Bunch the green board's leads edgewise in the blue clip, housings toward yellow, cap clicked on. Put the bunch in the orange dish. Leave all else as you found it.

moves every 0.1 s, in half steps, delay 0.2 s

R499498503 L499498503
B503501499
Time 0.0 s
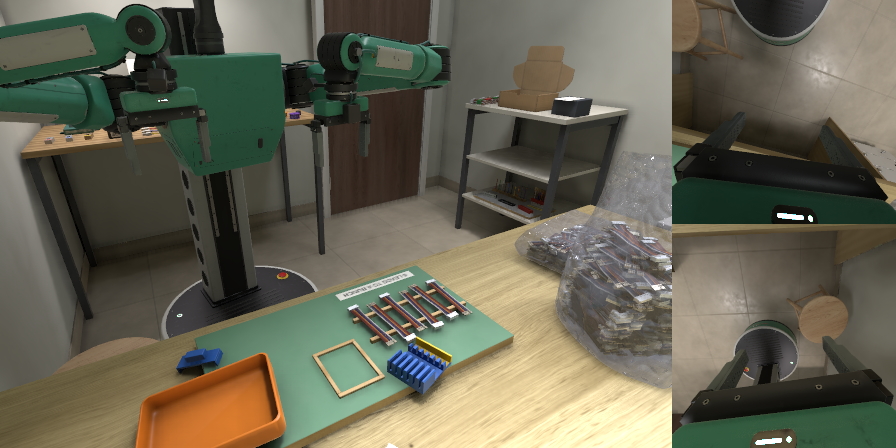C525 R426551416501600500419501442110e336511398 L501563457500600501582500558110e562520526

B510503497
B520506493
L504502499 B531509490
B540512487
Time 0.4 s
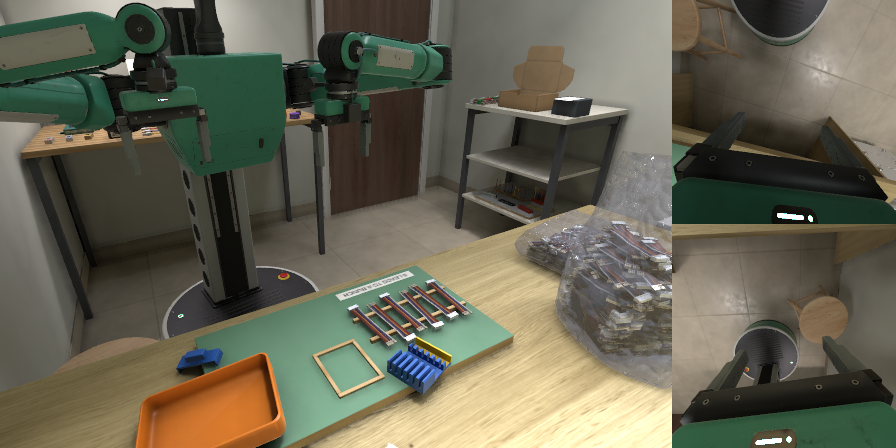C525 R429551413501600500418501443110e338511396 L504562452500600500582500557110e566520522

B548514484
B554515482
R501498502 B558516481
B560517480
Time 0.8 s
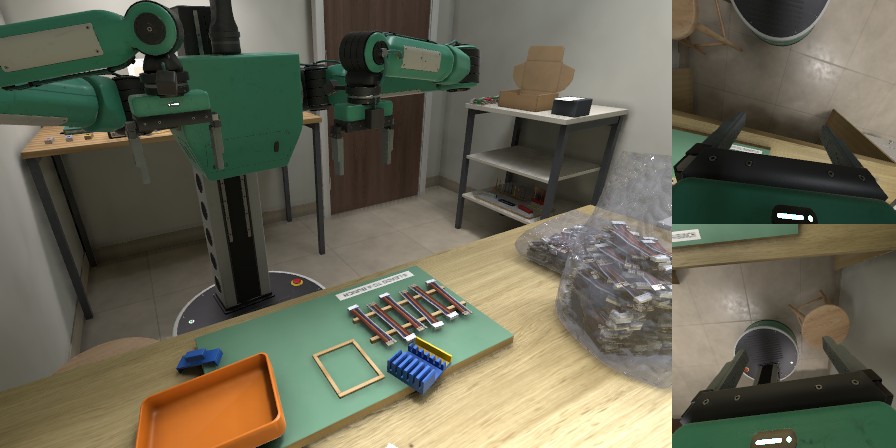C525 R440551398501600500415501447110e347511387 L517563434500600501585500553110e580520503

B560517480
B559517481
B555516482
B549514484
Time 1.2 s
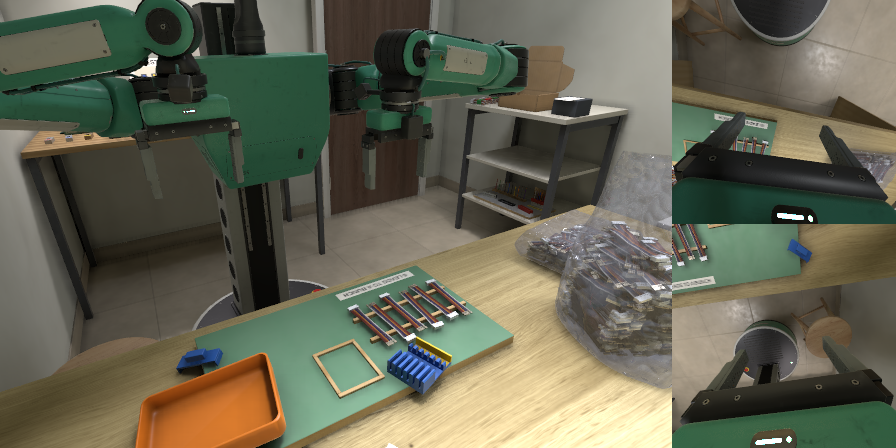C525 R452551380501600500413501452110e359511374 L531563412500600501588500548110e598520477

B543512486
B533510489
B524507492
B513504495
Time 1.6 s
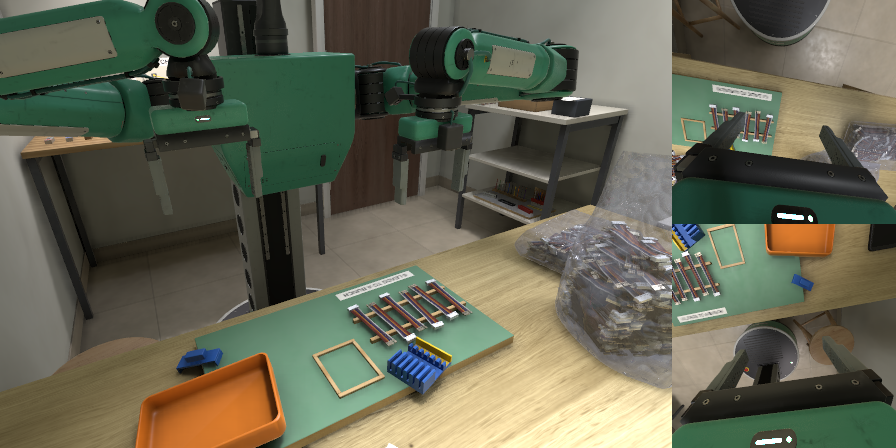C525 R459551368501600500411501455110e366511365 L539563397500600501590500545110e610520457

hold
hold
hold
hold
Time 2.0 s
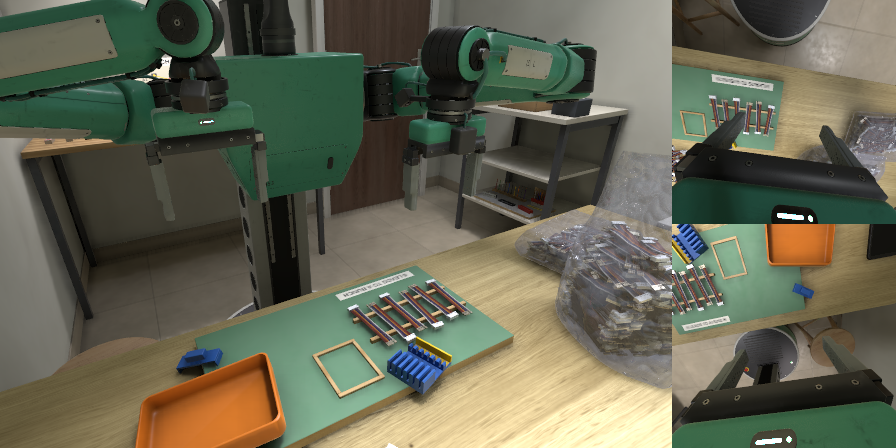C525 R460551367501600500410501455110e367511363 L540562395500600501590500544110e612520454

hold
hold
hold
R509504497500506500500
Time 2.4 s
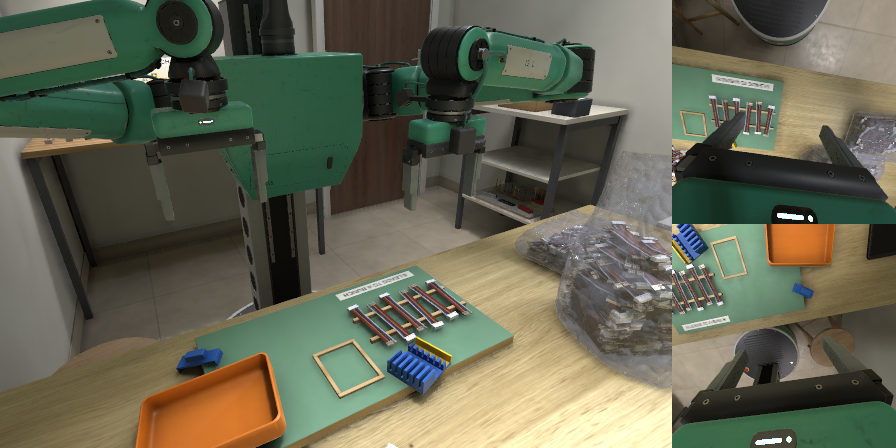C525 R460551367501600500410501455110e368511363 L540563395500600501590500544110e612520453

R524512490500514500500
R546524480500526500500
R564532472500536500500
R582542462498546501500
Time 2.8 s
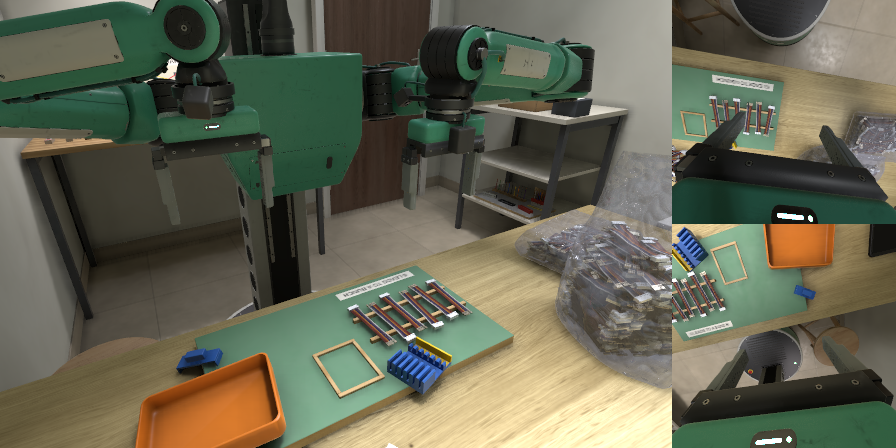C525 R465554364501600500406501465110e372511361 L540563395500600501590500544110e612520453

R593548456498552501461e592502467
R601554454498556501500e599504469
R600552452498558501500e603508474
R600552452497556499500e601514479
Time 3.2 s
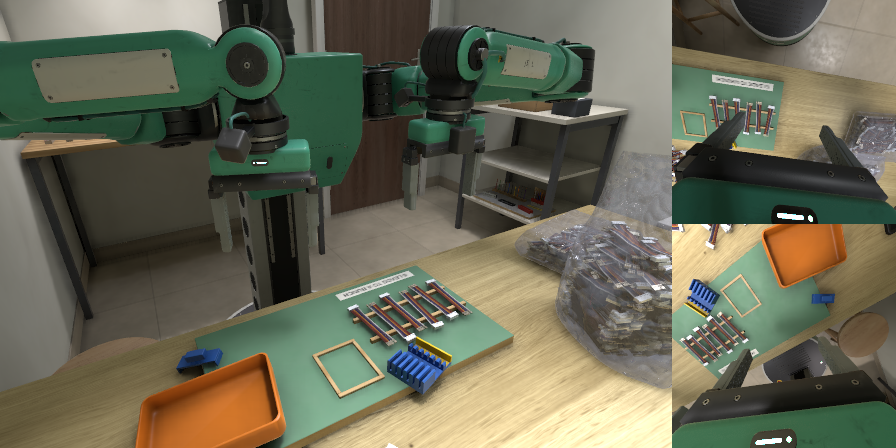C525 R483564355500600500400500500076e390512354 L540563395500600501590500544110e612520453

R598552452497556499500e600518483
R599552454497556499500e599524488
R599550454497556499500e601526494
R589548458497550499500e597524499
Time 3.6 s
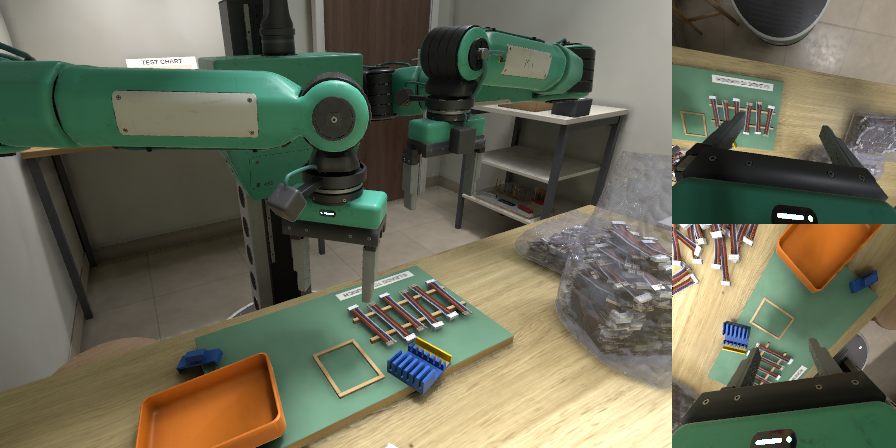C525 R504575345499600500408499540071e411515350 L540563395500600501590500544110e612520454

R576540462497544499500
R554526473497532499500
R533514485499520498500
R515506493
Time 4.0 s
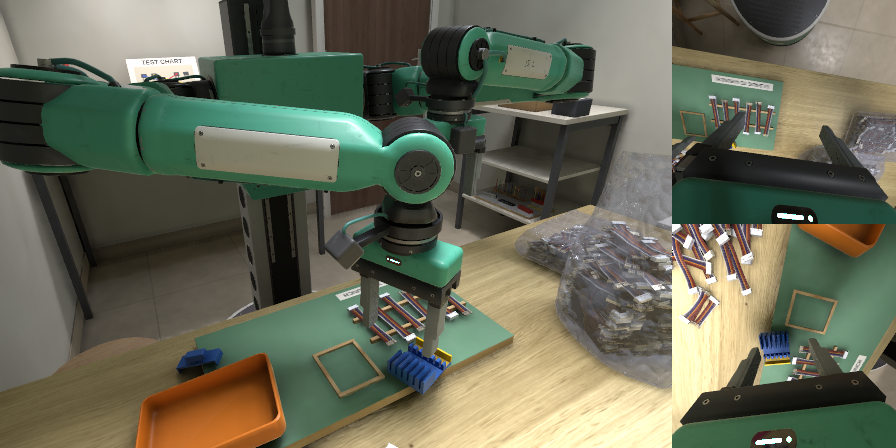C525 R521584337499600500426499567071e429519351 L540563395500600501590500544110e612520454

hold
R498498501497500499500
hold
hold
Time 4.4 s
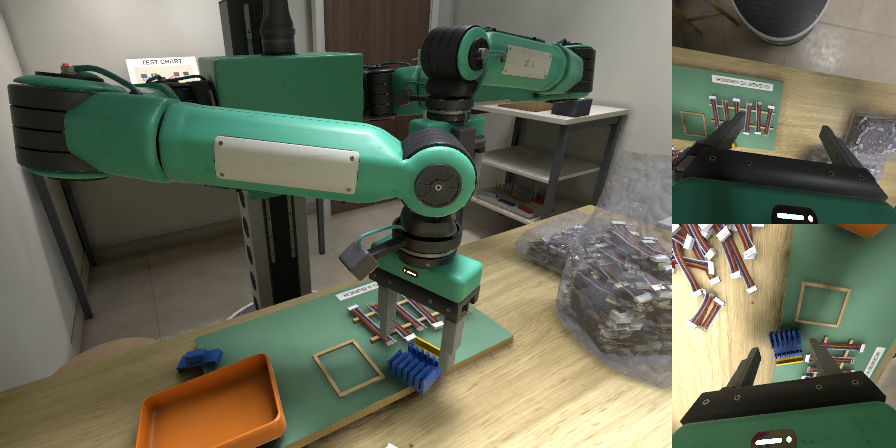C525 R522585336500600500428500569071e430520351 L540563395500600501590500544110e612520454

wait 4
R499496503
L497498503
hold
hold
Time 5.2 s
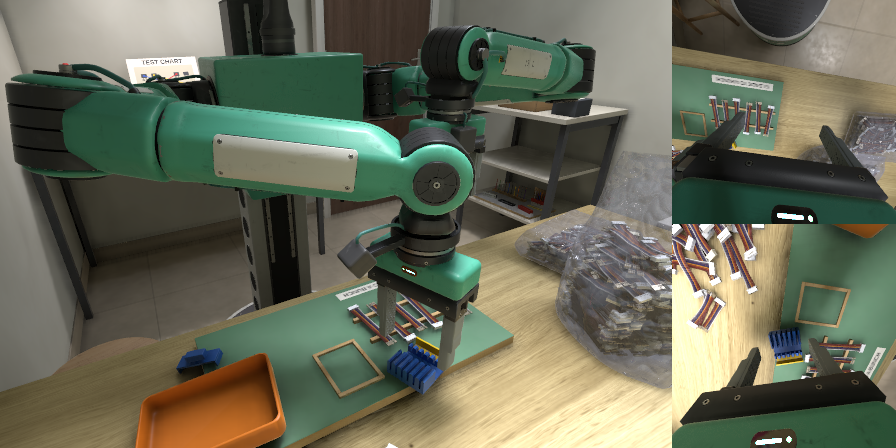C525 R522585336500600500428500569071e430520351 L540563395500600501590500544110e612520454

hold
R497510503500500500493
R495522504
R494532502
R496536501500502500500
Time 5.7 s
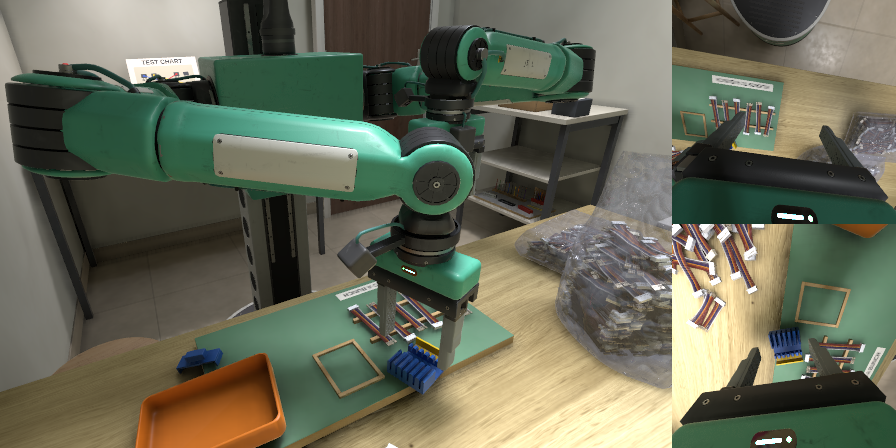C525 R522587337500600500428500569064e430521351 L540563395500600501590500544110e612520454

R496534501
R498526501
R498514501
R499506503500500500482
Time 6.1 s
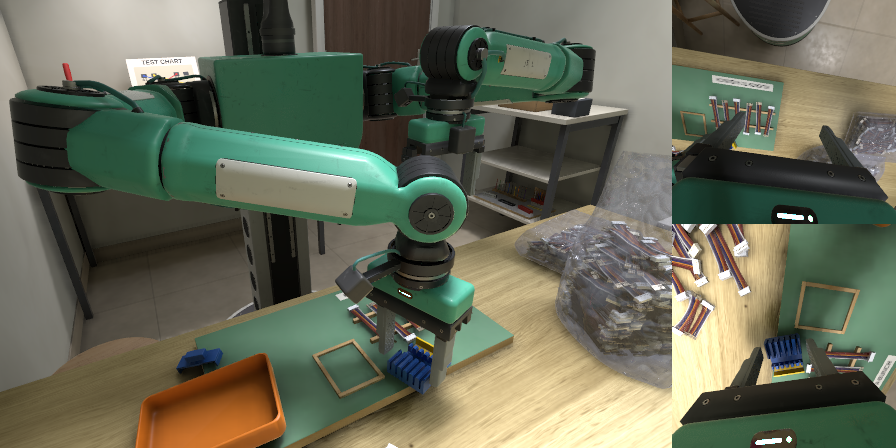C525 R522594337500600500428500570064e430525350 L540563395500600501590500544110e612520454

hold
hold
hold
hold
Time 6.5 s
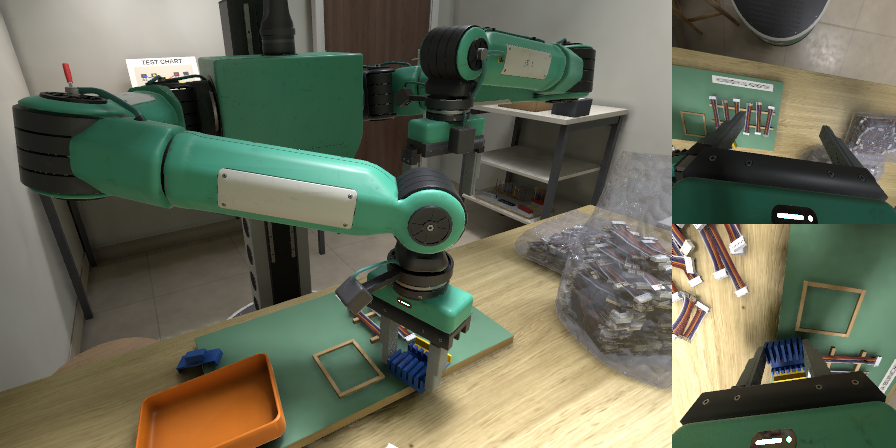C525 R522595337500600500428500570052e430525350 L540563395500600501590500544110e612520454

R498484501500500500493
R499470503500498500504
R493456504499492498500
R484452510499482498500
R458460525502454499500
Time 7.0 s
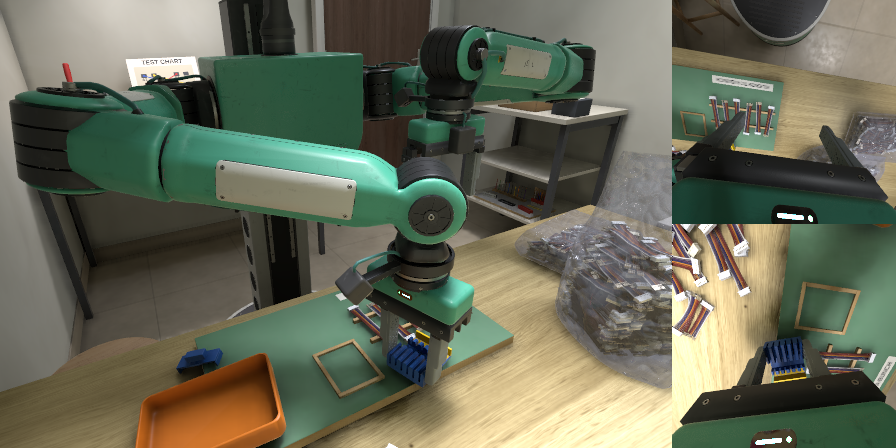C525 R521589337500600500426500567052e429523350 L540563395500600501590500544110e612520454

R431478540503422501500
R413490548502402499500 L498498501
R408496552502394499500e413498499
R410502553501394502500
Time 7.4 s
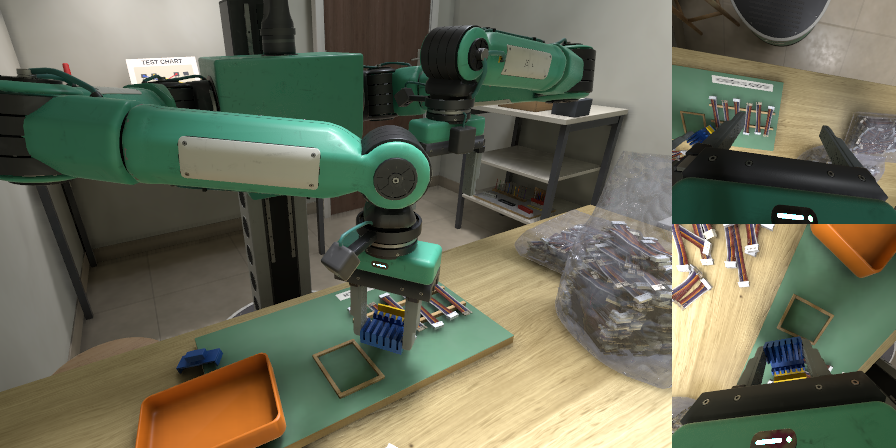C525 R509585344501600500403501526052e416521349 L540563395500600501590500544110e612520454

R417506549501402502500
R441518537503430501500
R465528520503460501500
R486534509501482502500
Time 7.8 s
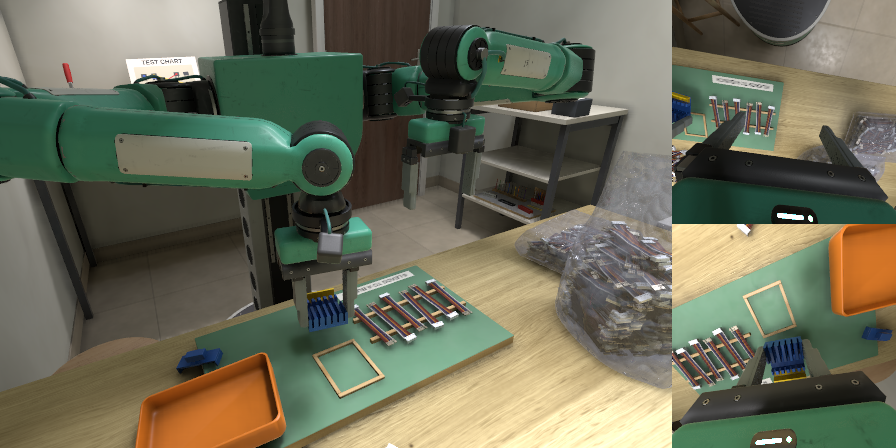C525 R492587354500600500409500458052e400522350 L540563395500600501590500544110e612520454

R495532504
R499528504
R499520503
R499510503
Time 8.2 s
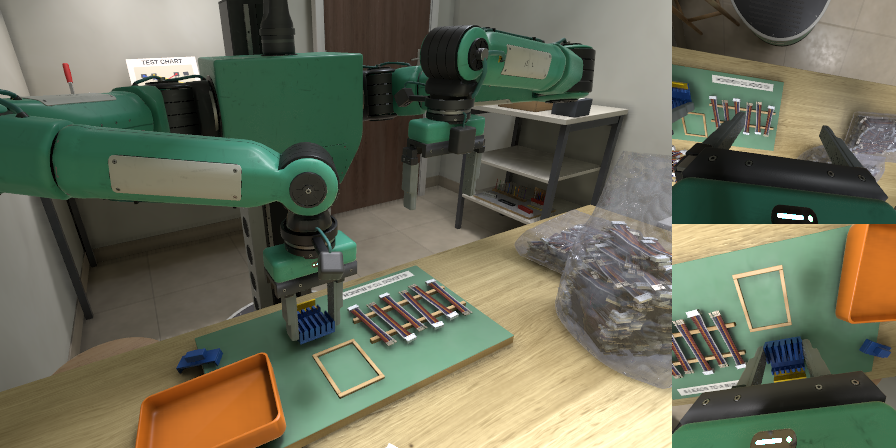C525 R491594354500600500411500453052e399525350 L540563395500600501590500544110e612520453

R498504501500500500513
hold
R501500502
hold
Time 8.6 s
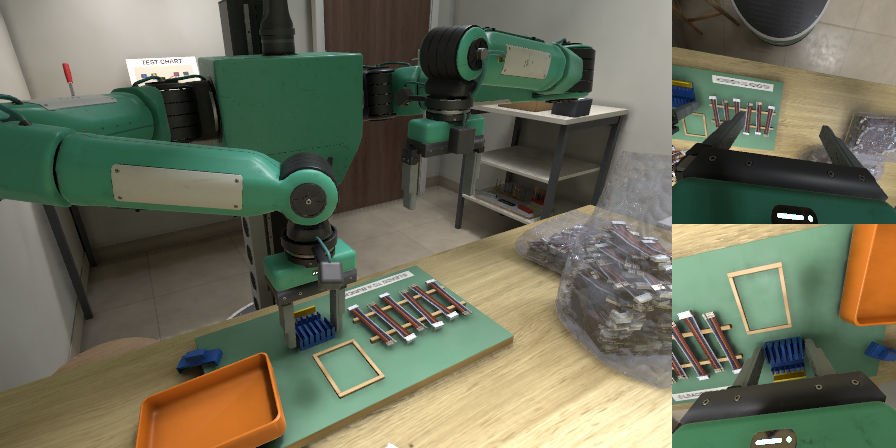C525 R491595354500600500412500453065e399526350 L540563395500600501590500544110e612520453

hold
hold
R498488501 L488484489500498500460
R498476501499500498500 L476470472500498500460
R494462502504500492500 L455458448500496500460
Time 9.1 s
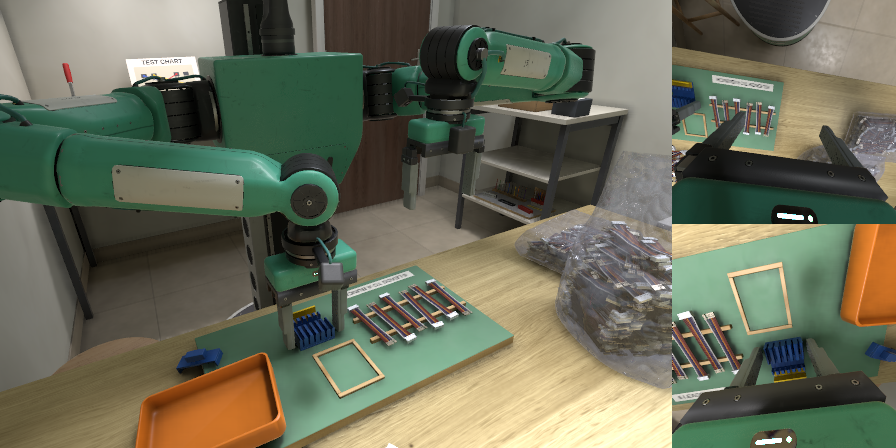C525 R491595354500600500412500453065e399526350 L539562394500600501590500545104e611519453

R490454501508500485500 L439466430500494500460
R481450500517500469500e423504517 L428504418499492498460
R475452500523500456460e391518528 L428550417497492499478
R470454499528502446460 L429586414498492501500
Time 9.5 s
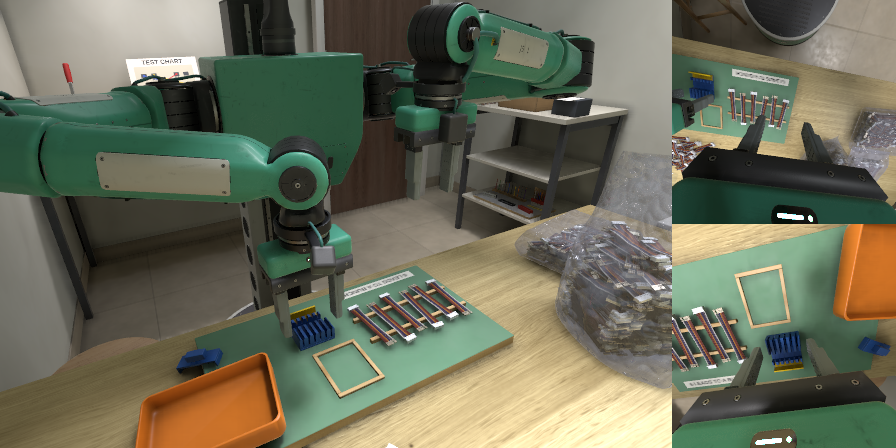C525 R489586354511599506412513454065e390525352 L528557381500600501588500548023e600516438

R470454499528500446461 L432602417498494501500e427548427
R471454501528500446500 L440612427497494499500e434550440
R473456501527500449500 L451608442497494499500
R482468502521500461500 L472588467
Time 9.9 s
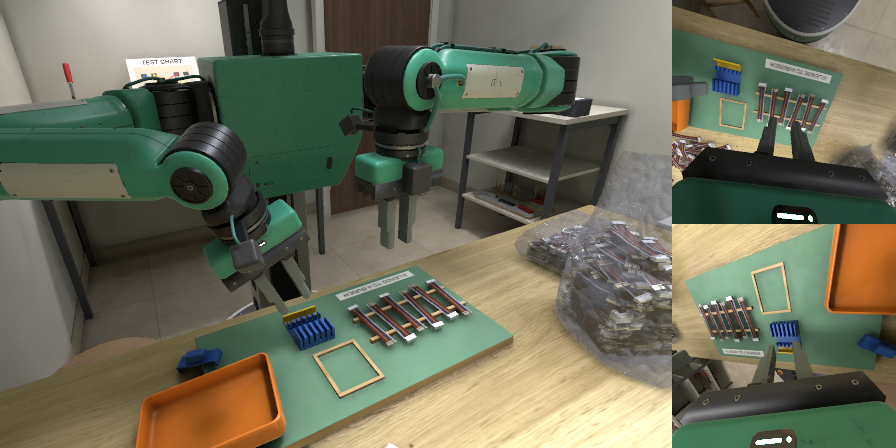C525 R483578353543587523423548459014e366532361 L515574365500600501585499552021e585524424

R490480501513500477500 L489564487
R497490505 L500534500
hold
L501498502
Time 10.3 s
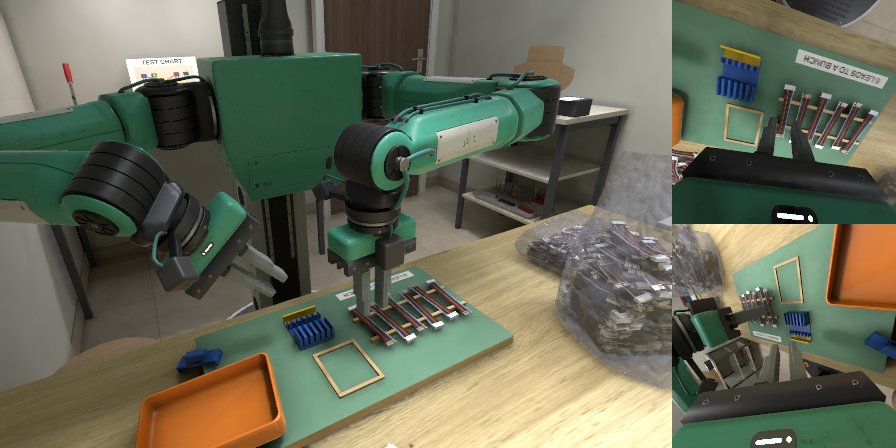C525 R480572353562571533437570467013e357537367 L509591359500600501584499554021e580532420

R501498502
hold
hold
hold
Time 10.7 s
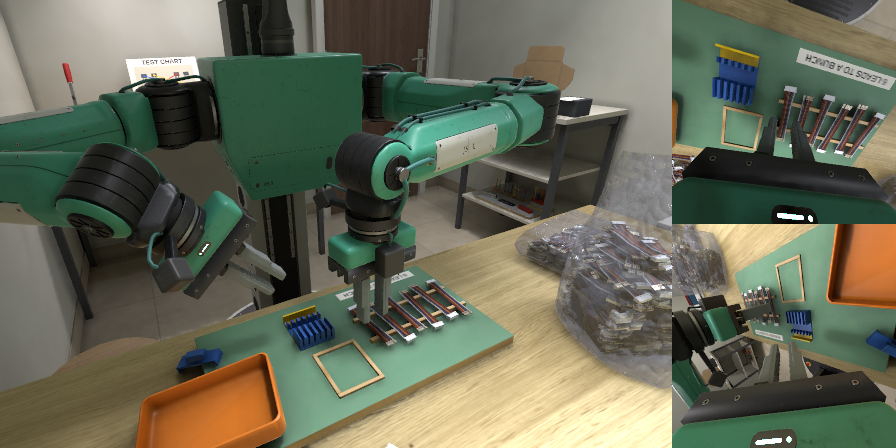C525 R479572353562571533437570467013e357537367 L509591359500600500584500554021e580532420

hold
hold
R503498503 L503498503
hold
L503498503
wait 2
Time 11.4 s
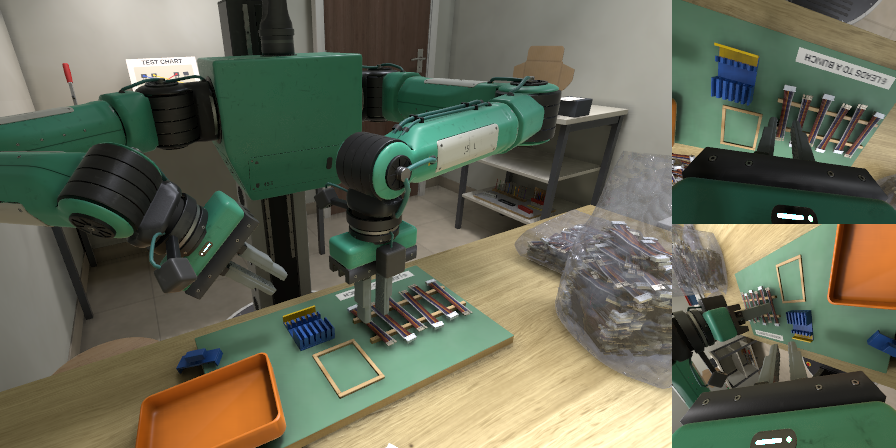C525 R480572353562571533437570467013e358537366 L510591359500600500584500554021e581532420

L501508508
L500516513498498501500
L500524513
L501528508500498500500
L501526504
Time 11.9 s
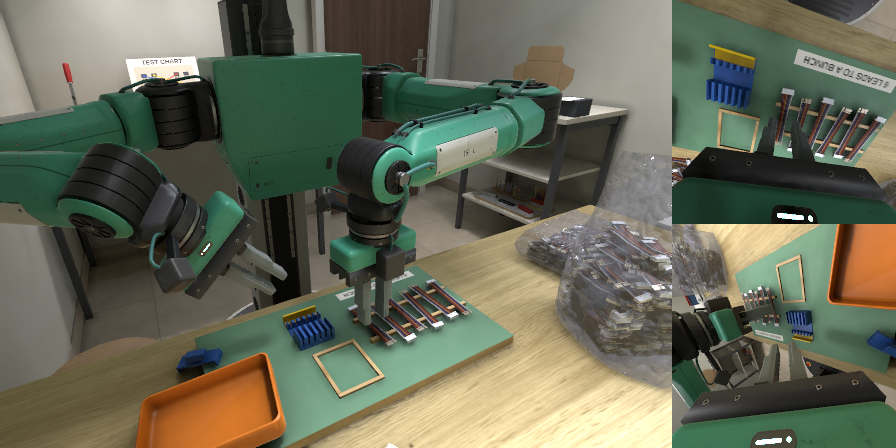C525 R480572353562571533437570467013e358537366 L510594361500600499584500555021e582534421

L501520502
L501514502
L501516502501500502490
hold
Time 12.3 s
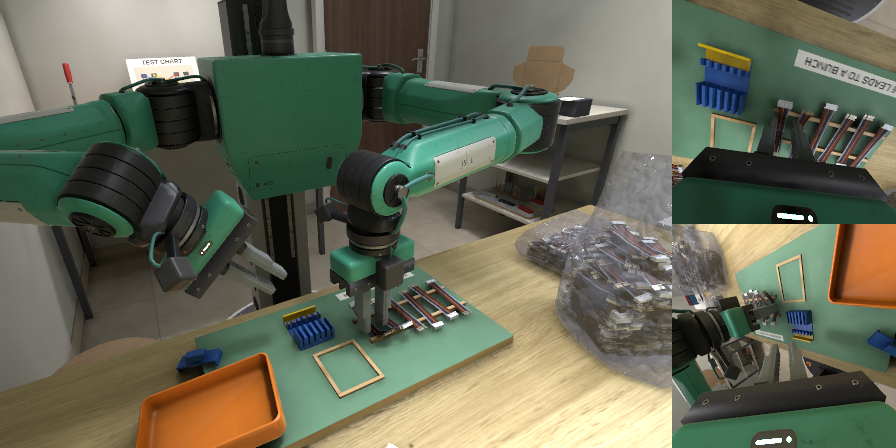C525 R480572354562571533437570467013e358537366 L510597361500600500584500555021e581536421

hold
hold
L497510505
L497500505
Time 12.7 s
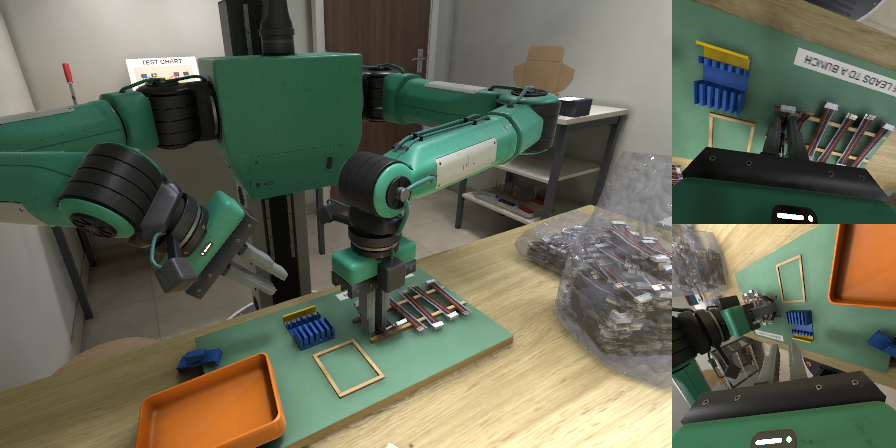C525 R480572353562571533437570467013e358537366 L510598361500600500583500555011e581536421

R503498503 L497490503499500503500
R511500509 L490474501492502513500e516496511
R522500516 L483460499484504527500e536504526
R532502521 L476458497474506542500e551526540
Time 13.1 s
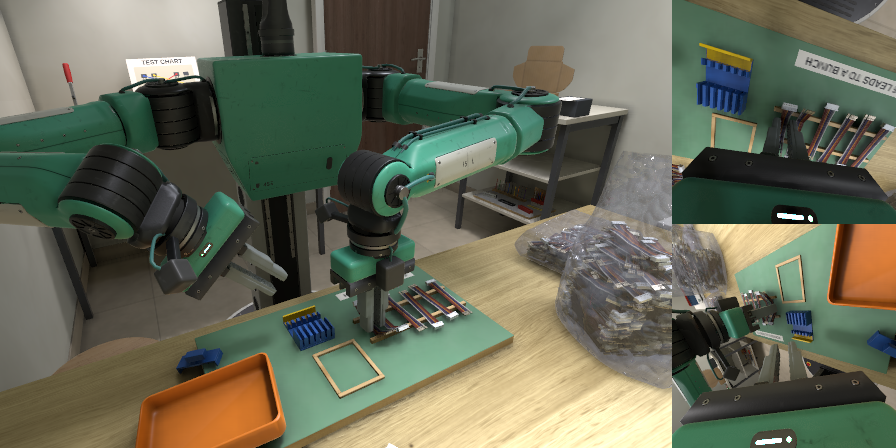C525 R481572354562571533437571467013e358537366 L508594360494600496584507554011e583536422

R537506523500500500500 L466464494468508555500e559552552
R539506523 L461464492462510563500e560568560
R537506521 L461466492463510561500e547582558
R531502517 L468470494470506550500e530574547
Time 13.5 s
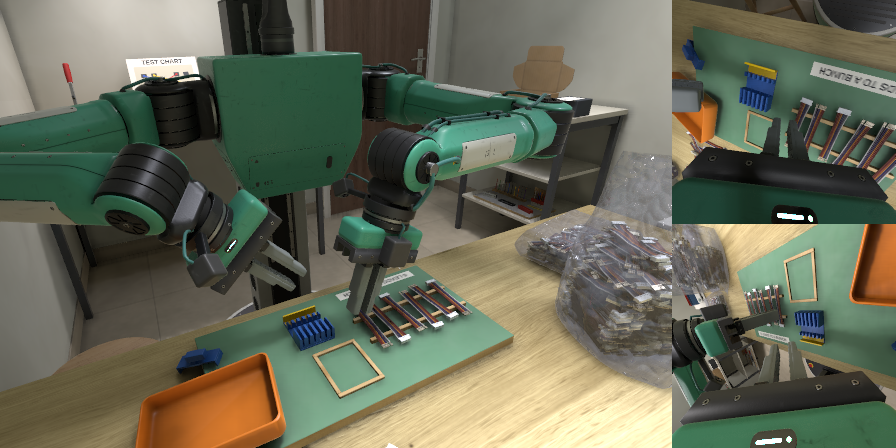C525 R489574358562571533437571467013e363537363 L501587359456587476575550543011e594544432

R522500514499500498500 L477478495477504537500
R509500509 L487488498486502522500
hold
hold
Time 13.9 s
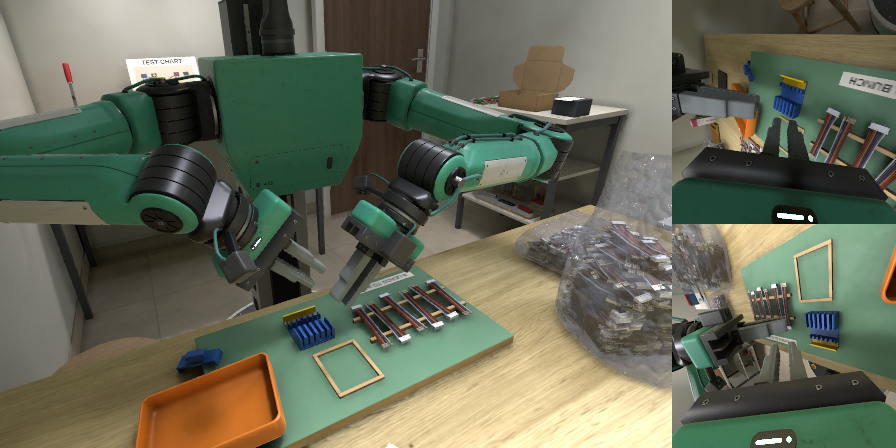C525 R493574360563570533438571467013e366537361 L497583358437571467562571533011e599556439

hold
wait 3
R480494492 L508502504506502487500
R460490480 L518508504514504472500
R447488473 L527514504523504454500
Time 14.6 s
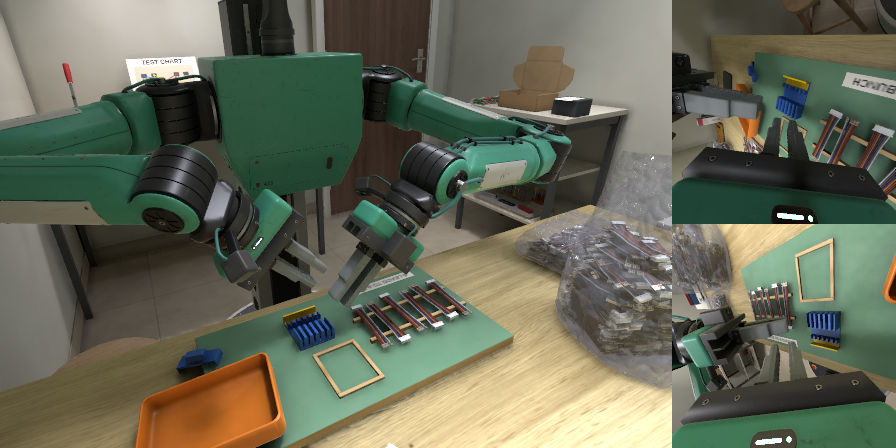C525 R491574360563570533438571467013e365537362 L498584358439573468564569534011e599555439

R453490478 L534520506529504442508
R470494487e484492510 L538520506531506435500e440416436
R490496495 L539518508532506437500e433422438
L534514508527504447500
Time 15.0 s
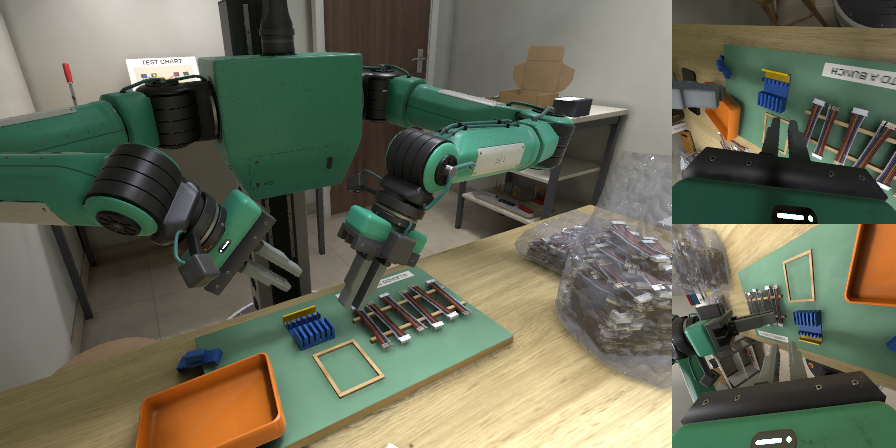C525 R482572355563570533438571467013e359537366 L503587358465592483583539540019e591540428

L525510504518502460500
L516504503509502478500
hold
hold
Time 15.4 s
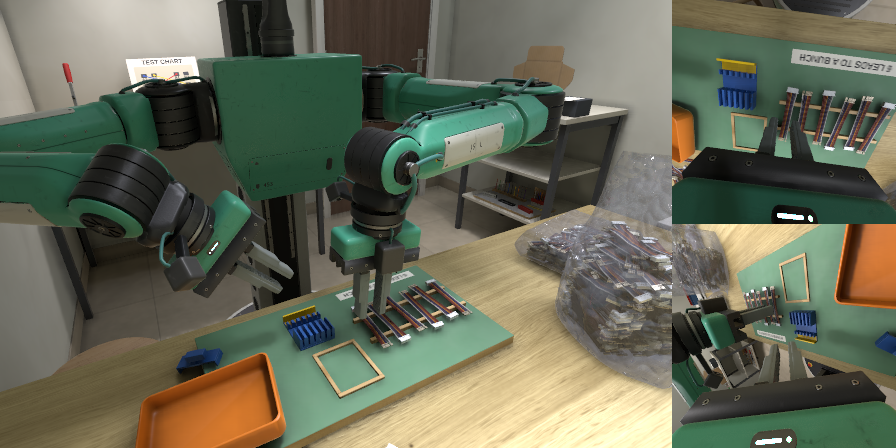C525 R482572354563570533438571467013e359537366 L509590359499600500591501541019e581532420

hold
hold
hold
hold
L498504501
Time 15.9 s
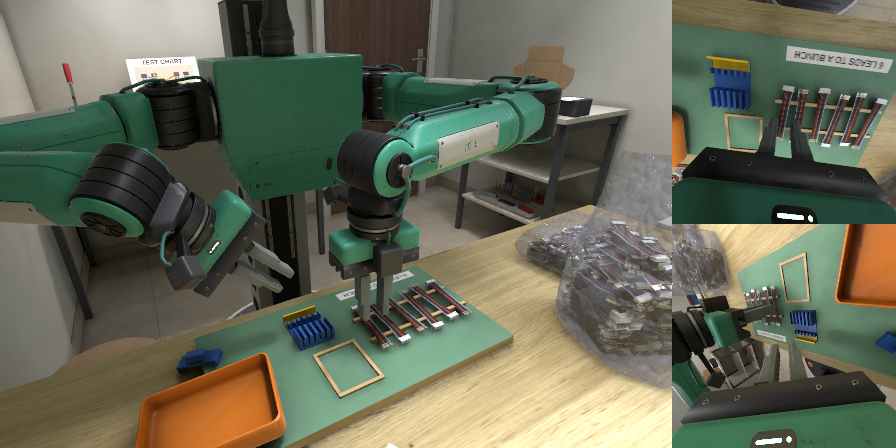C525 R482572355563570533438571467013e359537366 L510590359500600500591500540019e581532420

L496512501
L498522501
L500524500500498500500
L501522502
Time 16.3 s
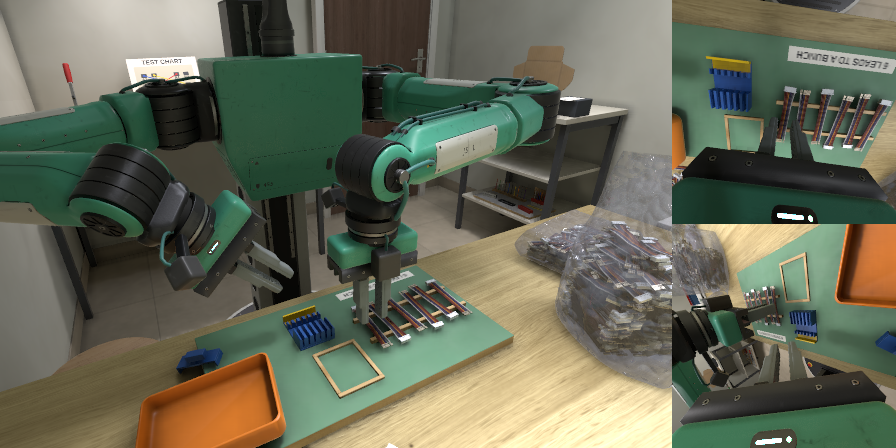C525 R482572355563570533438571467013e359537366 L509593359500600500592500540019e580533420

L499518503
L501510502
L501504502499500498492
hold
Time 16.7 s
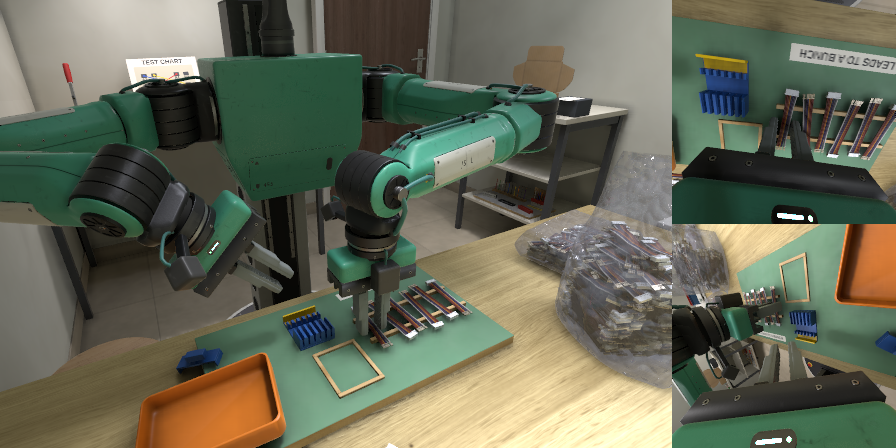C525 R482572355563570533438571467013e359537366 L509597359500600500591500541019e580536420

hold
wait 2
L501488502
R503500503 L499476503499500503500
R511500507 L492464501492500515500
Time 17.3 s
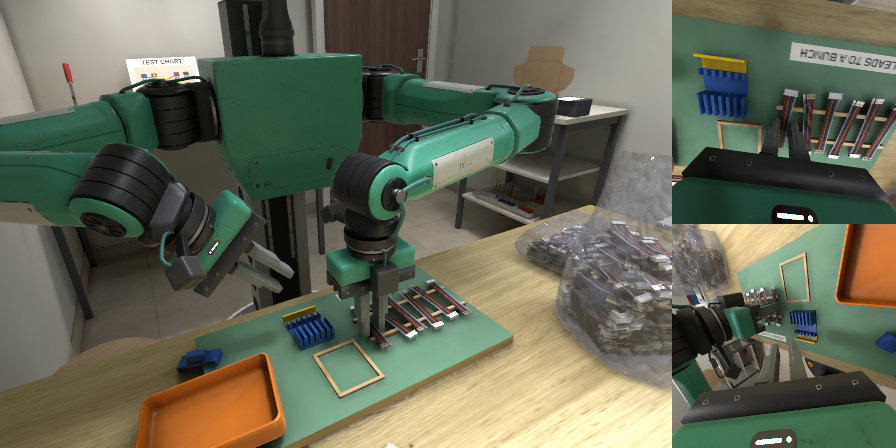C525 R482572355563570533438571467013e359537366 L509597359501600500591499541013e580535419

R519502513 L485460499486498528500e535502524
R527504518 L475462496479496545500
R532504519 L466464494471496558500
R534504518 L462468494467496564500
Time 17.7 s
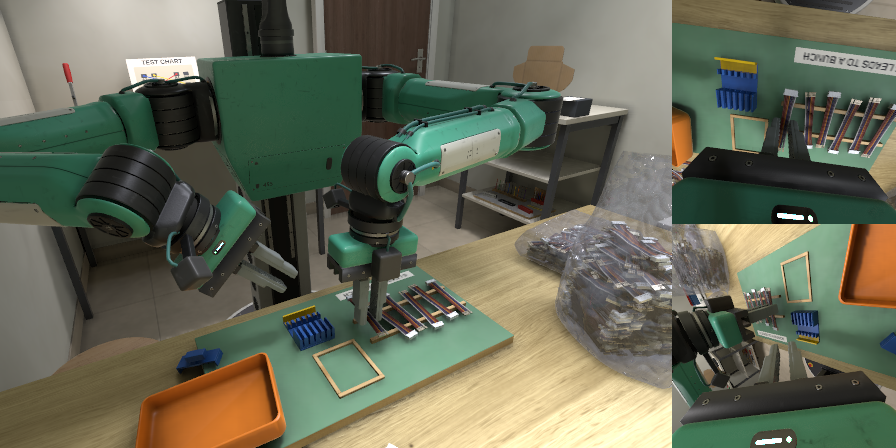C525 R485573356563570533438571467013e361537364 L506590358487599493590514541013e586536424

R533504516 L464466493468496563500
R524504515 L471472495475496553500
R516502511 L478480497481496538500
L487488500488498521500
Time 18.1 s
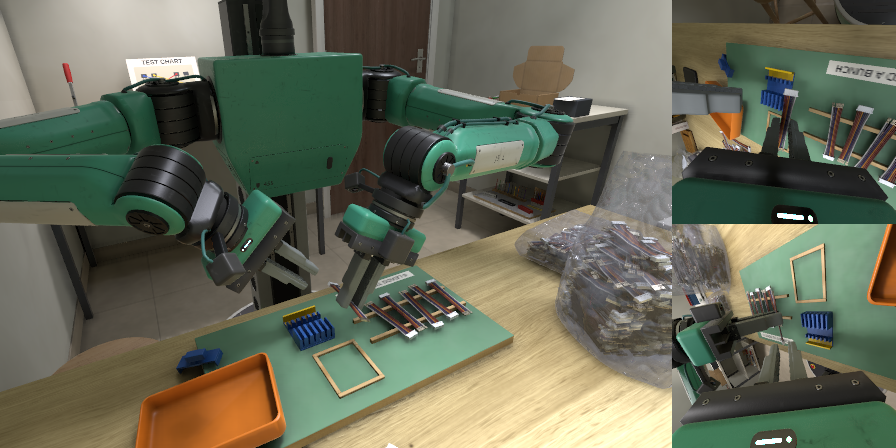C525 R491574359563571533438571467013e366537361 L499583356447581473572559536013e597551435

R503498503
L499498503499500503500
hold
hold
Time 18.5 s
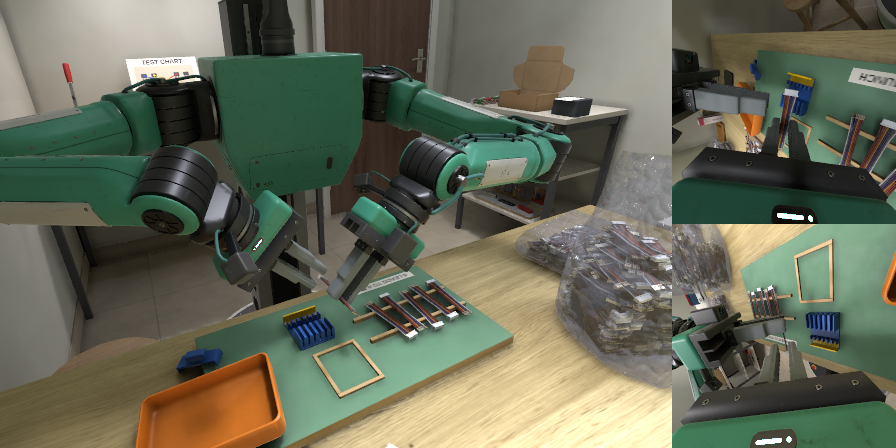C525 R493574360563570533438571467013e367537361 L497581356438571467563570533013e598555438

hold
hold
R504502505
R508508506
R513514508501500502500
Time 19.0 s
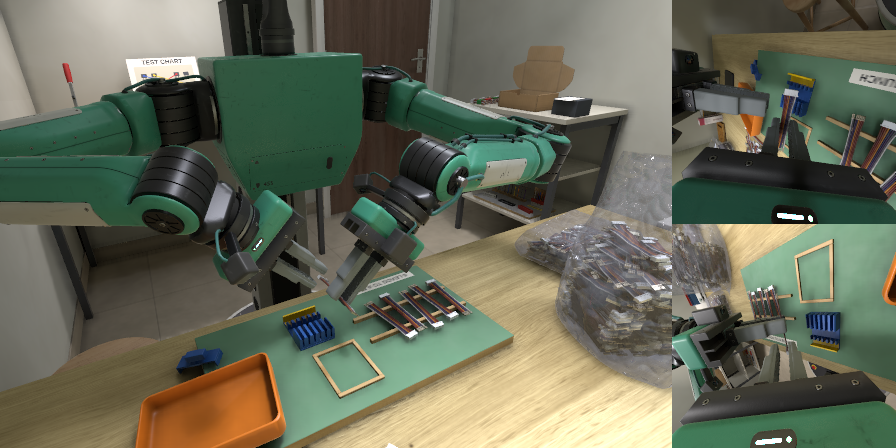C525 R493575360563570533438571467013e367538361 L497581356438571467563571533013e598556438

R515518508
R513516508
R511512507
R506506506
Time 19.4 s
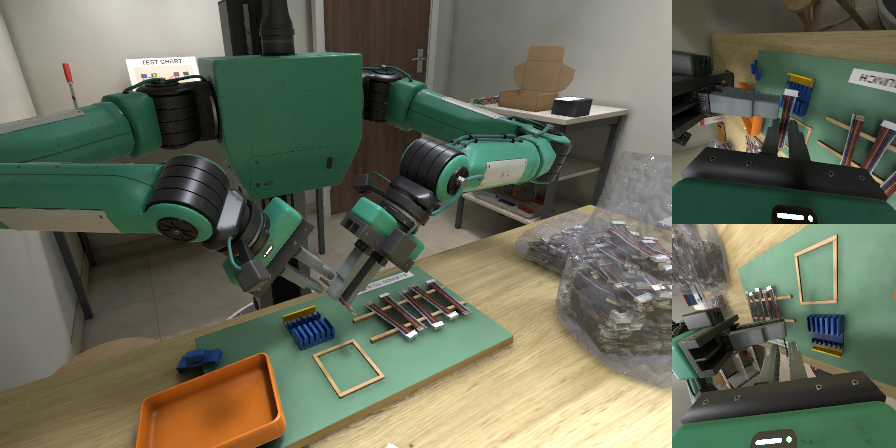C525 R496578361562571533437571467013e369539360 L497581356438571467563571533013e598556438

R503504503498502501486
hold
R501498504500500500500
hold
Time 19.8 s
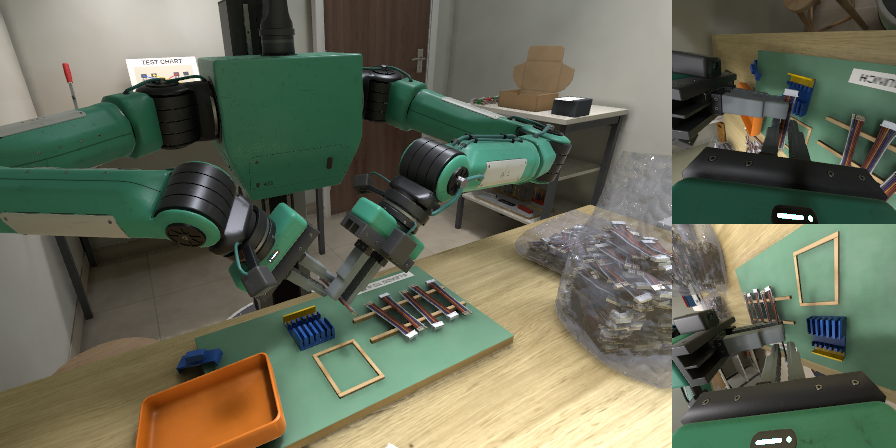C525 R496580362562571532437570468001e370539359 L497581356438571467563571533013e598556438

L501498502500500500509
hold
hold
R501498502
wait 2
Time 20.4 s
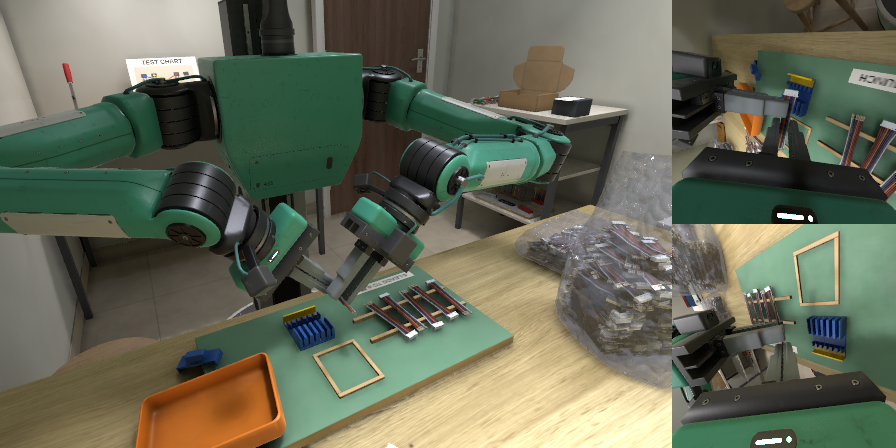C525 R496579362562571533437571468001e370539359 L497581356438571467563571533022e598556438

L501498504
R499498503499500503500 L509494508501500497500
R496500501496500506500 L521490512504498494500e510480505
R487508498488500521500 L543492521513494481500e513454502
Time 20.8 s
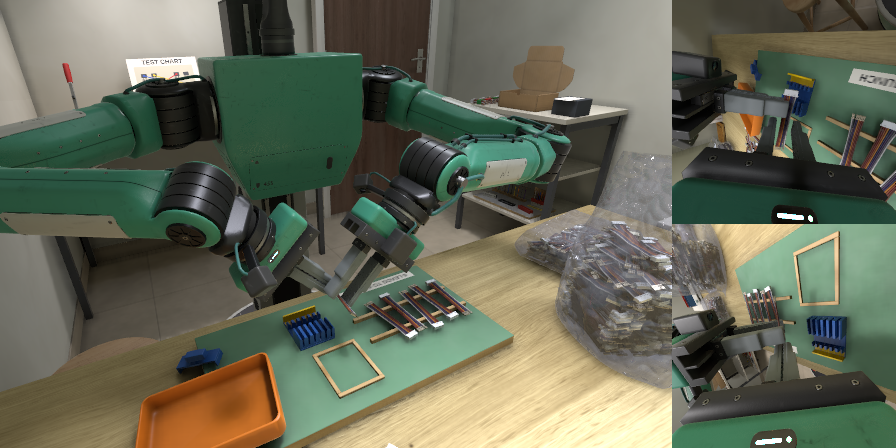C525 R496580362562571533437570468001e370539359 L497581356438571467563570533022e598555438

R475516496479500539500e534456482 L563500532522492465500
R466518492473500551500e548444480 L573512535530490452500
R463520489468500557500e562444477 L575524536535488446500
R460522488467500559500e566446478 L575530534537486446500
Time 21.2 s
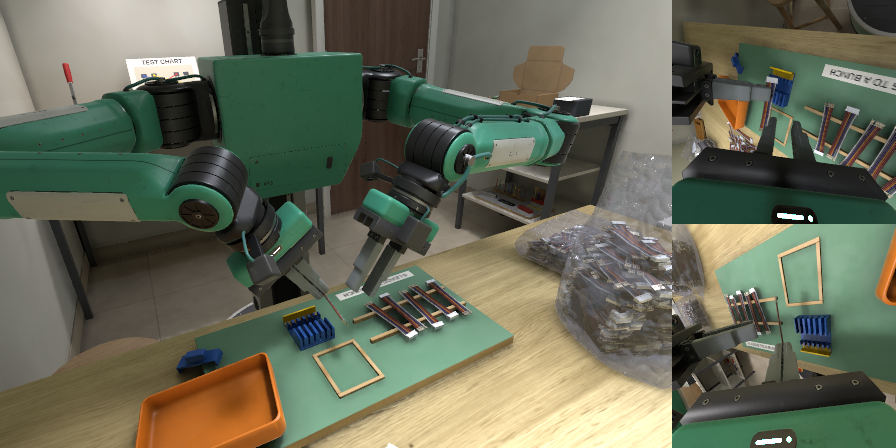C525 R492582361543587523423549460001e375531357 L509582361457587476574550545022e601543438

R462520487470500556500e571450480 L570526533535488448500
R470514491477500546500 L558520527528490457500
R479510494484500533500 L540514520519492468500
R489504499491500518500 L520508510511496482500
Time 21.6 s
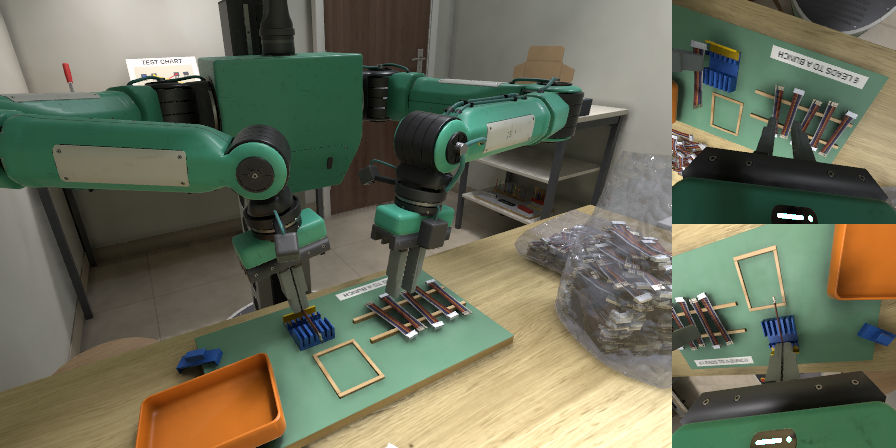C525 R484587358504600503411505454001e388522353 L524588368495600497580506559022e596533433

R496500501
L499498503
hold
hold
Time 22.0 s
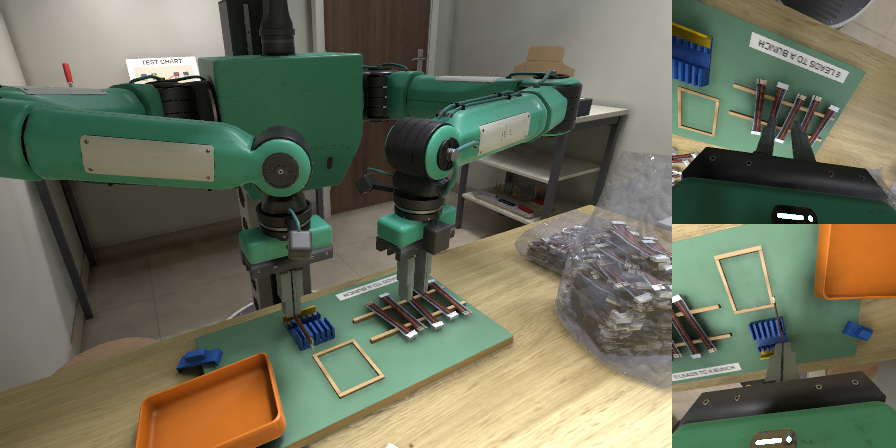C525 R483588358499600500411499454001e391520352 L525589369500600500580500560022e595531431

hold
L501498502
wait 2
R500502500499500498500
R502506499
R502510499
R503510501
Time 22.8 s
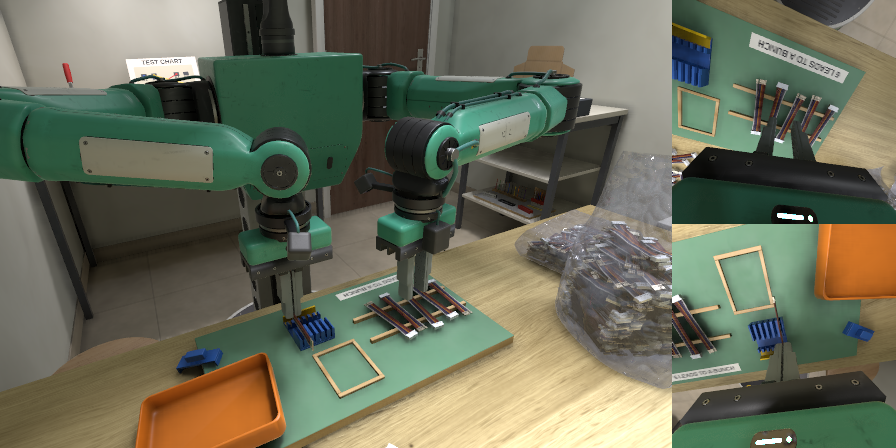C525 R483589357500600500411500454001e391521352 L525589368500600500580500560022e595531431

R501510502
R499508503
hold
R501500502500500500513
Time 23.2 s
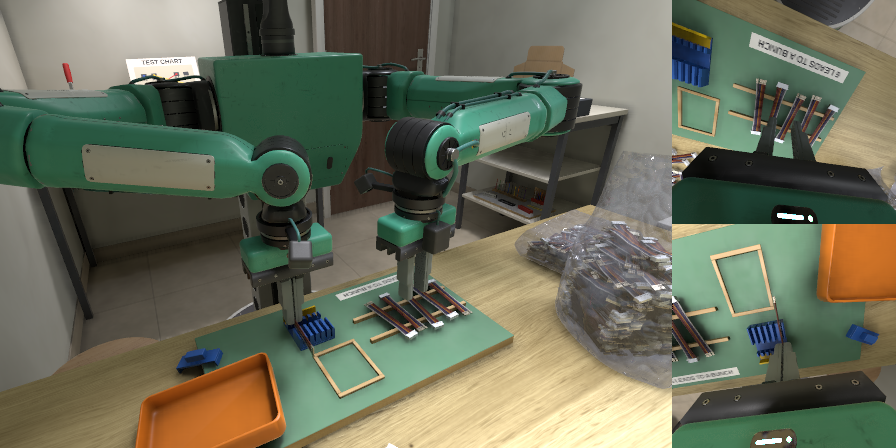C525 R483591357500600500411500454001e391522352 L525589368500600500580500560022e595531431

hold
hold
hold
L501498502500500500497
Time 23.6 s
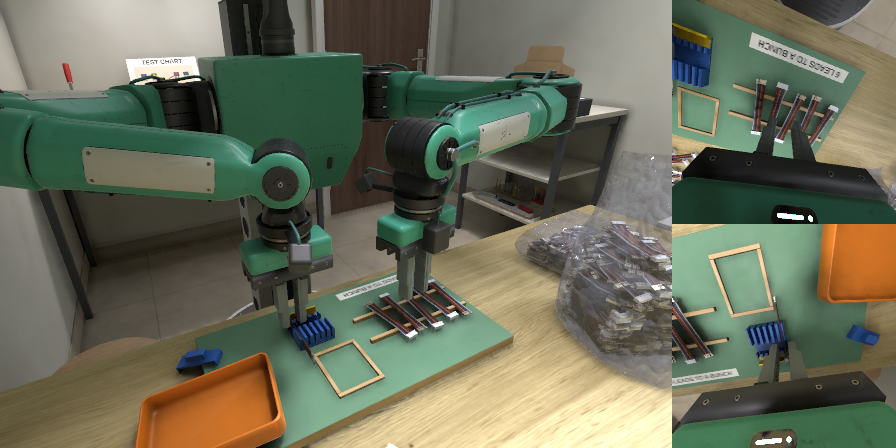C525 R483591357500600500411500454014e391522352 L525589368500600500580500560022e595531431

R499490503
R499480503501500496500 L499498503
R501470502509500482500 L491500499
R501466502518500466500 L480504492
R499472503527500453500 L459516478498502501500
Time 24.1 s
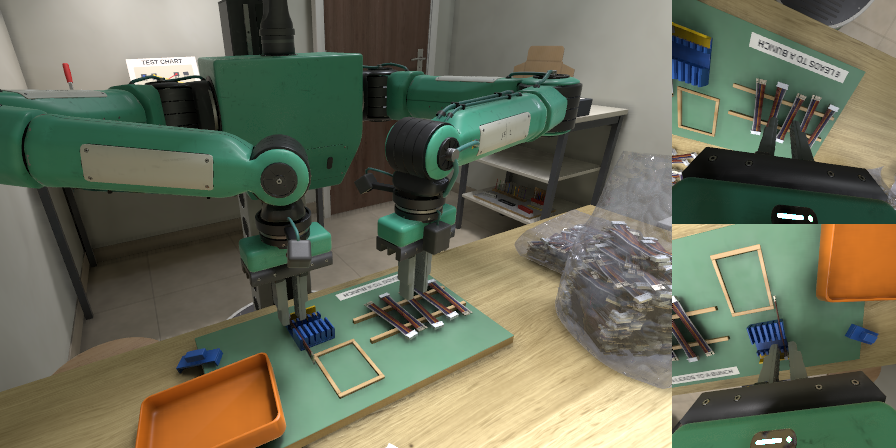C525 R483589357503600501411503454014e388522353 L525589368500600500580500560019e594531431

R499482504530500444500 L444526470
R501484504532500439500e404556541 L457528479
R501484502531500441500e417548541 L480526492
R503486501524500452500e459524522 L500520500e495510497
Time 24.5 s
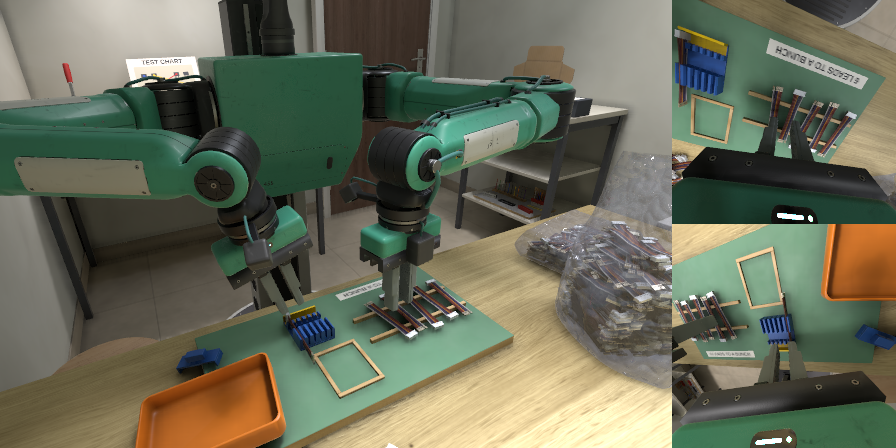C525 R483584357541588522422547459014e368532360 L516594363500600500580500559019e587534425

R503490503518500465500 L503516503
R503490501510502480500e483526512 L503506501
R499498503e494524506 L499506503500500500492
hold
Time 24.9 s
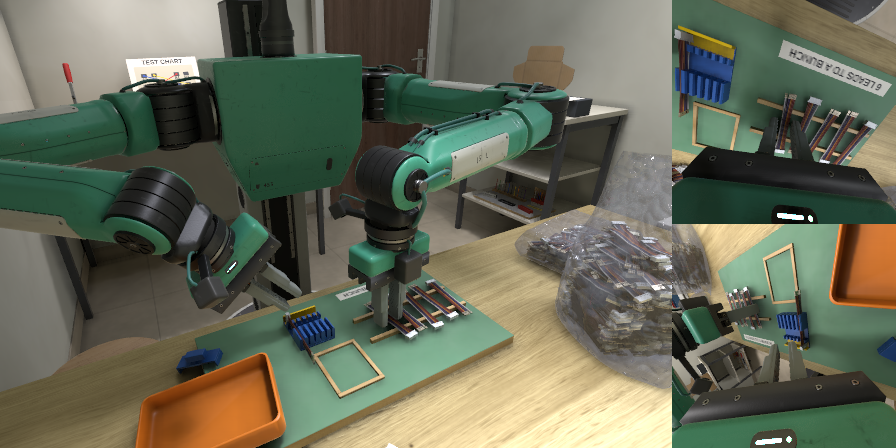C525 R483582357562572532437570467014e359537365 L516597363500600500580500559019e587536424

hold
hold
L501496502
L501488502
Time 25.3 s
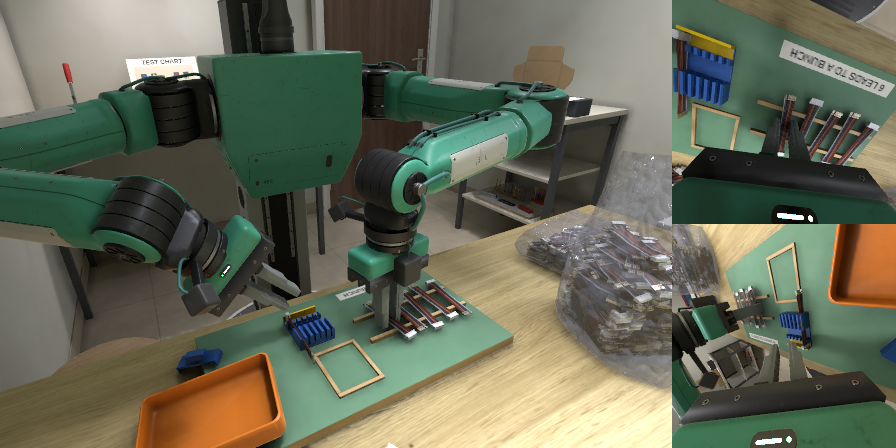C525 R483582357563571533437571468014e359538366 L515598363500600500580500559013e586535424

L501478504500502500500
L501472504500506500500
R503496503 L501470502500514500500
R505494503 L498478501500530500500
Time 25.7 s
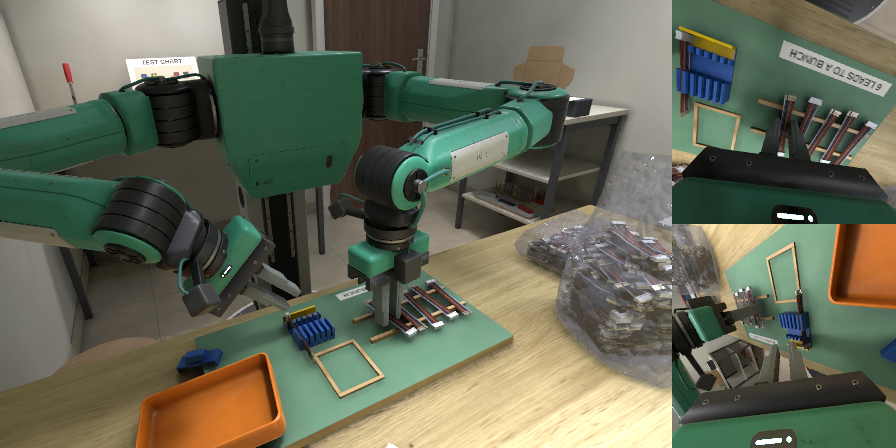C525 R483581357563571533437571468014e359538366 L515595363500600500581500559013e586534424

R506492504 L498488501500546500500
R508492504 L498494501500564500500
R508490506 L498492501500580500500
R510488505 L496490501500592500500
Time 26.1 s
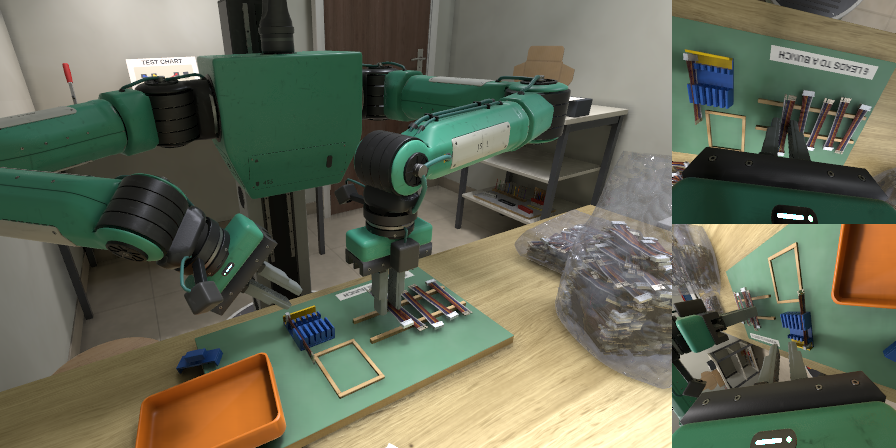C525 R484580358563571533437571468014e360538365 L515591363500600500595500530013e586533424

R510488505 L496490501500600500500
R510490505 L496490501499602498500e492492496
R510490505 L496488501499604498500
R510488505 L496488501500604500500
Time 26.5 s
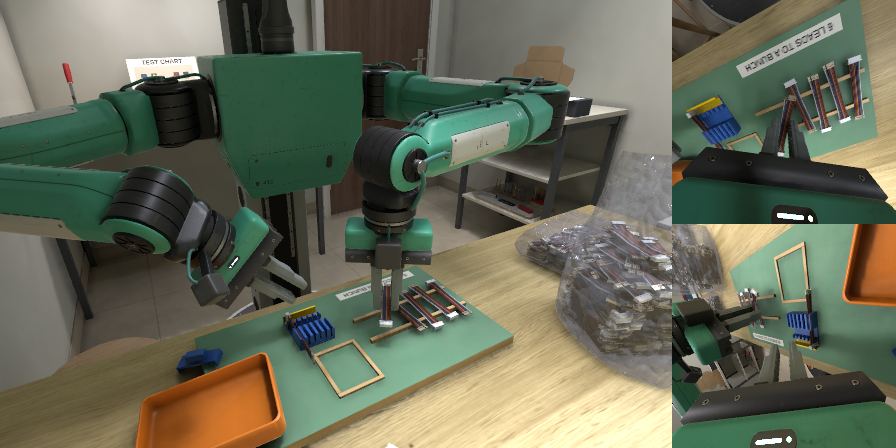C525 R486579358563571533437571468014e361537364 L514590363500600500592500462013e586532424

R512488504 L496490501502604499500
R512488504e508500493 L496490501500604500500e494496496
R510488505e512496492 L494488500496606501500e499494498
R510488505 L491486497489604510500e514508510
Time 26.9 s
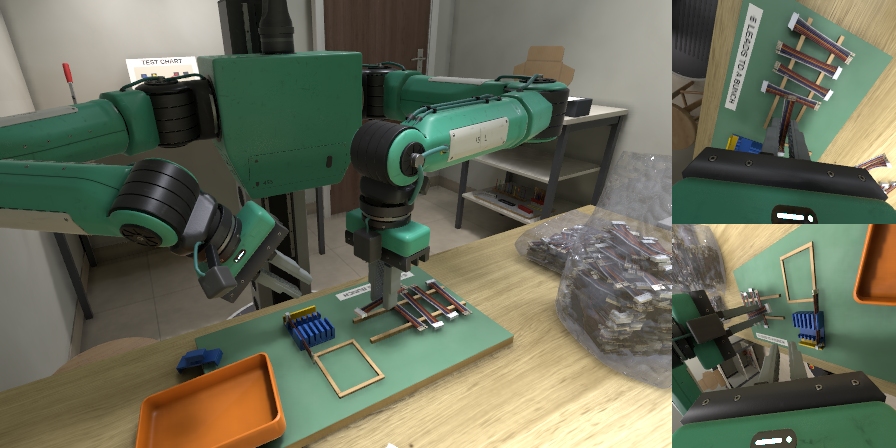C525 R489577358563571533437571468014e363537363 L513588362500600500541500409013e585531423

R512486504 L484486495481604519500e525520519
R512488504 L477488493469604527500
R510488505 L472486491458600531500
R510490505 L470484491450590534500
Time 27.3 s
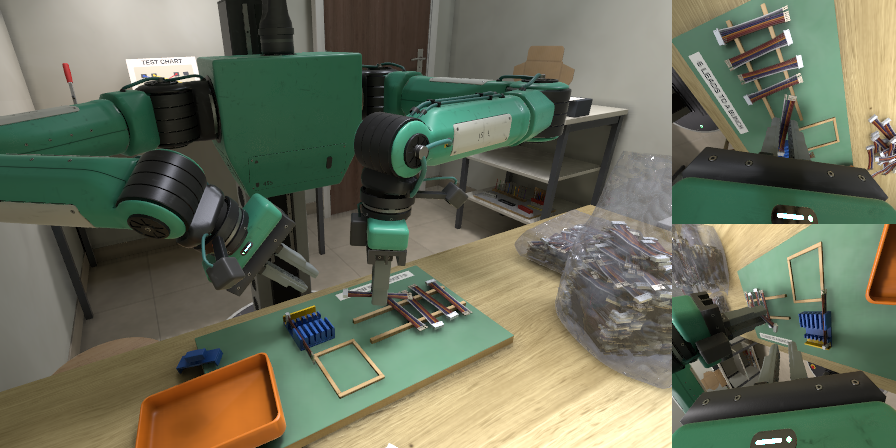C525 R490575359563571533437571468014e365536362 L510586361488599493477491403013e589535427

R510490505 L470486491448576532500
R508492504 L472488491448558532500
R505494503 L472490492451542531500
R503494503 L479492494465526527500e517552532
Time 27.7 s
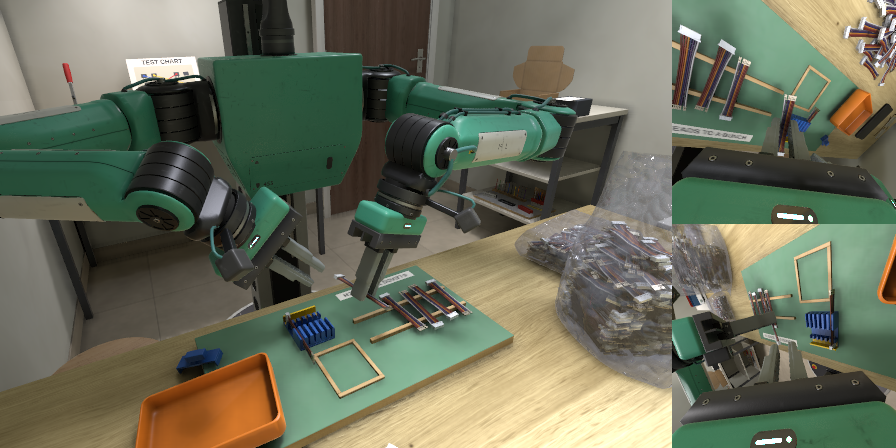C525 R492573359563571533437571468014e366535361 L504583359456587477434451442013e598548435

L486494496477514518500
L494496500489506510500
hold
hold
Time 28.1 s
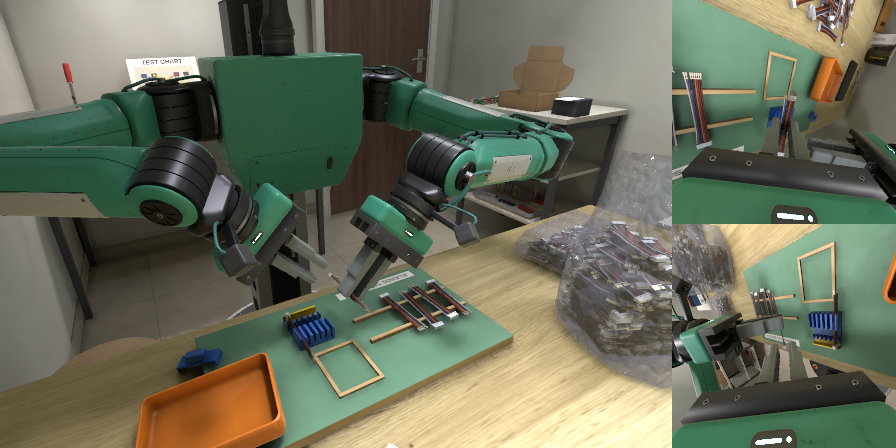C525 R493572360563571533437571468014e367535361 L500582358438571467437430468013e600556440

hold
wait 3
R510506505
R518516511
R526524515
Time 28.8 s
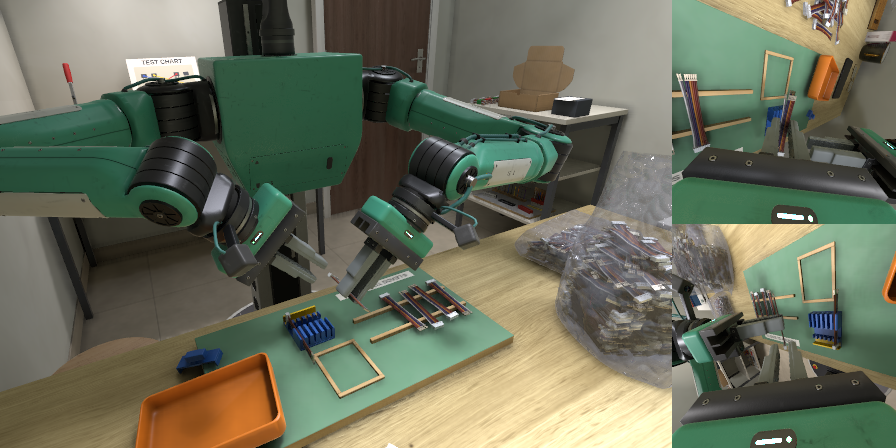C525 R493572360563571533437571468014e367535361 L500581358437571467437429467013e600556441

R528526514
R527524512
R523520511
R513512508
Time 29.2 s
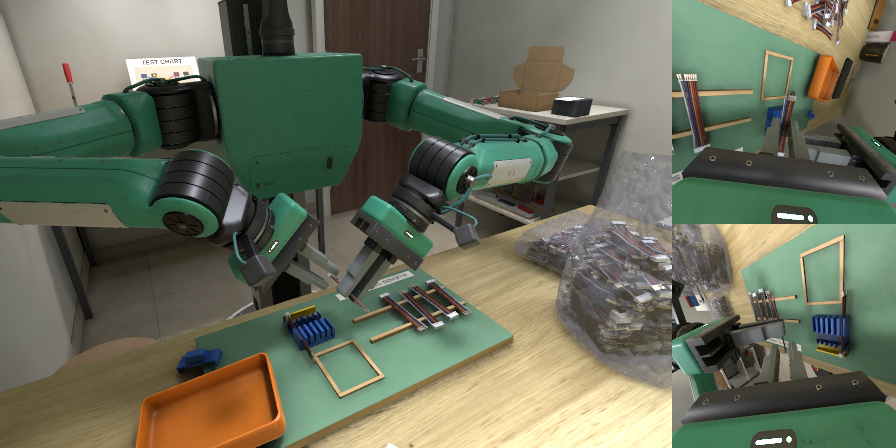C525 R498577362563571533437571468014e372537358 L500582358437571467437429467013e600556441

R506504504498500501486
hold
R501498502500500500500
hold
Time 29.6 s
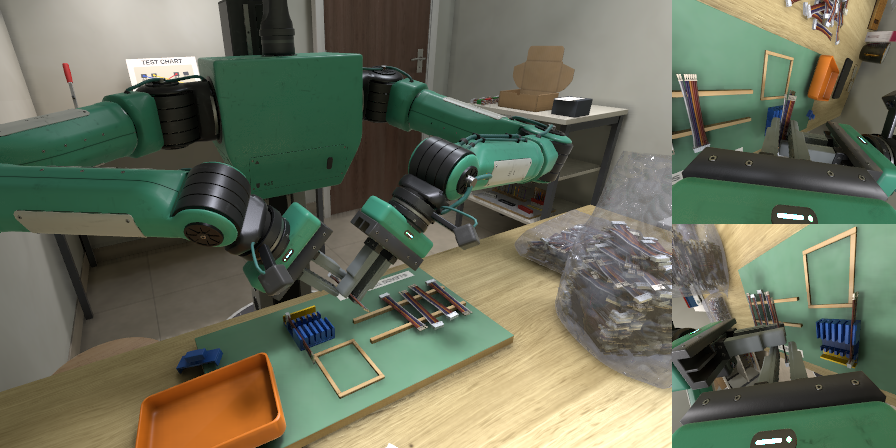C525 R501580363563571532437571467001e374538357 L500581358437571467437429467013e600556441

L499498503500500500509
hold
hold
hold
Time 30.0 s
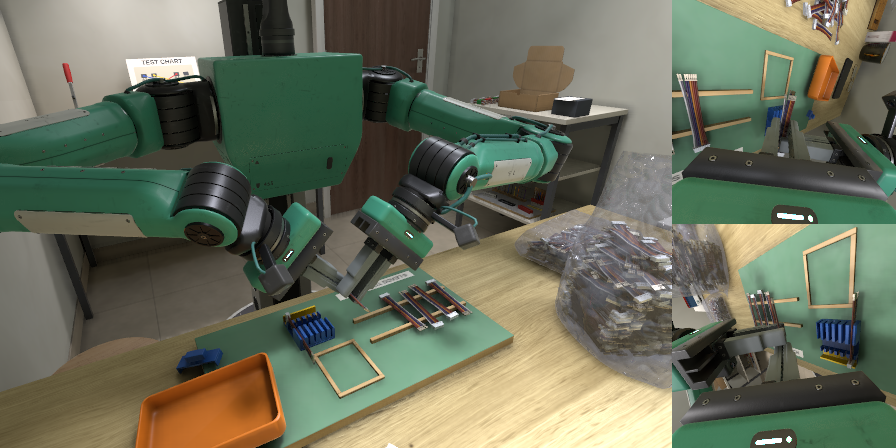C525 R501580363563571533437571468001e374538357 L500581358437571467437429467022e600556440

L503498501
L510494505501500497500
L521490512504500492500
L544496523513498477500
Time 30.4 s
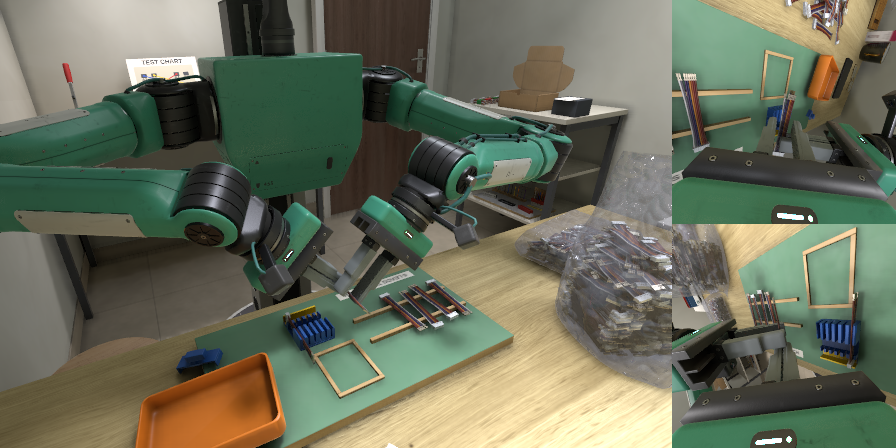C525 R501580363563571533437571468001e374538357 L501581358438571468437430467022e600556441

L563506532522498459500
L575516534529498448500
L575526534533498442500
L572532533533496441500e476434466
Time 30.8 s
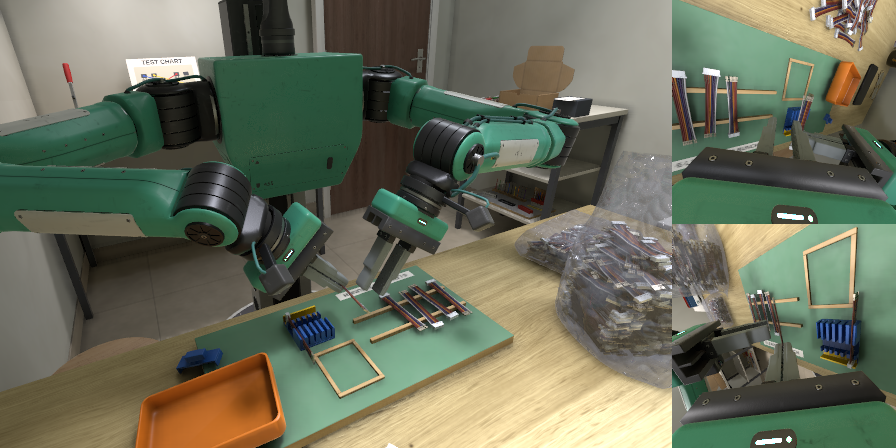C525 R501580363563571533437571468001e374538357 L514583364463591480420458457022e602545440

L567530530532496443500e468442462
L550520523524498458500e473460469
L530514515515500474500
L513504508506500487500
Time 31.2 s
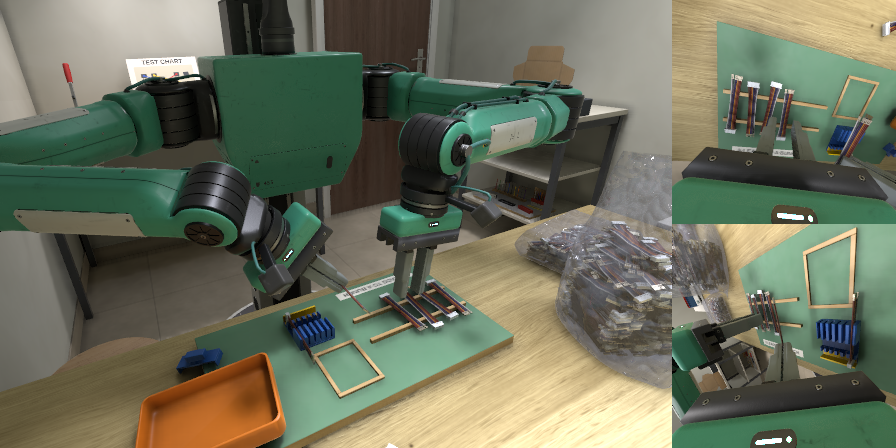C525 R501580363563571533437571468001e374538357 L525589368494600497413494451022e597534434

R501498504
hold
R499500503497500503500 L501500502
R487506498491500518500
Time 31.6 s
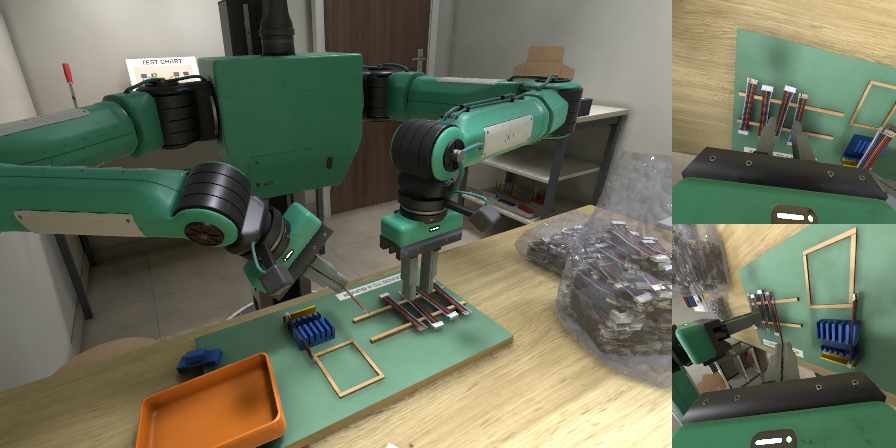C525 R501580363563571532437571468001e374538357 L527589369500600500413500451022e596533433

R475512494482500534500e526456489 Le499504498
R463516491474500549500e539440485
R457518491470498556500e551438483
R454522488468498561500e568442482
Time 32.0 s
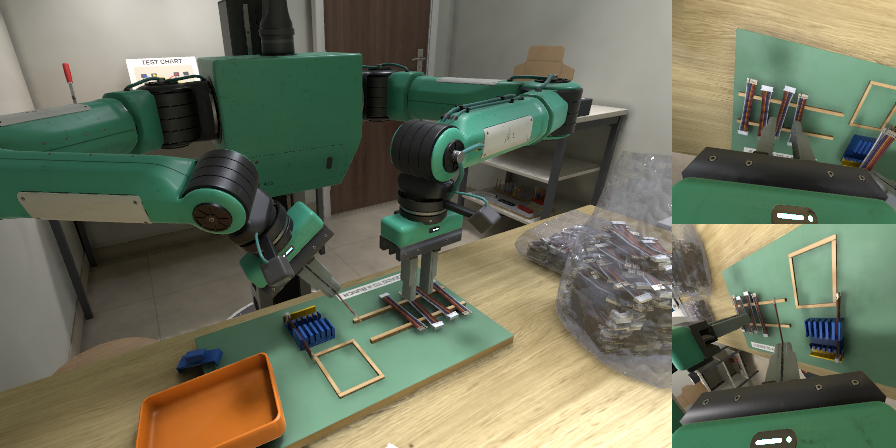C525 R495583361542588522422547459001e378530356 L527590369500600500413500451022e596533432

R455520485467500559500e575446483
R462514487474500549500e561458488
R472510492480500536500
R485506499490500520500
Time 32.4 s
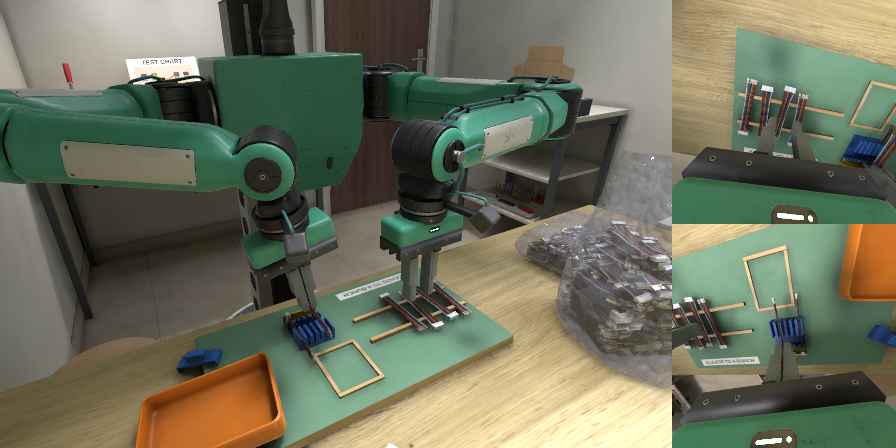C525 R487587359509600504412510454001e390519353 L527590369500600500413500451022e596533432

R494500502
hold
hold
hold
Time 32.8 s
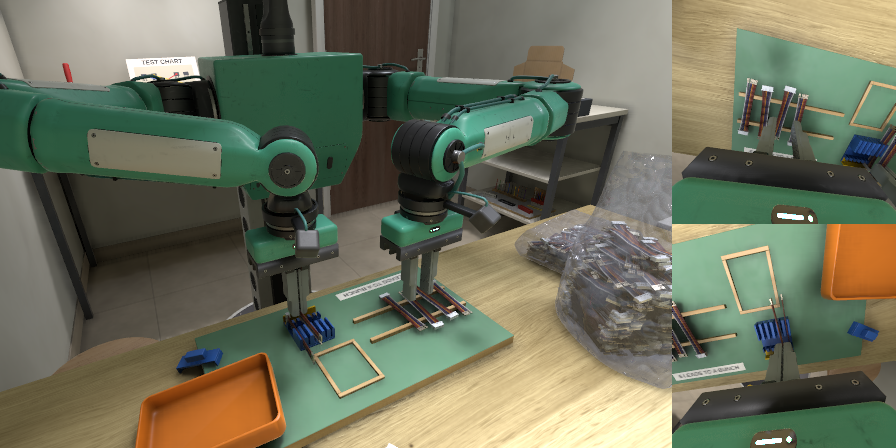C525 R485588358500600500411500454001e393517352 L527590369500600500413500451022e596533432

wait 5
L499500503
hold
hold
hold
R501502502
R501506502498502501500
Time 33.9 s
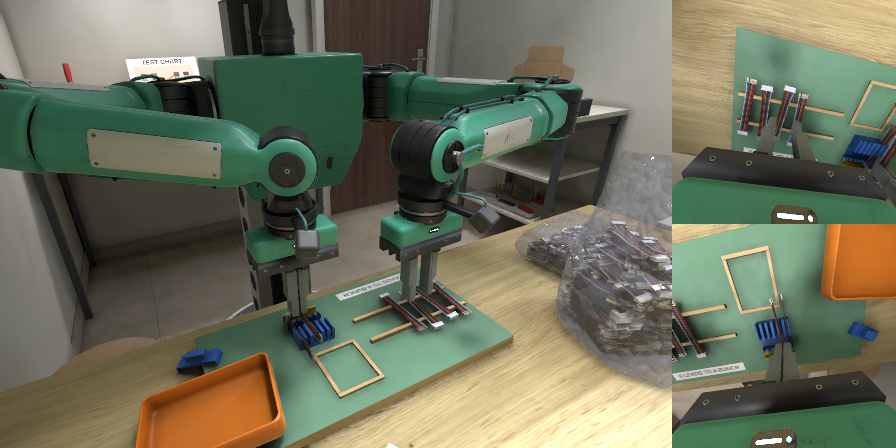C525 R485588358500600500411500454001e393517352 L527590369500600500413500451022e596533432

R500510500
R501512502500500500500
R501510502
R501508502
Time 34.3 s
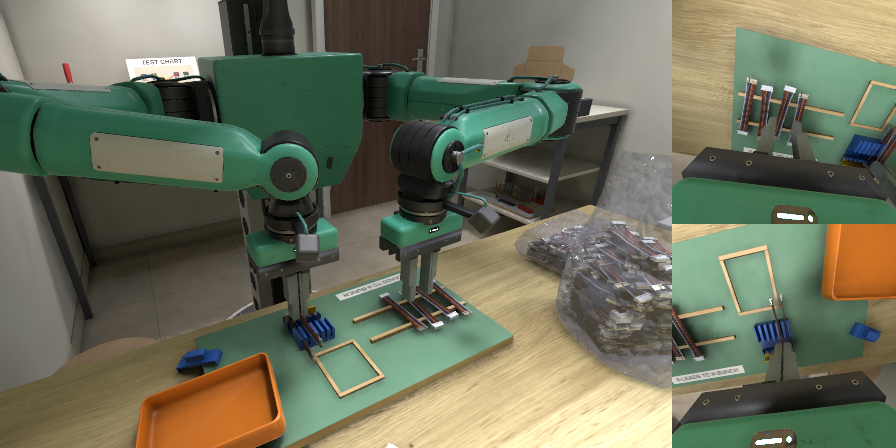C525 R485590358500600500411500454001e394518352 L527590369500600500413500451022e596533432

hold
R501500502500500500513
hold
hold
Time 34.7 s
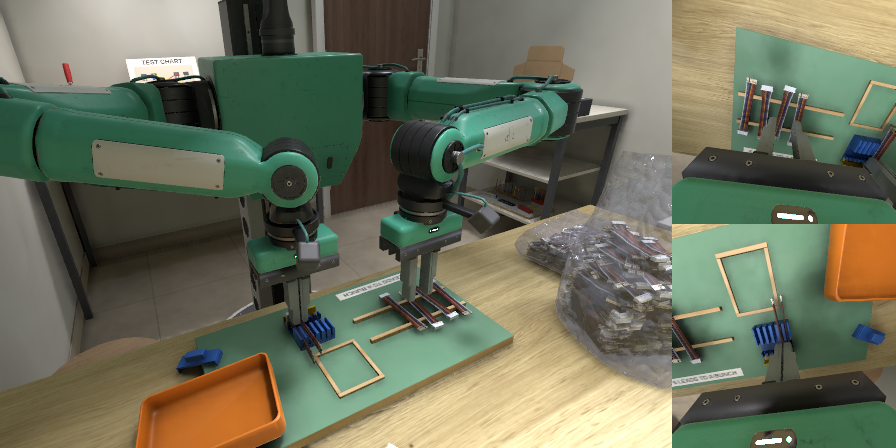C525 R485591358500600500411500454014e394519352 L527590369500600500413500451022e596533432

hold
R499498503
R499490503 L496498499
R499480503501500496500 L488502496
R501470502509500482500 L476510491
R501468502516500467500 L466520488500498500500
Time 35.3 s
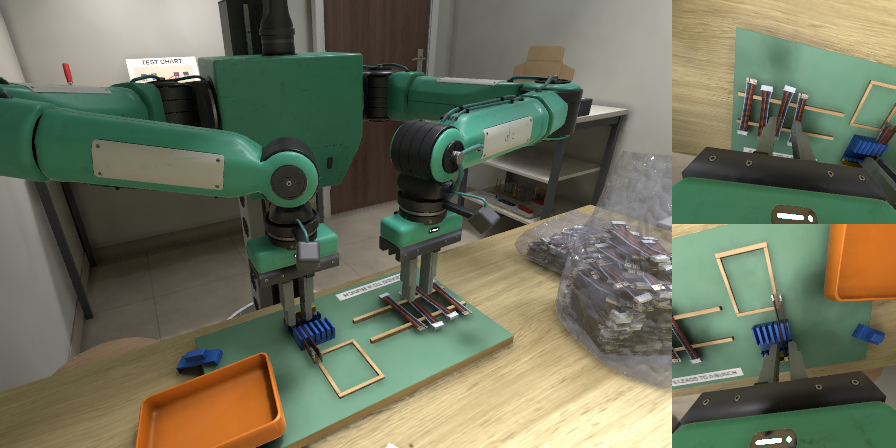C525 R485590358500600500411500454014e393519352 L526590369500600500413500451022e595533432

R498474501525500454500 L474524492
R499480503530500444500 L489524497
R501482504532500439500e399560538 L501522502
R501484504531500441500e414558539 L501516502
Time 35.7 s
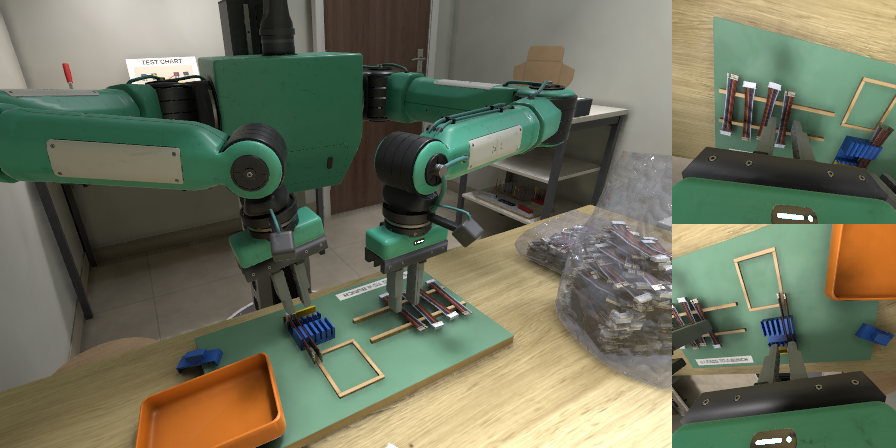C525 R485585358525596513415529456014e376526357 L521594367500600500413500450022e592536428

R501486504526500451500e439544531 L503508501
R501492502518500465500 L503504501500500500489
R503492501510500480500 L503498501
hold
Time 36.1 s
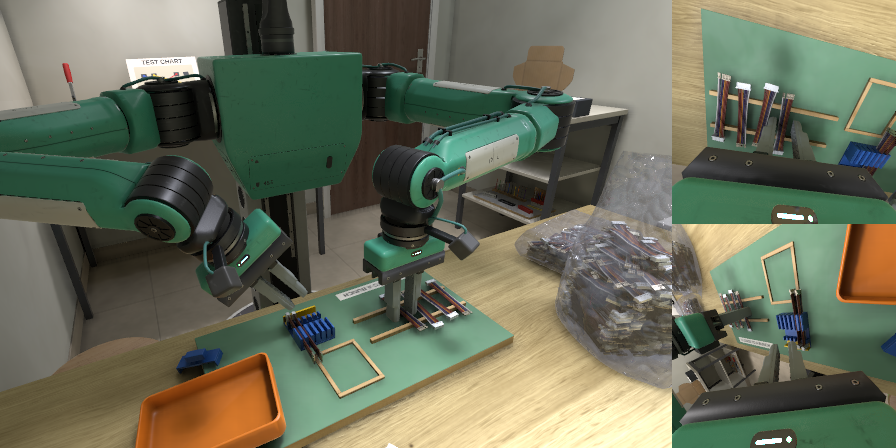C525 R485582358560573531435568466014e362535364 L521598366500600500413500450022e592538428

hold
L501498504
L501488504
R503498503 L499476503499500503500e500488500
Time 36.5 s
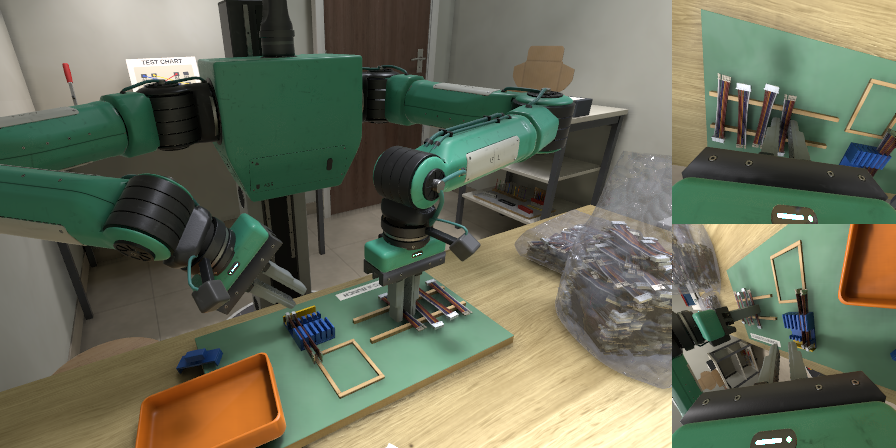C525 R485581358563571533437571467014e361536364 L521597367500600500413500450013e592538428

R510490505e512498492 L489466497492502513500e509490509
R520484508 L474462492485502526500
R527478510 L458462487477502544500
R531472511 L445462480468504557500
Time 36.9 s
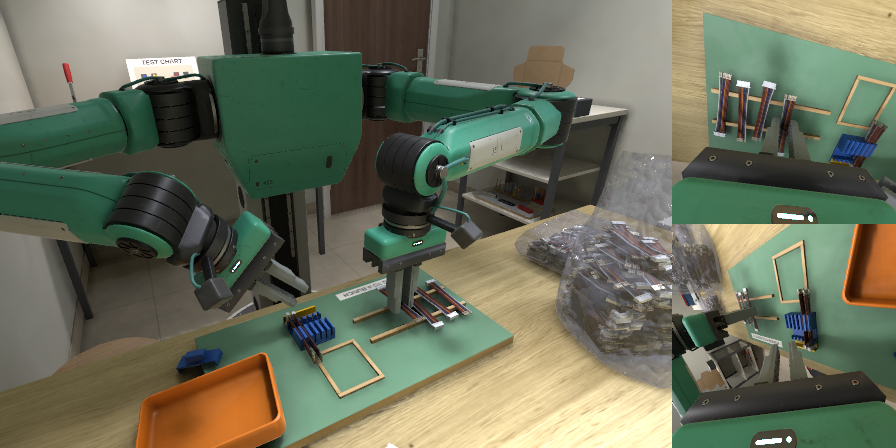C525 R488579359563571533437571467014e362536363 L517591365487599493414485452013e594537430

R534472512 L443468481464504563500
R532472513 L443468481466504562500
R526476508 L451472485471502552500e516568537
R517482507 L465480489479502537500
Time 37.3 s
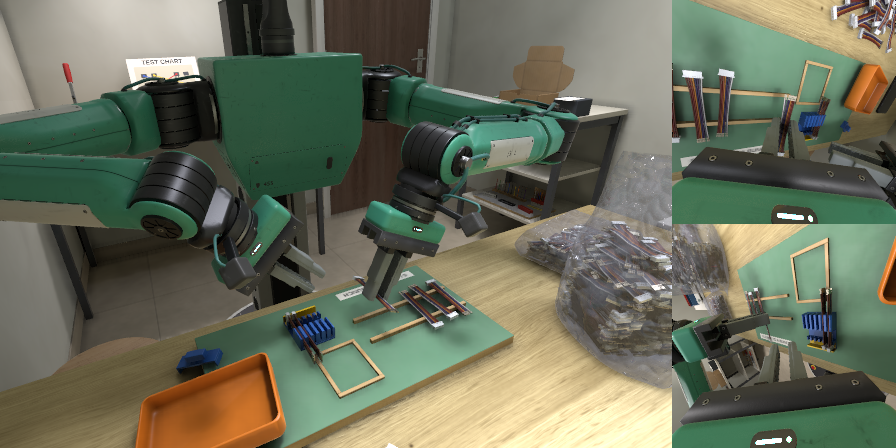C525 R494574361563571533437571467014e367534360 L506584361447580473429441462013e601550439

R508490506 L479488494488502521500
R503496503 L493496498494500508500
hold
hold
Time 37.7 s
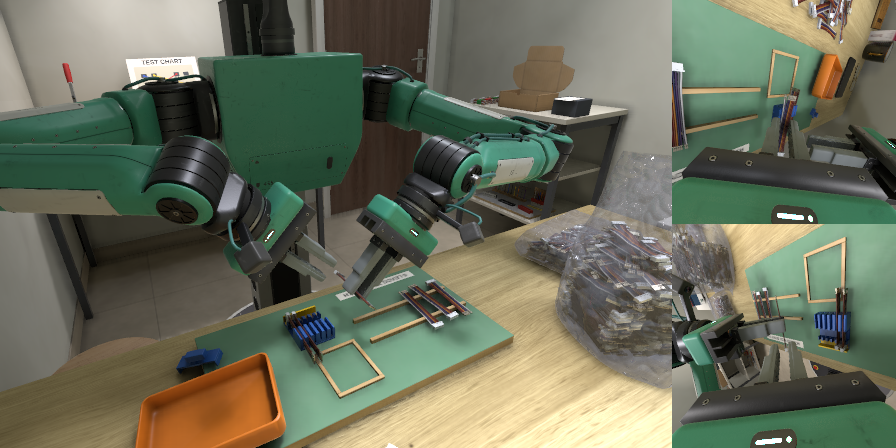C525 R496572361563571533437571467014e369533359 L502582359437571468437429467013e602557443

L501498504
hold
hold
hold
R506506506
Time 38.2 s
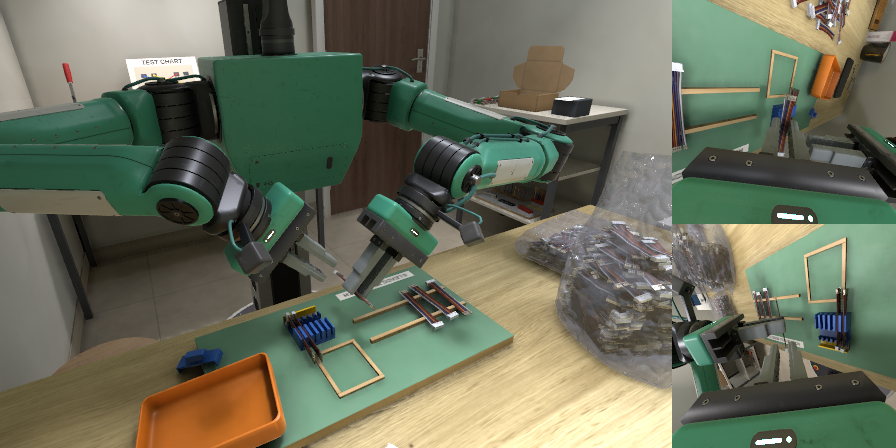C525 R496572361563571533437571467014e369533359 L502582360437571467437429467013e602557443

R514514510
R522524514
R525526517
R522524516
R517518513
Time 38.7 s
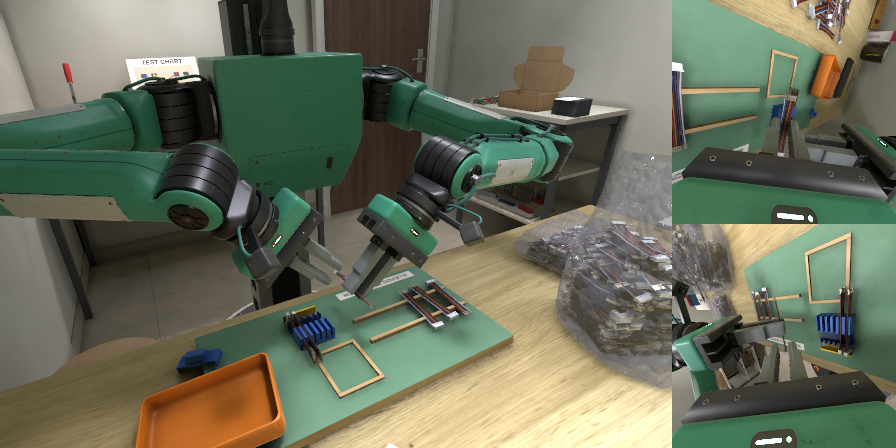C525 R500577363563571533437571467014e373535358 L502582360437571467437429467013e602557443

R511512507
R506506504500500500486
hold
hold
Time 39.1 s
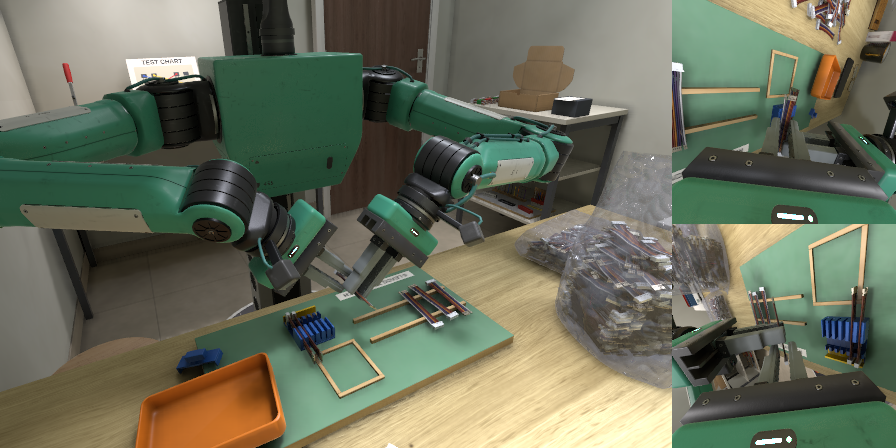C525 R502580365563571533437571467013e375536357 L502582360437571467437429467013e602557443

hold
L501498502500500500509
hold
hold
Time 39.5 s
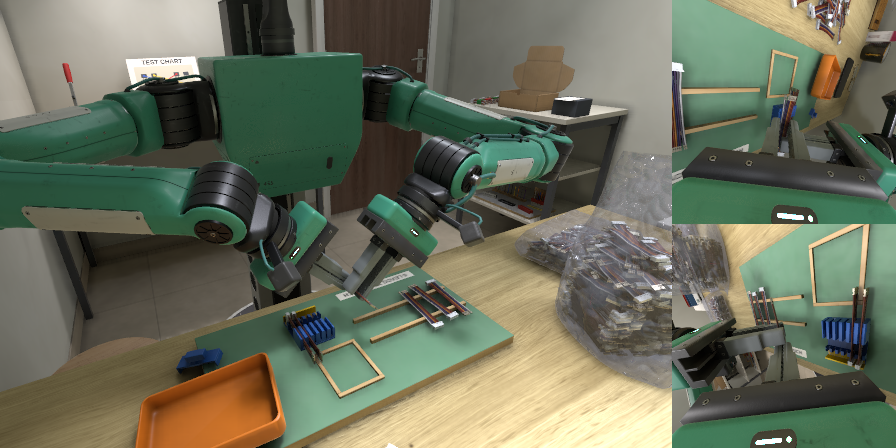C525 R502580365563570533438571467001e375536357 L502582360437571467437429467021e602557443

L499498503
L501498502
L508494506501500497500
L521490512504500492500
L541496522511502475500
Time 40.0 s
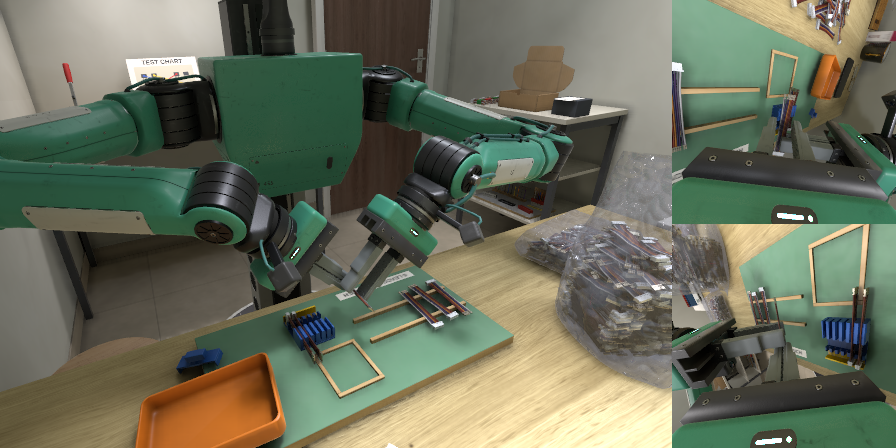C525 R502580365563571533437571467001e375536357 L502582360437571467437429467022e602557443

L560506528520504458497
L569520530527506447500
L569530530531506441500e482430466
L566534528532506439500e471430457
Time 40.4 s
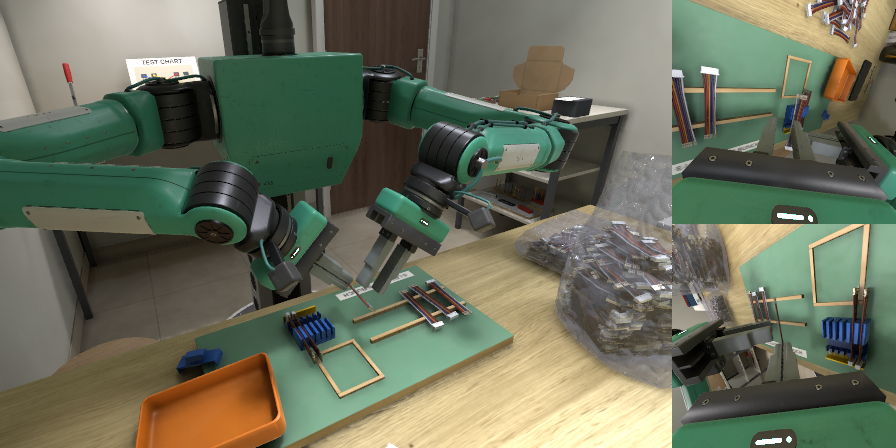C525 R503580365563571533437571467001e375536357 L512582364453585476424447463019e603546441

L561530526529504442500
L547524520521504455500
L528512514512502473500
L513506508506502487500
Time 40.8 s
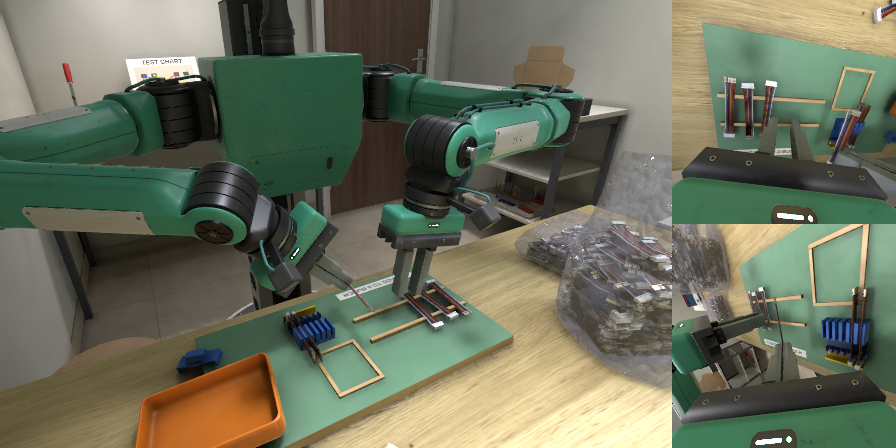C525 R502580365563571533437571467001e375536357 L525589369491600496409490459019e598535434

hold
hold
R499500503497500505500
R487506498489500518500e515470493 Le499504498
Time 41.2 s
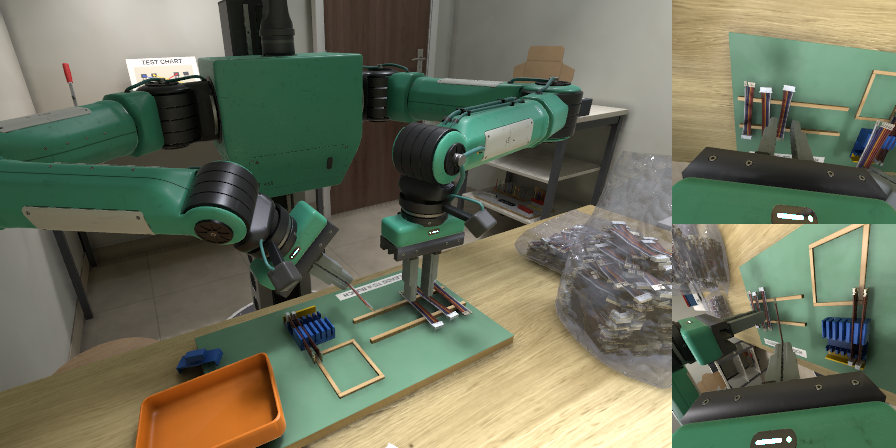C525 R503580365563571533437571467001e375536357 L528591370500600500408500460019e597534433

R475510494482500534500e522454490
R465514489475500546500e538442487
R457520485470500556500e558438485
R454520484468500561500e571434485
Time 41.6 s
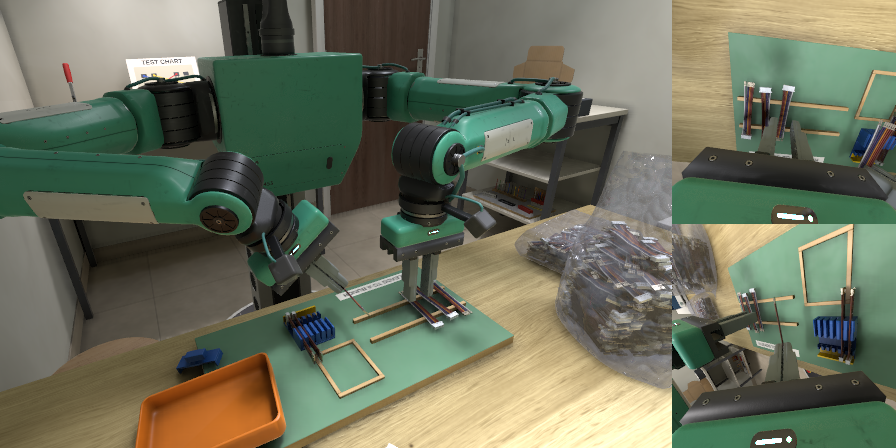C525 R499582364550582526427557462001e379528355 L528591370500600500408500460019e597534433

R454518484468500561500
R461514485473502551500
R472510491480502536500
R486504496489500518500
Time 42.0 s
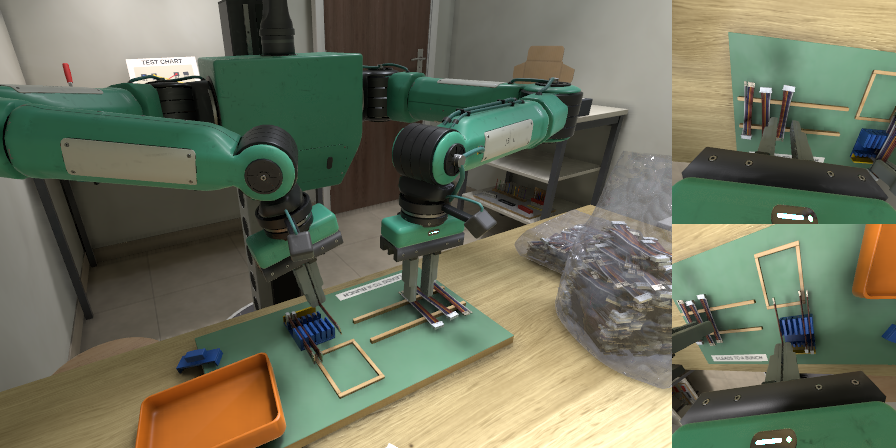C525 R489587360508600504411509454001e393516353 L528591370500600500408500460019e597534433

R494500500
hold
hold
hold
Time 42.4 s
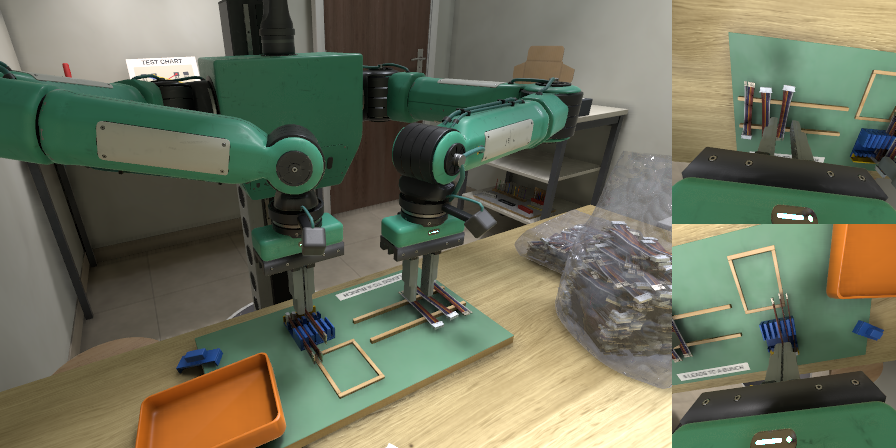C525 R487588359500600500411500454001e396514352 L528591370500600500408500460019e597534433

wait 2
R503502501501498502500 L501504502
R503506501 L501512502500498500500
R503510501 L503520501
R501512502 L501524502
R499510503 L501522502
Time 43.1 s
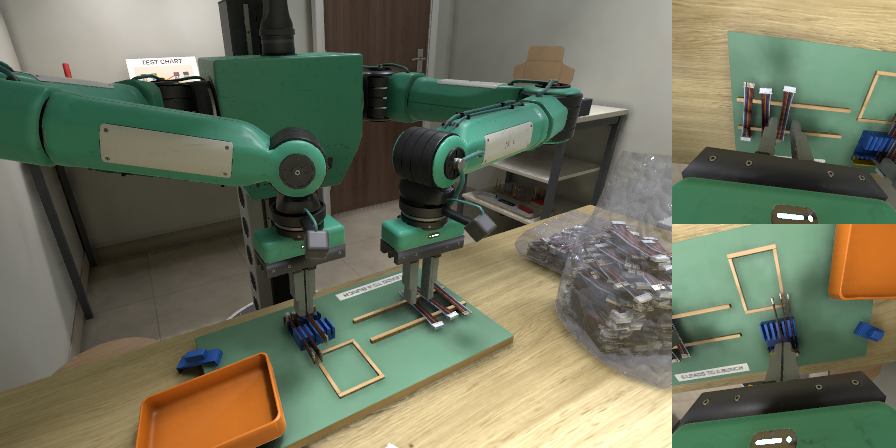C525 R487590359499600500411499453001e397515352 L528594370500600500409500460019e597536433

R499508503 L499516503
L501508502
R501500502500500500513 L501504502499500498492
L501500502
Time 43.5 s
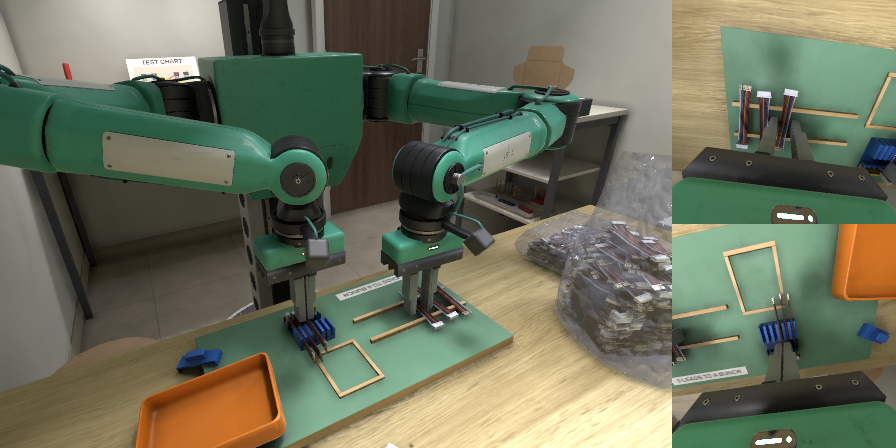C525 R487591359499600500411499454001e397516352 L528597370500600500408500460019e597538433

L499498503500500500500
hold
hold
R501490502 L501488502
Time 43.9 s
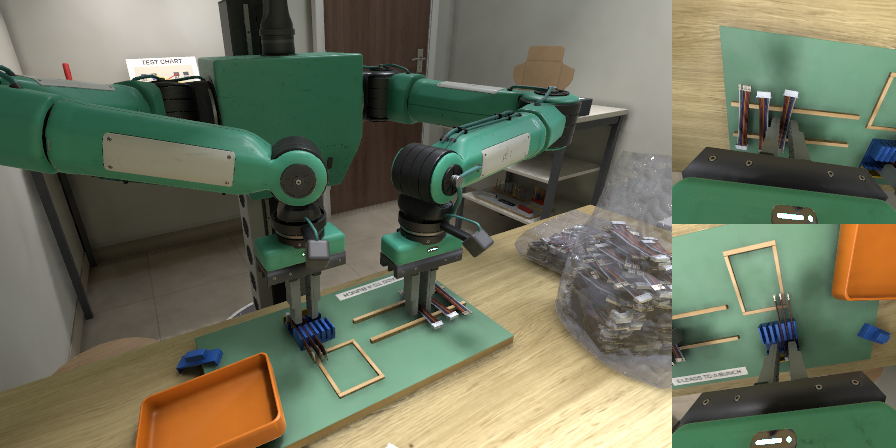C525 R487591359499600500411499453014e397516352 L528597370500600500409500460013e597538433

R501482502 L501480502
R501474502501500497500 L498472501500494500500
R501472504503500495500 L498472501500486500500
R505478503504500492500 L498478501500472500500e496484495
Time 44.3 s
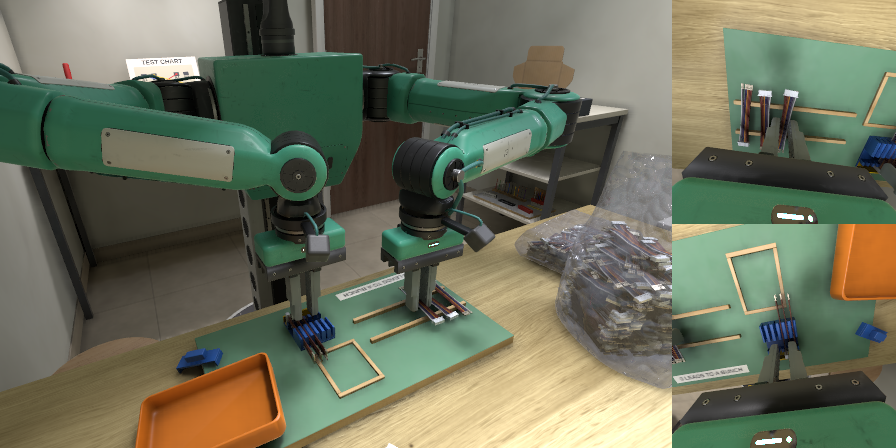C525 R488588359500600501411500453014e396515352 L528594370500600500409500458013e597536433

R508486504505500490500e488500502 L498488501500456500500
R510490505508500487500 L496492501500438500500
R511488507509500482500 L496490499500424500500
R513490508508500480500 L494492500500412500500
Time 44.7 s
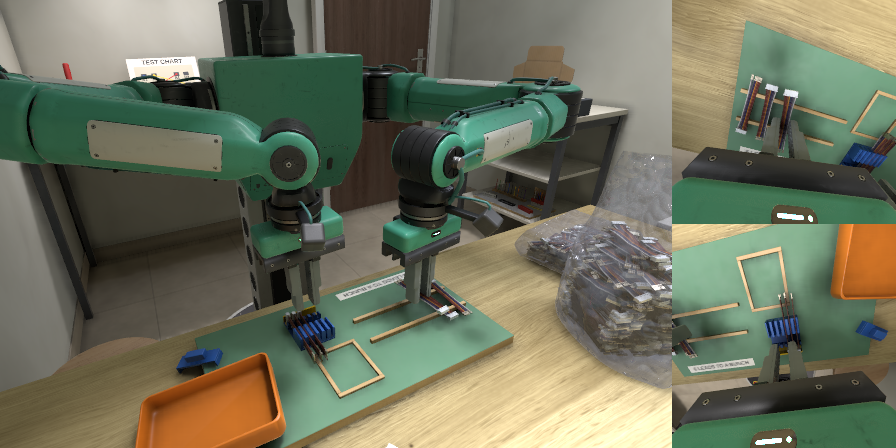C525 R489585360509599505412510454014e393515353 L527591369500600500431500428013e596533433

R515486508510500480500 L494490500498404501500
R515486508512500479500 L494490500498398501500
R515486508512500479500 L496490499500398500500e496496493
R513488508510500480500 L493490498500398500500e494492494
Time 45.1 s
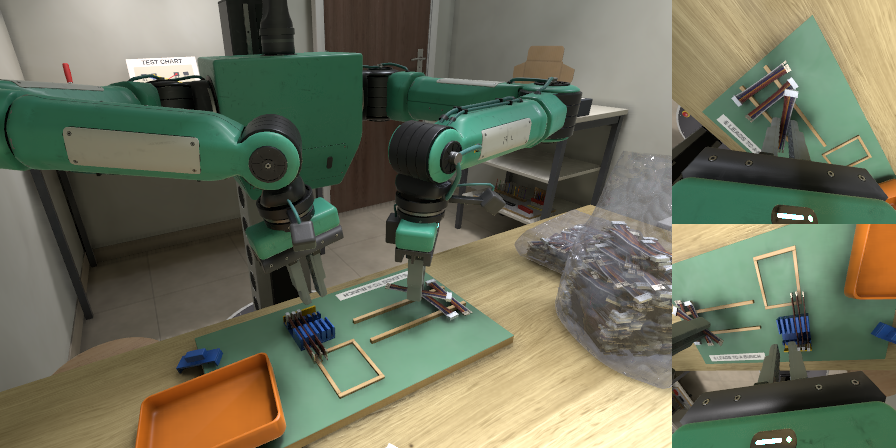C525 R492583361521597512414524455014e387519354 L526590369500600500484500401013e596534432

R515486508509500478500 L493488498500398500500e494494494
R513488508511500477500 L492490501498400501500e497498497
R515486508512500479500 L491490499497398505500e497502497
R515488506512500479500 L482488496497398518500e508508506
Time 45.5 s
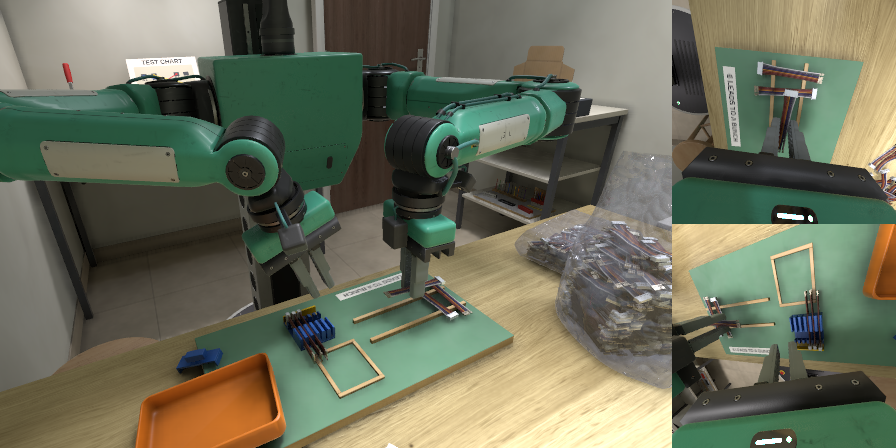C525 R495580362538590520420543458014e382523355 L524587368500600500561500421013e594533431

R517486507510500480500 L473486490494398532500
R515486508510500480500 L464486487494400544500
R516486509512500479500 L459486484494402552500
R513488508510500480500 L457486485501412559500
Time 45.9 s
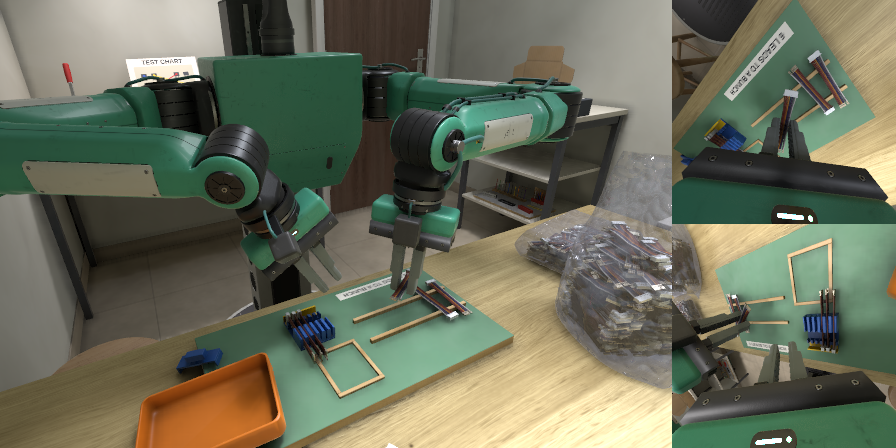C525 R498578363549583526426555461014e378527356 L519585366482598492595515473013e598536434

R511488507509500482500 L457488485502426563500e525558536
R510490505508500485500 L457488485502442563500
R508492506506500487500 L461490485499460555500
R506494504504500492500 L471492489498476543500
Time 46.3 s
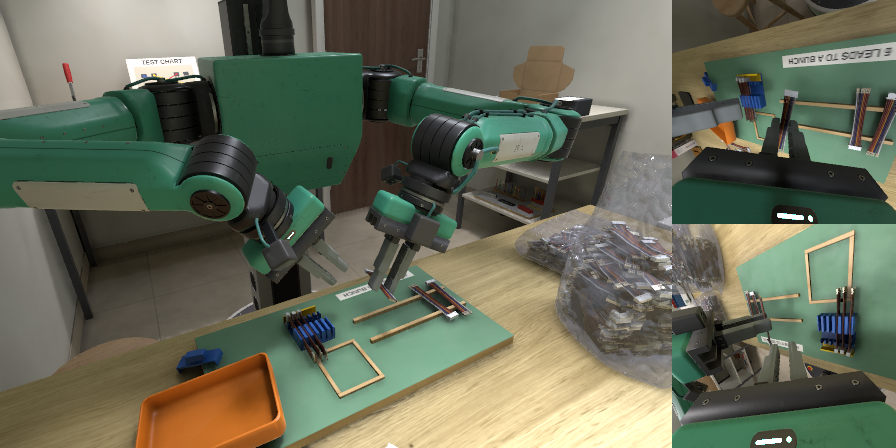C525 R501575364560573532435568466014e375532357 L509582362448582474577558528013e603548441

R503496503503500495500 L481494494495488529500
L491496499496494514500
hold
L499498503
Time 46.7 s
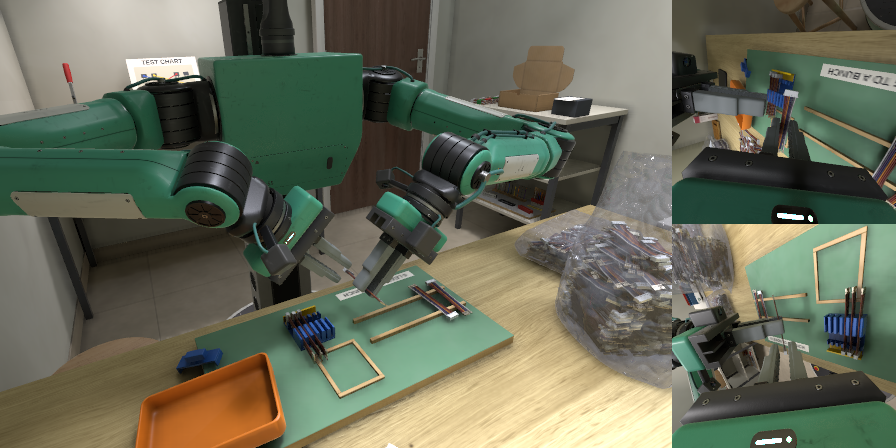C525 R501575364562571533437571467014e374534357 L506582361438571467563570533013e604557445

hold
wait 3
R506502504
R511508507
R514514510e516498492
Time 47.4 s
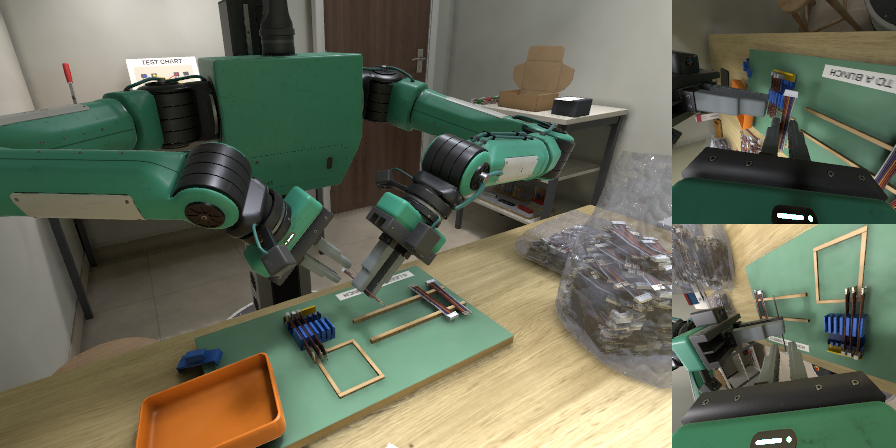C525 R502575364562571533437571467014e374534357 L505581361438571467563570533013e604557445

R516516509
R516514509
R511512509
R506508506
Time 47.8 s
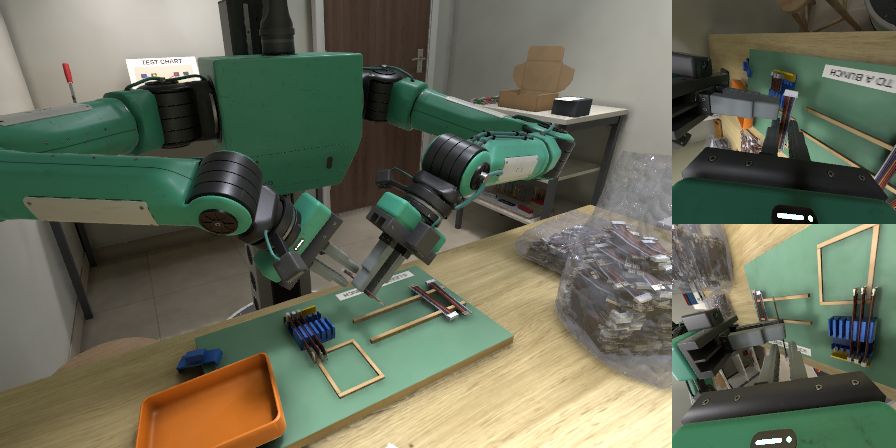C525 R505578366562571533437571467014e377534356 L505582361438571467563570533013e604556445

R503502503500502500486
hold
R501498502
hold
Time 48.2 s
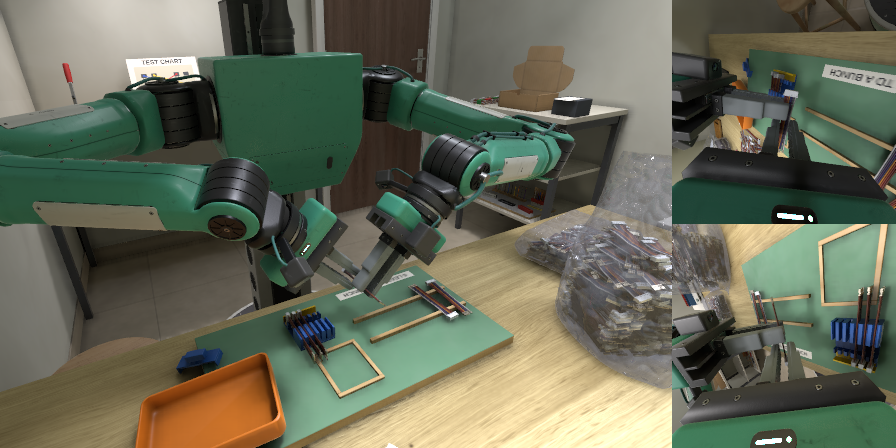C525 R505580366562571533437571467001e378534355 L505582361438571467563570533013e604556445

L501498502500500500509
hold
hold
L508494506501500497500
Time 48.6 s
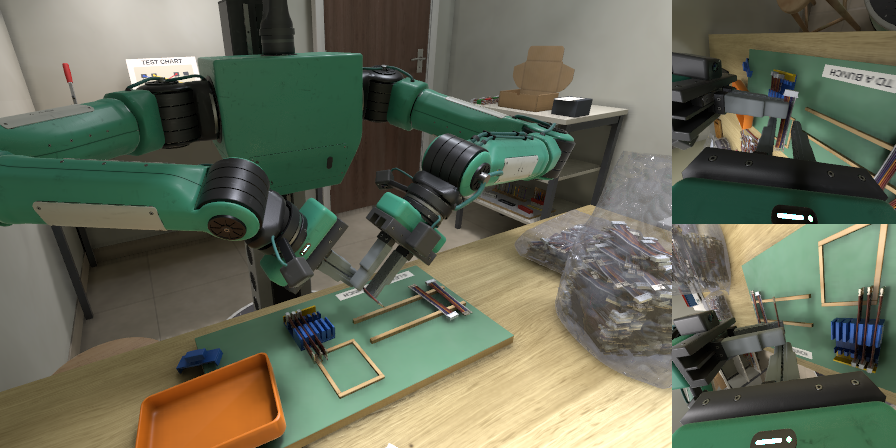C525 R505580366562571533437571467001e378534355 L506581361438571467563570533022e604556445

L522492514504500492500
L544496525513498477500
L565506535522498459500
L575520540529498448500
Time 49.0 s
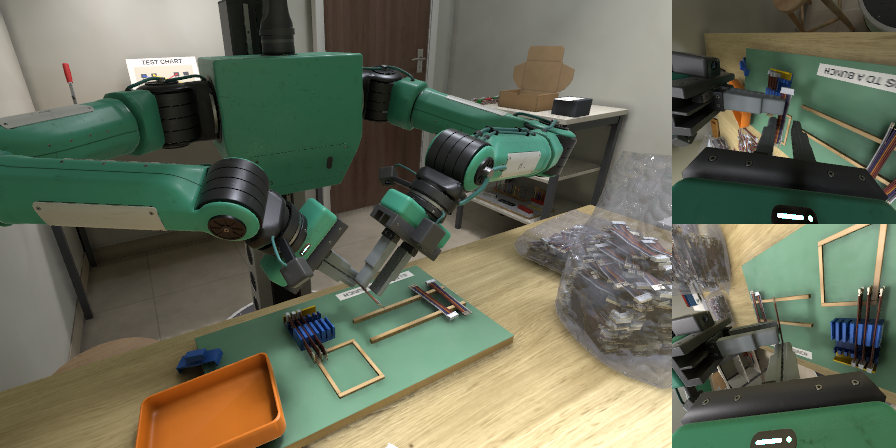C525 R505580366562571533437571467001e378534355 L510581363443577470568564536022e605553446

L577530542533498442500e492428475
L575534540535498440500
L569532536532498443500
L551524527524498458500
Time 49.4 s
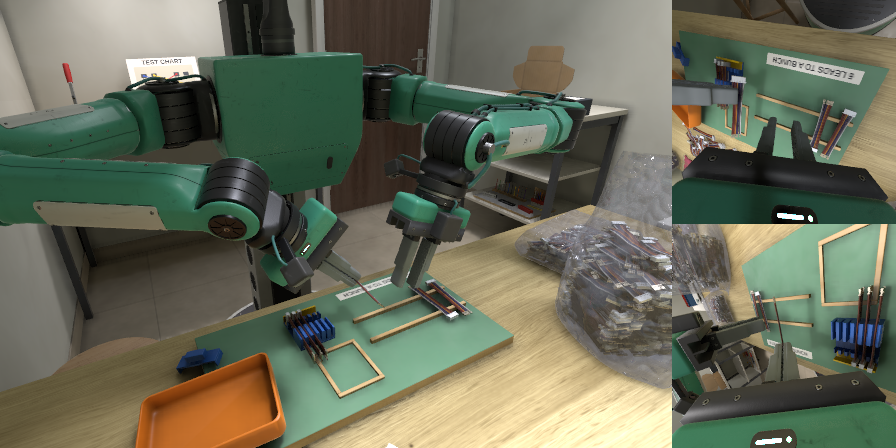C525 R505580366562571533437571467001e378534355 L528588372483598491586519548022e605539442

L531512517515498474500
L515504508
L504500505501500496500
hold
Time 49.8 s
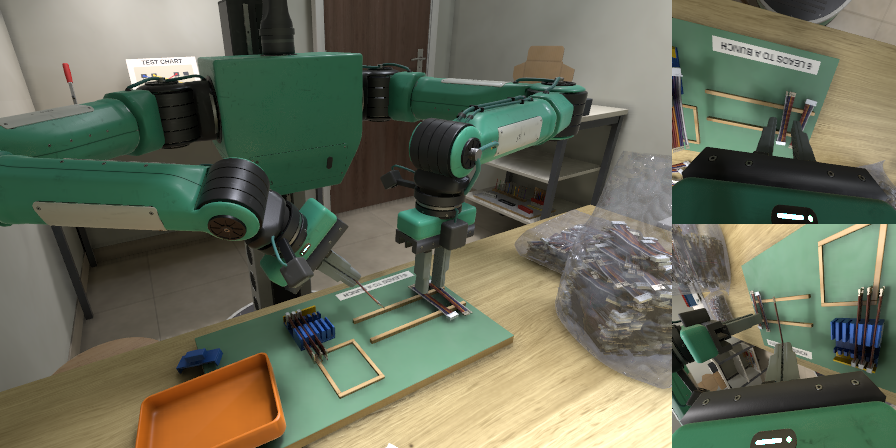C525 R505580366562571533437571467001e378534355 L533591374499600500587501549022e602535439

R496500501497500503500
R486506496491500518500
R474510492482500534500
R463516489475498546500
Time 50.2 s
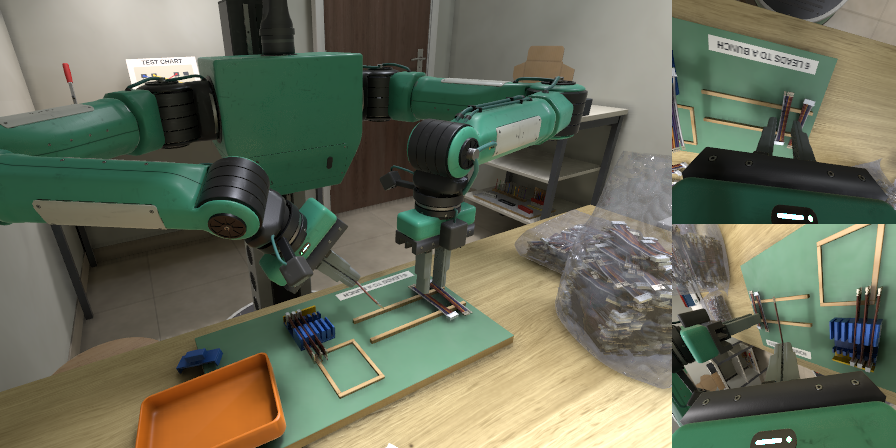C525 R504581366559575531434566466001e379533355 L533591374500600500587500549022e602534439

R453520486470498556500e553434489
R451522485468500561500e568430488
R452520482467500559500e573436490
R460516486472500549500
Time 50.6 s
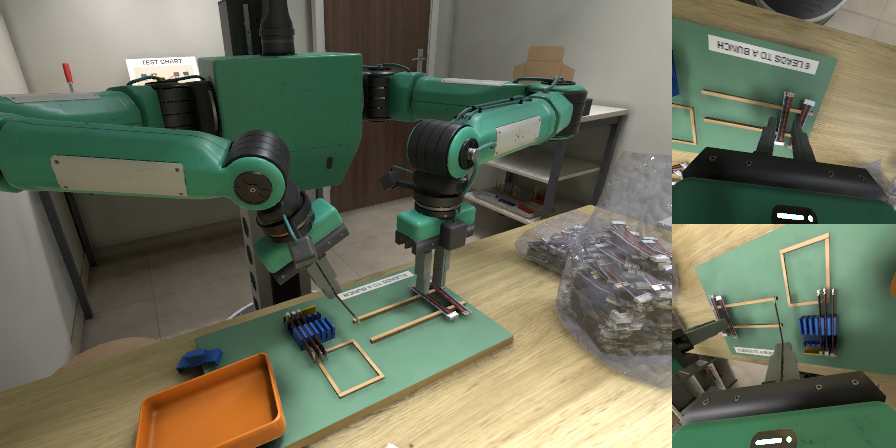C525 R494585362521597512414524455001e388520353 L533591374500600500587500549022e602535439

R470510491480500536500
R484504495488500521500
R494500500
hold
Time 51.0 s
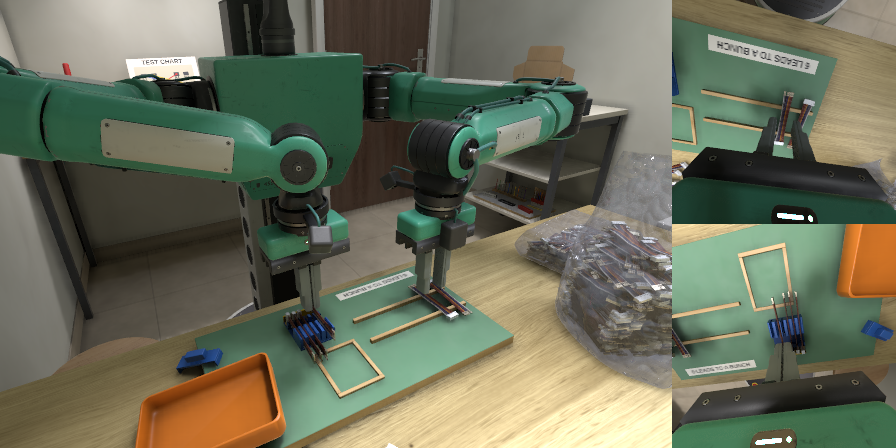C525 R489588360500600500412500453001e398513352 L533591374500600500587500549022e602535439

hold
hold
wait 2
R503502501 L502506499
R503506501502500499500 L501514497502500499500
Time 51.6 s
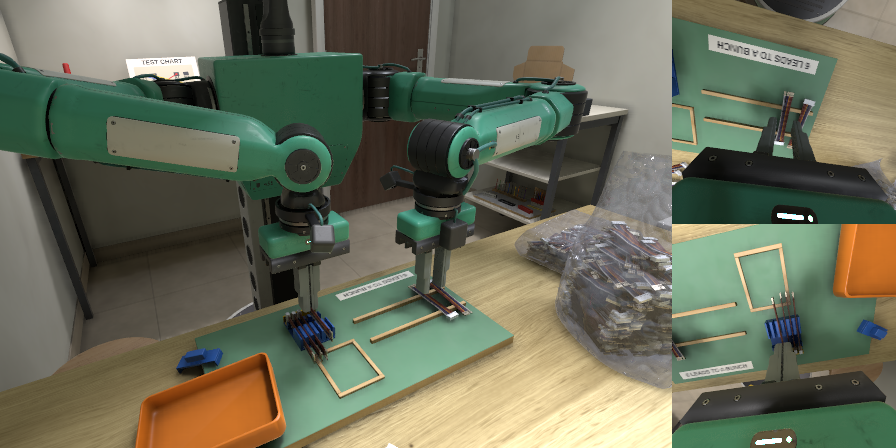C525 R489588360500600500412499453001e398513352 L533591374500600500587500549022e602535439

R503510501 L501522497
R501512502 L500524500
R499510503 L501522502
R499508503 L501516502
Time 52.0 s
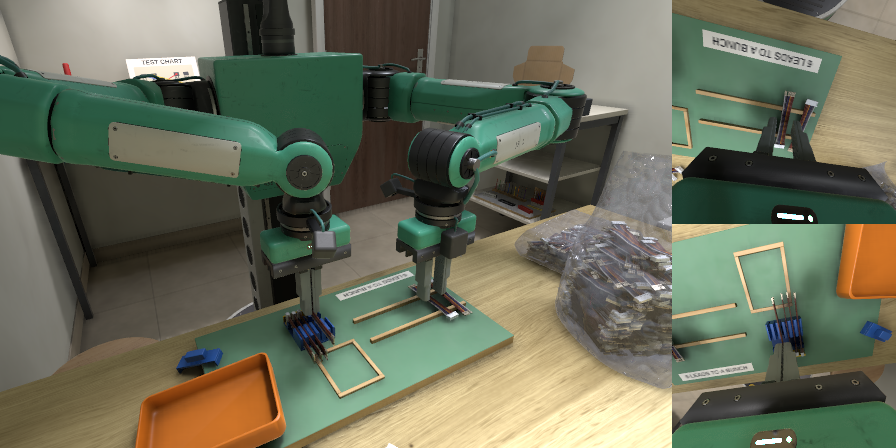C525 R489590360500600501412500453001e399514352 L534595374500600501587500549022e601537438

L501508502
R501502502500500500513 L499504503500500500489
hold
hold
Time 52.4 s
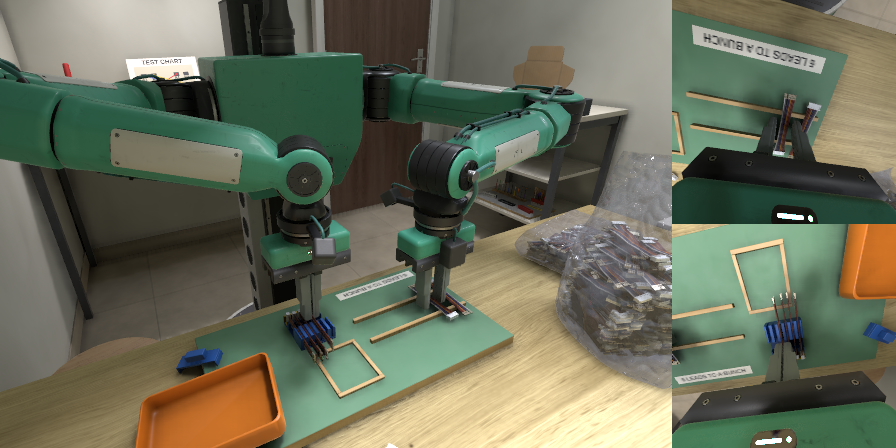C525 R489591360500600501412500453013e399515352 L534598374500600501587500549013e601538438

L500498500
L500496500
R499490503 L501488502
R499480503 L501480502
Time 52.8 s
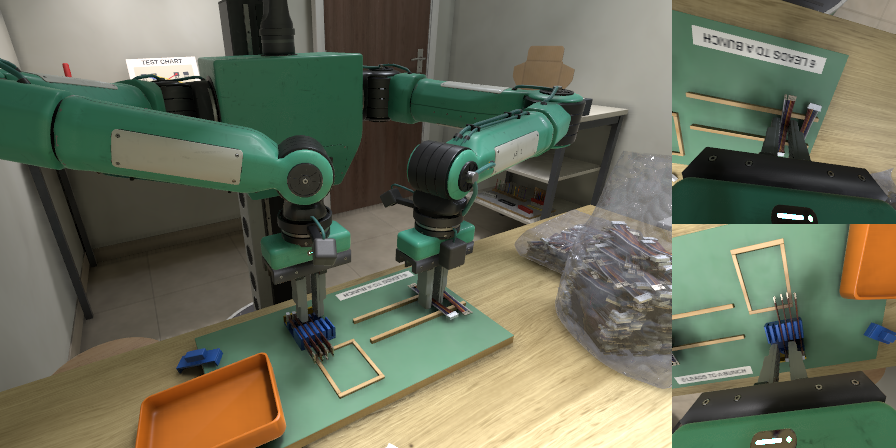C525 R489591360500600501412500453014e399515352 L534597374500600501587500549013e601538438

R501472502501500497500 L499472503498506501500
R503472501501500496500 L498470501500514500500
R505478503504500492500 L498478501500528500500e496482495
R506484504505500490500 L496488501500542500500
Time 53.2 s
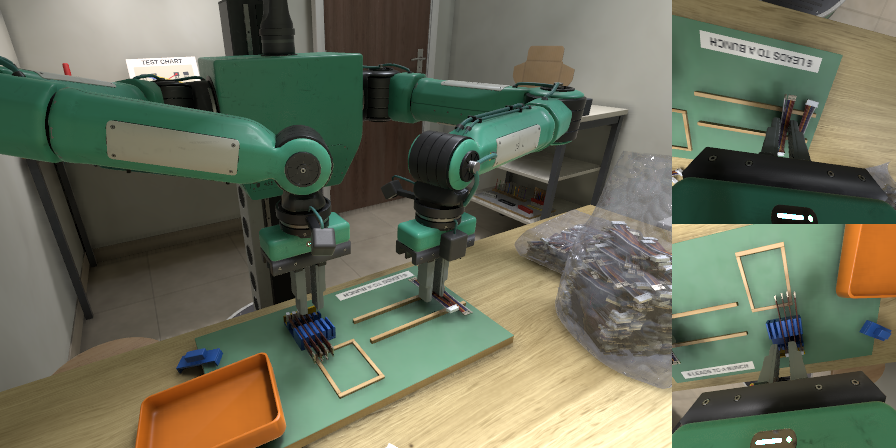C525 R490586360502600501412502453014e398513352 L534592374500600501590500543013e601536438

R508488504508502487500 L496492501500560500500
R510486505509502482500 L496492499500576500500
R512486504510500480500 L493492498500588500500
R513484506510500480500 L493490498500596500500
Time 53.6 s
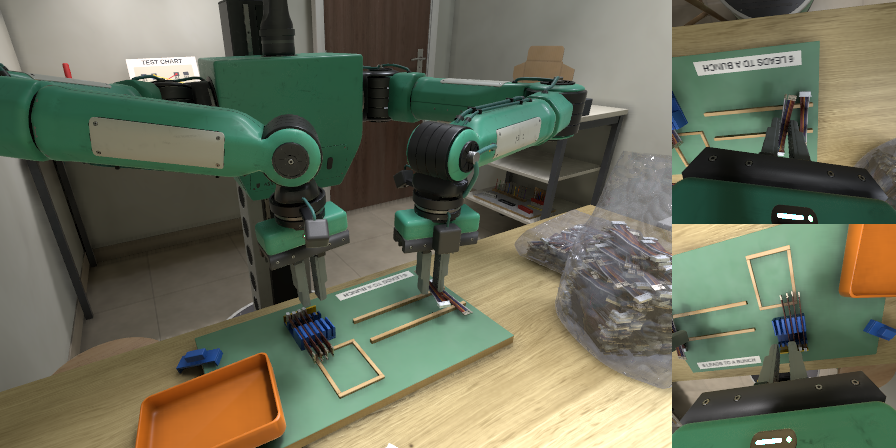C525 R492584361513599507412515455014e393515353 L533591373500600500600500498013e601534437

R513484506510500480500e476512504 L493488498500600500500e493492492
R515484506510500480500 L493490498500600500500e493490492
R515484506512500479500 L491490499499600498500e493496492
R513484506511500477500 L491490499500602500500e493500492
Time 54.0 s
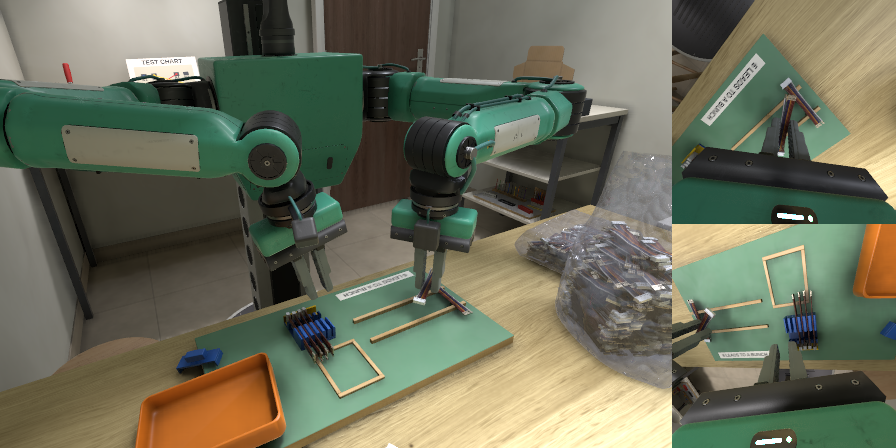C525 R495580362527595514416531456014e387518354 L531589372500600500574500433013e600533436

R513484506511500477500 L491490499498602501500e497498497
R513484506510500480500 L489488497495600504500e500498500
R515484506510500480500 L478488492487600513500
R515482506512500479500 L468486485478600522500
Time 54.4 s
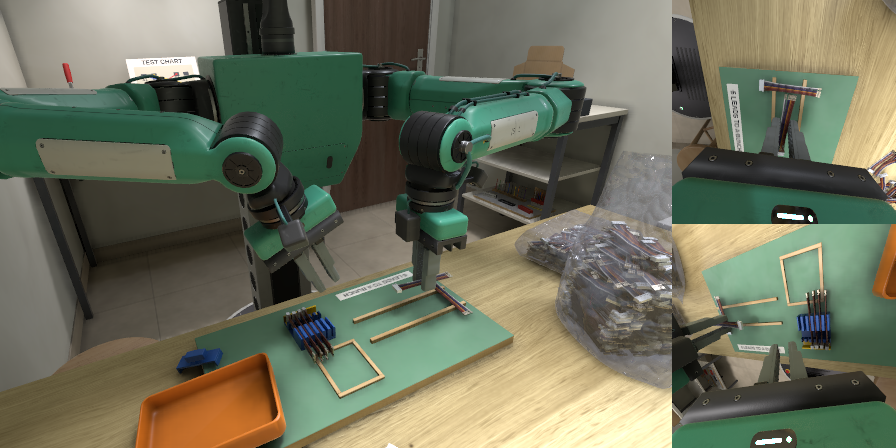C525 R497577362541589522422546459014e382522355 L529587372497600498510499401013e599533436

R515484506512500479500 L458488482467600528500
R515484506510500480500 L453486480458598531500
R513484506510500480500 L451484480449588532500e521552531
R510486505509500482500 L451486479445574531500
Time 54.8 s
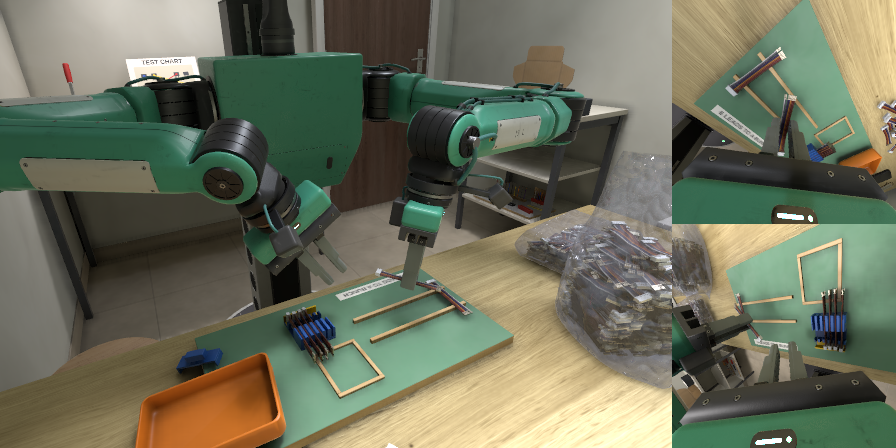C525 R500574363554579528430561463014e378527356 L520584367471594484447470421013e603540440

R508488504508500485500 L453488480447556530500
R508490504506500487500 L456490483453540530500
R506494504504500492500 L466492486467524526500
R503496503503500495500 L477494493479512518500
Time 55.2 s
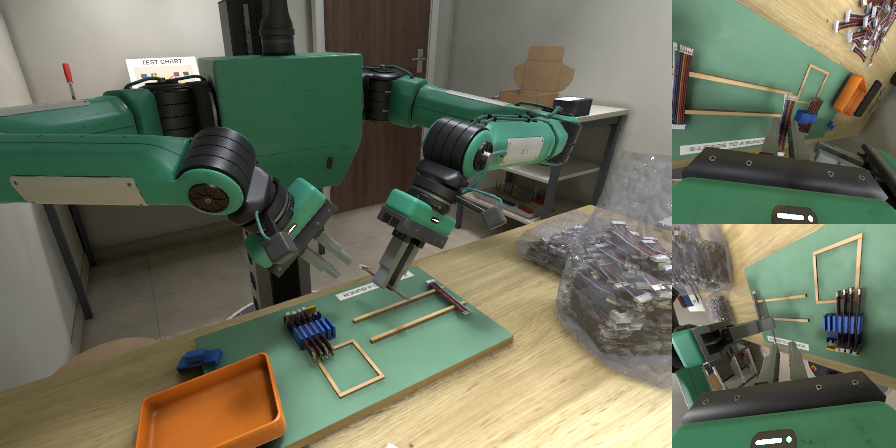C525 R502572363561572533436569467014e375531357 L510582363443576470434436460013e606552446

L491496497491504509500
R501498502
L500498500499500503500
hold
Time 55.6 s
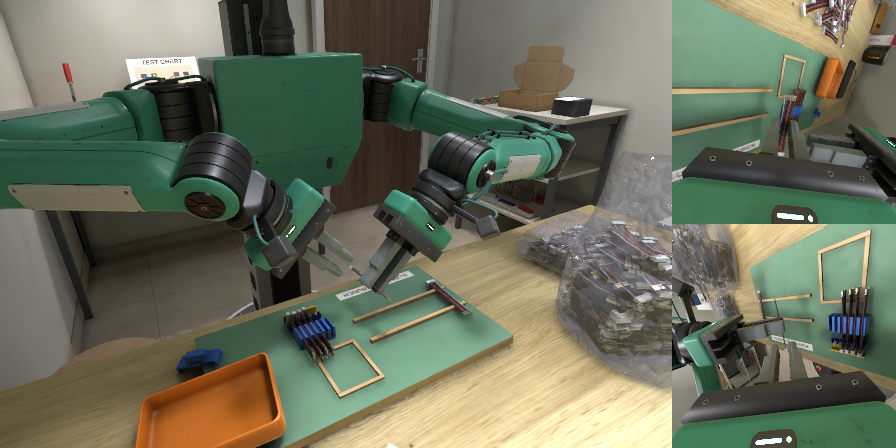C525 R502572364562571533437571467014e375532357 L508581362438571467437429467013e606557448

hold
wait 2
R506506506
R515514512
R522524516
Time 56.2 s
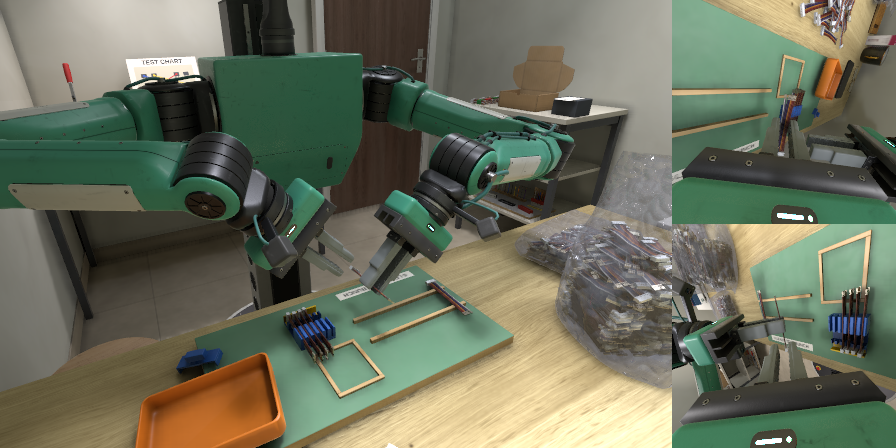C525 R502572364562571533437571467014e375532357 L508581362437570467438429467013e606558448

R525526517
R522524516
R517520513e516502492
R511512509
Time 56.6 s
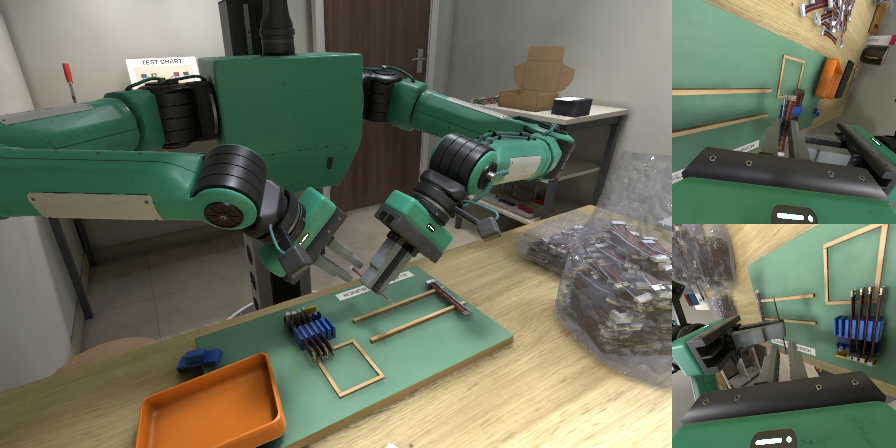C525 R507578367562571533437571467014e380534355 L508581362437570467438429467013e606558448

R506504504500500500486
hold
hold
hold
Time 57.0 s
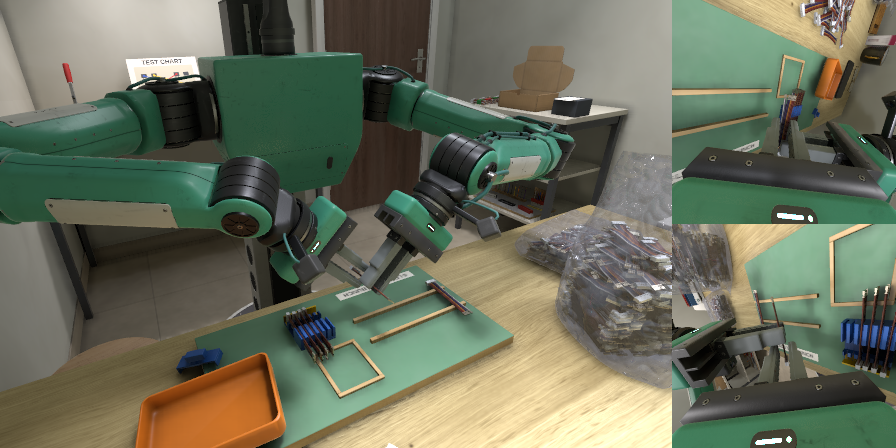C525 R509580367562571533437571467001e381534354 L508581362437570467438429467013e606557448

L499498504500502500509
hold
R501500502 L501500502499500498500
hold
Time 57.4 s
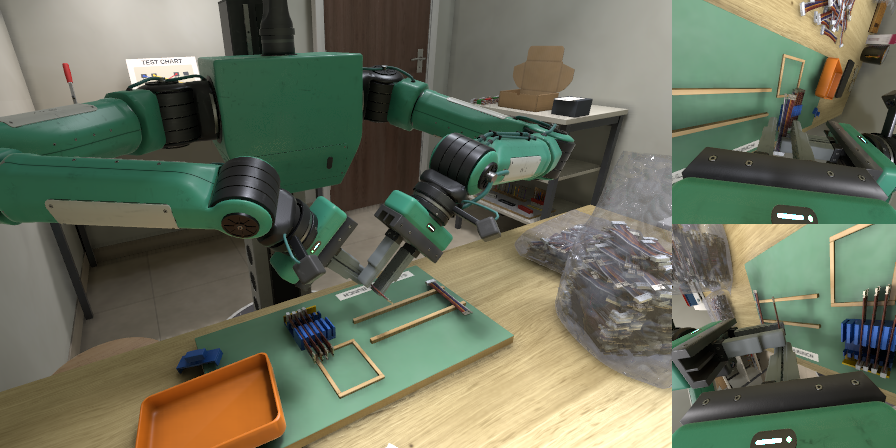C525 R509580367562571533437571467001e381534354 L508581362437570467438429467022e606558448

L501498502
L509492508501500497500
L523490513504502492500
L550496523513502477500
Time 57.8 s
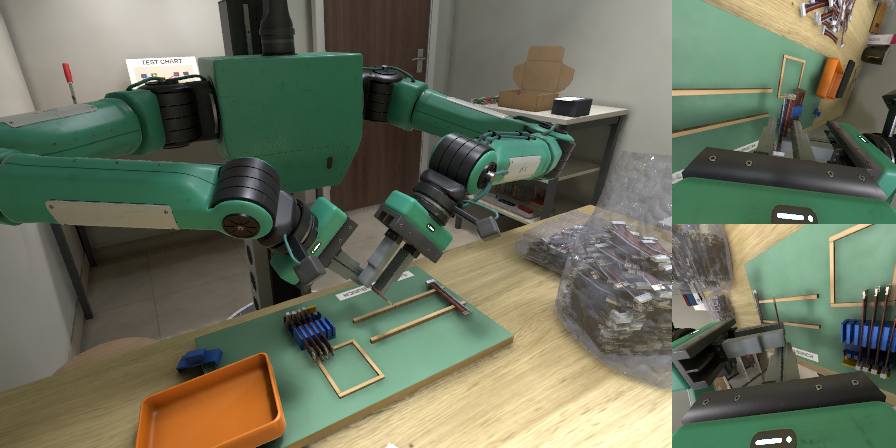C525 R509580367562571533437571467001e381534354 L509581363438571467437430467022e606557448

L574508532520504460500
L587518534526506445500e507428489
R499498503 L592530535530506439500e497428480
L590532535530506439500e486438471
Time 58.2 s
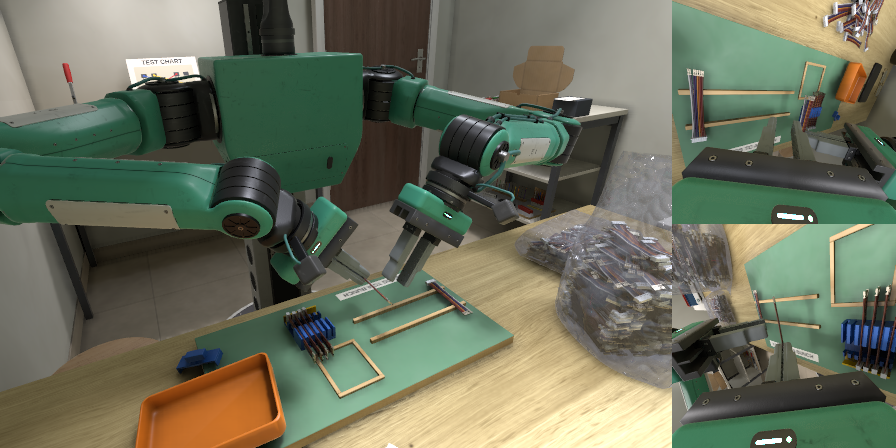C525 R509580368562571533437571467001e381534354 L522583368458588478421452462022e608547448

L585532533529506442500e485450473
L561524526521506455500e484470476
L537514517514502472500e488480483
L518506509506500487500e492492490
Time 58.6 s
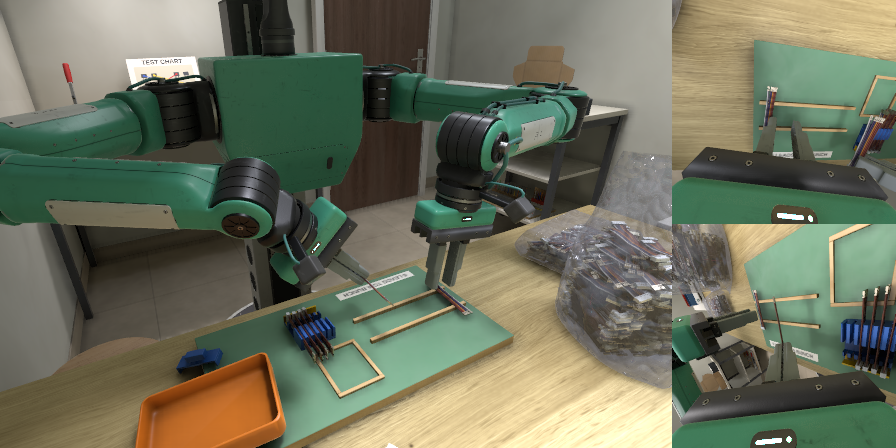C525 R509580368562571533437571467001e381534354 L540590374497600498408496461022e606536444

L506502504503500495500
hold
R496500501497500503500
R484504497489500516500
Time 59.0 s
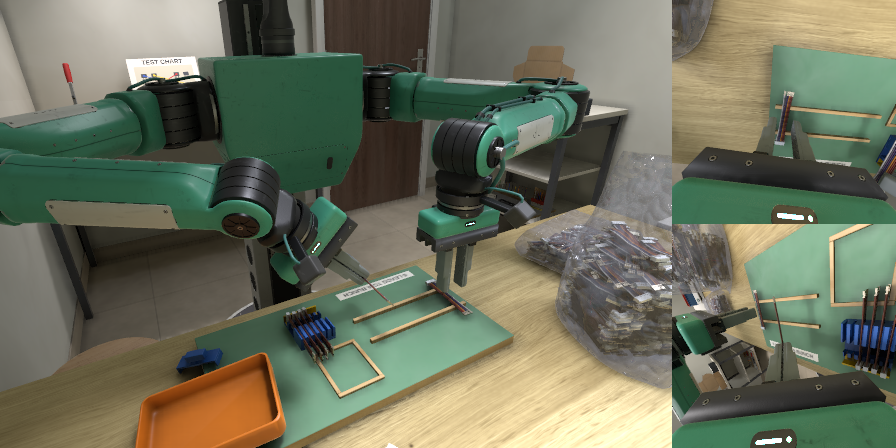C525 R509580368562571533437571467001e381534354 L541591375500600500408500461022e605535443

R472510492482500534500 L501498502
R460516488476500548500
R451522485470500556500e552430491
R446522482467500559500e561430492
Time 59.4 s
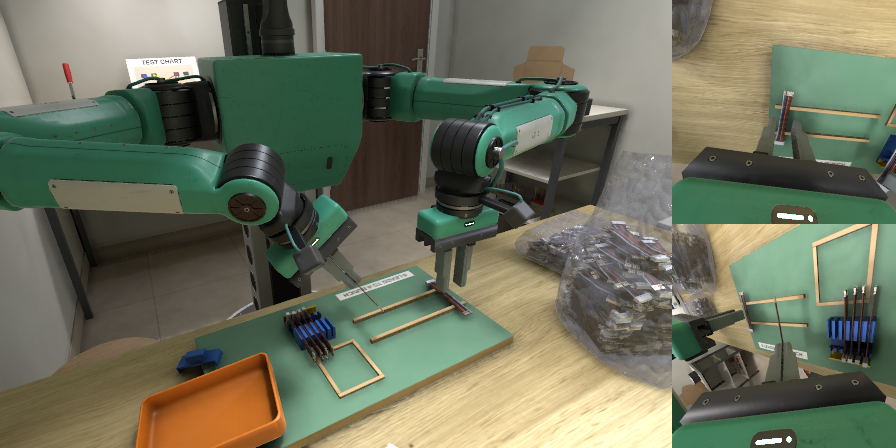C525 R503582366546585525424552461001e385526353 L541590375500600500408500461022e605535443

R447520482467500559500e570436494
R457516485472500549500e564454496
R469510489480500536500e550466498
R482504496490500520500e529484499
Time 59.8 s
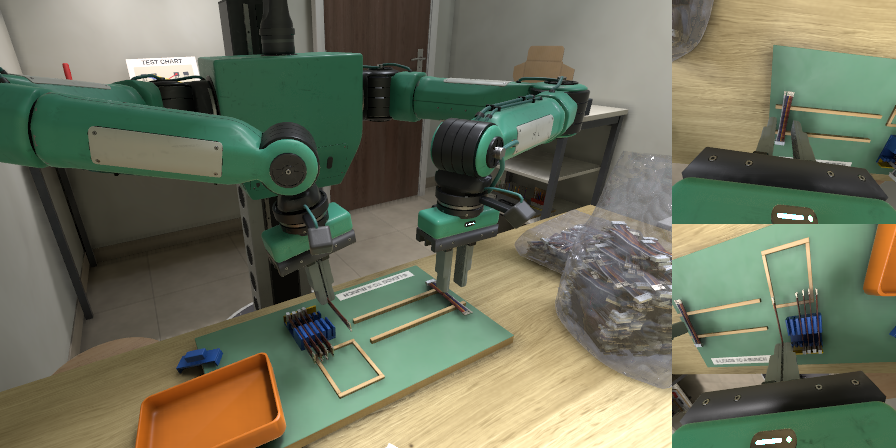C525 R493587362506600503412507454001e397513352 L542591375500600500408500461022e605535443

hold
R498498501499500503500
hold
hold
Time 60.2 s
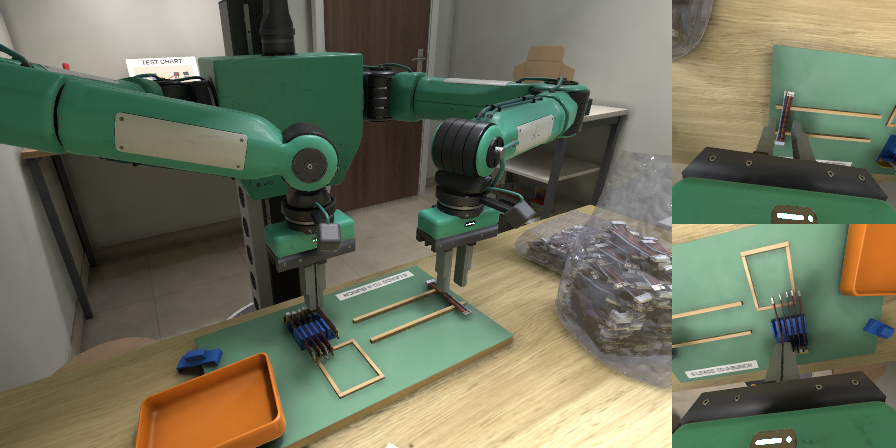C525 R491588361500600500411500454001e401511352 L541590375500600500408500461022e605535443

hold
hold
R501502502 L496504501
R501508504 L496512501
R501512504 L497522503
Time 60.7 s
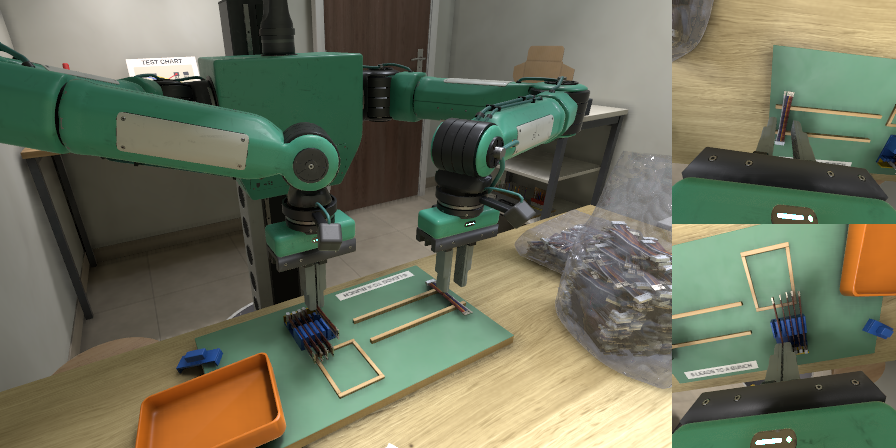C525 R491588361500600500411500454001e401511352 L541591375500600500408500461022e605535443

R499512503 L497524503500498500500
R499510503 L499522503
R499508503 L501516502
R501504502 L501510502
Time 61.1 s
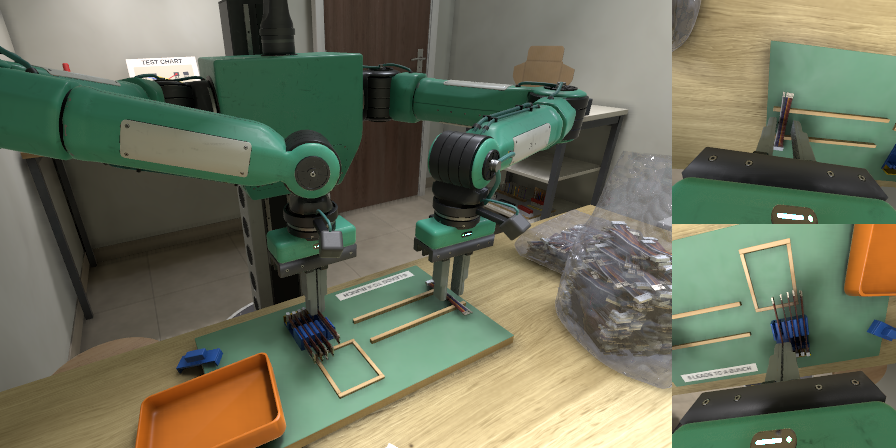C525 R491591362500600500411500454001e401513352 L541596375500600500408500460022e605538442

R501502502500500500513 L499504503500500500489
hold
hold
hold
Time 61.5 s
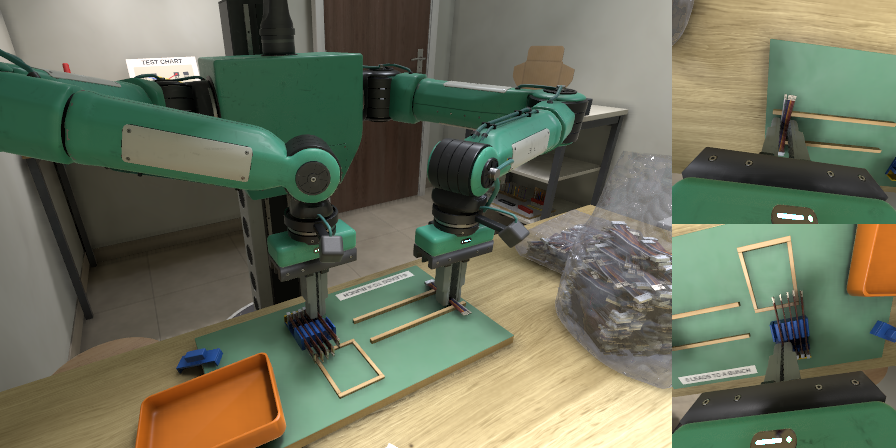C525 R491592362500600500411500454014e402513352 L541597375500600500408500460013e605539443

R498496501
R500488500 L501488502
R503476501503500495500 L496476501499500503500
R513462506511500482500 L481464494492500513500
R522452509518500466500 L460460486486498528500
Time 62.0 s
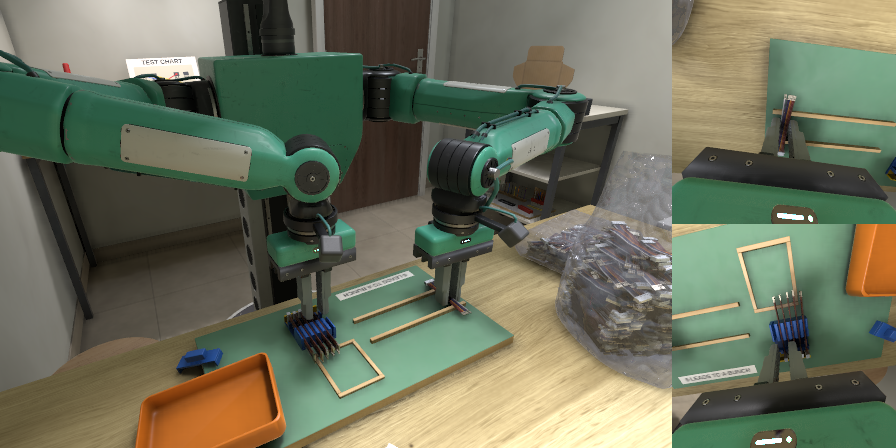C525 R491590361500600500411500454014e401512352 L541596375500600500408500460013e605538443

R531450511524500452500 L435462475479496545500
R538454513530500444500e427546510 L416466469473496558500
R540458514533500441500 L408468463468494563500
R540458514531500441500 L410468465468494563500e506568525
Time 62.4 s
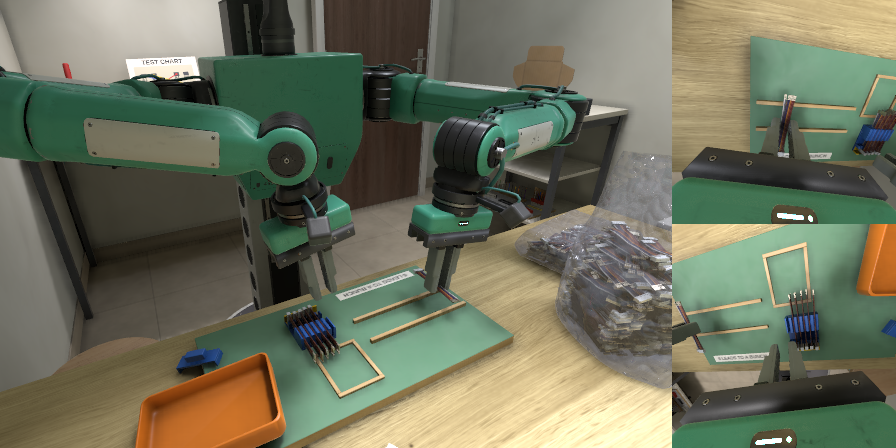C525 R497581363526595514416530456014e387518354 L531588371476597489412474460013e607543446

R533466510526502451500 L425472472473494553500
R523474507518502465500 L447478480479496539500
R515486506510500480500 L470488491489498523500
R506494504 L489496497
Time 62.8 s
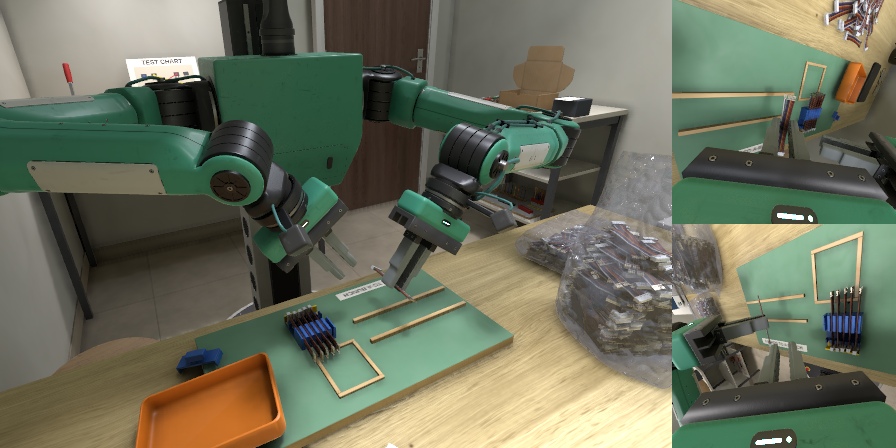C525 R504573365559575531433566466014e378529356 L514582364442576470432435465013e608555450

hold
L501498502498500501500
hold
hold
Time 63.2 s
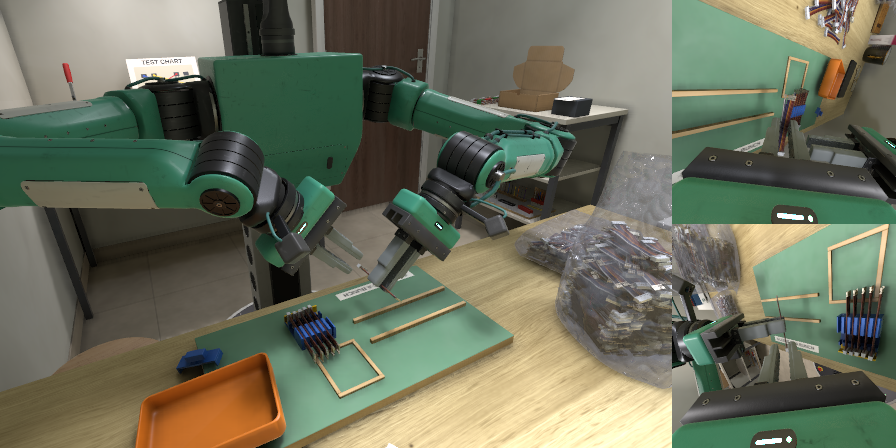C525 R505572365563570533438571467014e377531356 L511581363437571468437429467013e607557450

hold
R506506504
R514516510
R520524515
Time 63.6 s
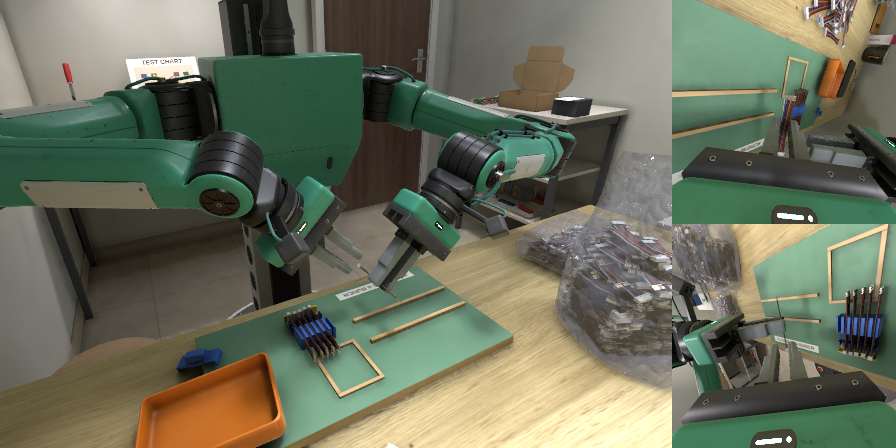C525 R506573365563570533438571467014e378531356 L511581364437571467437429468013e607557450

R523528518
R522526516
R516520511
R511512507
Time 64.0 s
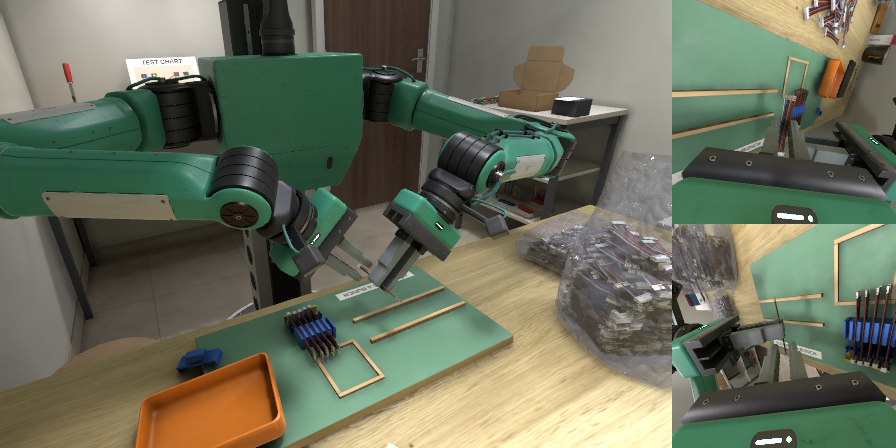C525 R510578368563571533437571467014e382533354 L511582363437571467437429467013e607557450

R504506505500500500486
R501500504e505496496
hold
hold
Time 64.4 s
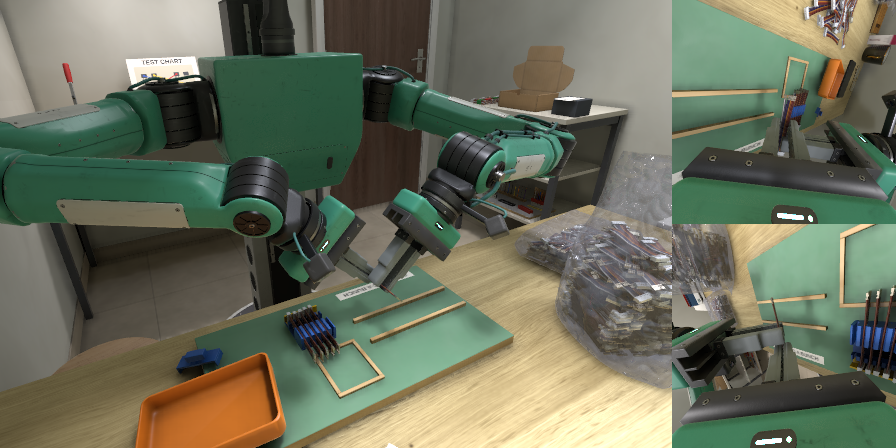C525 R511580369563570533437571467001e384533353 L511582364437571467437429467013e607557450

L501500502500500500509
hold
hold
hold
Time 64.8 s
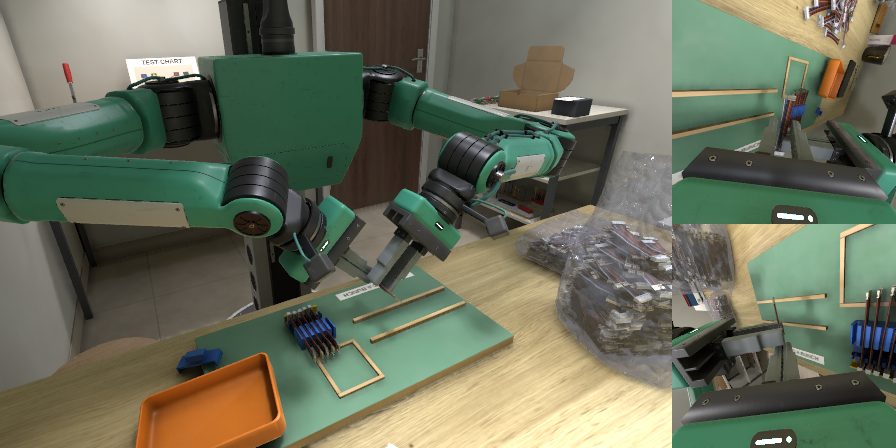C525 R511580369563571533437571467001e384533353 L511582363437571468437429467022e607557450

L501496502
L506490506501500497500
L517482513504500492500
L531474523513500475500
L545470533522500459500
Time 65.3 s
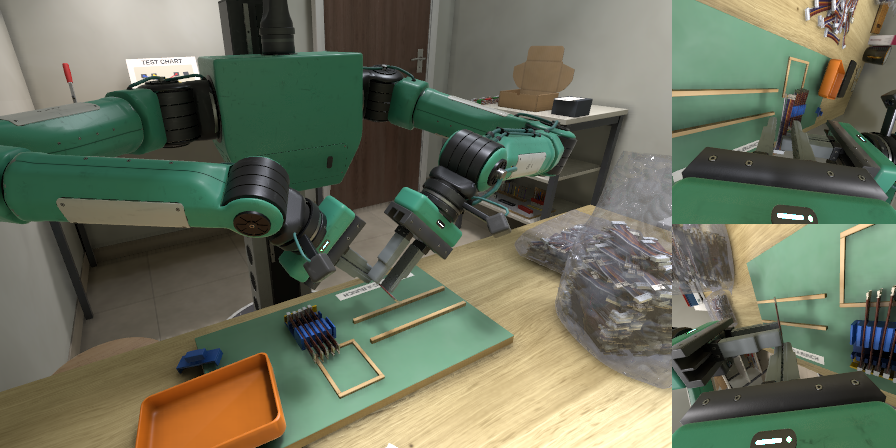C525 R511580369563571533437571467001e384533353 L513580364439573468436431467022e608555451

L546470537528500446500
L546478537531500441500
Re501502497 L544480536532500439500e466406448
L541482535532500443500e461414452
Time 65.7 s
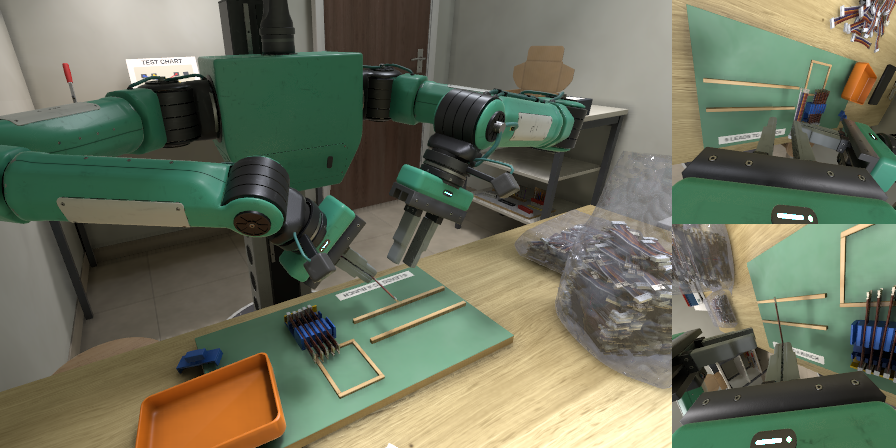C525 R511580369563571533437571467001e384533353 L523575371468593483417464457022e607538445

L530484528523500456500e466444463
L518490517515500474500e478470478
L509496509506500487500e491486491
hold
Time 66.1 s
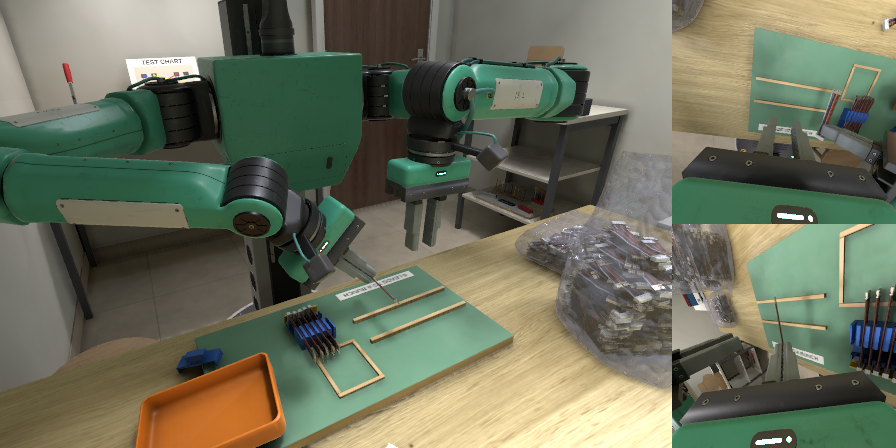C525 R511580369563571533437571467001e384533353 L529573376499600500411499454022e601526438

R501498502498500501500
R496502501497500503500
R484506497491500518500
R470510491484500533500
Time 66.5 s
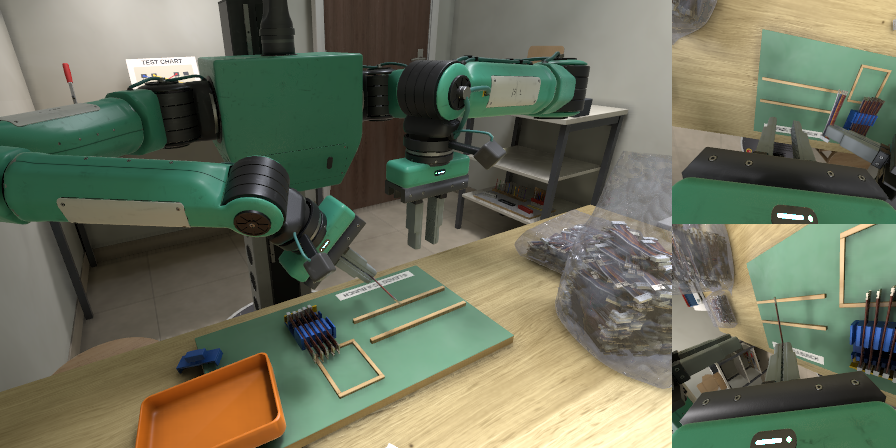C525 R511580369562571533437570467001e384533353 L530573377500600500411500454022e600525437

R458514487473500547500e536430494
R448520484468500557500 L501498502
R445522480466500562500
R447520480468500561500
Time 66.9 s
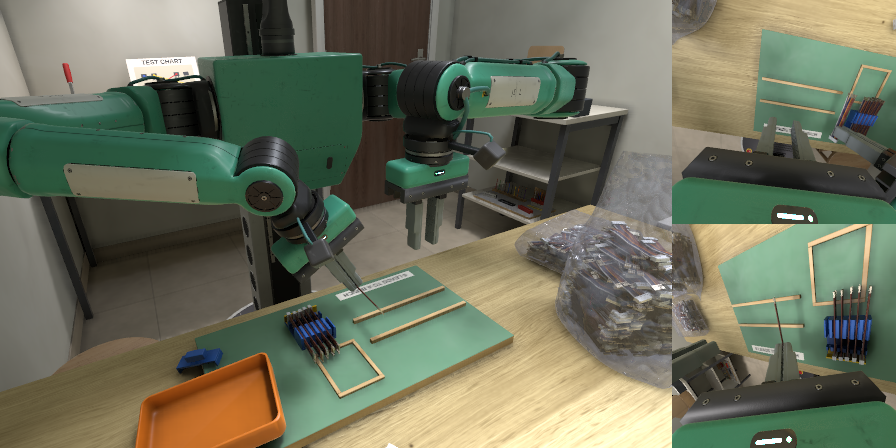C525 R503584366537591519420542458001e390521353 L530573377500600500411500454022e600525437

R456514483474500549500
R467510490480500536500e551464500
R480506496488500521500
R494500500
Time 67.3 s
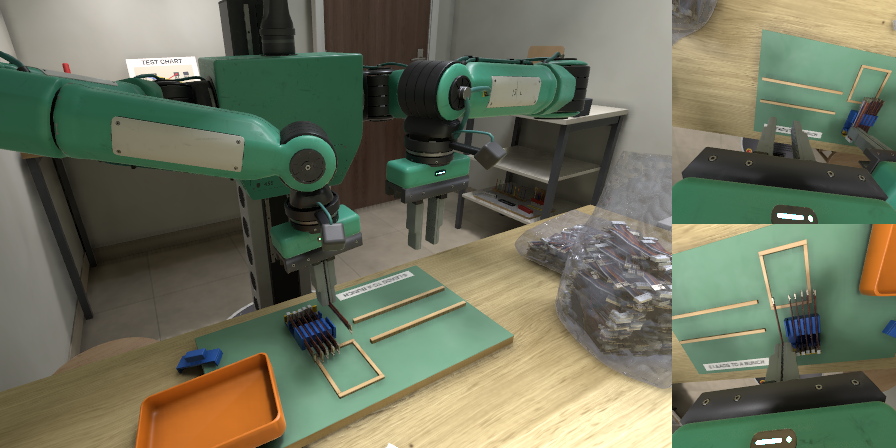C525 R494588362503600502411504454001e402511352 L530573376500600500411500454022e600525437

hold
hold
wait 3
R501502504
R503506503502500499500
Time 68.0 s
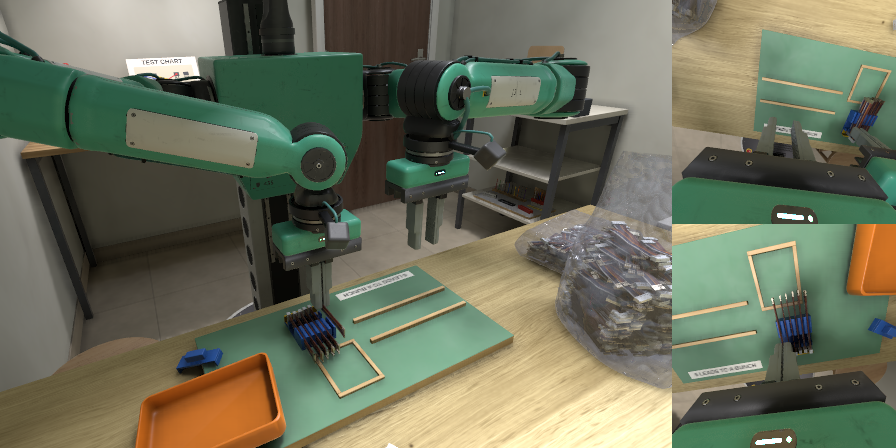C525 R493588362500600500411500454001e403509352 L530573377500600500411500454022e600525437

R503510503
R501510502
R499510503
R499508503
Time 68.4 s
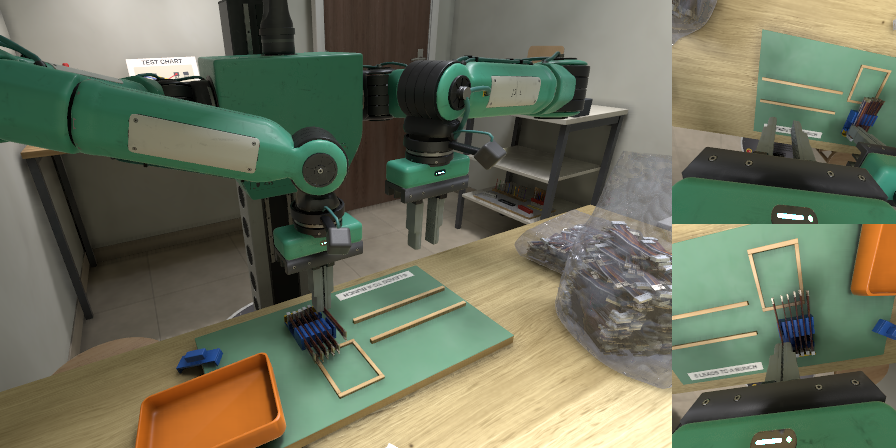C525 R494590362500600500411500454001e404511352 L530573376500600500411500454022e600525437

hold
R501502502500500500513
hold
hold
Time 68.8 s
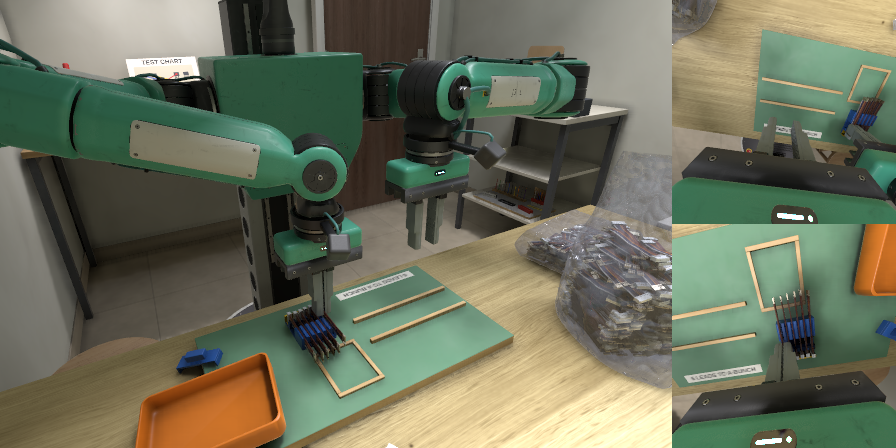C525 R494591362500600501411500454002e404511352 L530573376500600500411500454022e600525437

hold
R499496503
R499484503
R498472501
R484464495499506498500
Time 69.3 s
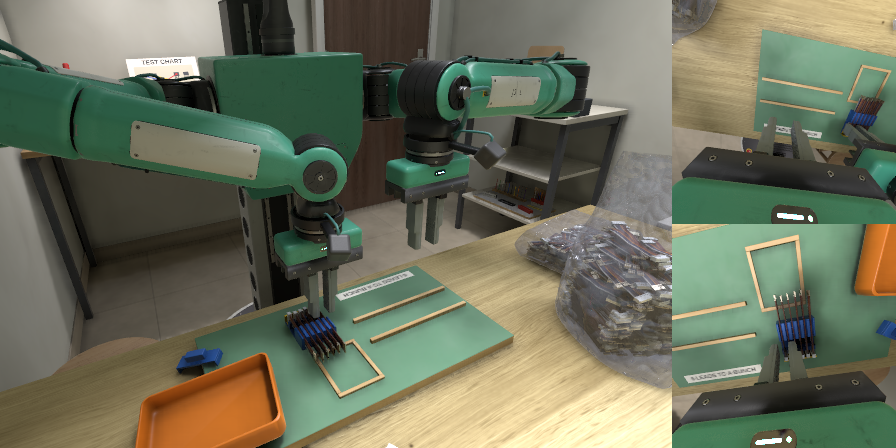C525 R493590362500600501411500454014e404511352 L530573376500600500411500454022e600525437

R464466487502514493536
R430478475504526488500e401504518
R404496465505534484500e367520530
R389504459504538482500e352532543
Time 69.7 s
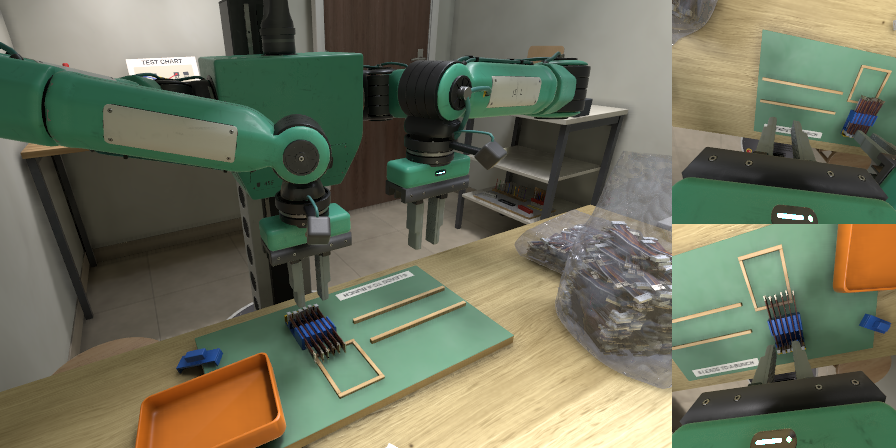C525 R483584358506600502406507466050e392510354 L530573377500600500411500454022e600525437

R387504458504540480500e352540556
R389504459506542479500e360542568
R396506461506540481500
R416504469504530486500
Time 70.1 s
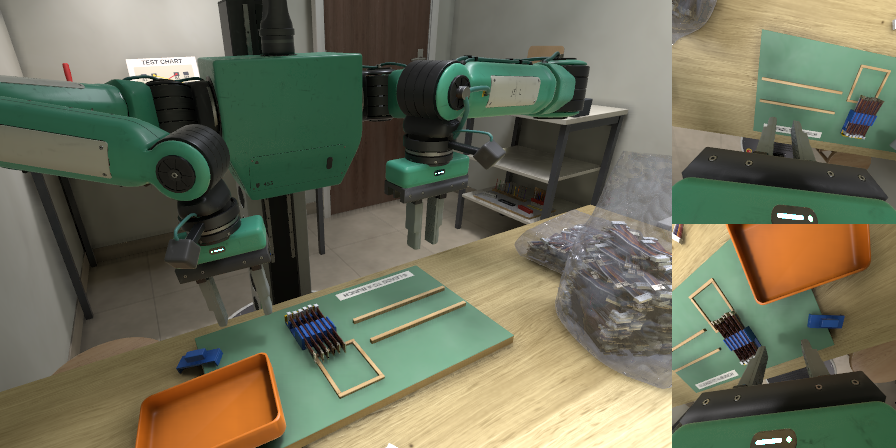C525 R463585350520598502403520491050e361517366 L529572376500600500411500454022e600525437

R445500480501520491500
R474500492
R493500498500504500500
R501498502
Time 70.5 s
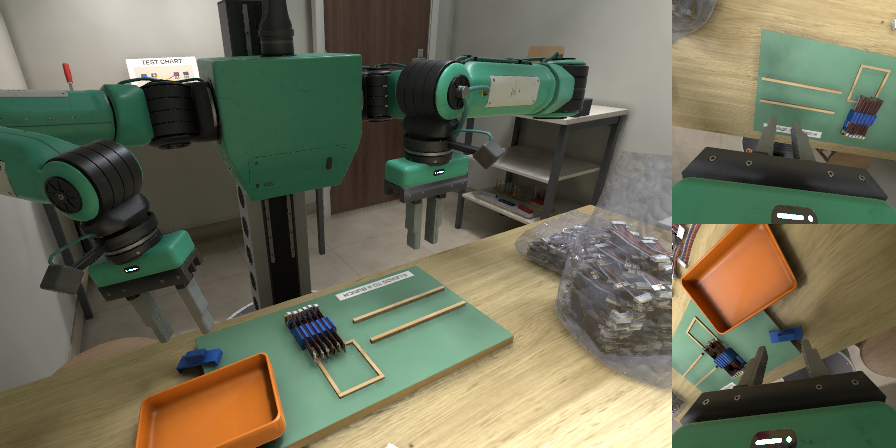C525 R450586345528596500404528507050e347523376 L529572377500600500411500454022e600525437

hold
hold
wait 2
R503508501497498497490
R505518503496498495500
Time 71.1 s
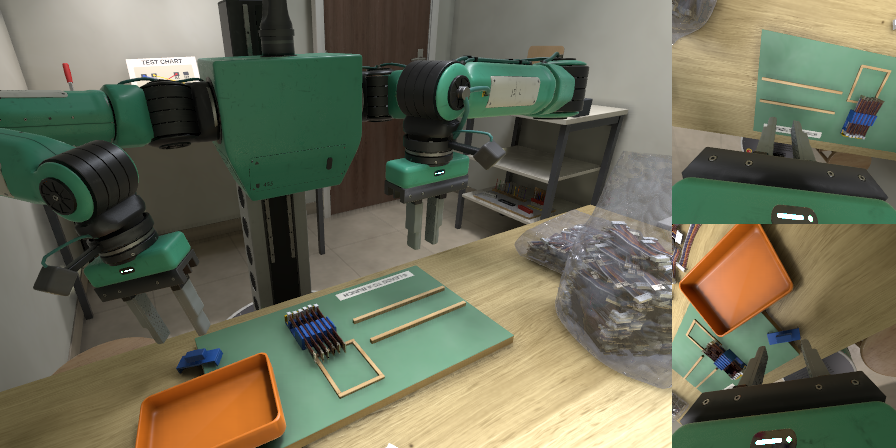C525 R450586345528596499404528508050e346523376 L530573376500600500411500454022e600525437

R508528504496500495500
R509532501
R511530501497500499500
R509522501
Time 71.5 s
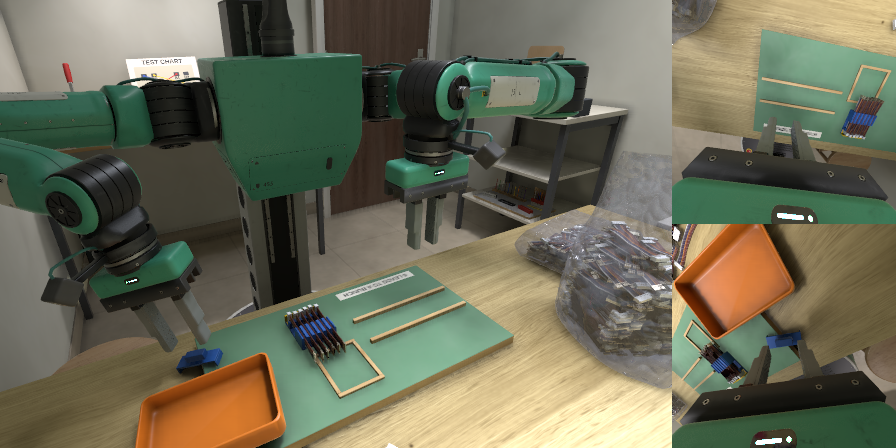C525 R451592345531595498405531507040e346525376 L529572376500600500411500454022e600525437

R505512503
R503506501500500500482
hold
hold
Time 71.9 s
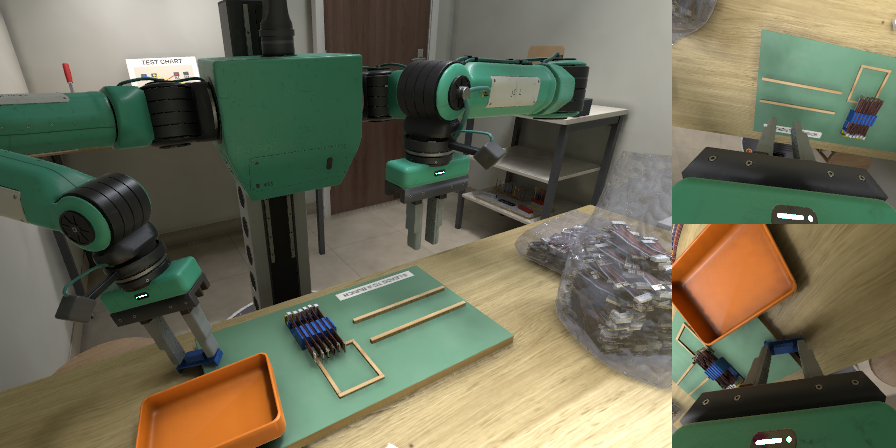C525 R452596345531595497405531506036e348526375 L530573376500600500411500454022e600525437

hold
R501494502
R501480502e500486500
R503462503
R520452508497494505500
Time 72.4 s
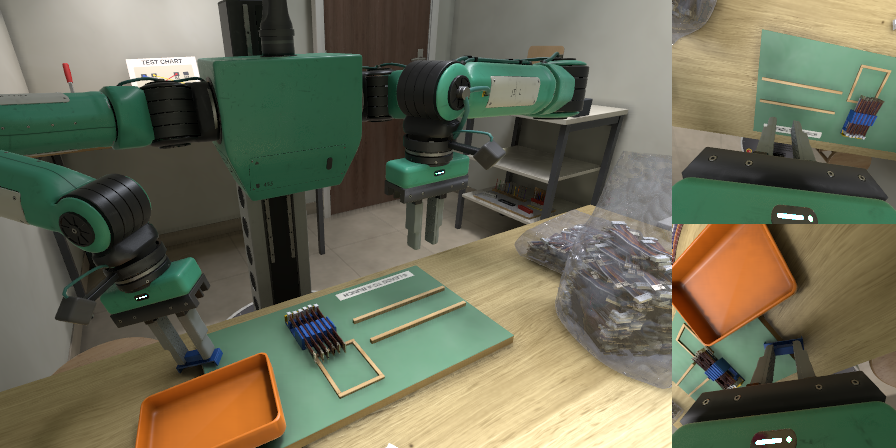C525 R452593345531595497405531506027e348525375 L529572376500600500411500454022e600525437

R540452512497484509500
R580468520497468518500
R612488526496456527500
R631498532496448531500e680450413
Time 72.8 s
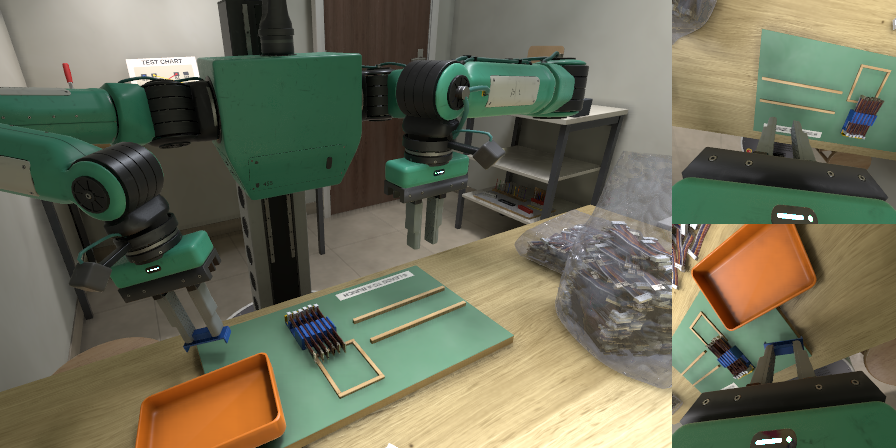C525 R460586347525597499403525495027e357519368 L529572377500600500411500454022e600525437

R627500533495448529500e685454434
R604500528495458523500
R577500521495470516500
R542498511498482507500
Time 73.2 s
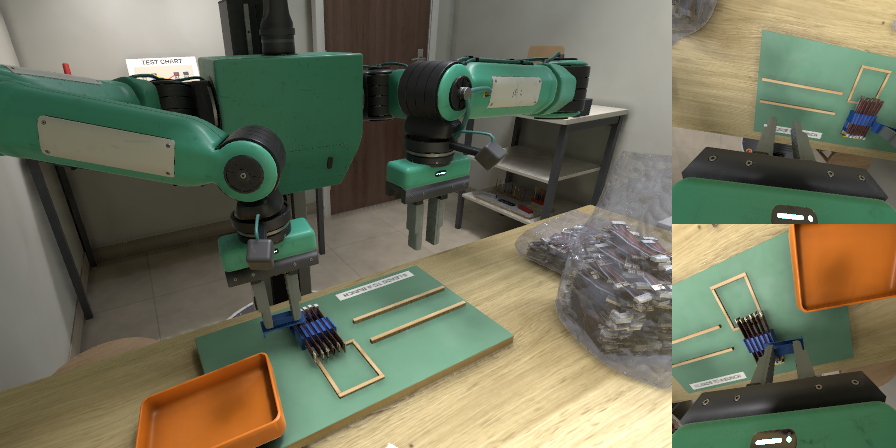C525 R488586353502600501409503458027e392510354 L530573376500600500411500454022e600525437

hold
R499498503500500500500
hold
hold
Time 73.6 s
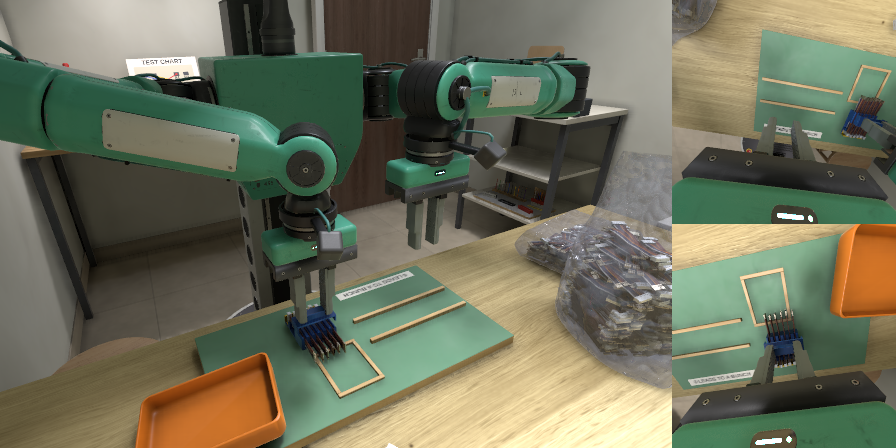C525 R491586354500600500411500454027e400510353 L530572376500600500411500454022e600525437

hold
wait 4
R498498501
hold
hold
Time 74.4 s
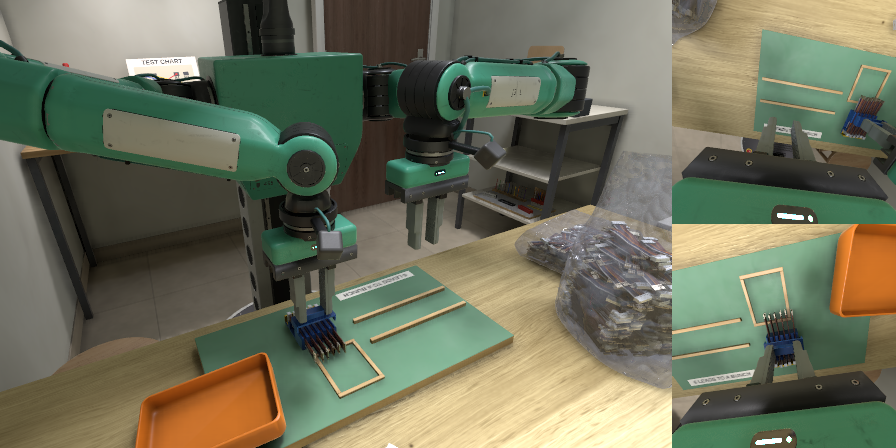C525 R491586354500600500411500454027e400510353 L530573377500600500411500454022e600525437

hold
R503502501
R503508501
R503518503
R501524504
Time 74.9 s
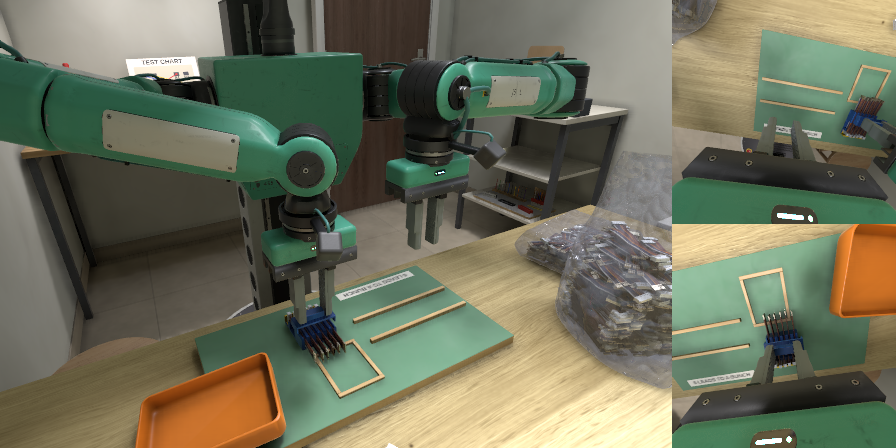C525 R491587354500600500411500454027e401510352 L530573377500600500411500454022e600525437

R501522502
R499518503
R499516503
hold
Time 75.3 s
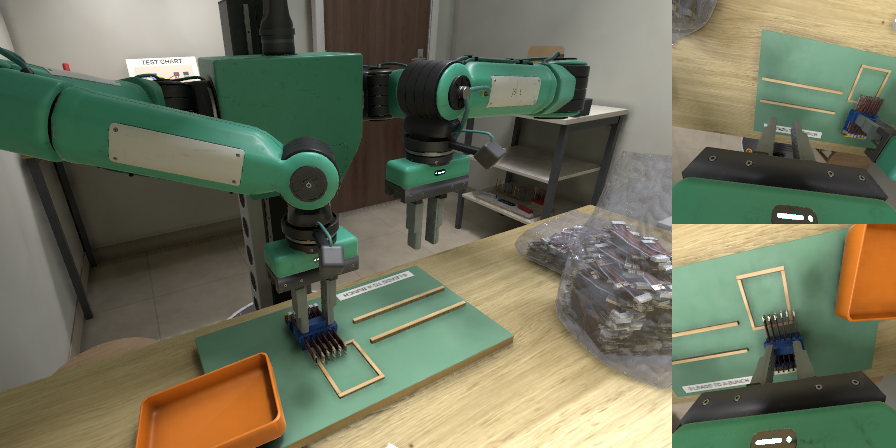C525 R492591354500600500411500454027e401512352 L530572377500600500411500454022e600525437

R500514500
hold
hold
hold
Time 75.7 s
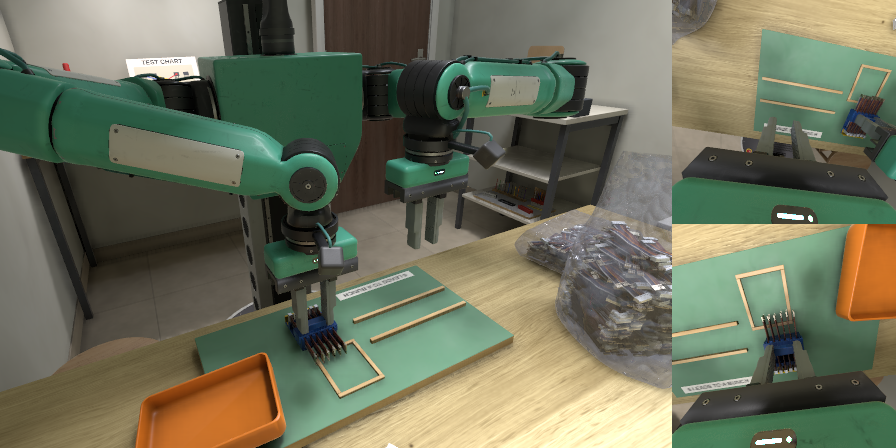C525 R492591354500600500411500454027e401512352 L530573377500600500411500454022e600525437

hold
hold
L500500500
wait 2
L500498500
R498512501
R498498501
R498482501
R499458503e497478505
R499440503500504500500e496470508
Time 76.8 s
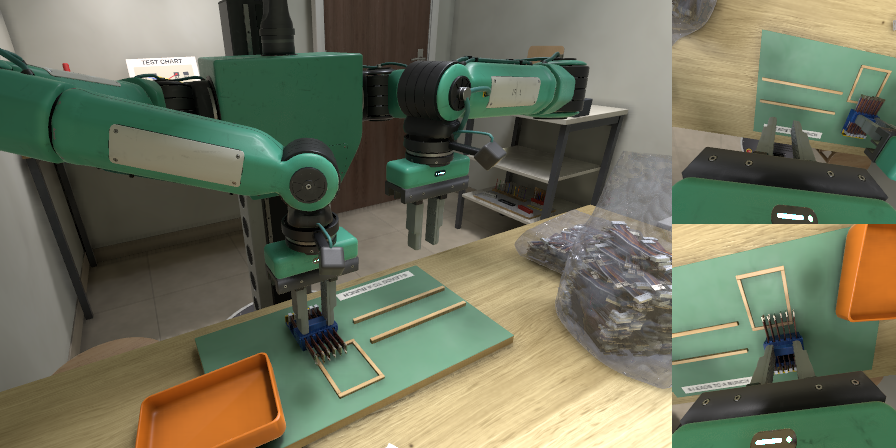C525 R492590354500600500411500454027e401512352 L530573376500600500411500454022e600525437

R492440494499516498500e486474509
R480450479501532497500e473484509
R465470459504558494500e454498509
R451488442506584494500e444506510
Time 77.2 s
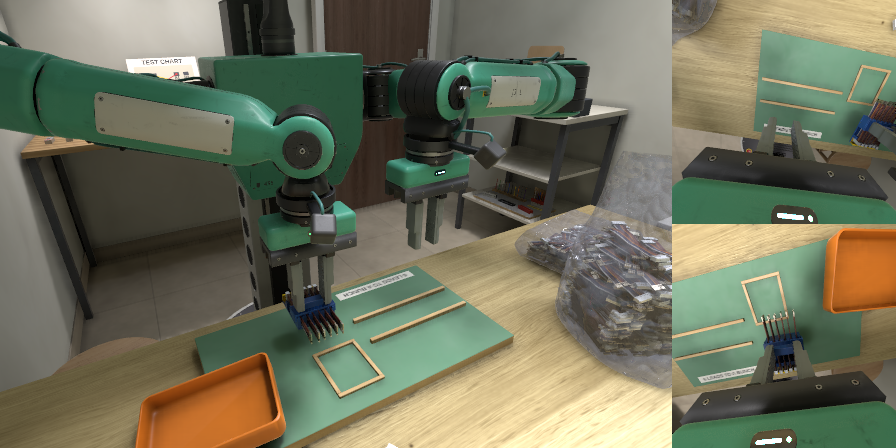C525 R490579352501600500407501464027e397506354 L530573376500600500411500454022e600525437

R442498433508600493500e439512512
R442500433511602494500e439512514
R441500431513604496500e446512514
R443498430515602495500e454512513
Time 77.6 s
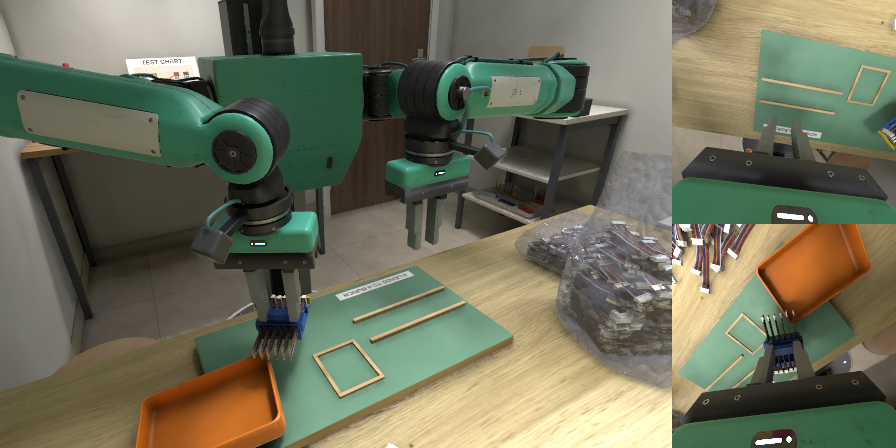C525 R479578339508600504405506530027e384508357 L530573376500600500411500454022e600525437

R444498432516600497500e460510513
R446500438516594499500e468510511
R459498453513572500500e479508507
R475498470508546499500e491504503
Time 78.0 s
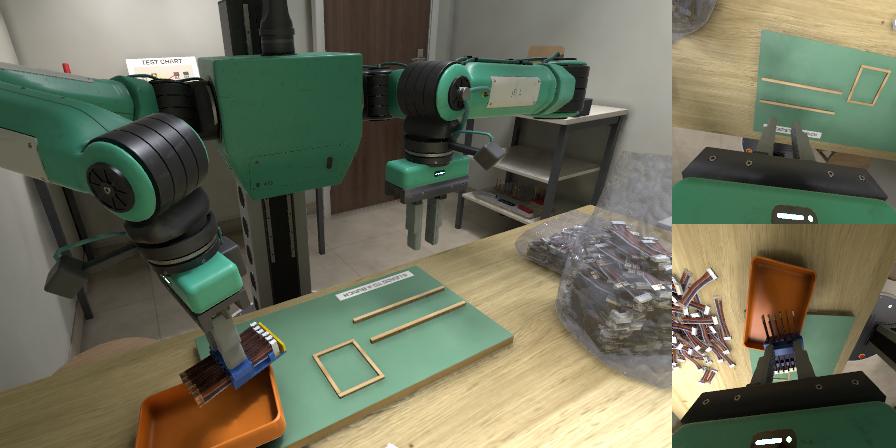C525 R467578324515598509448500586027e375510360 L529573376500600500411500454022e600525437

R490498489503520501500
R497496499500506500500
hold
R501498502500500500500
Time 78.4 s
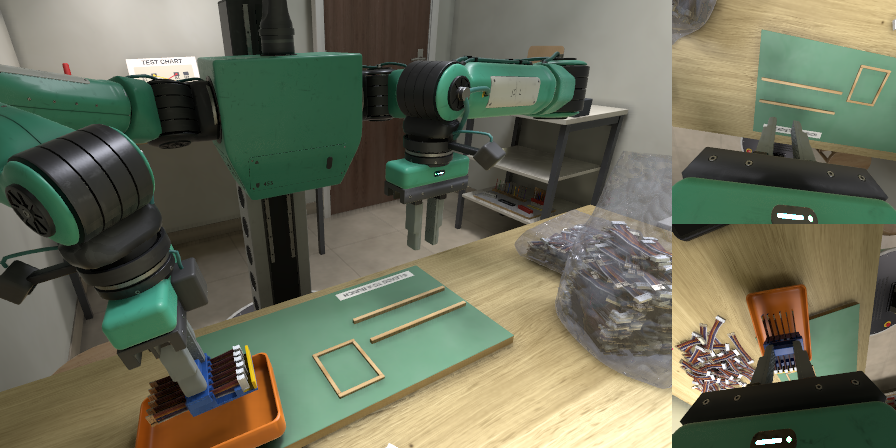C525 R463578320518598509468497595027e373510361 L530573376500600500411500454022e600525437

R501498502
hold
hold
hold
hold
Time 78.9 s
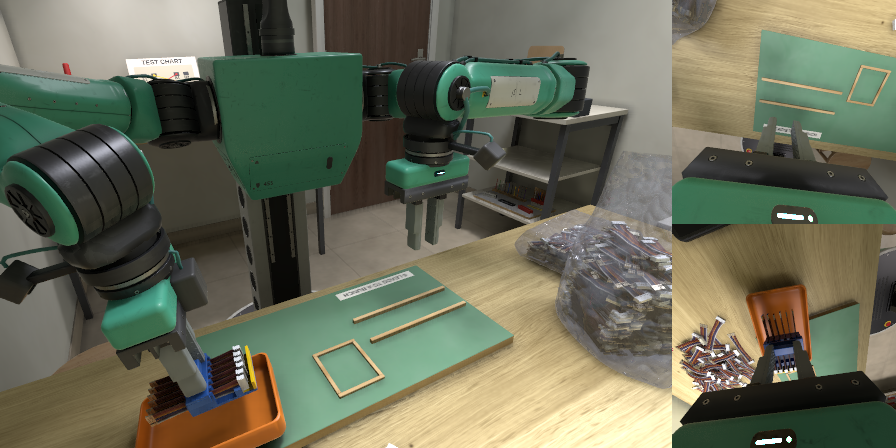C525 R463578320517598509468497595027e373510361 L529573376500600500411500454022e600525437

R503496503 L501498504
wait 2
L501498504
hold
R501500504
R499510503
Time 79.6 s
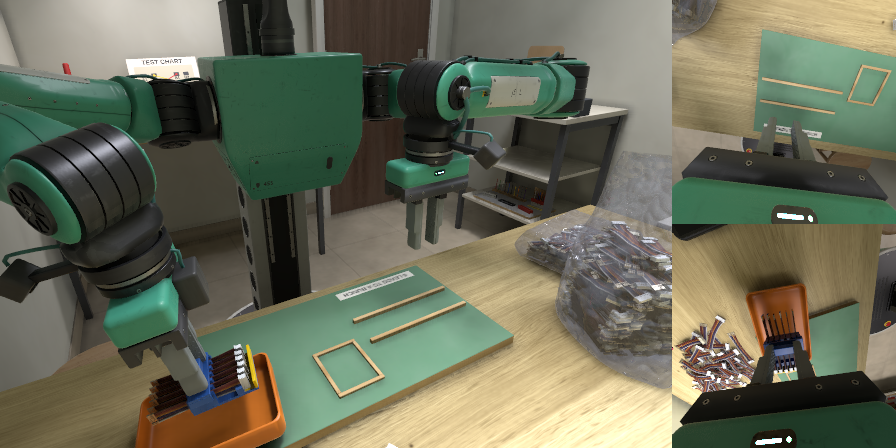C525 R464578320517598509468497595027e373510361 L530573377500600500411500454022e600525437

R497524503
R494536502500502500500
R494544502
R497540503500502500500
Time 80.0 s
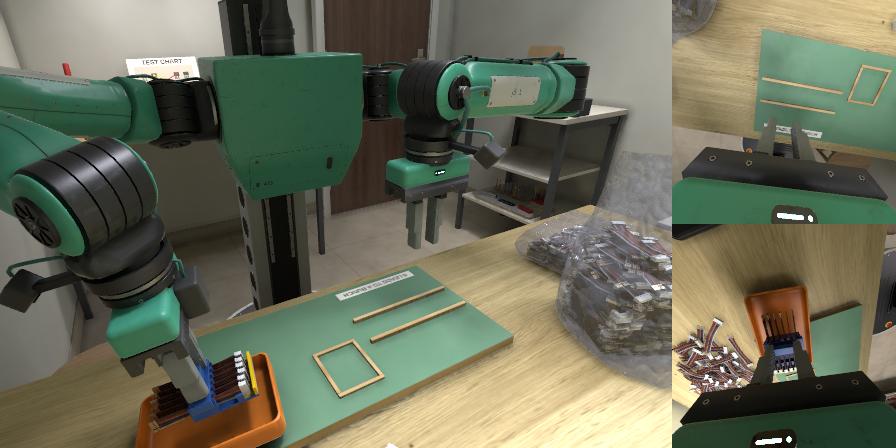C525 R463582320517598509468497595027e373512360 L530572377500600500411500454022e600525437

R497530503
R497518503
R499508503
hold
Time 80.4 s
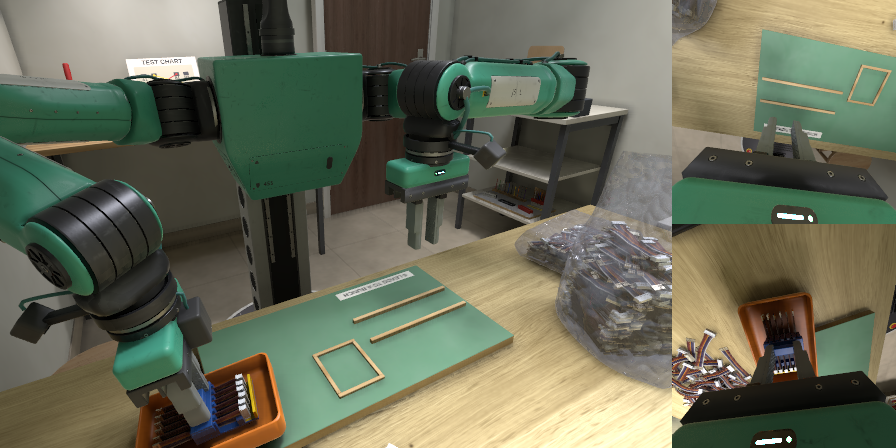C525 R462590320517598509469497595027e373515360 L530573377500600500411500454022e600525437

hold
hold
R501498502498500501515
hold
hold
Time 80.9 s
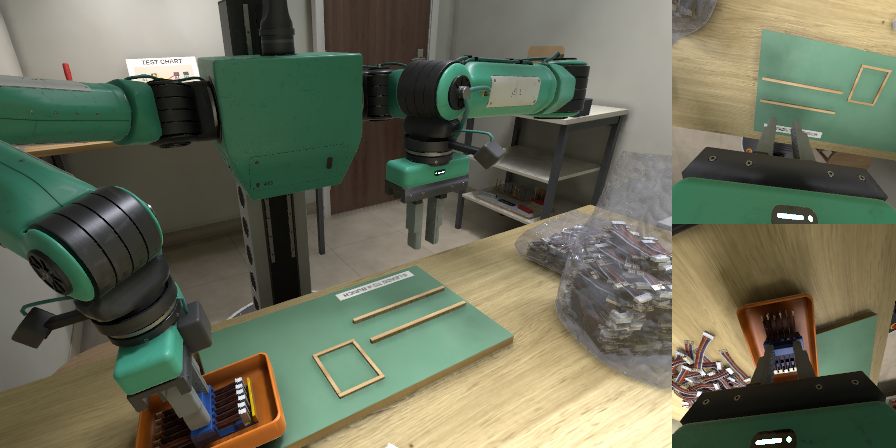C525 R462590320517598509469497595039e373516360 L530573377500600500411500454022e600525437

hold
R501486502
R501466502
R501442502e503478503
R501424504e504470505
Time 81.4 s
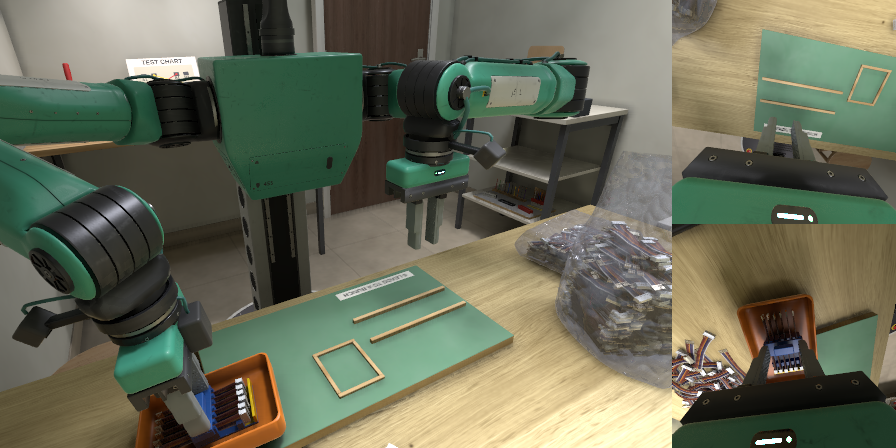C525 R462589320517598509469497595042e372515360 L530573377500600500411500454022e600525437

R501420502e504472505
R501432502e504476505
R501454502e505484503
hold
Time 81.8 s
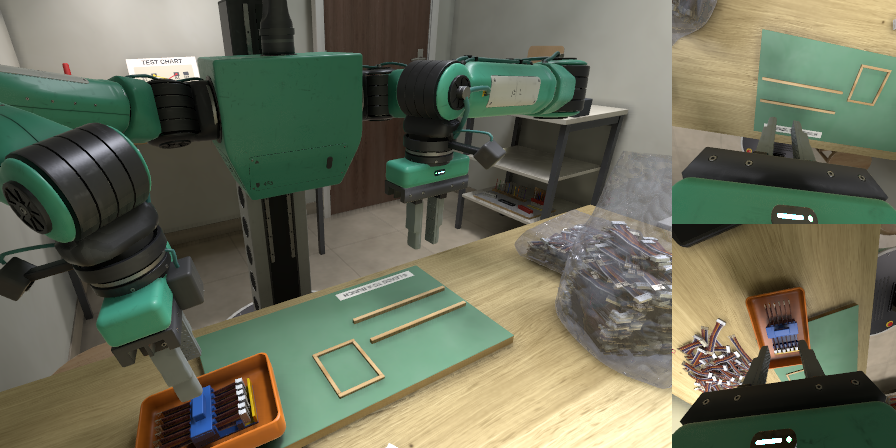C525 R462573320517598508469497595042e372509362 L530573377500600500411500454022e600525437

R501494502
hold
hold
R501498504
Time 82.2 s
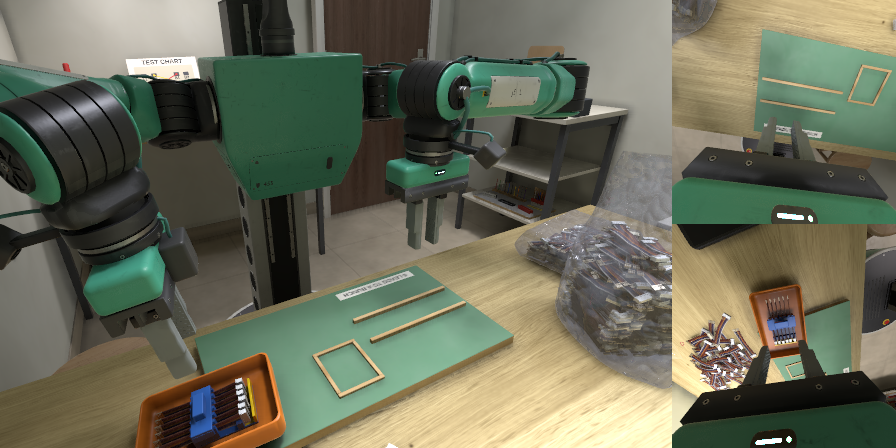C525 R462570320517598508469497595042e372508362 L530573377500600500411500454022e600525437

hold
hold
hold
hold
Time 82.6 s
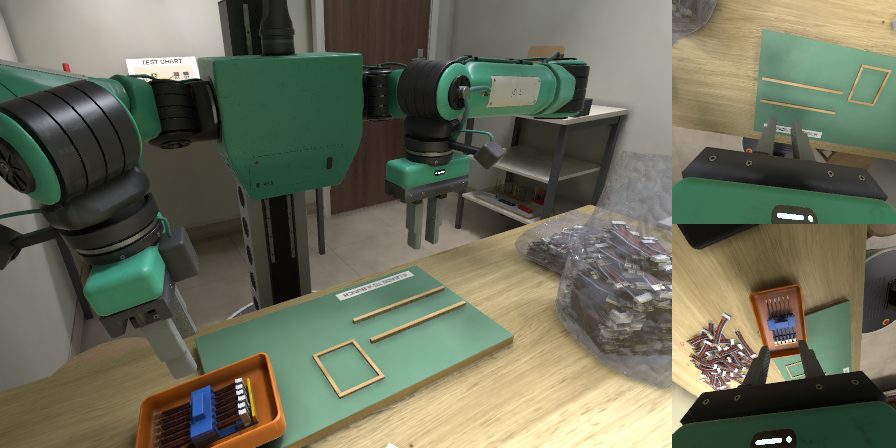C525 R462570320517598508469497595042e372508362 L530572377500600500411500454022e600525437

hold
hold
hold
hold
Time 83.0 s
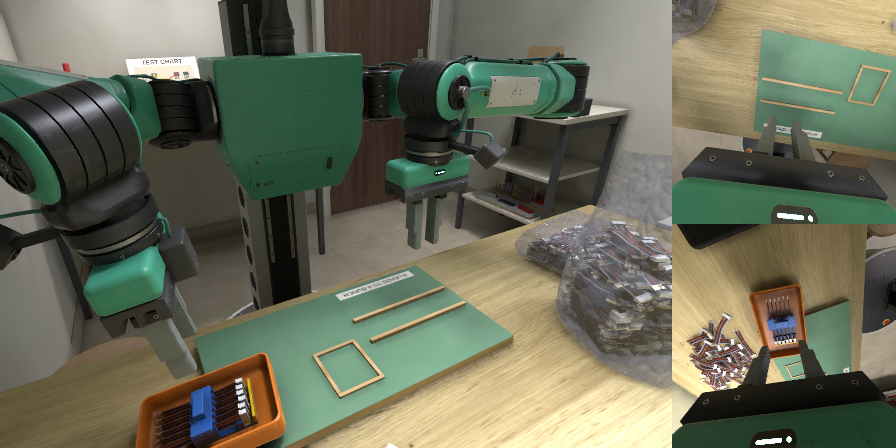C525 R462570320517598508469497595042e372508362 L530573377500600500411500454022e600525437

done
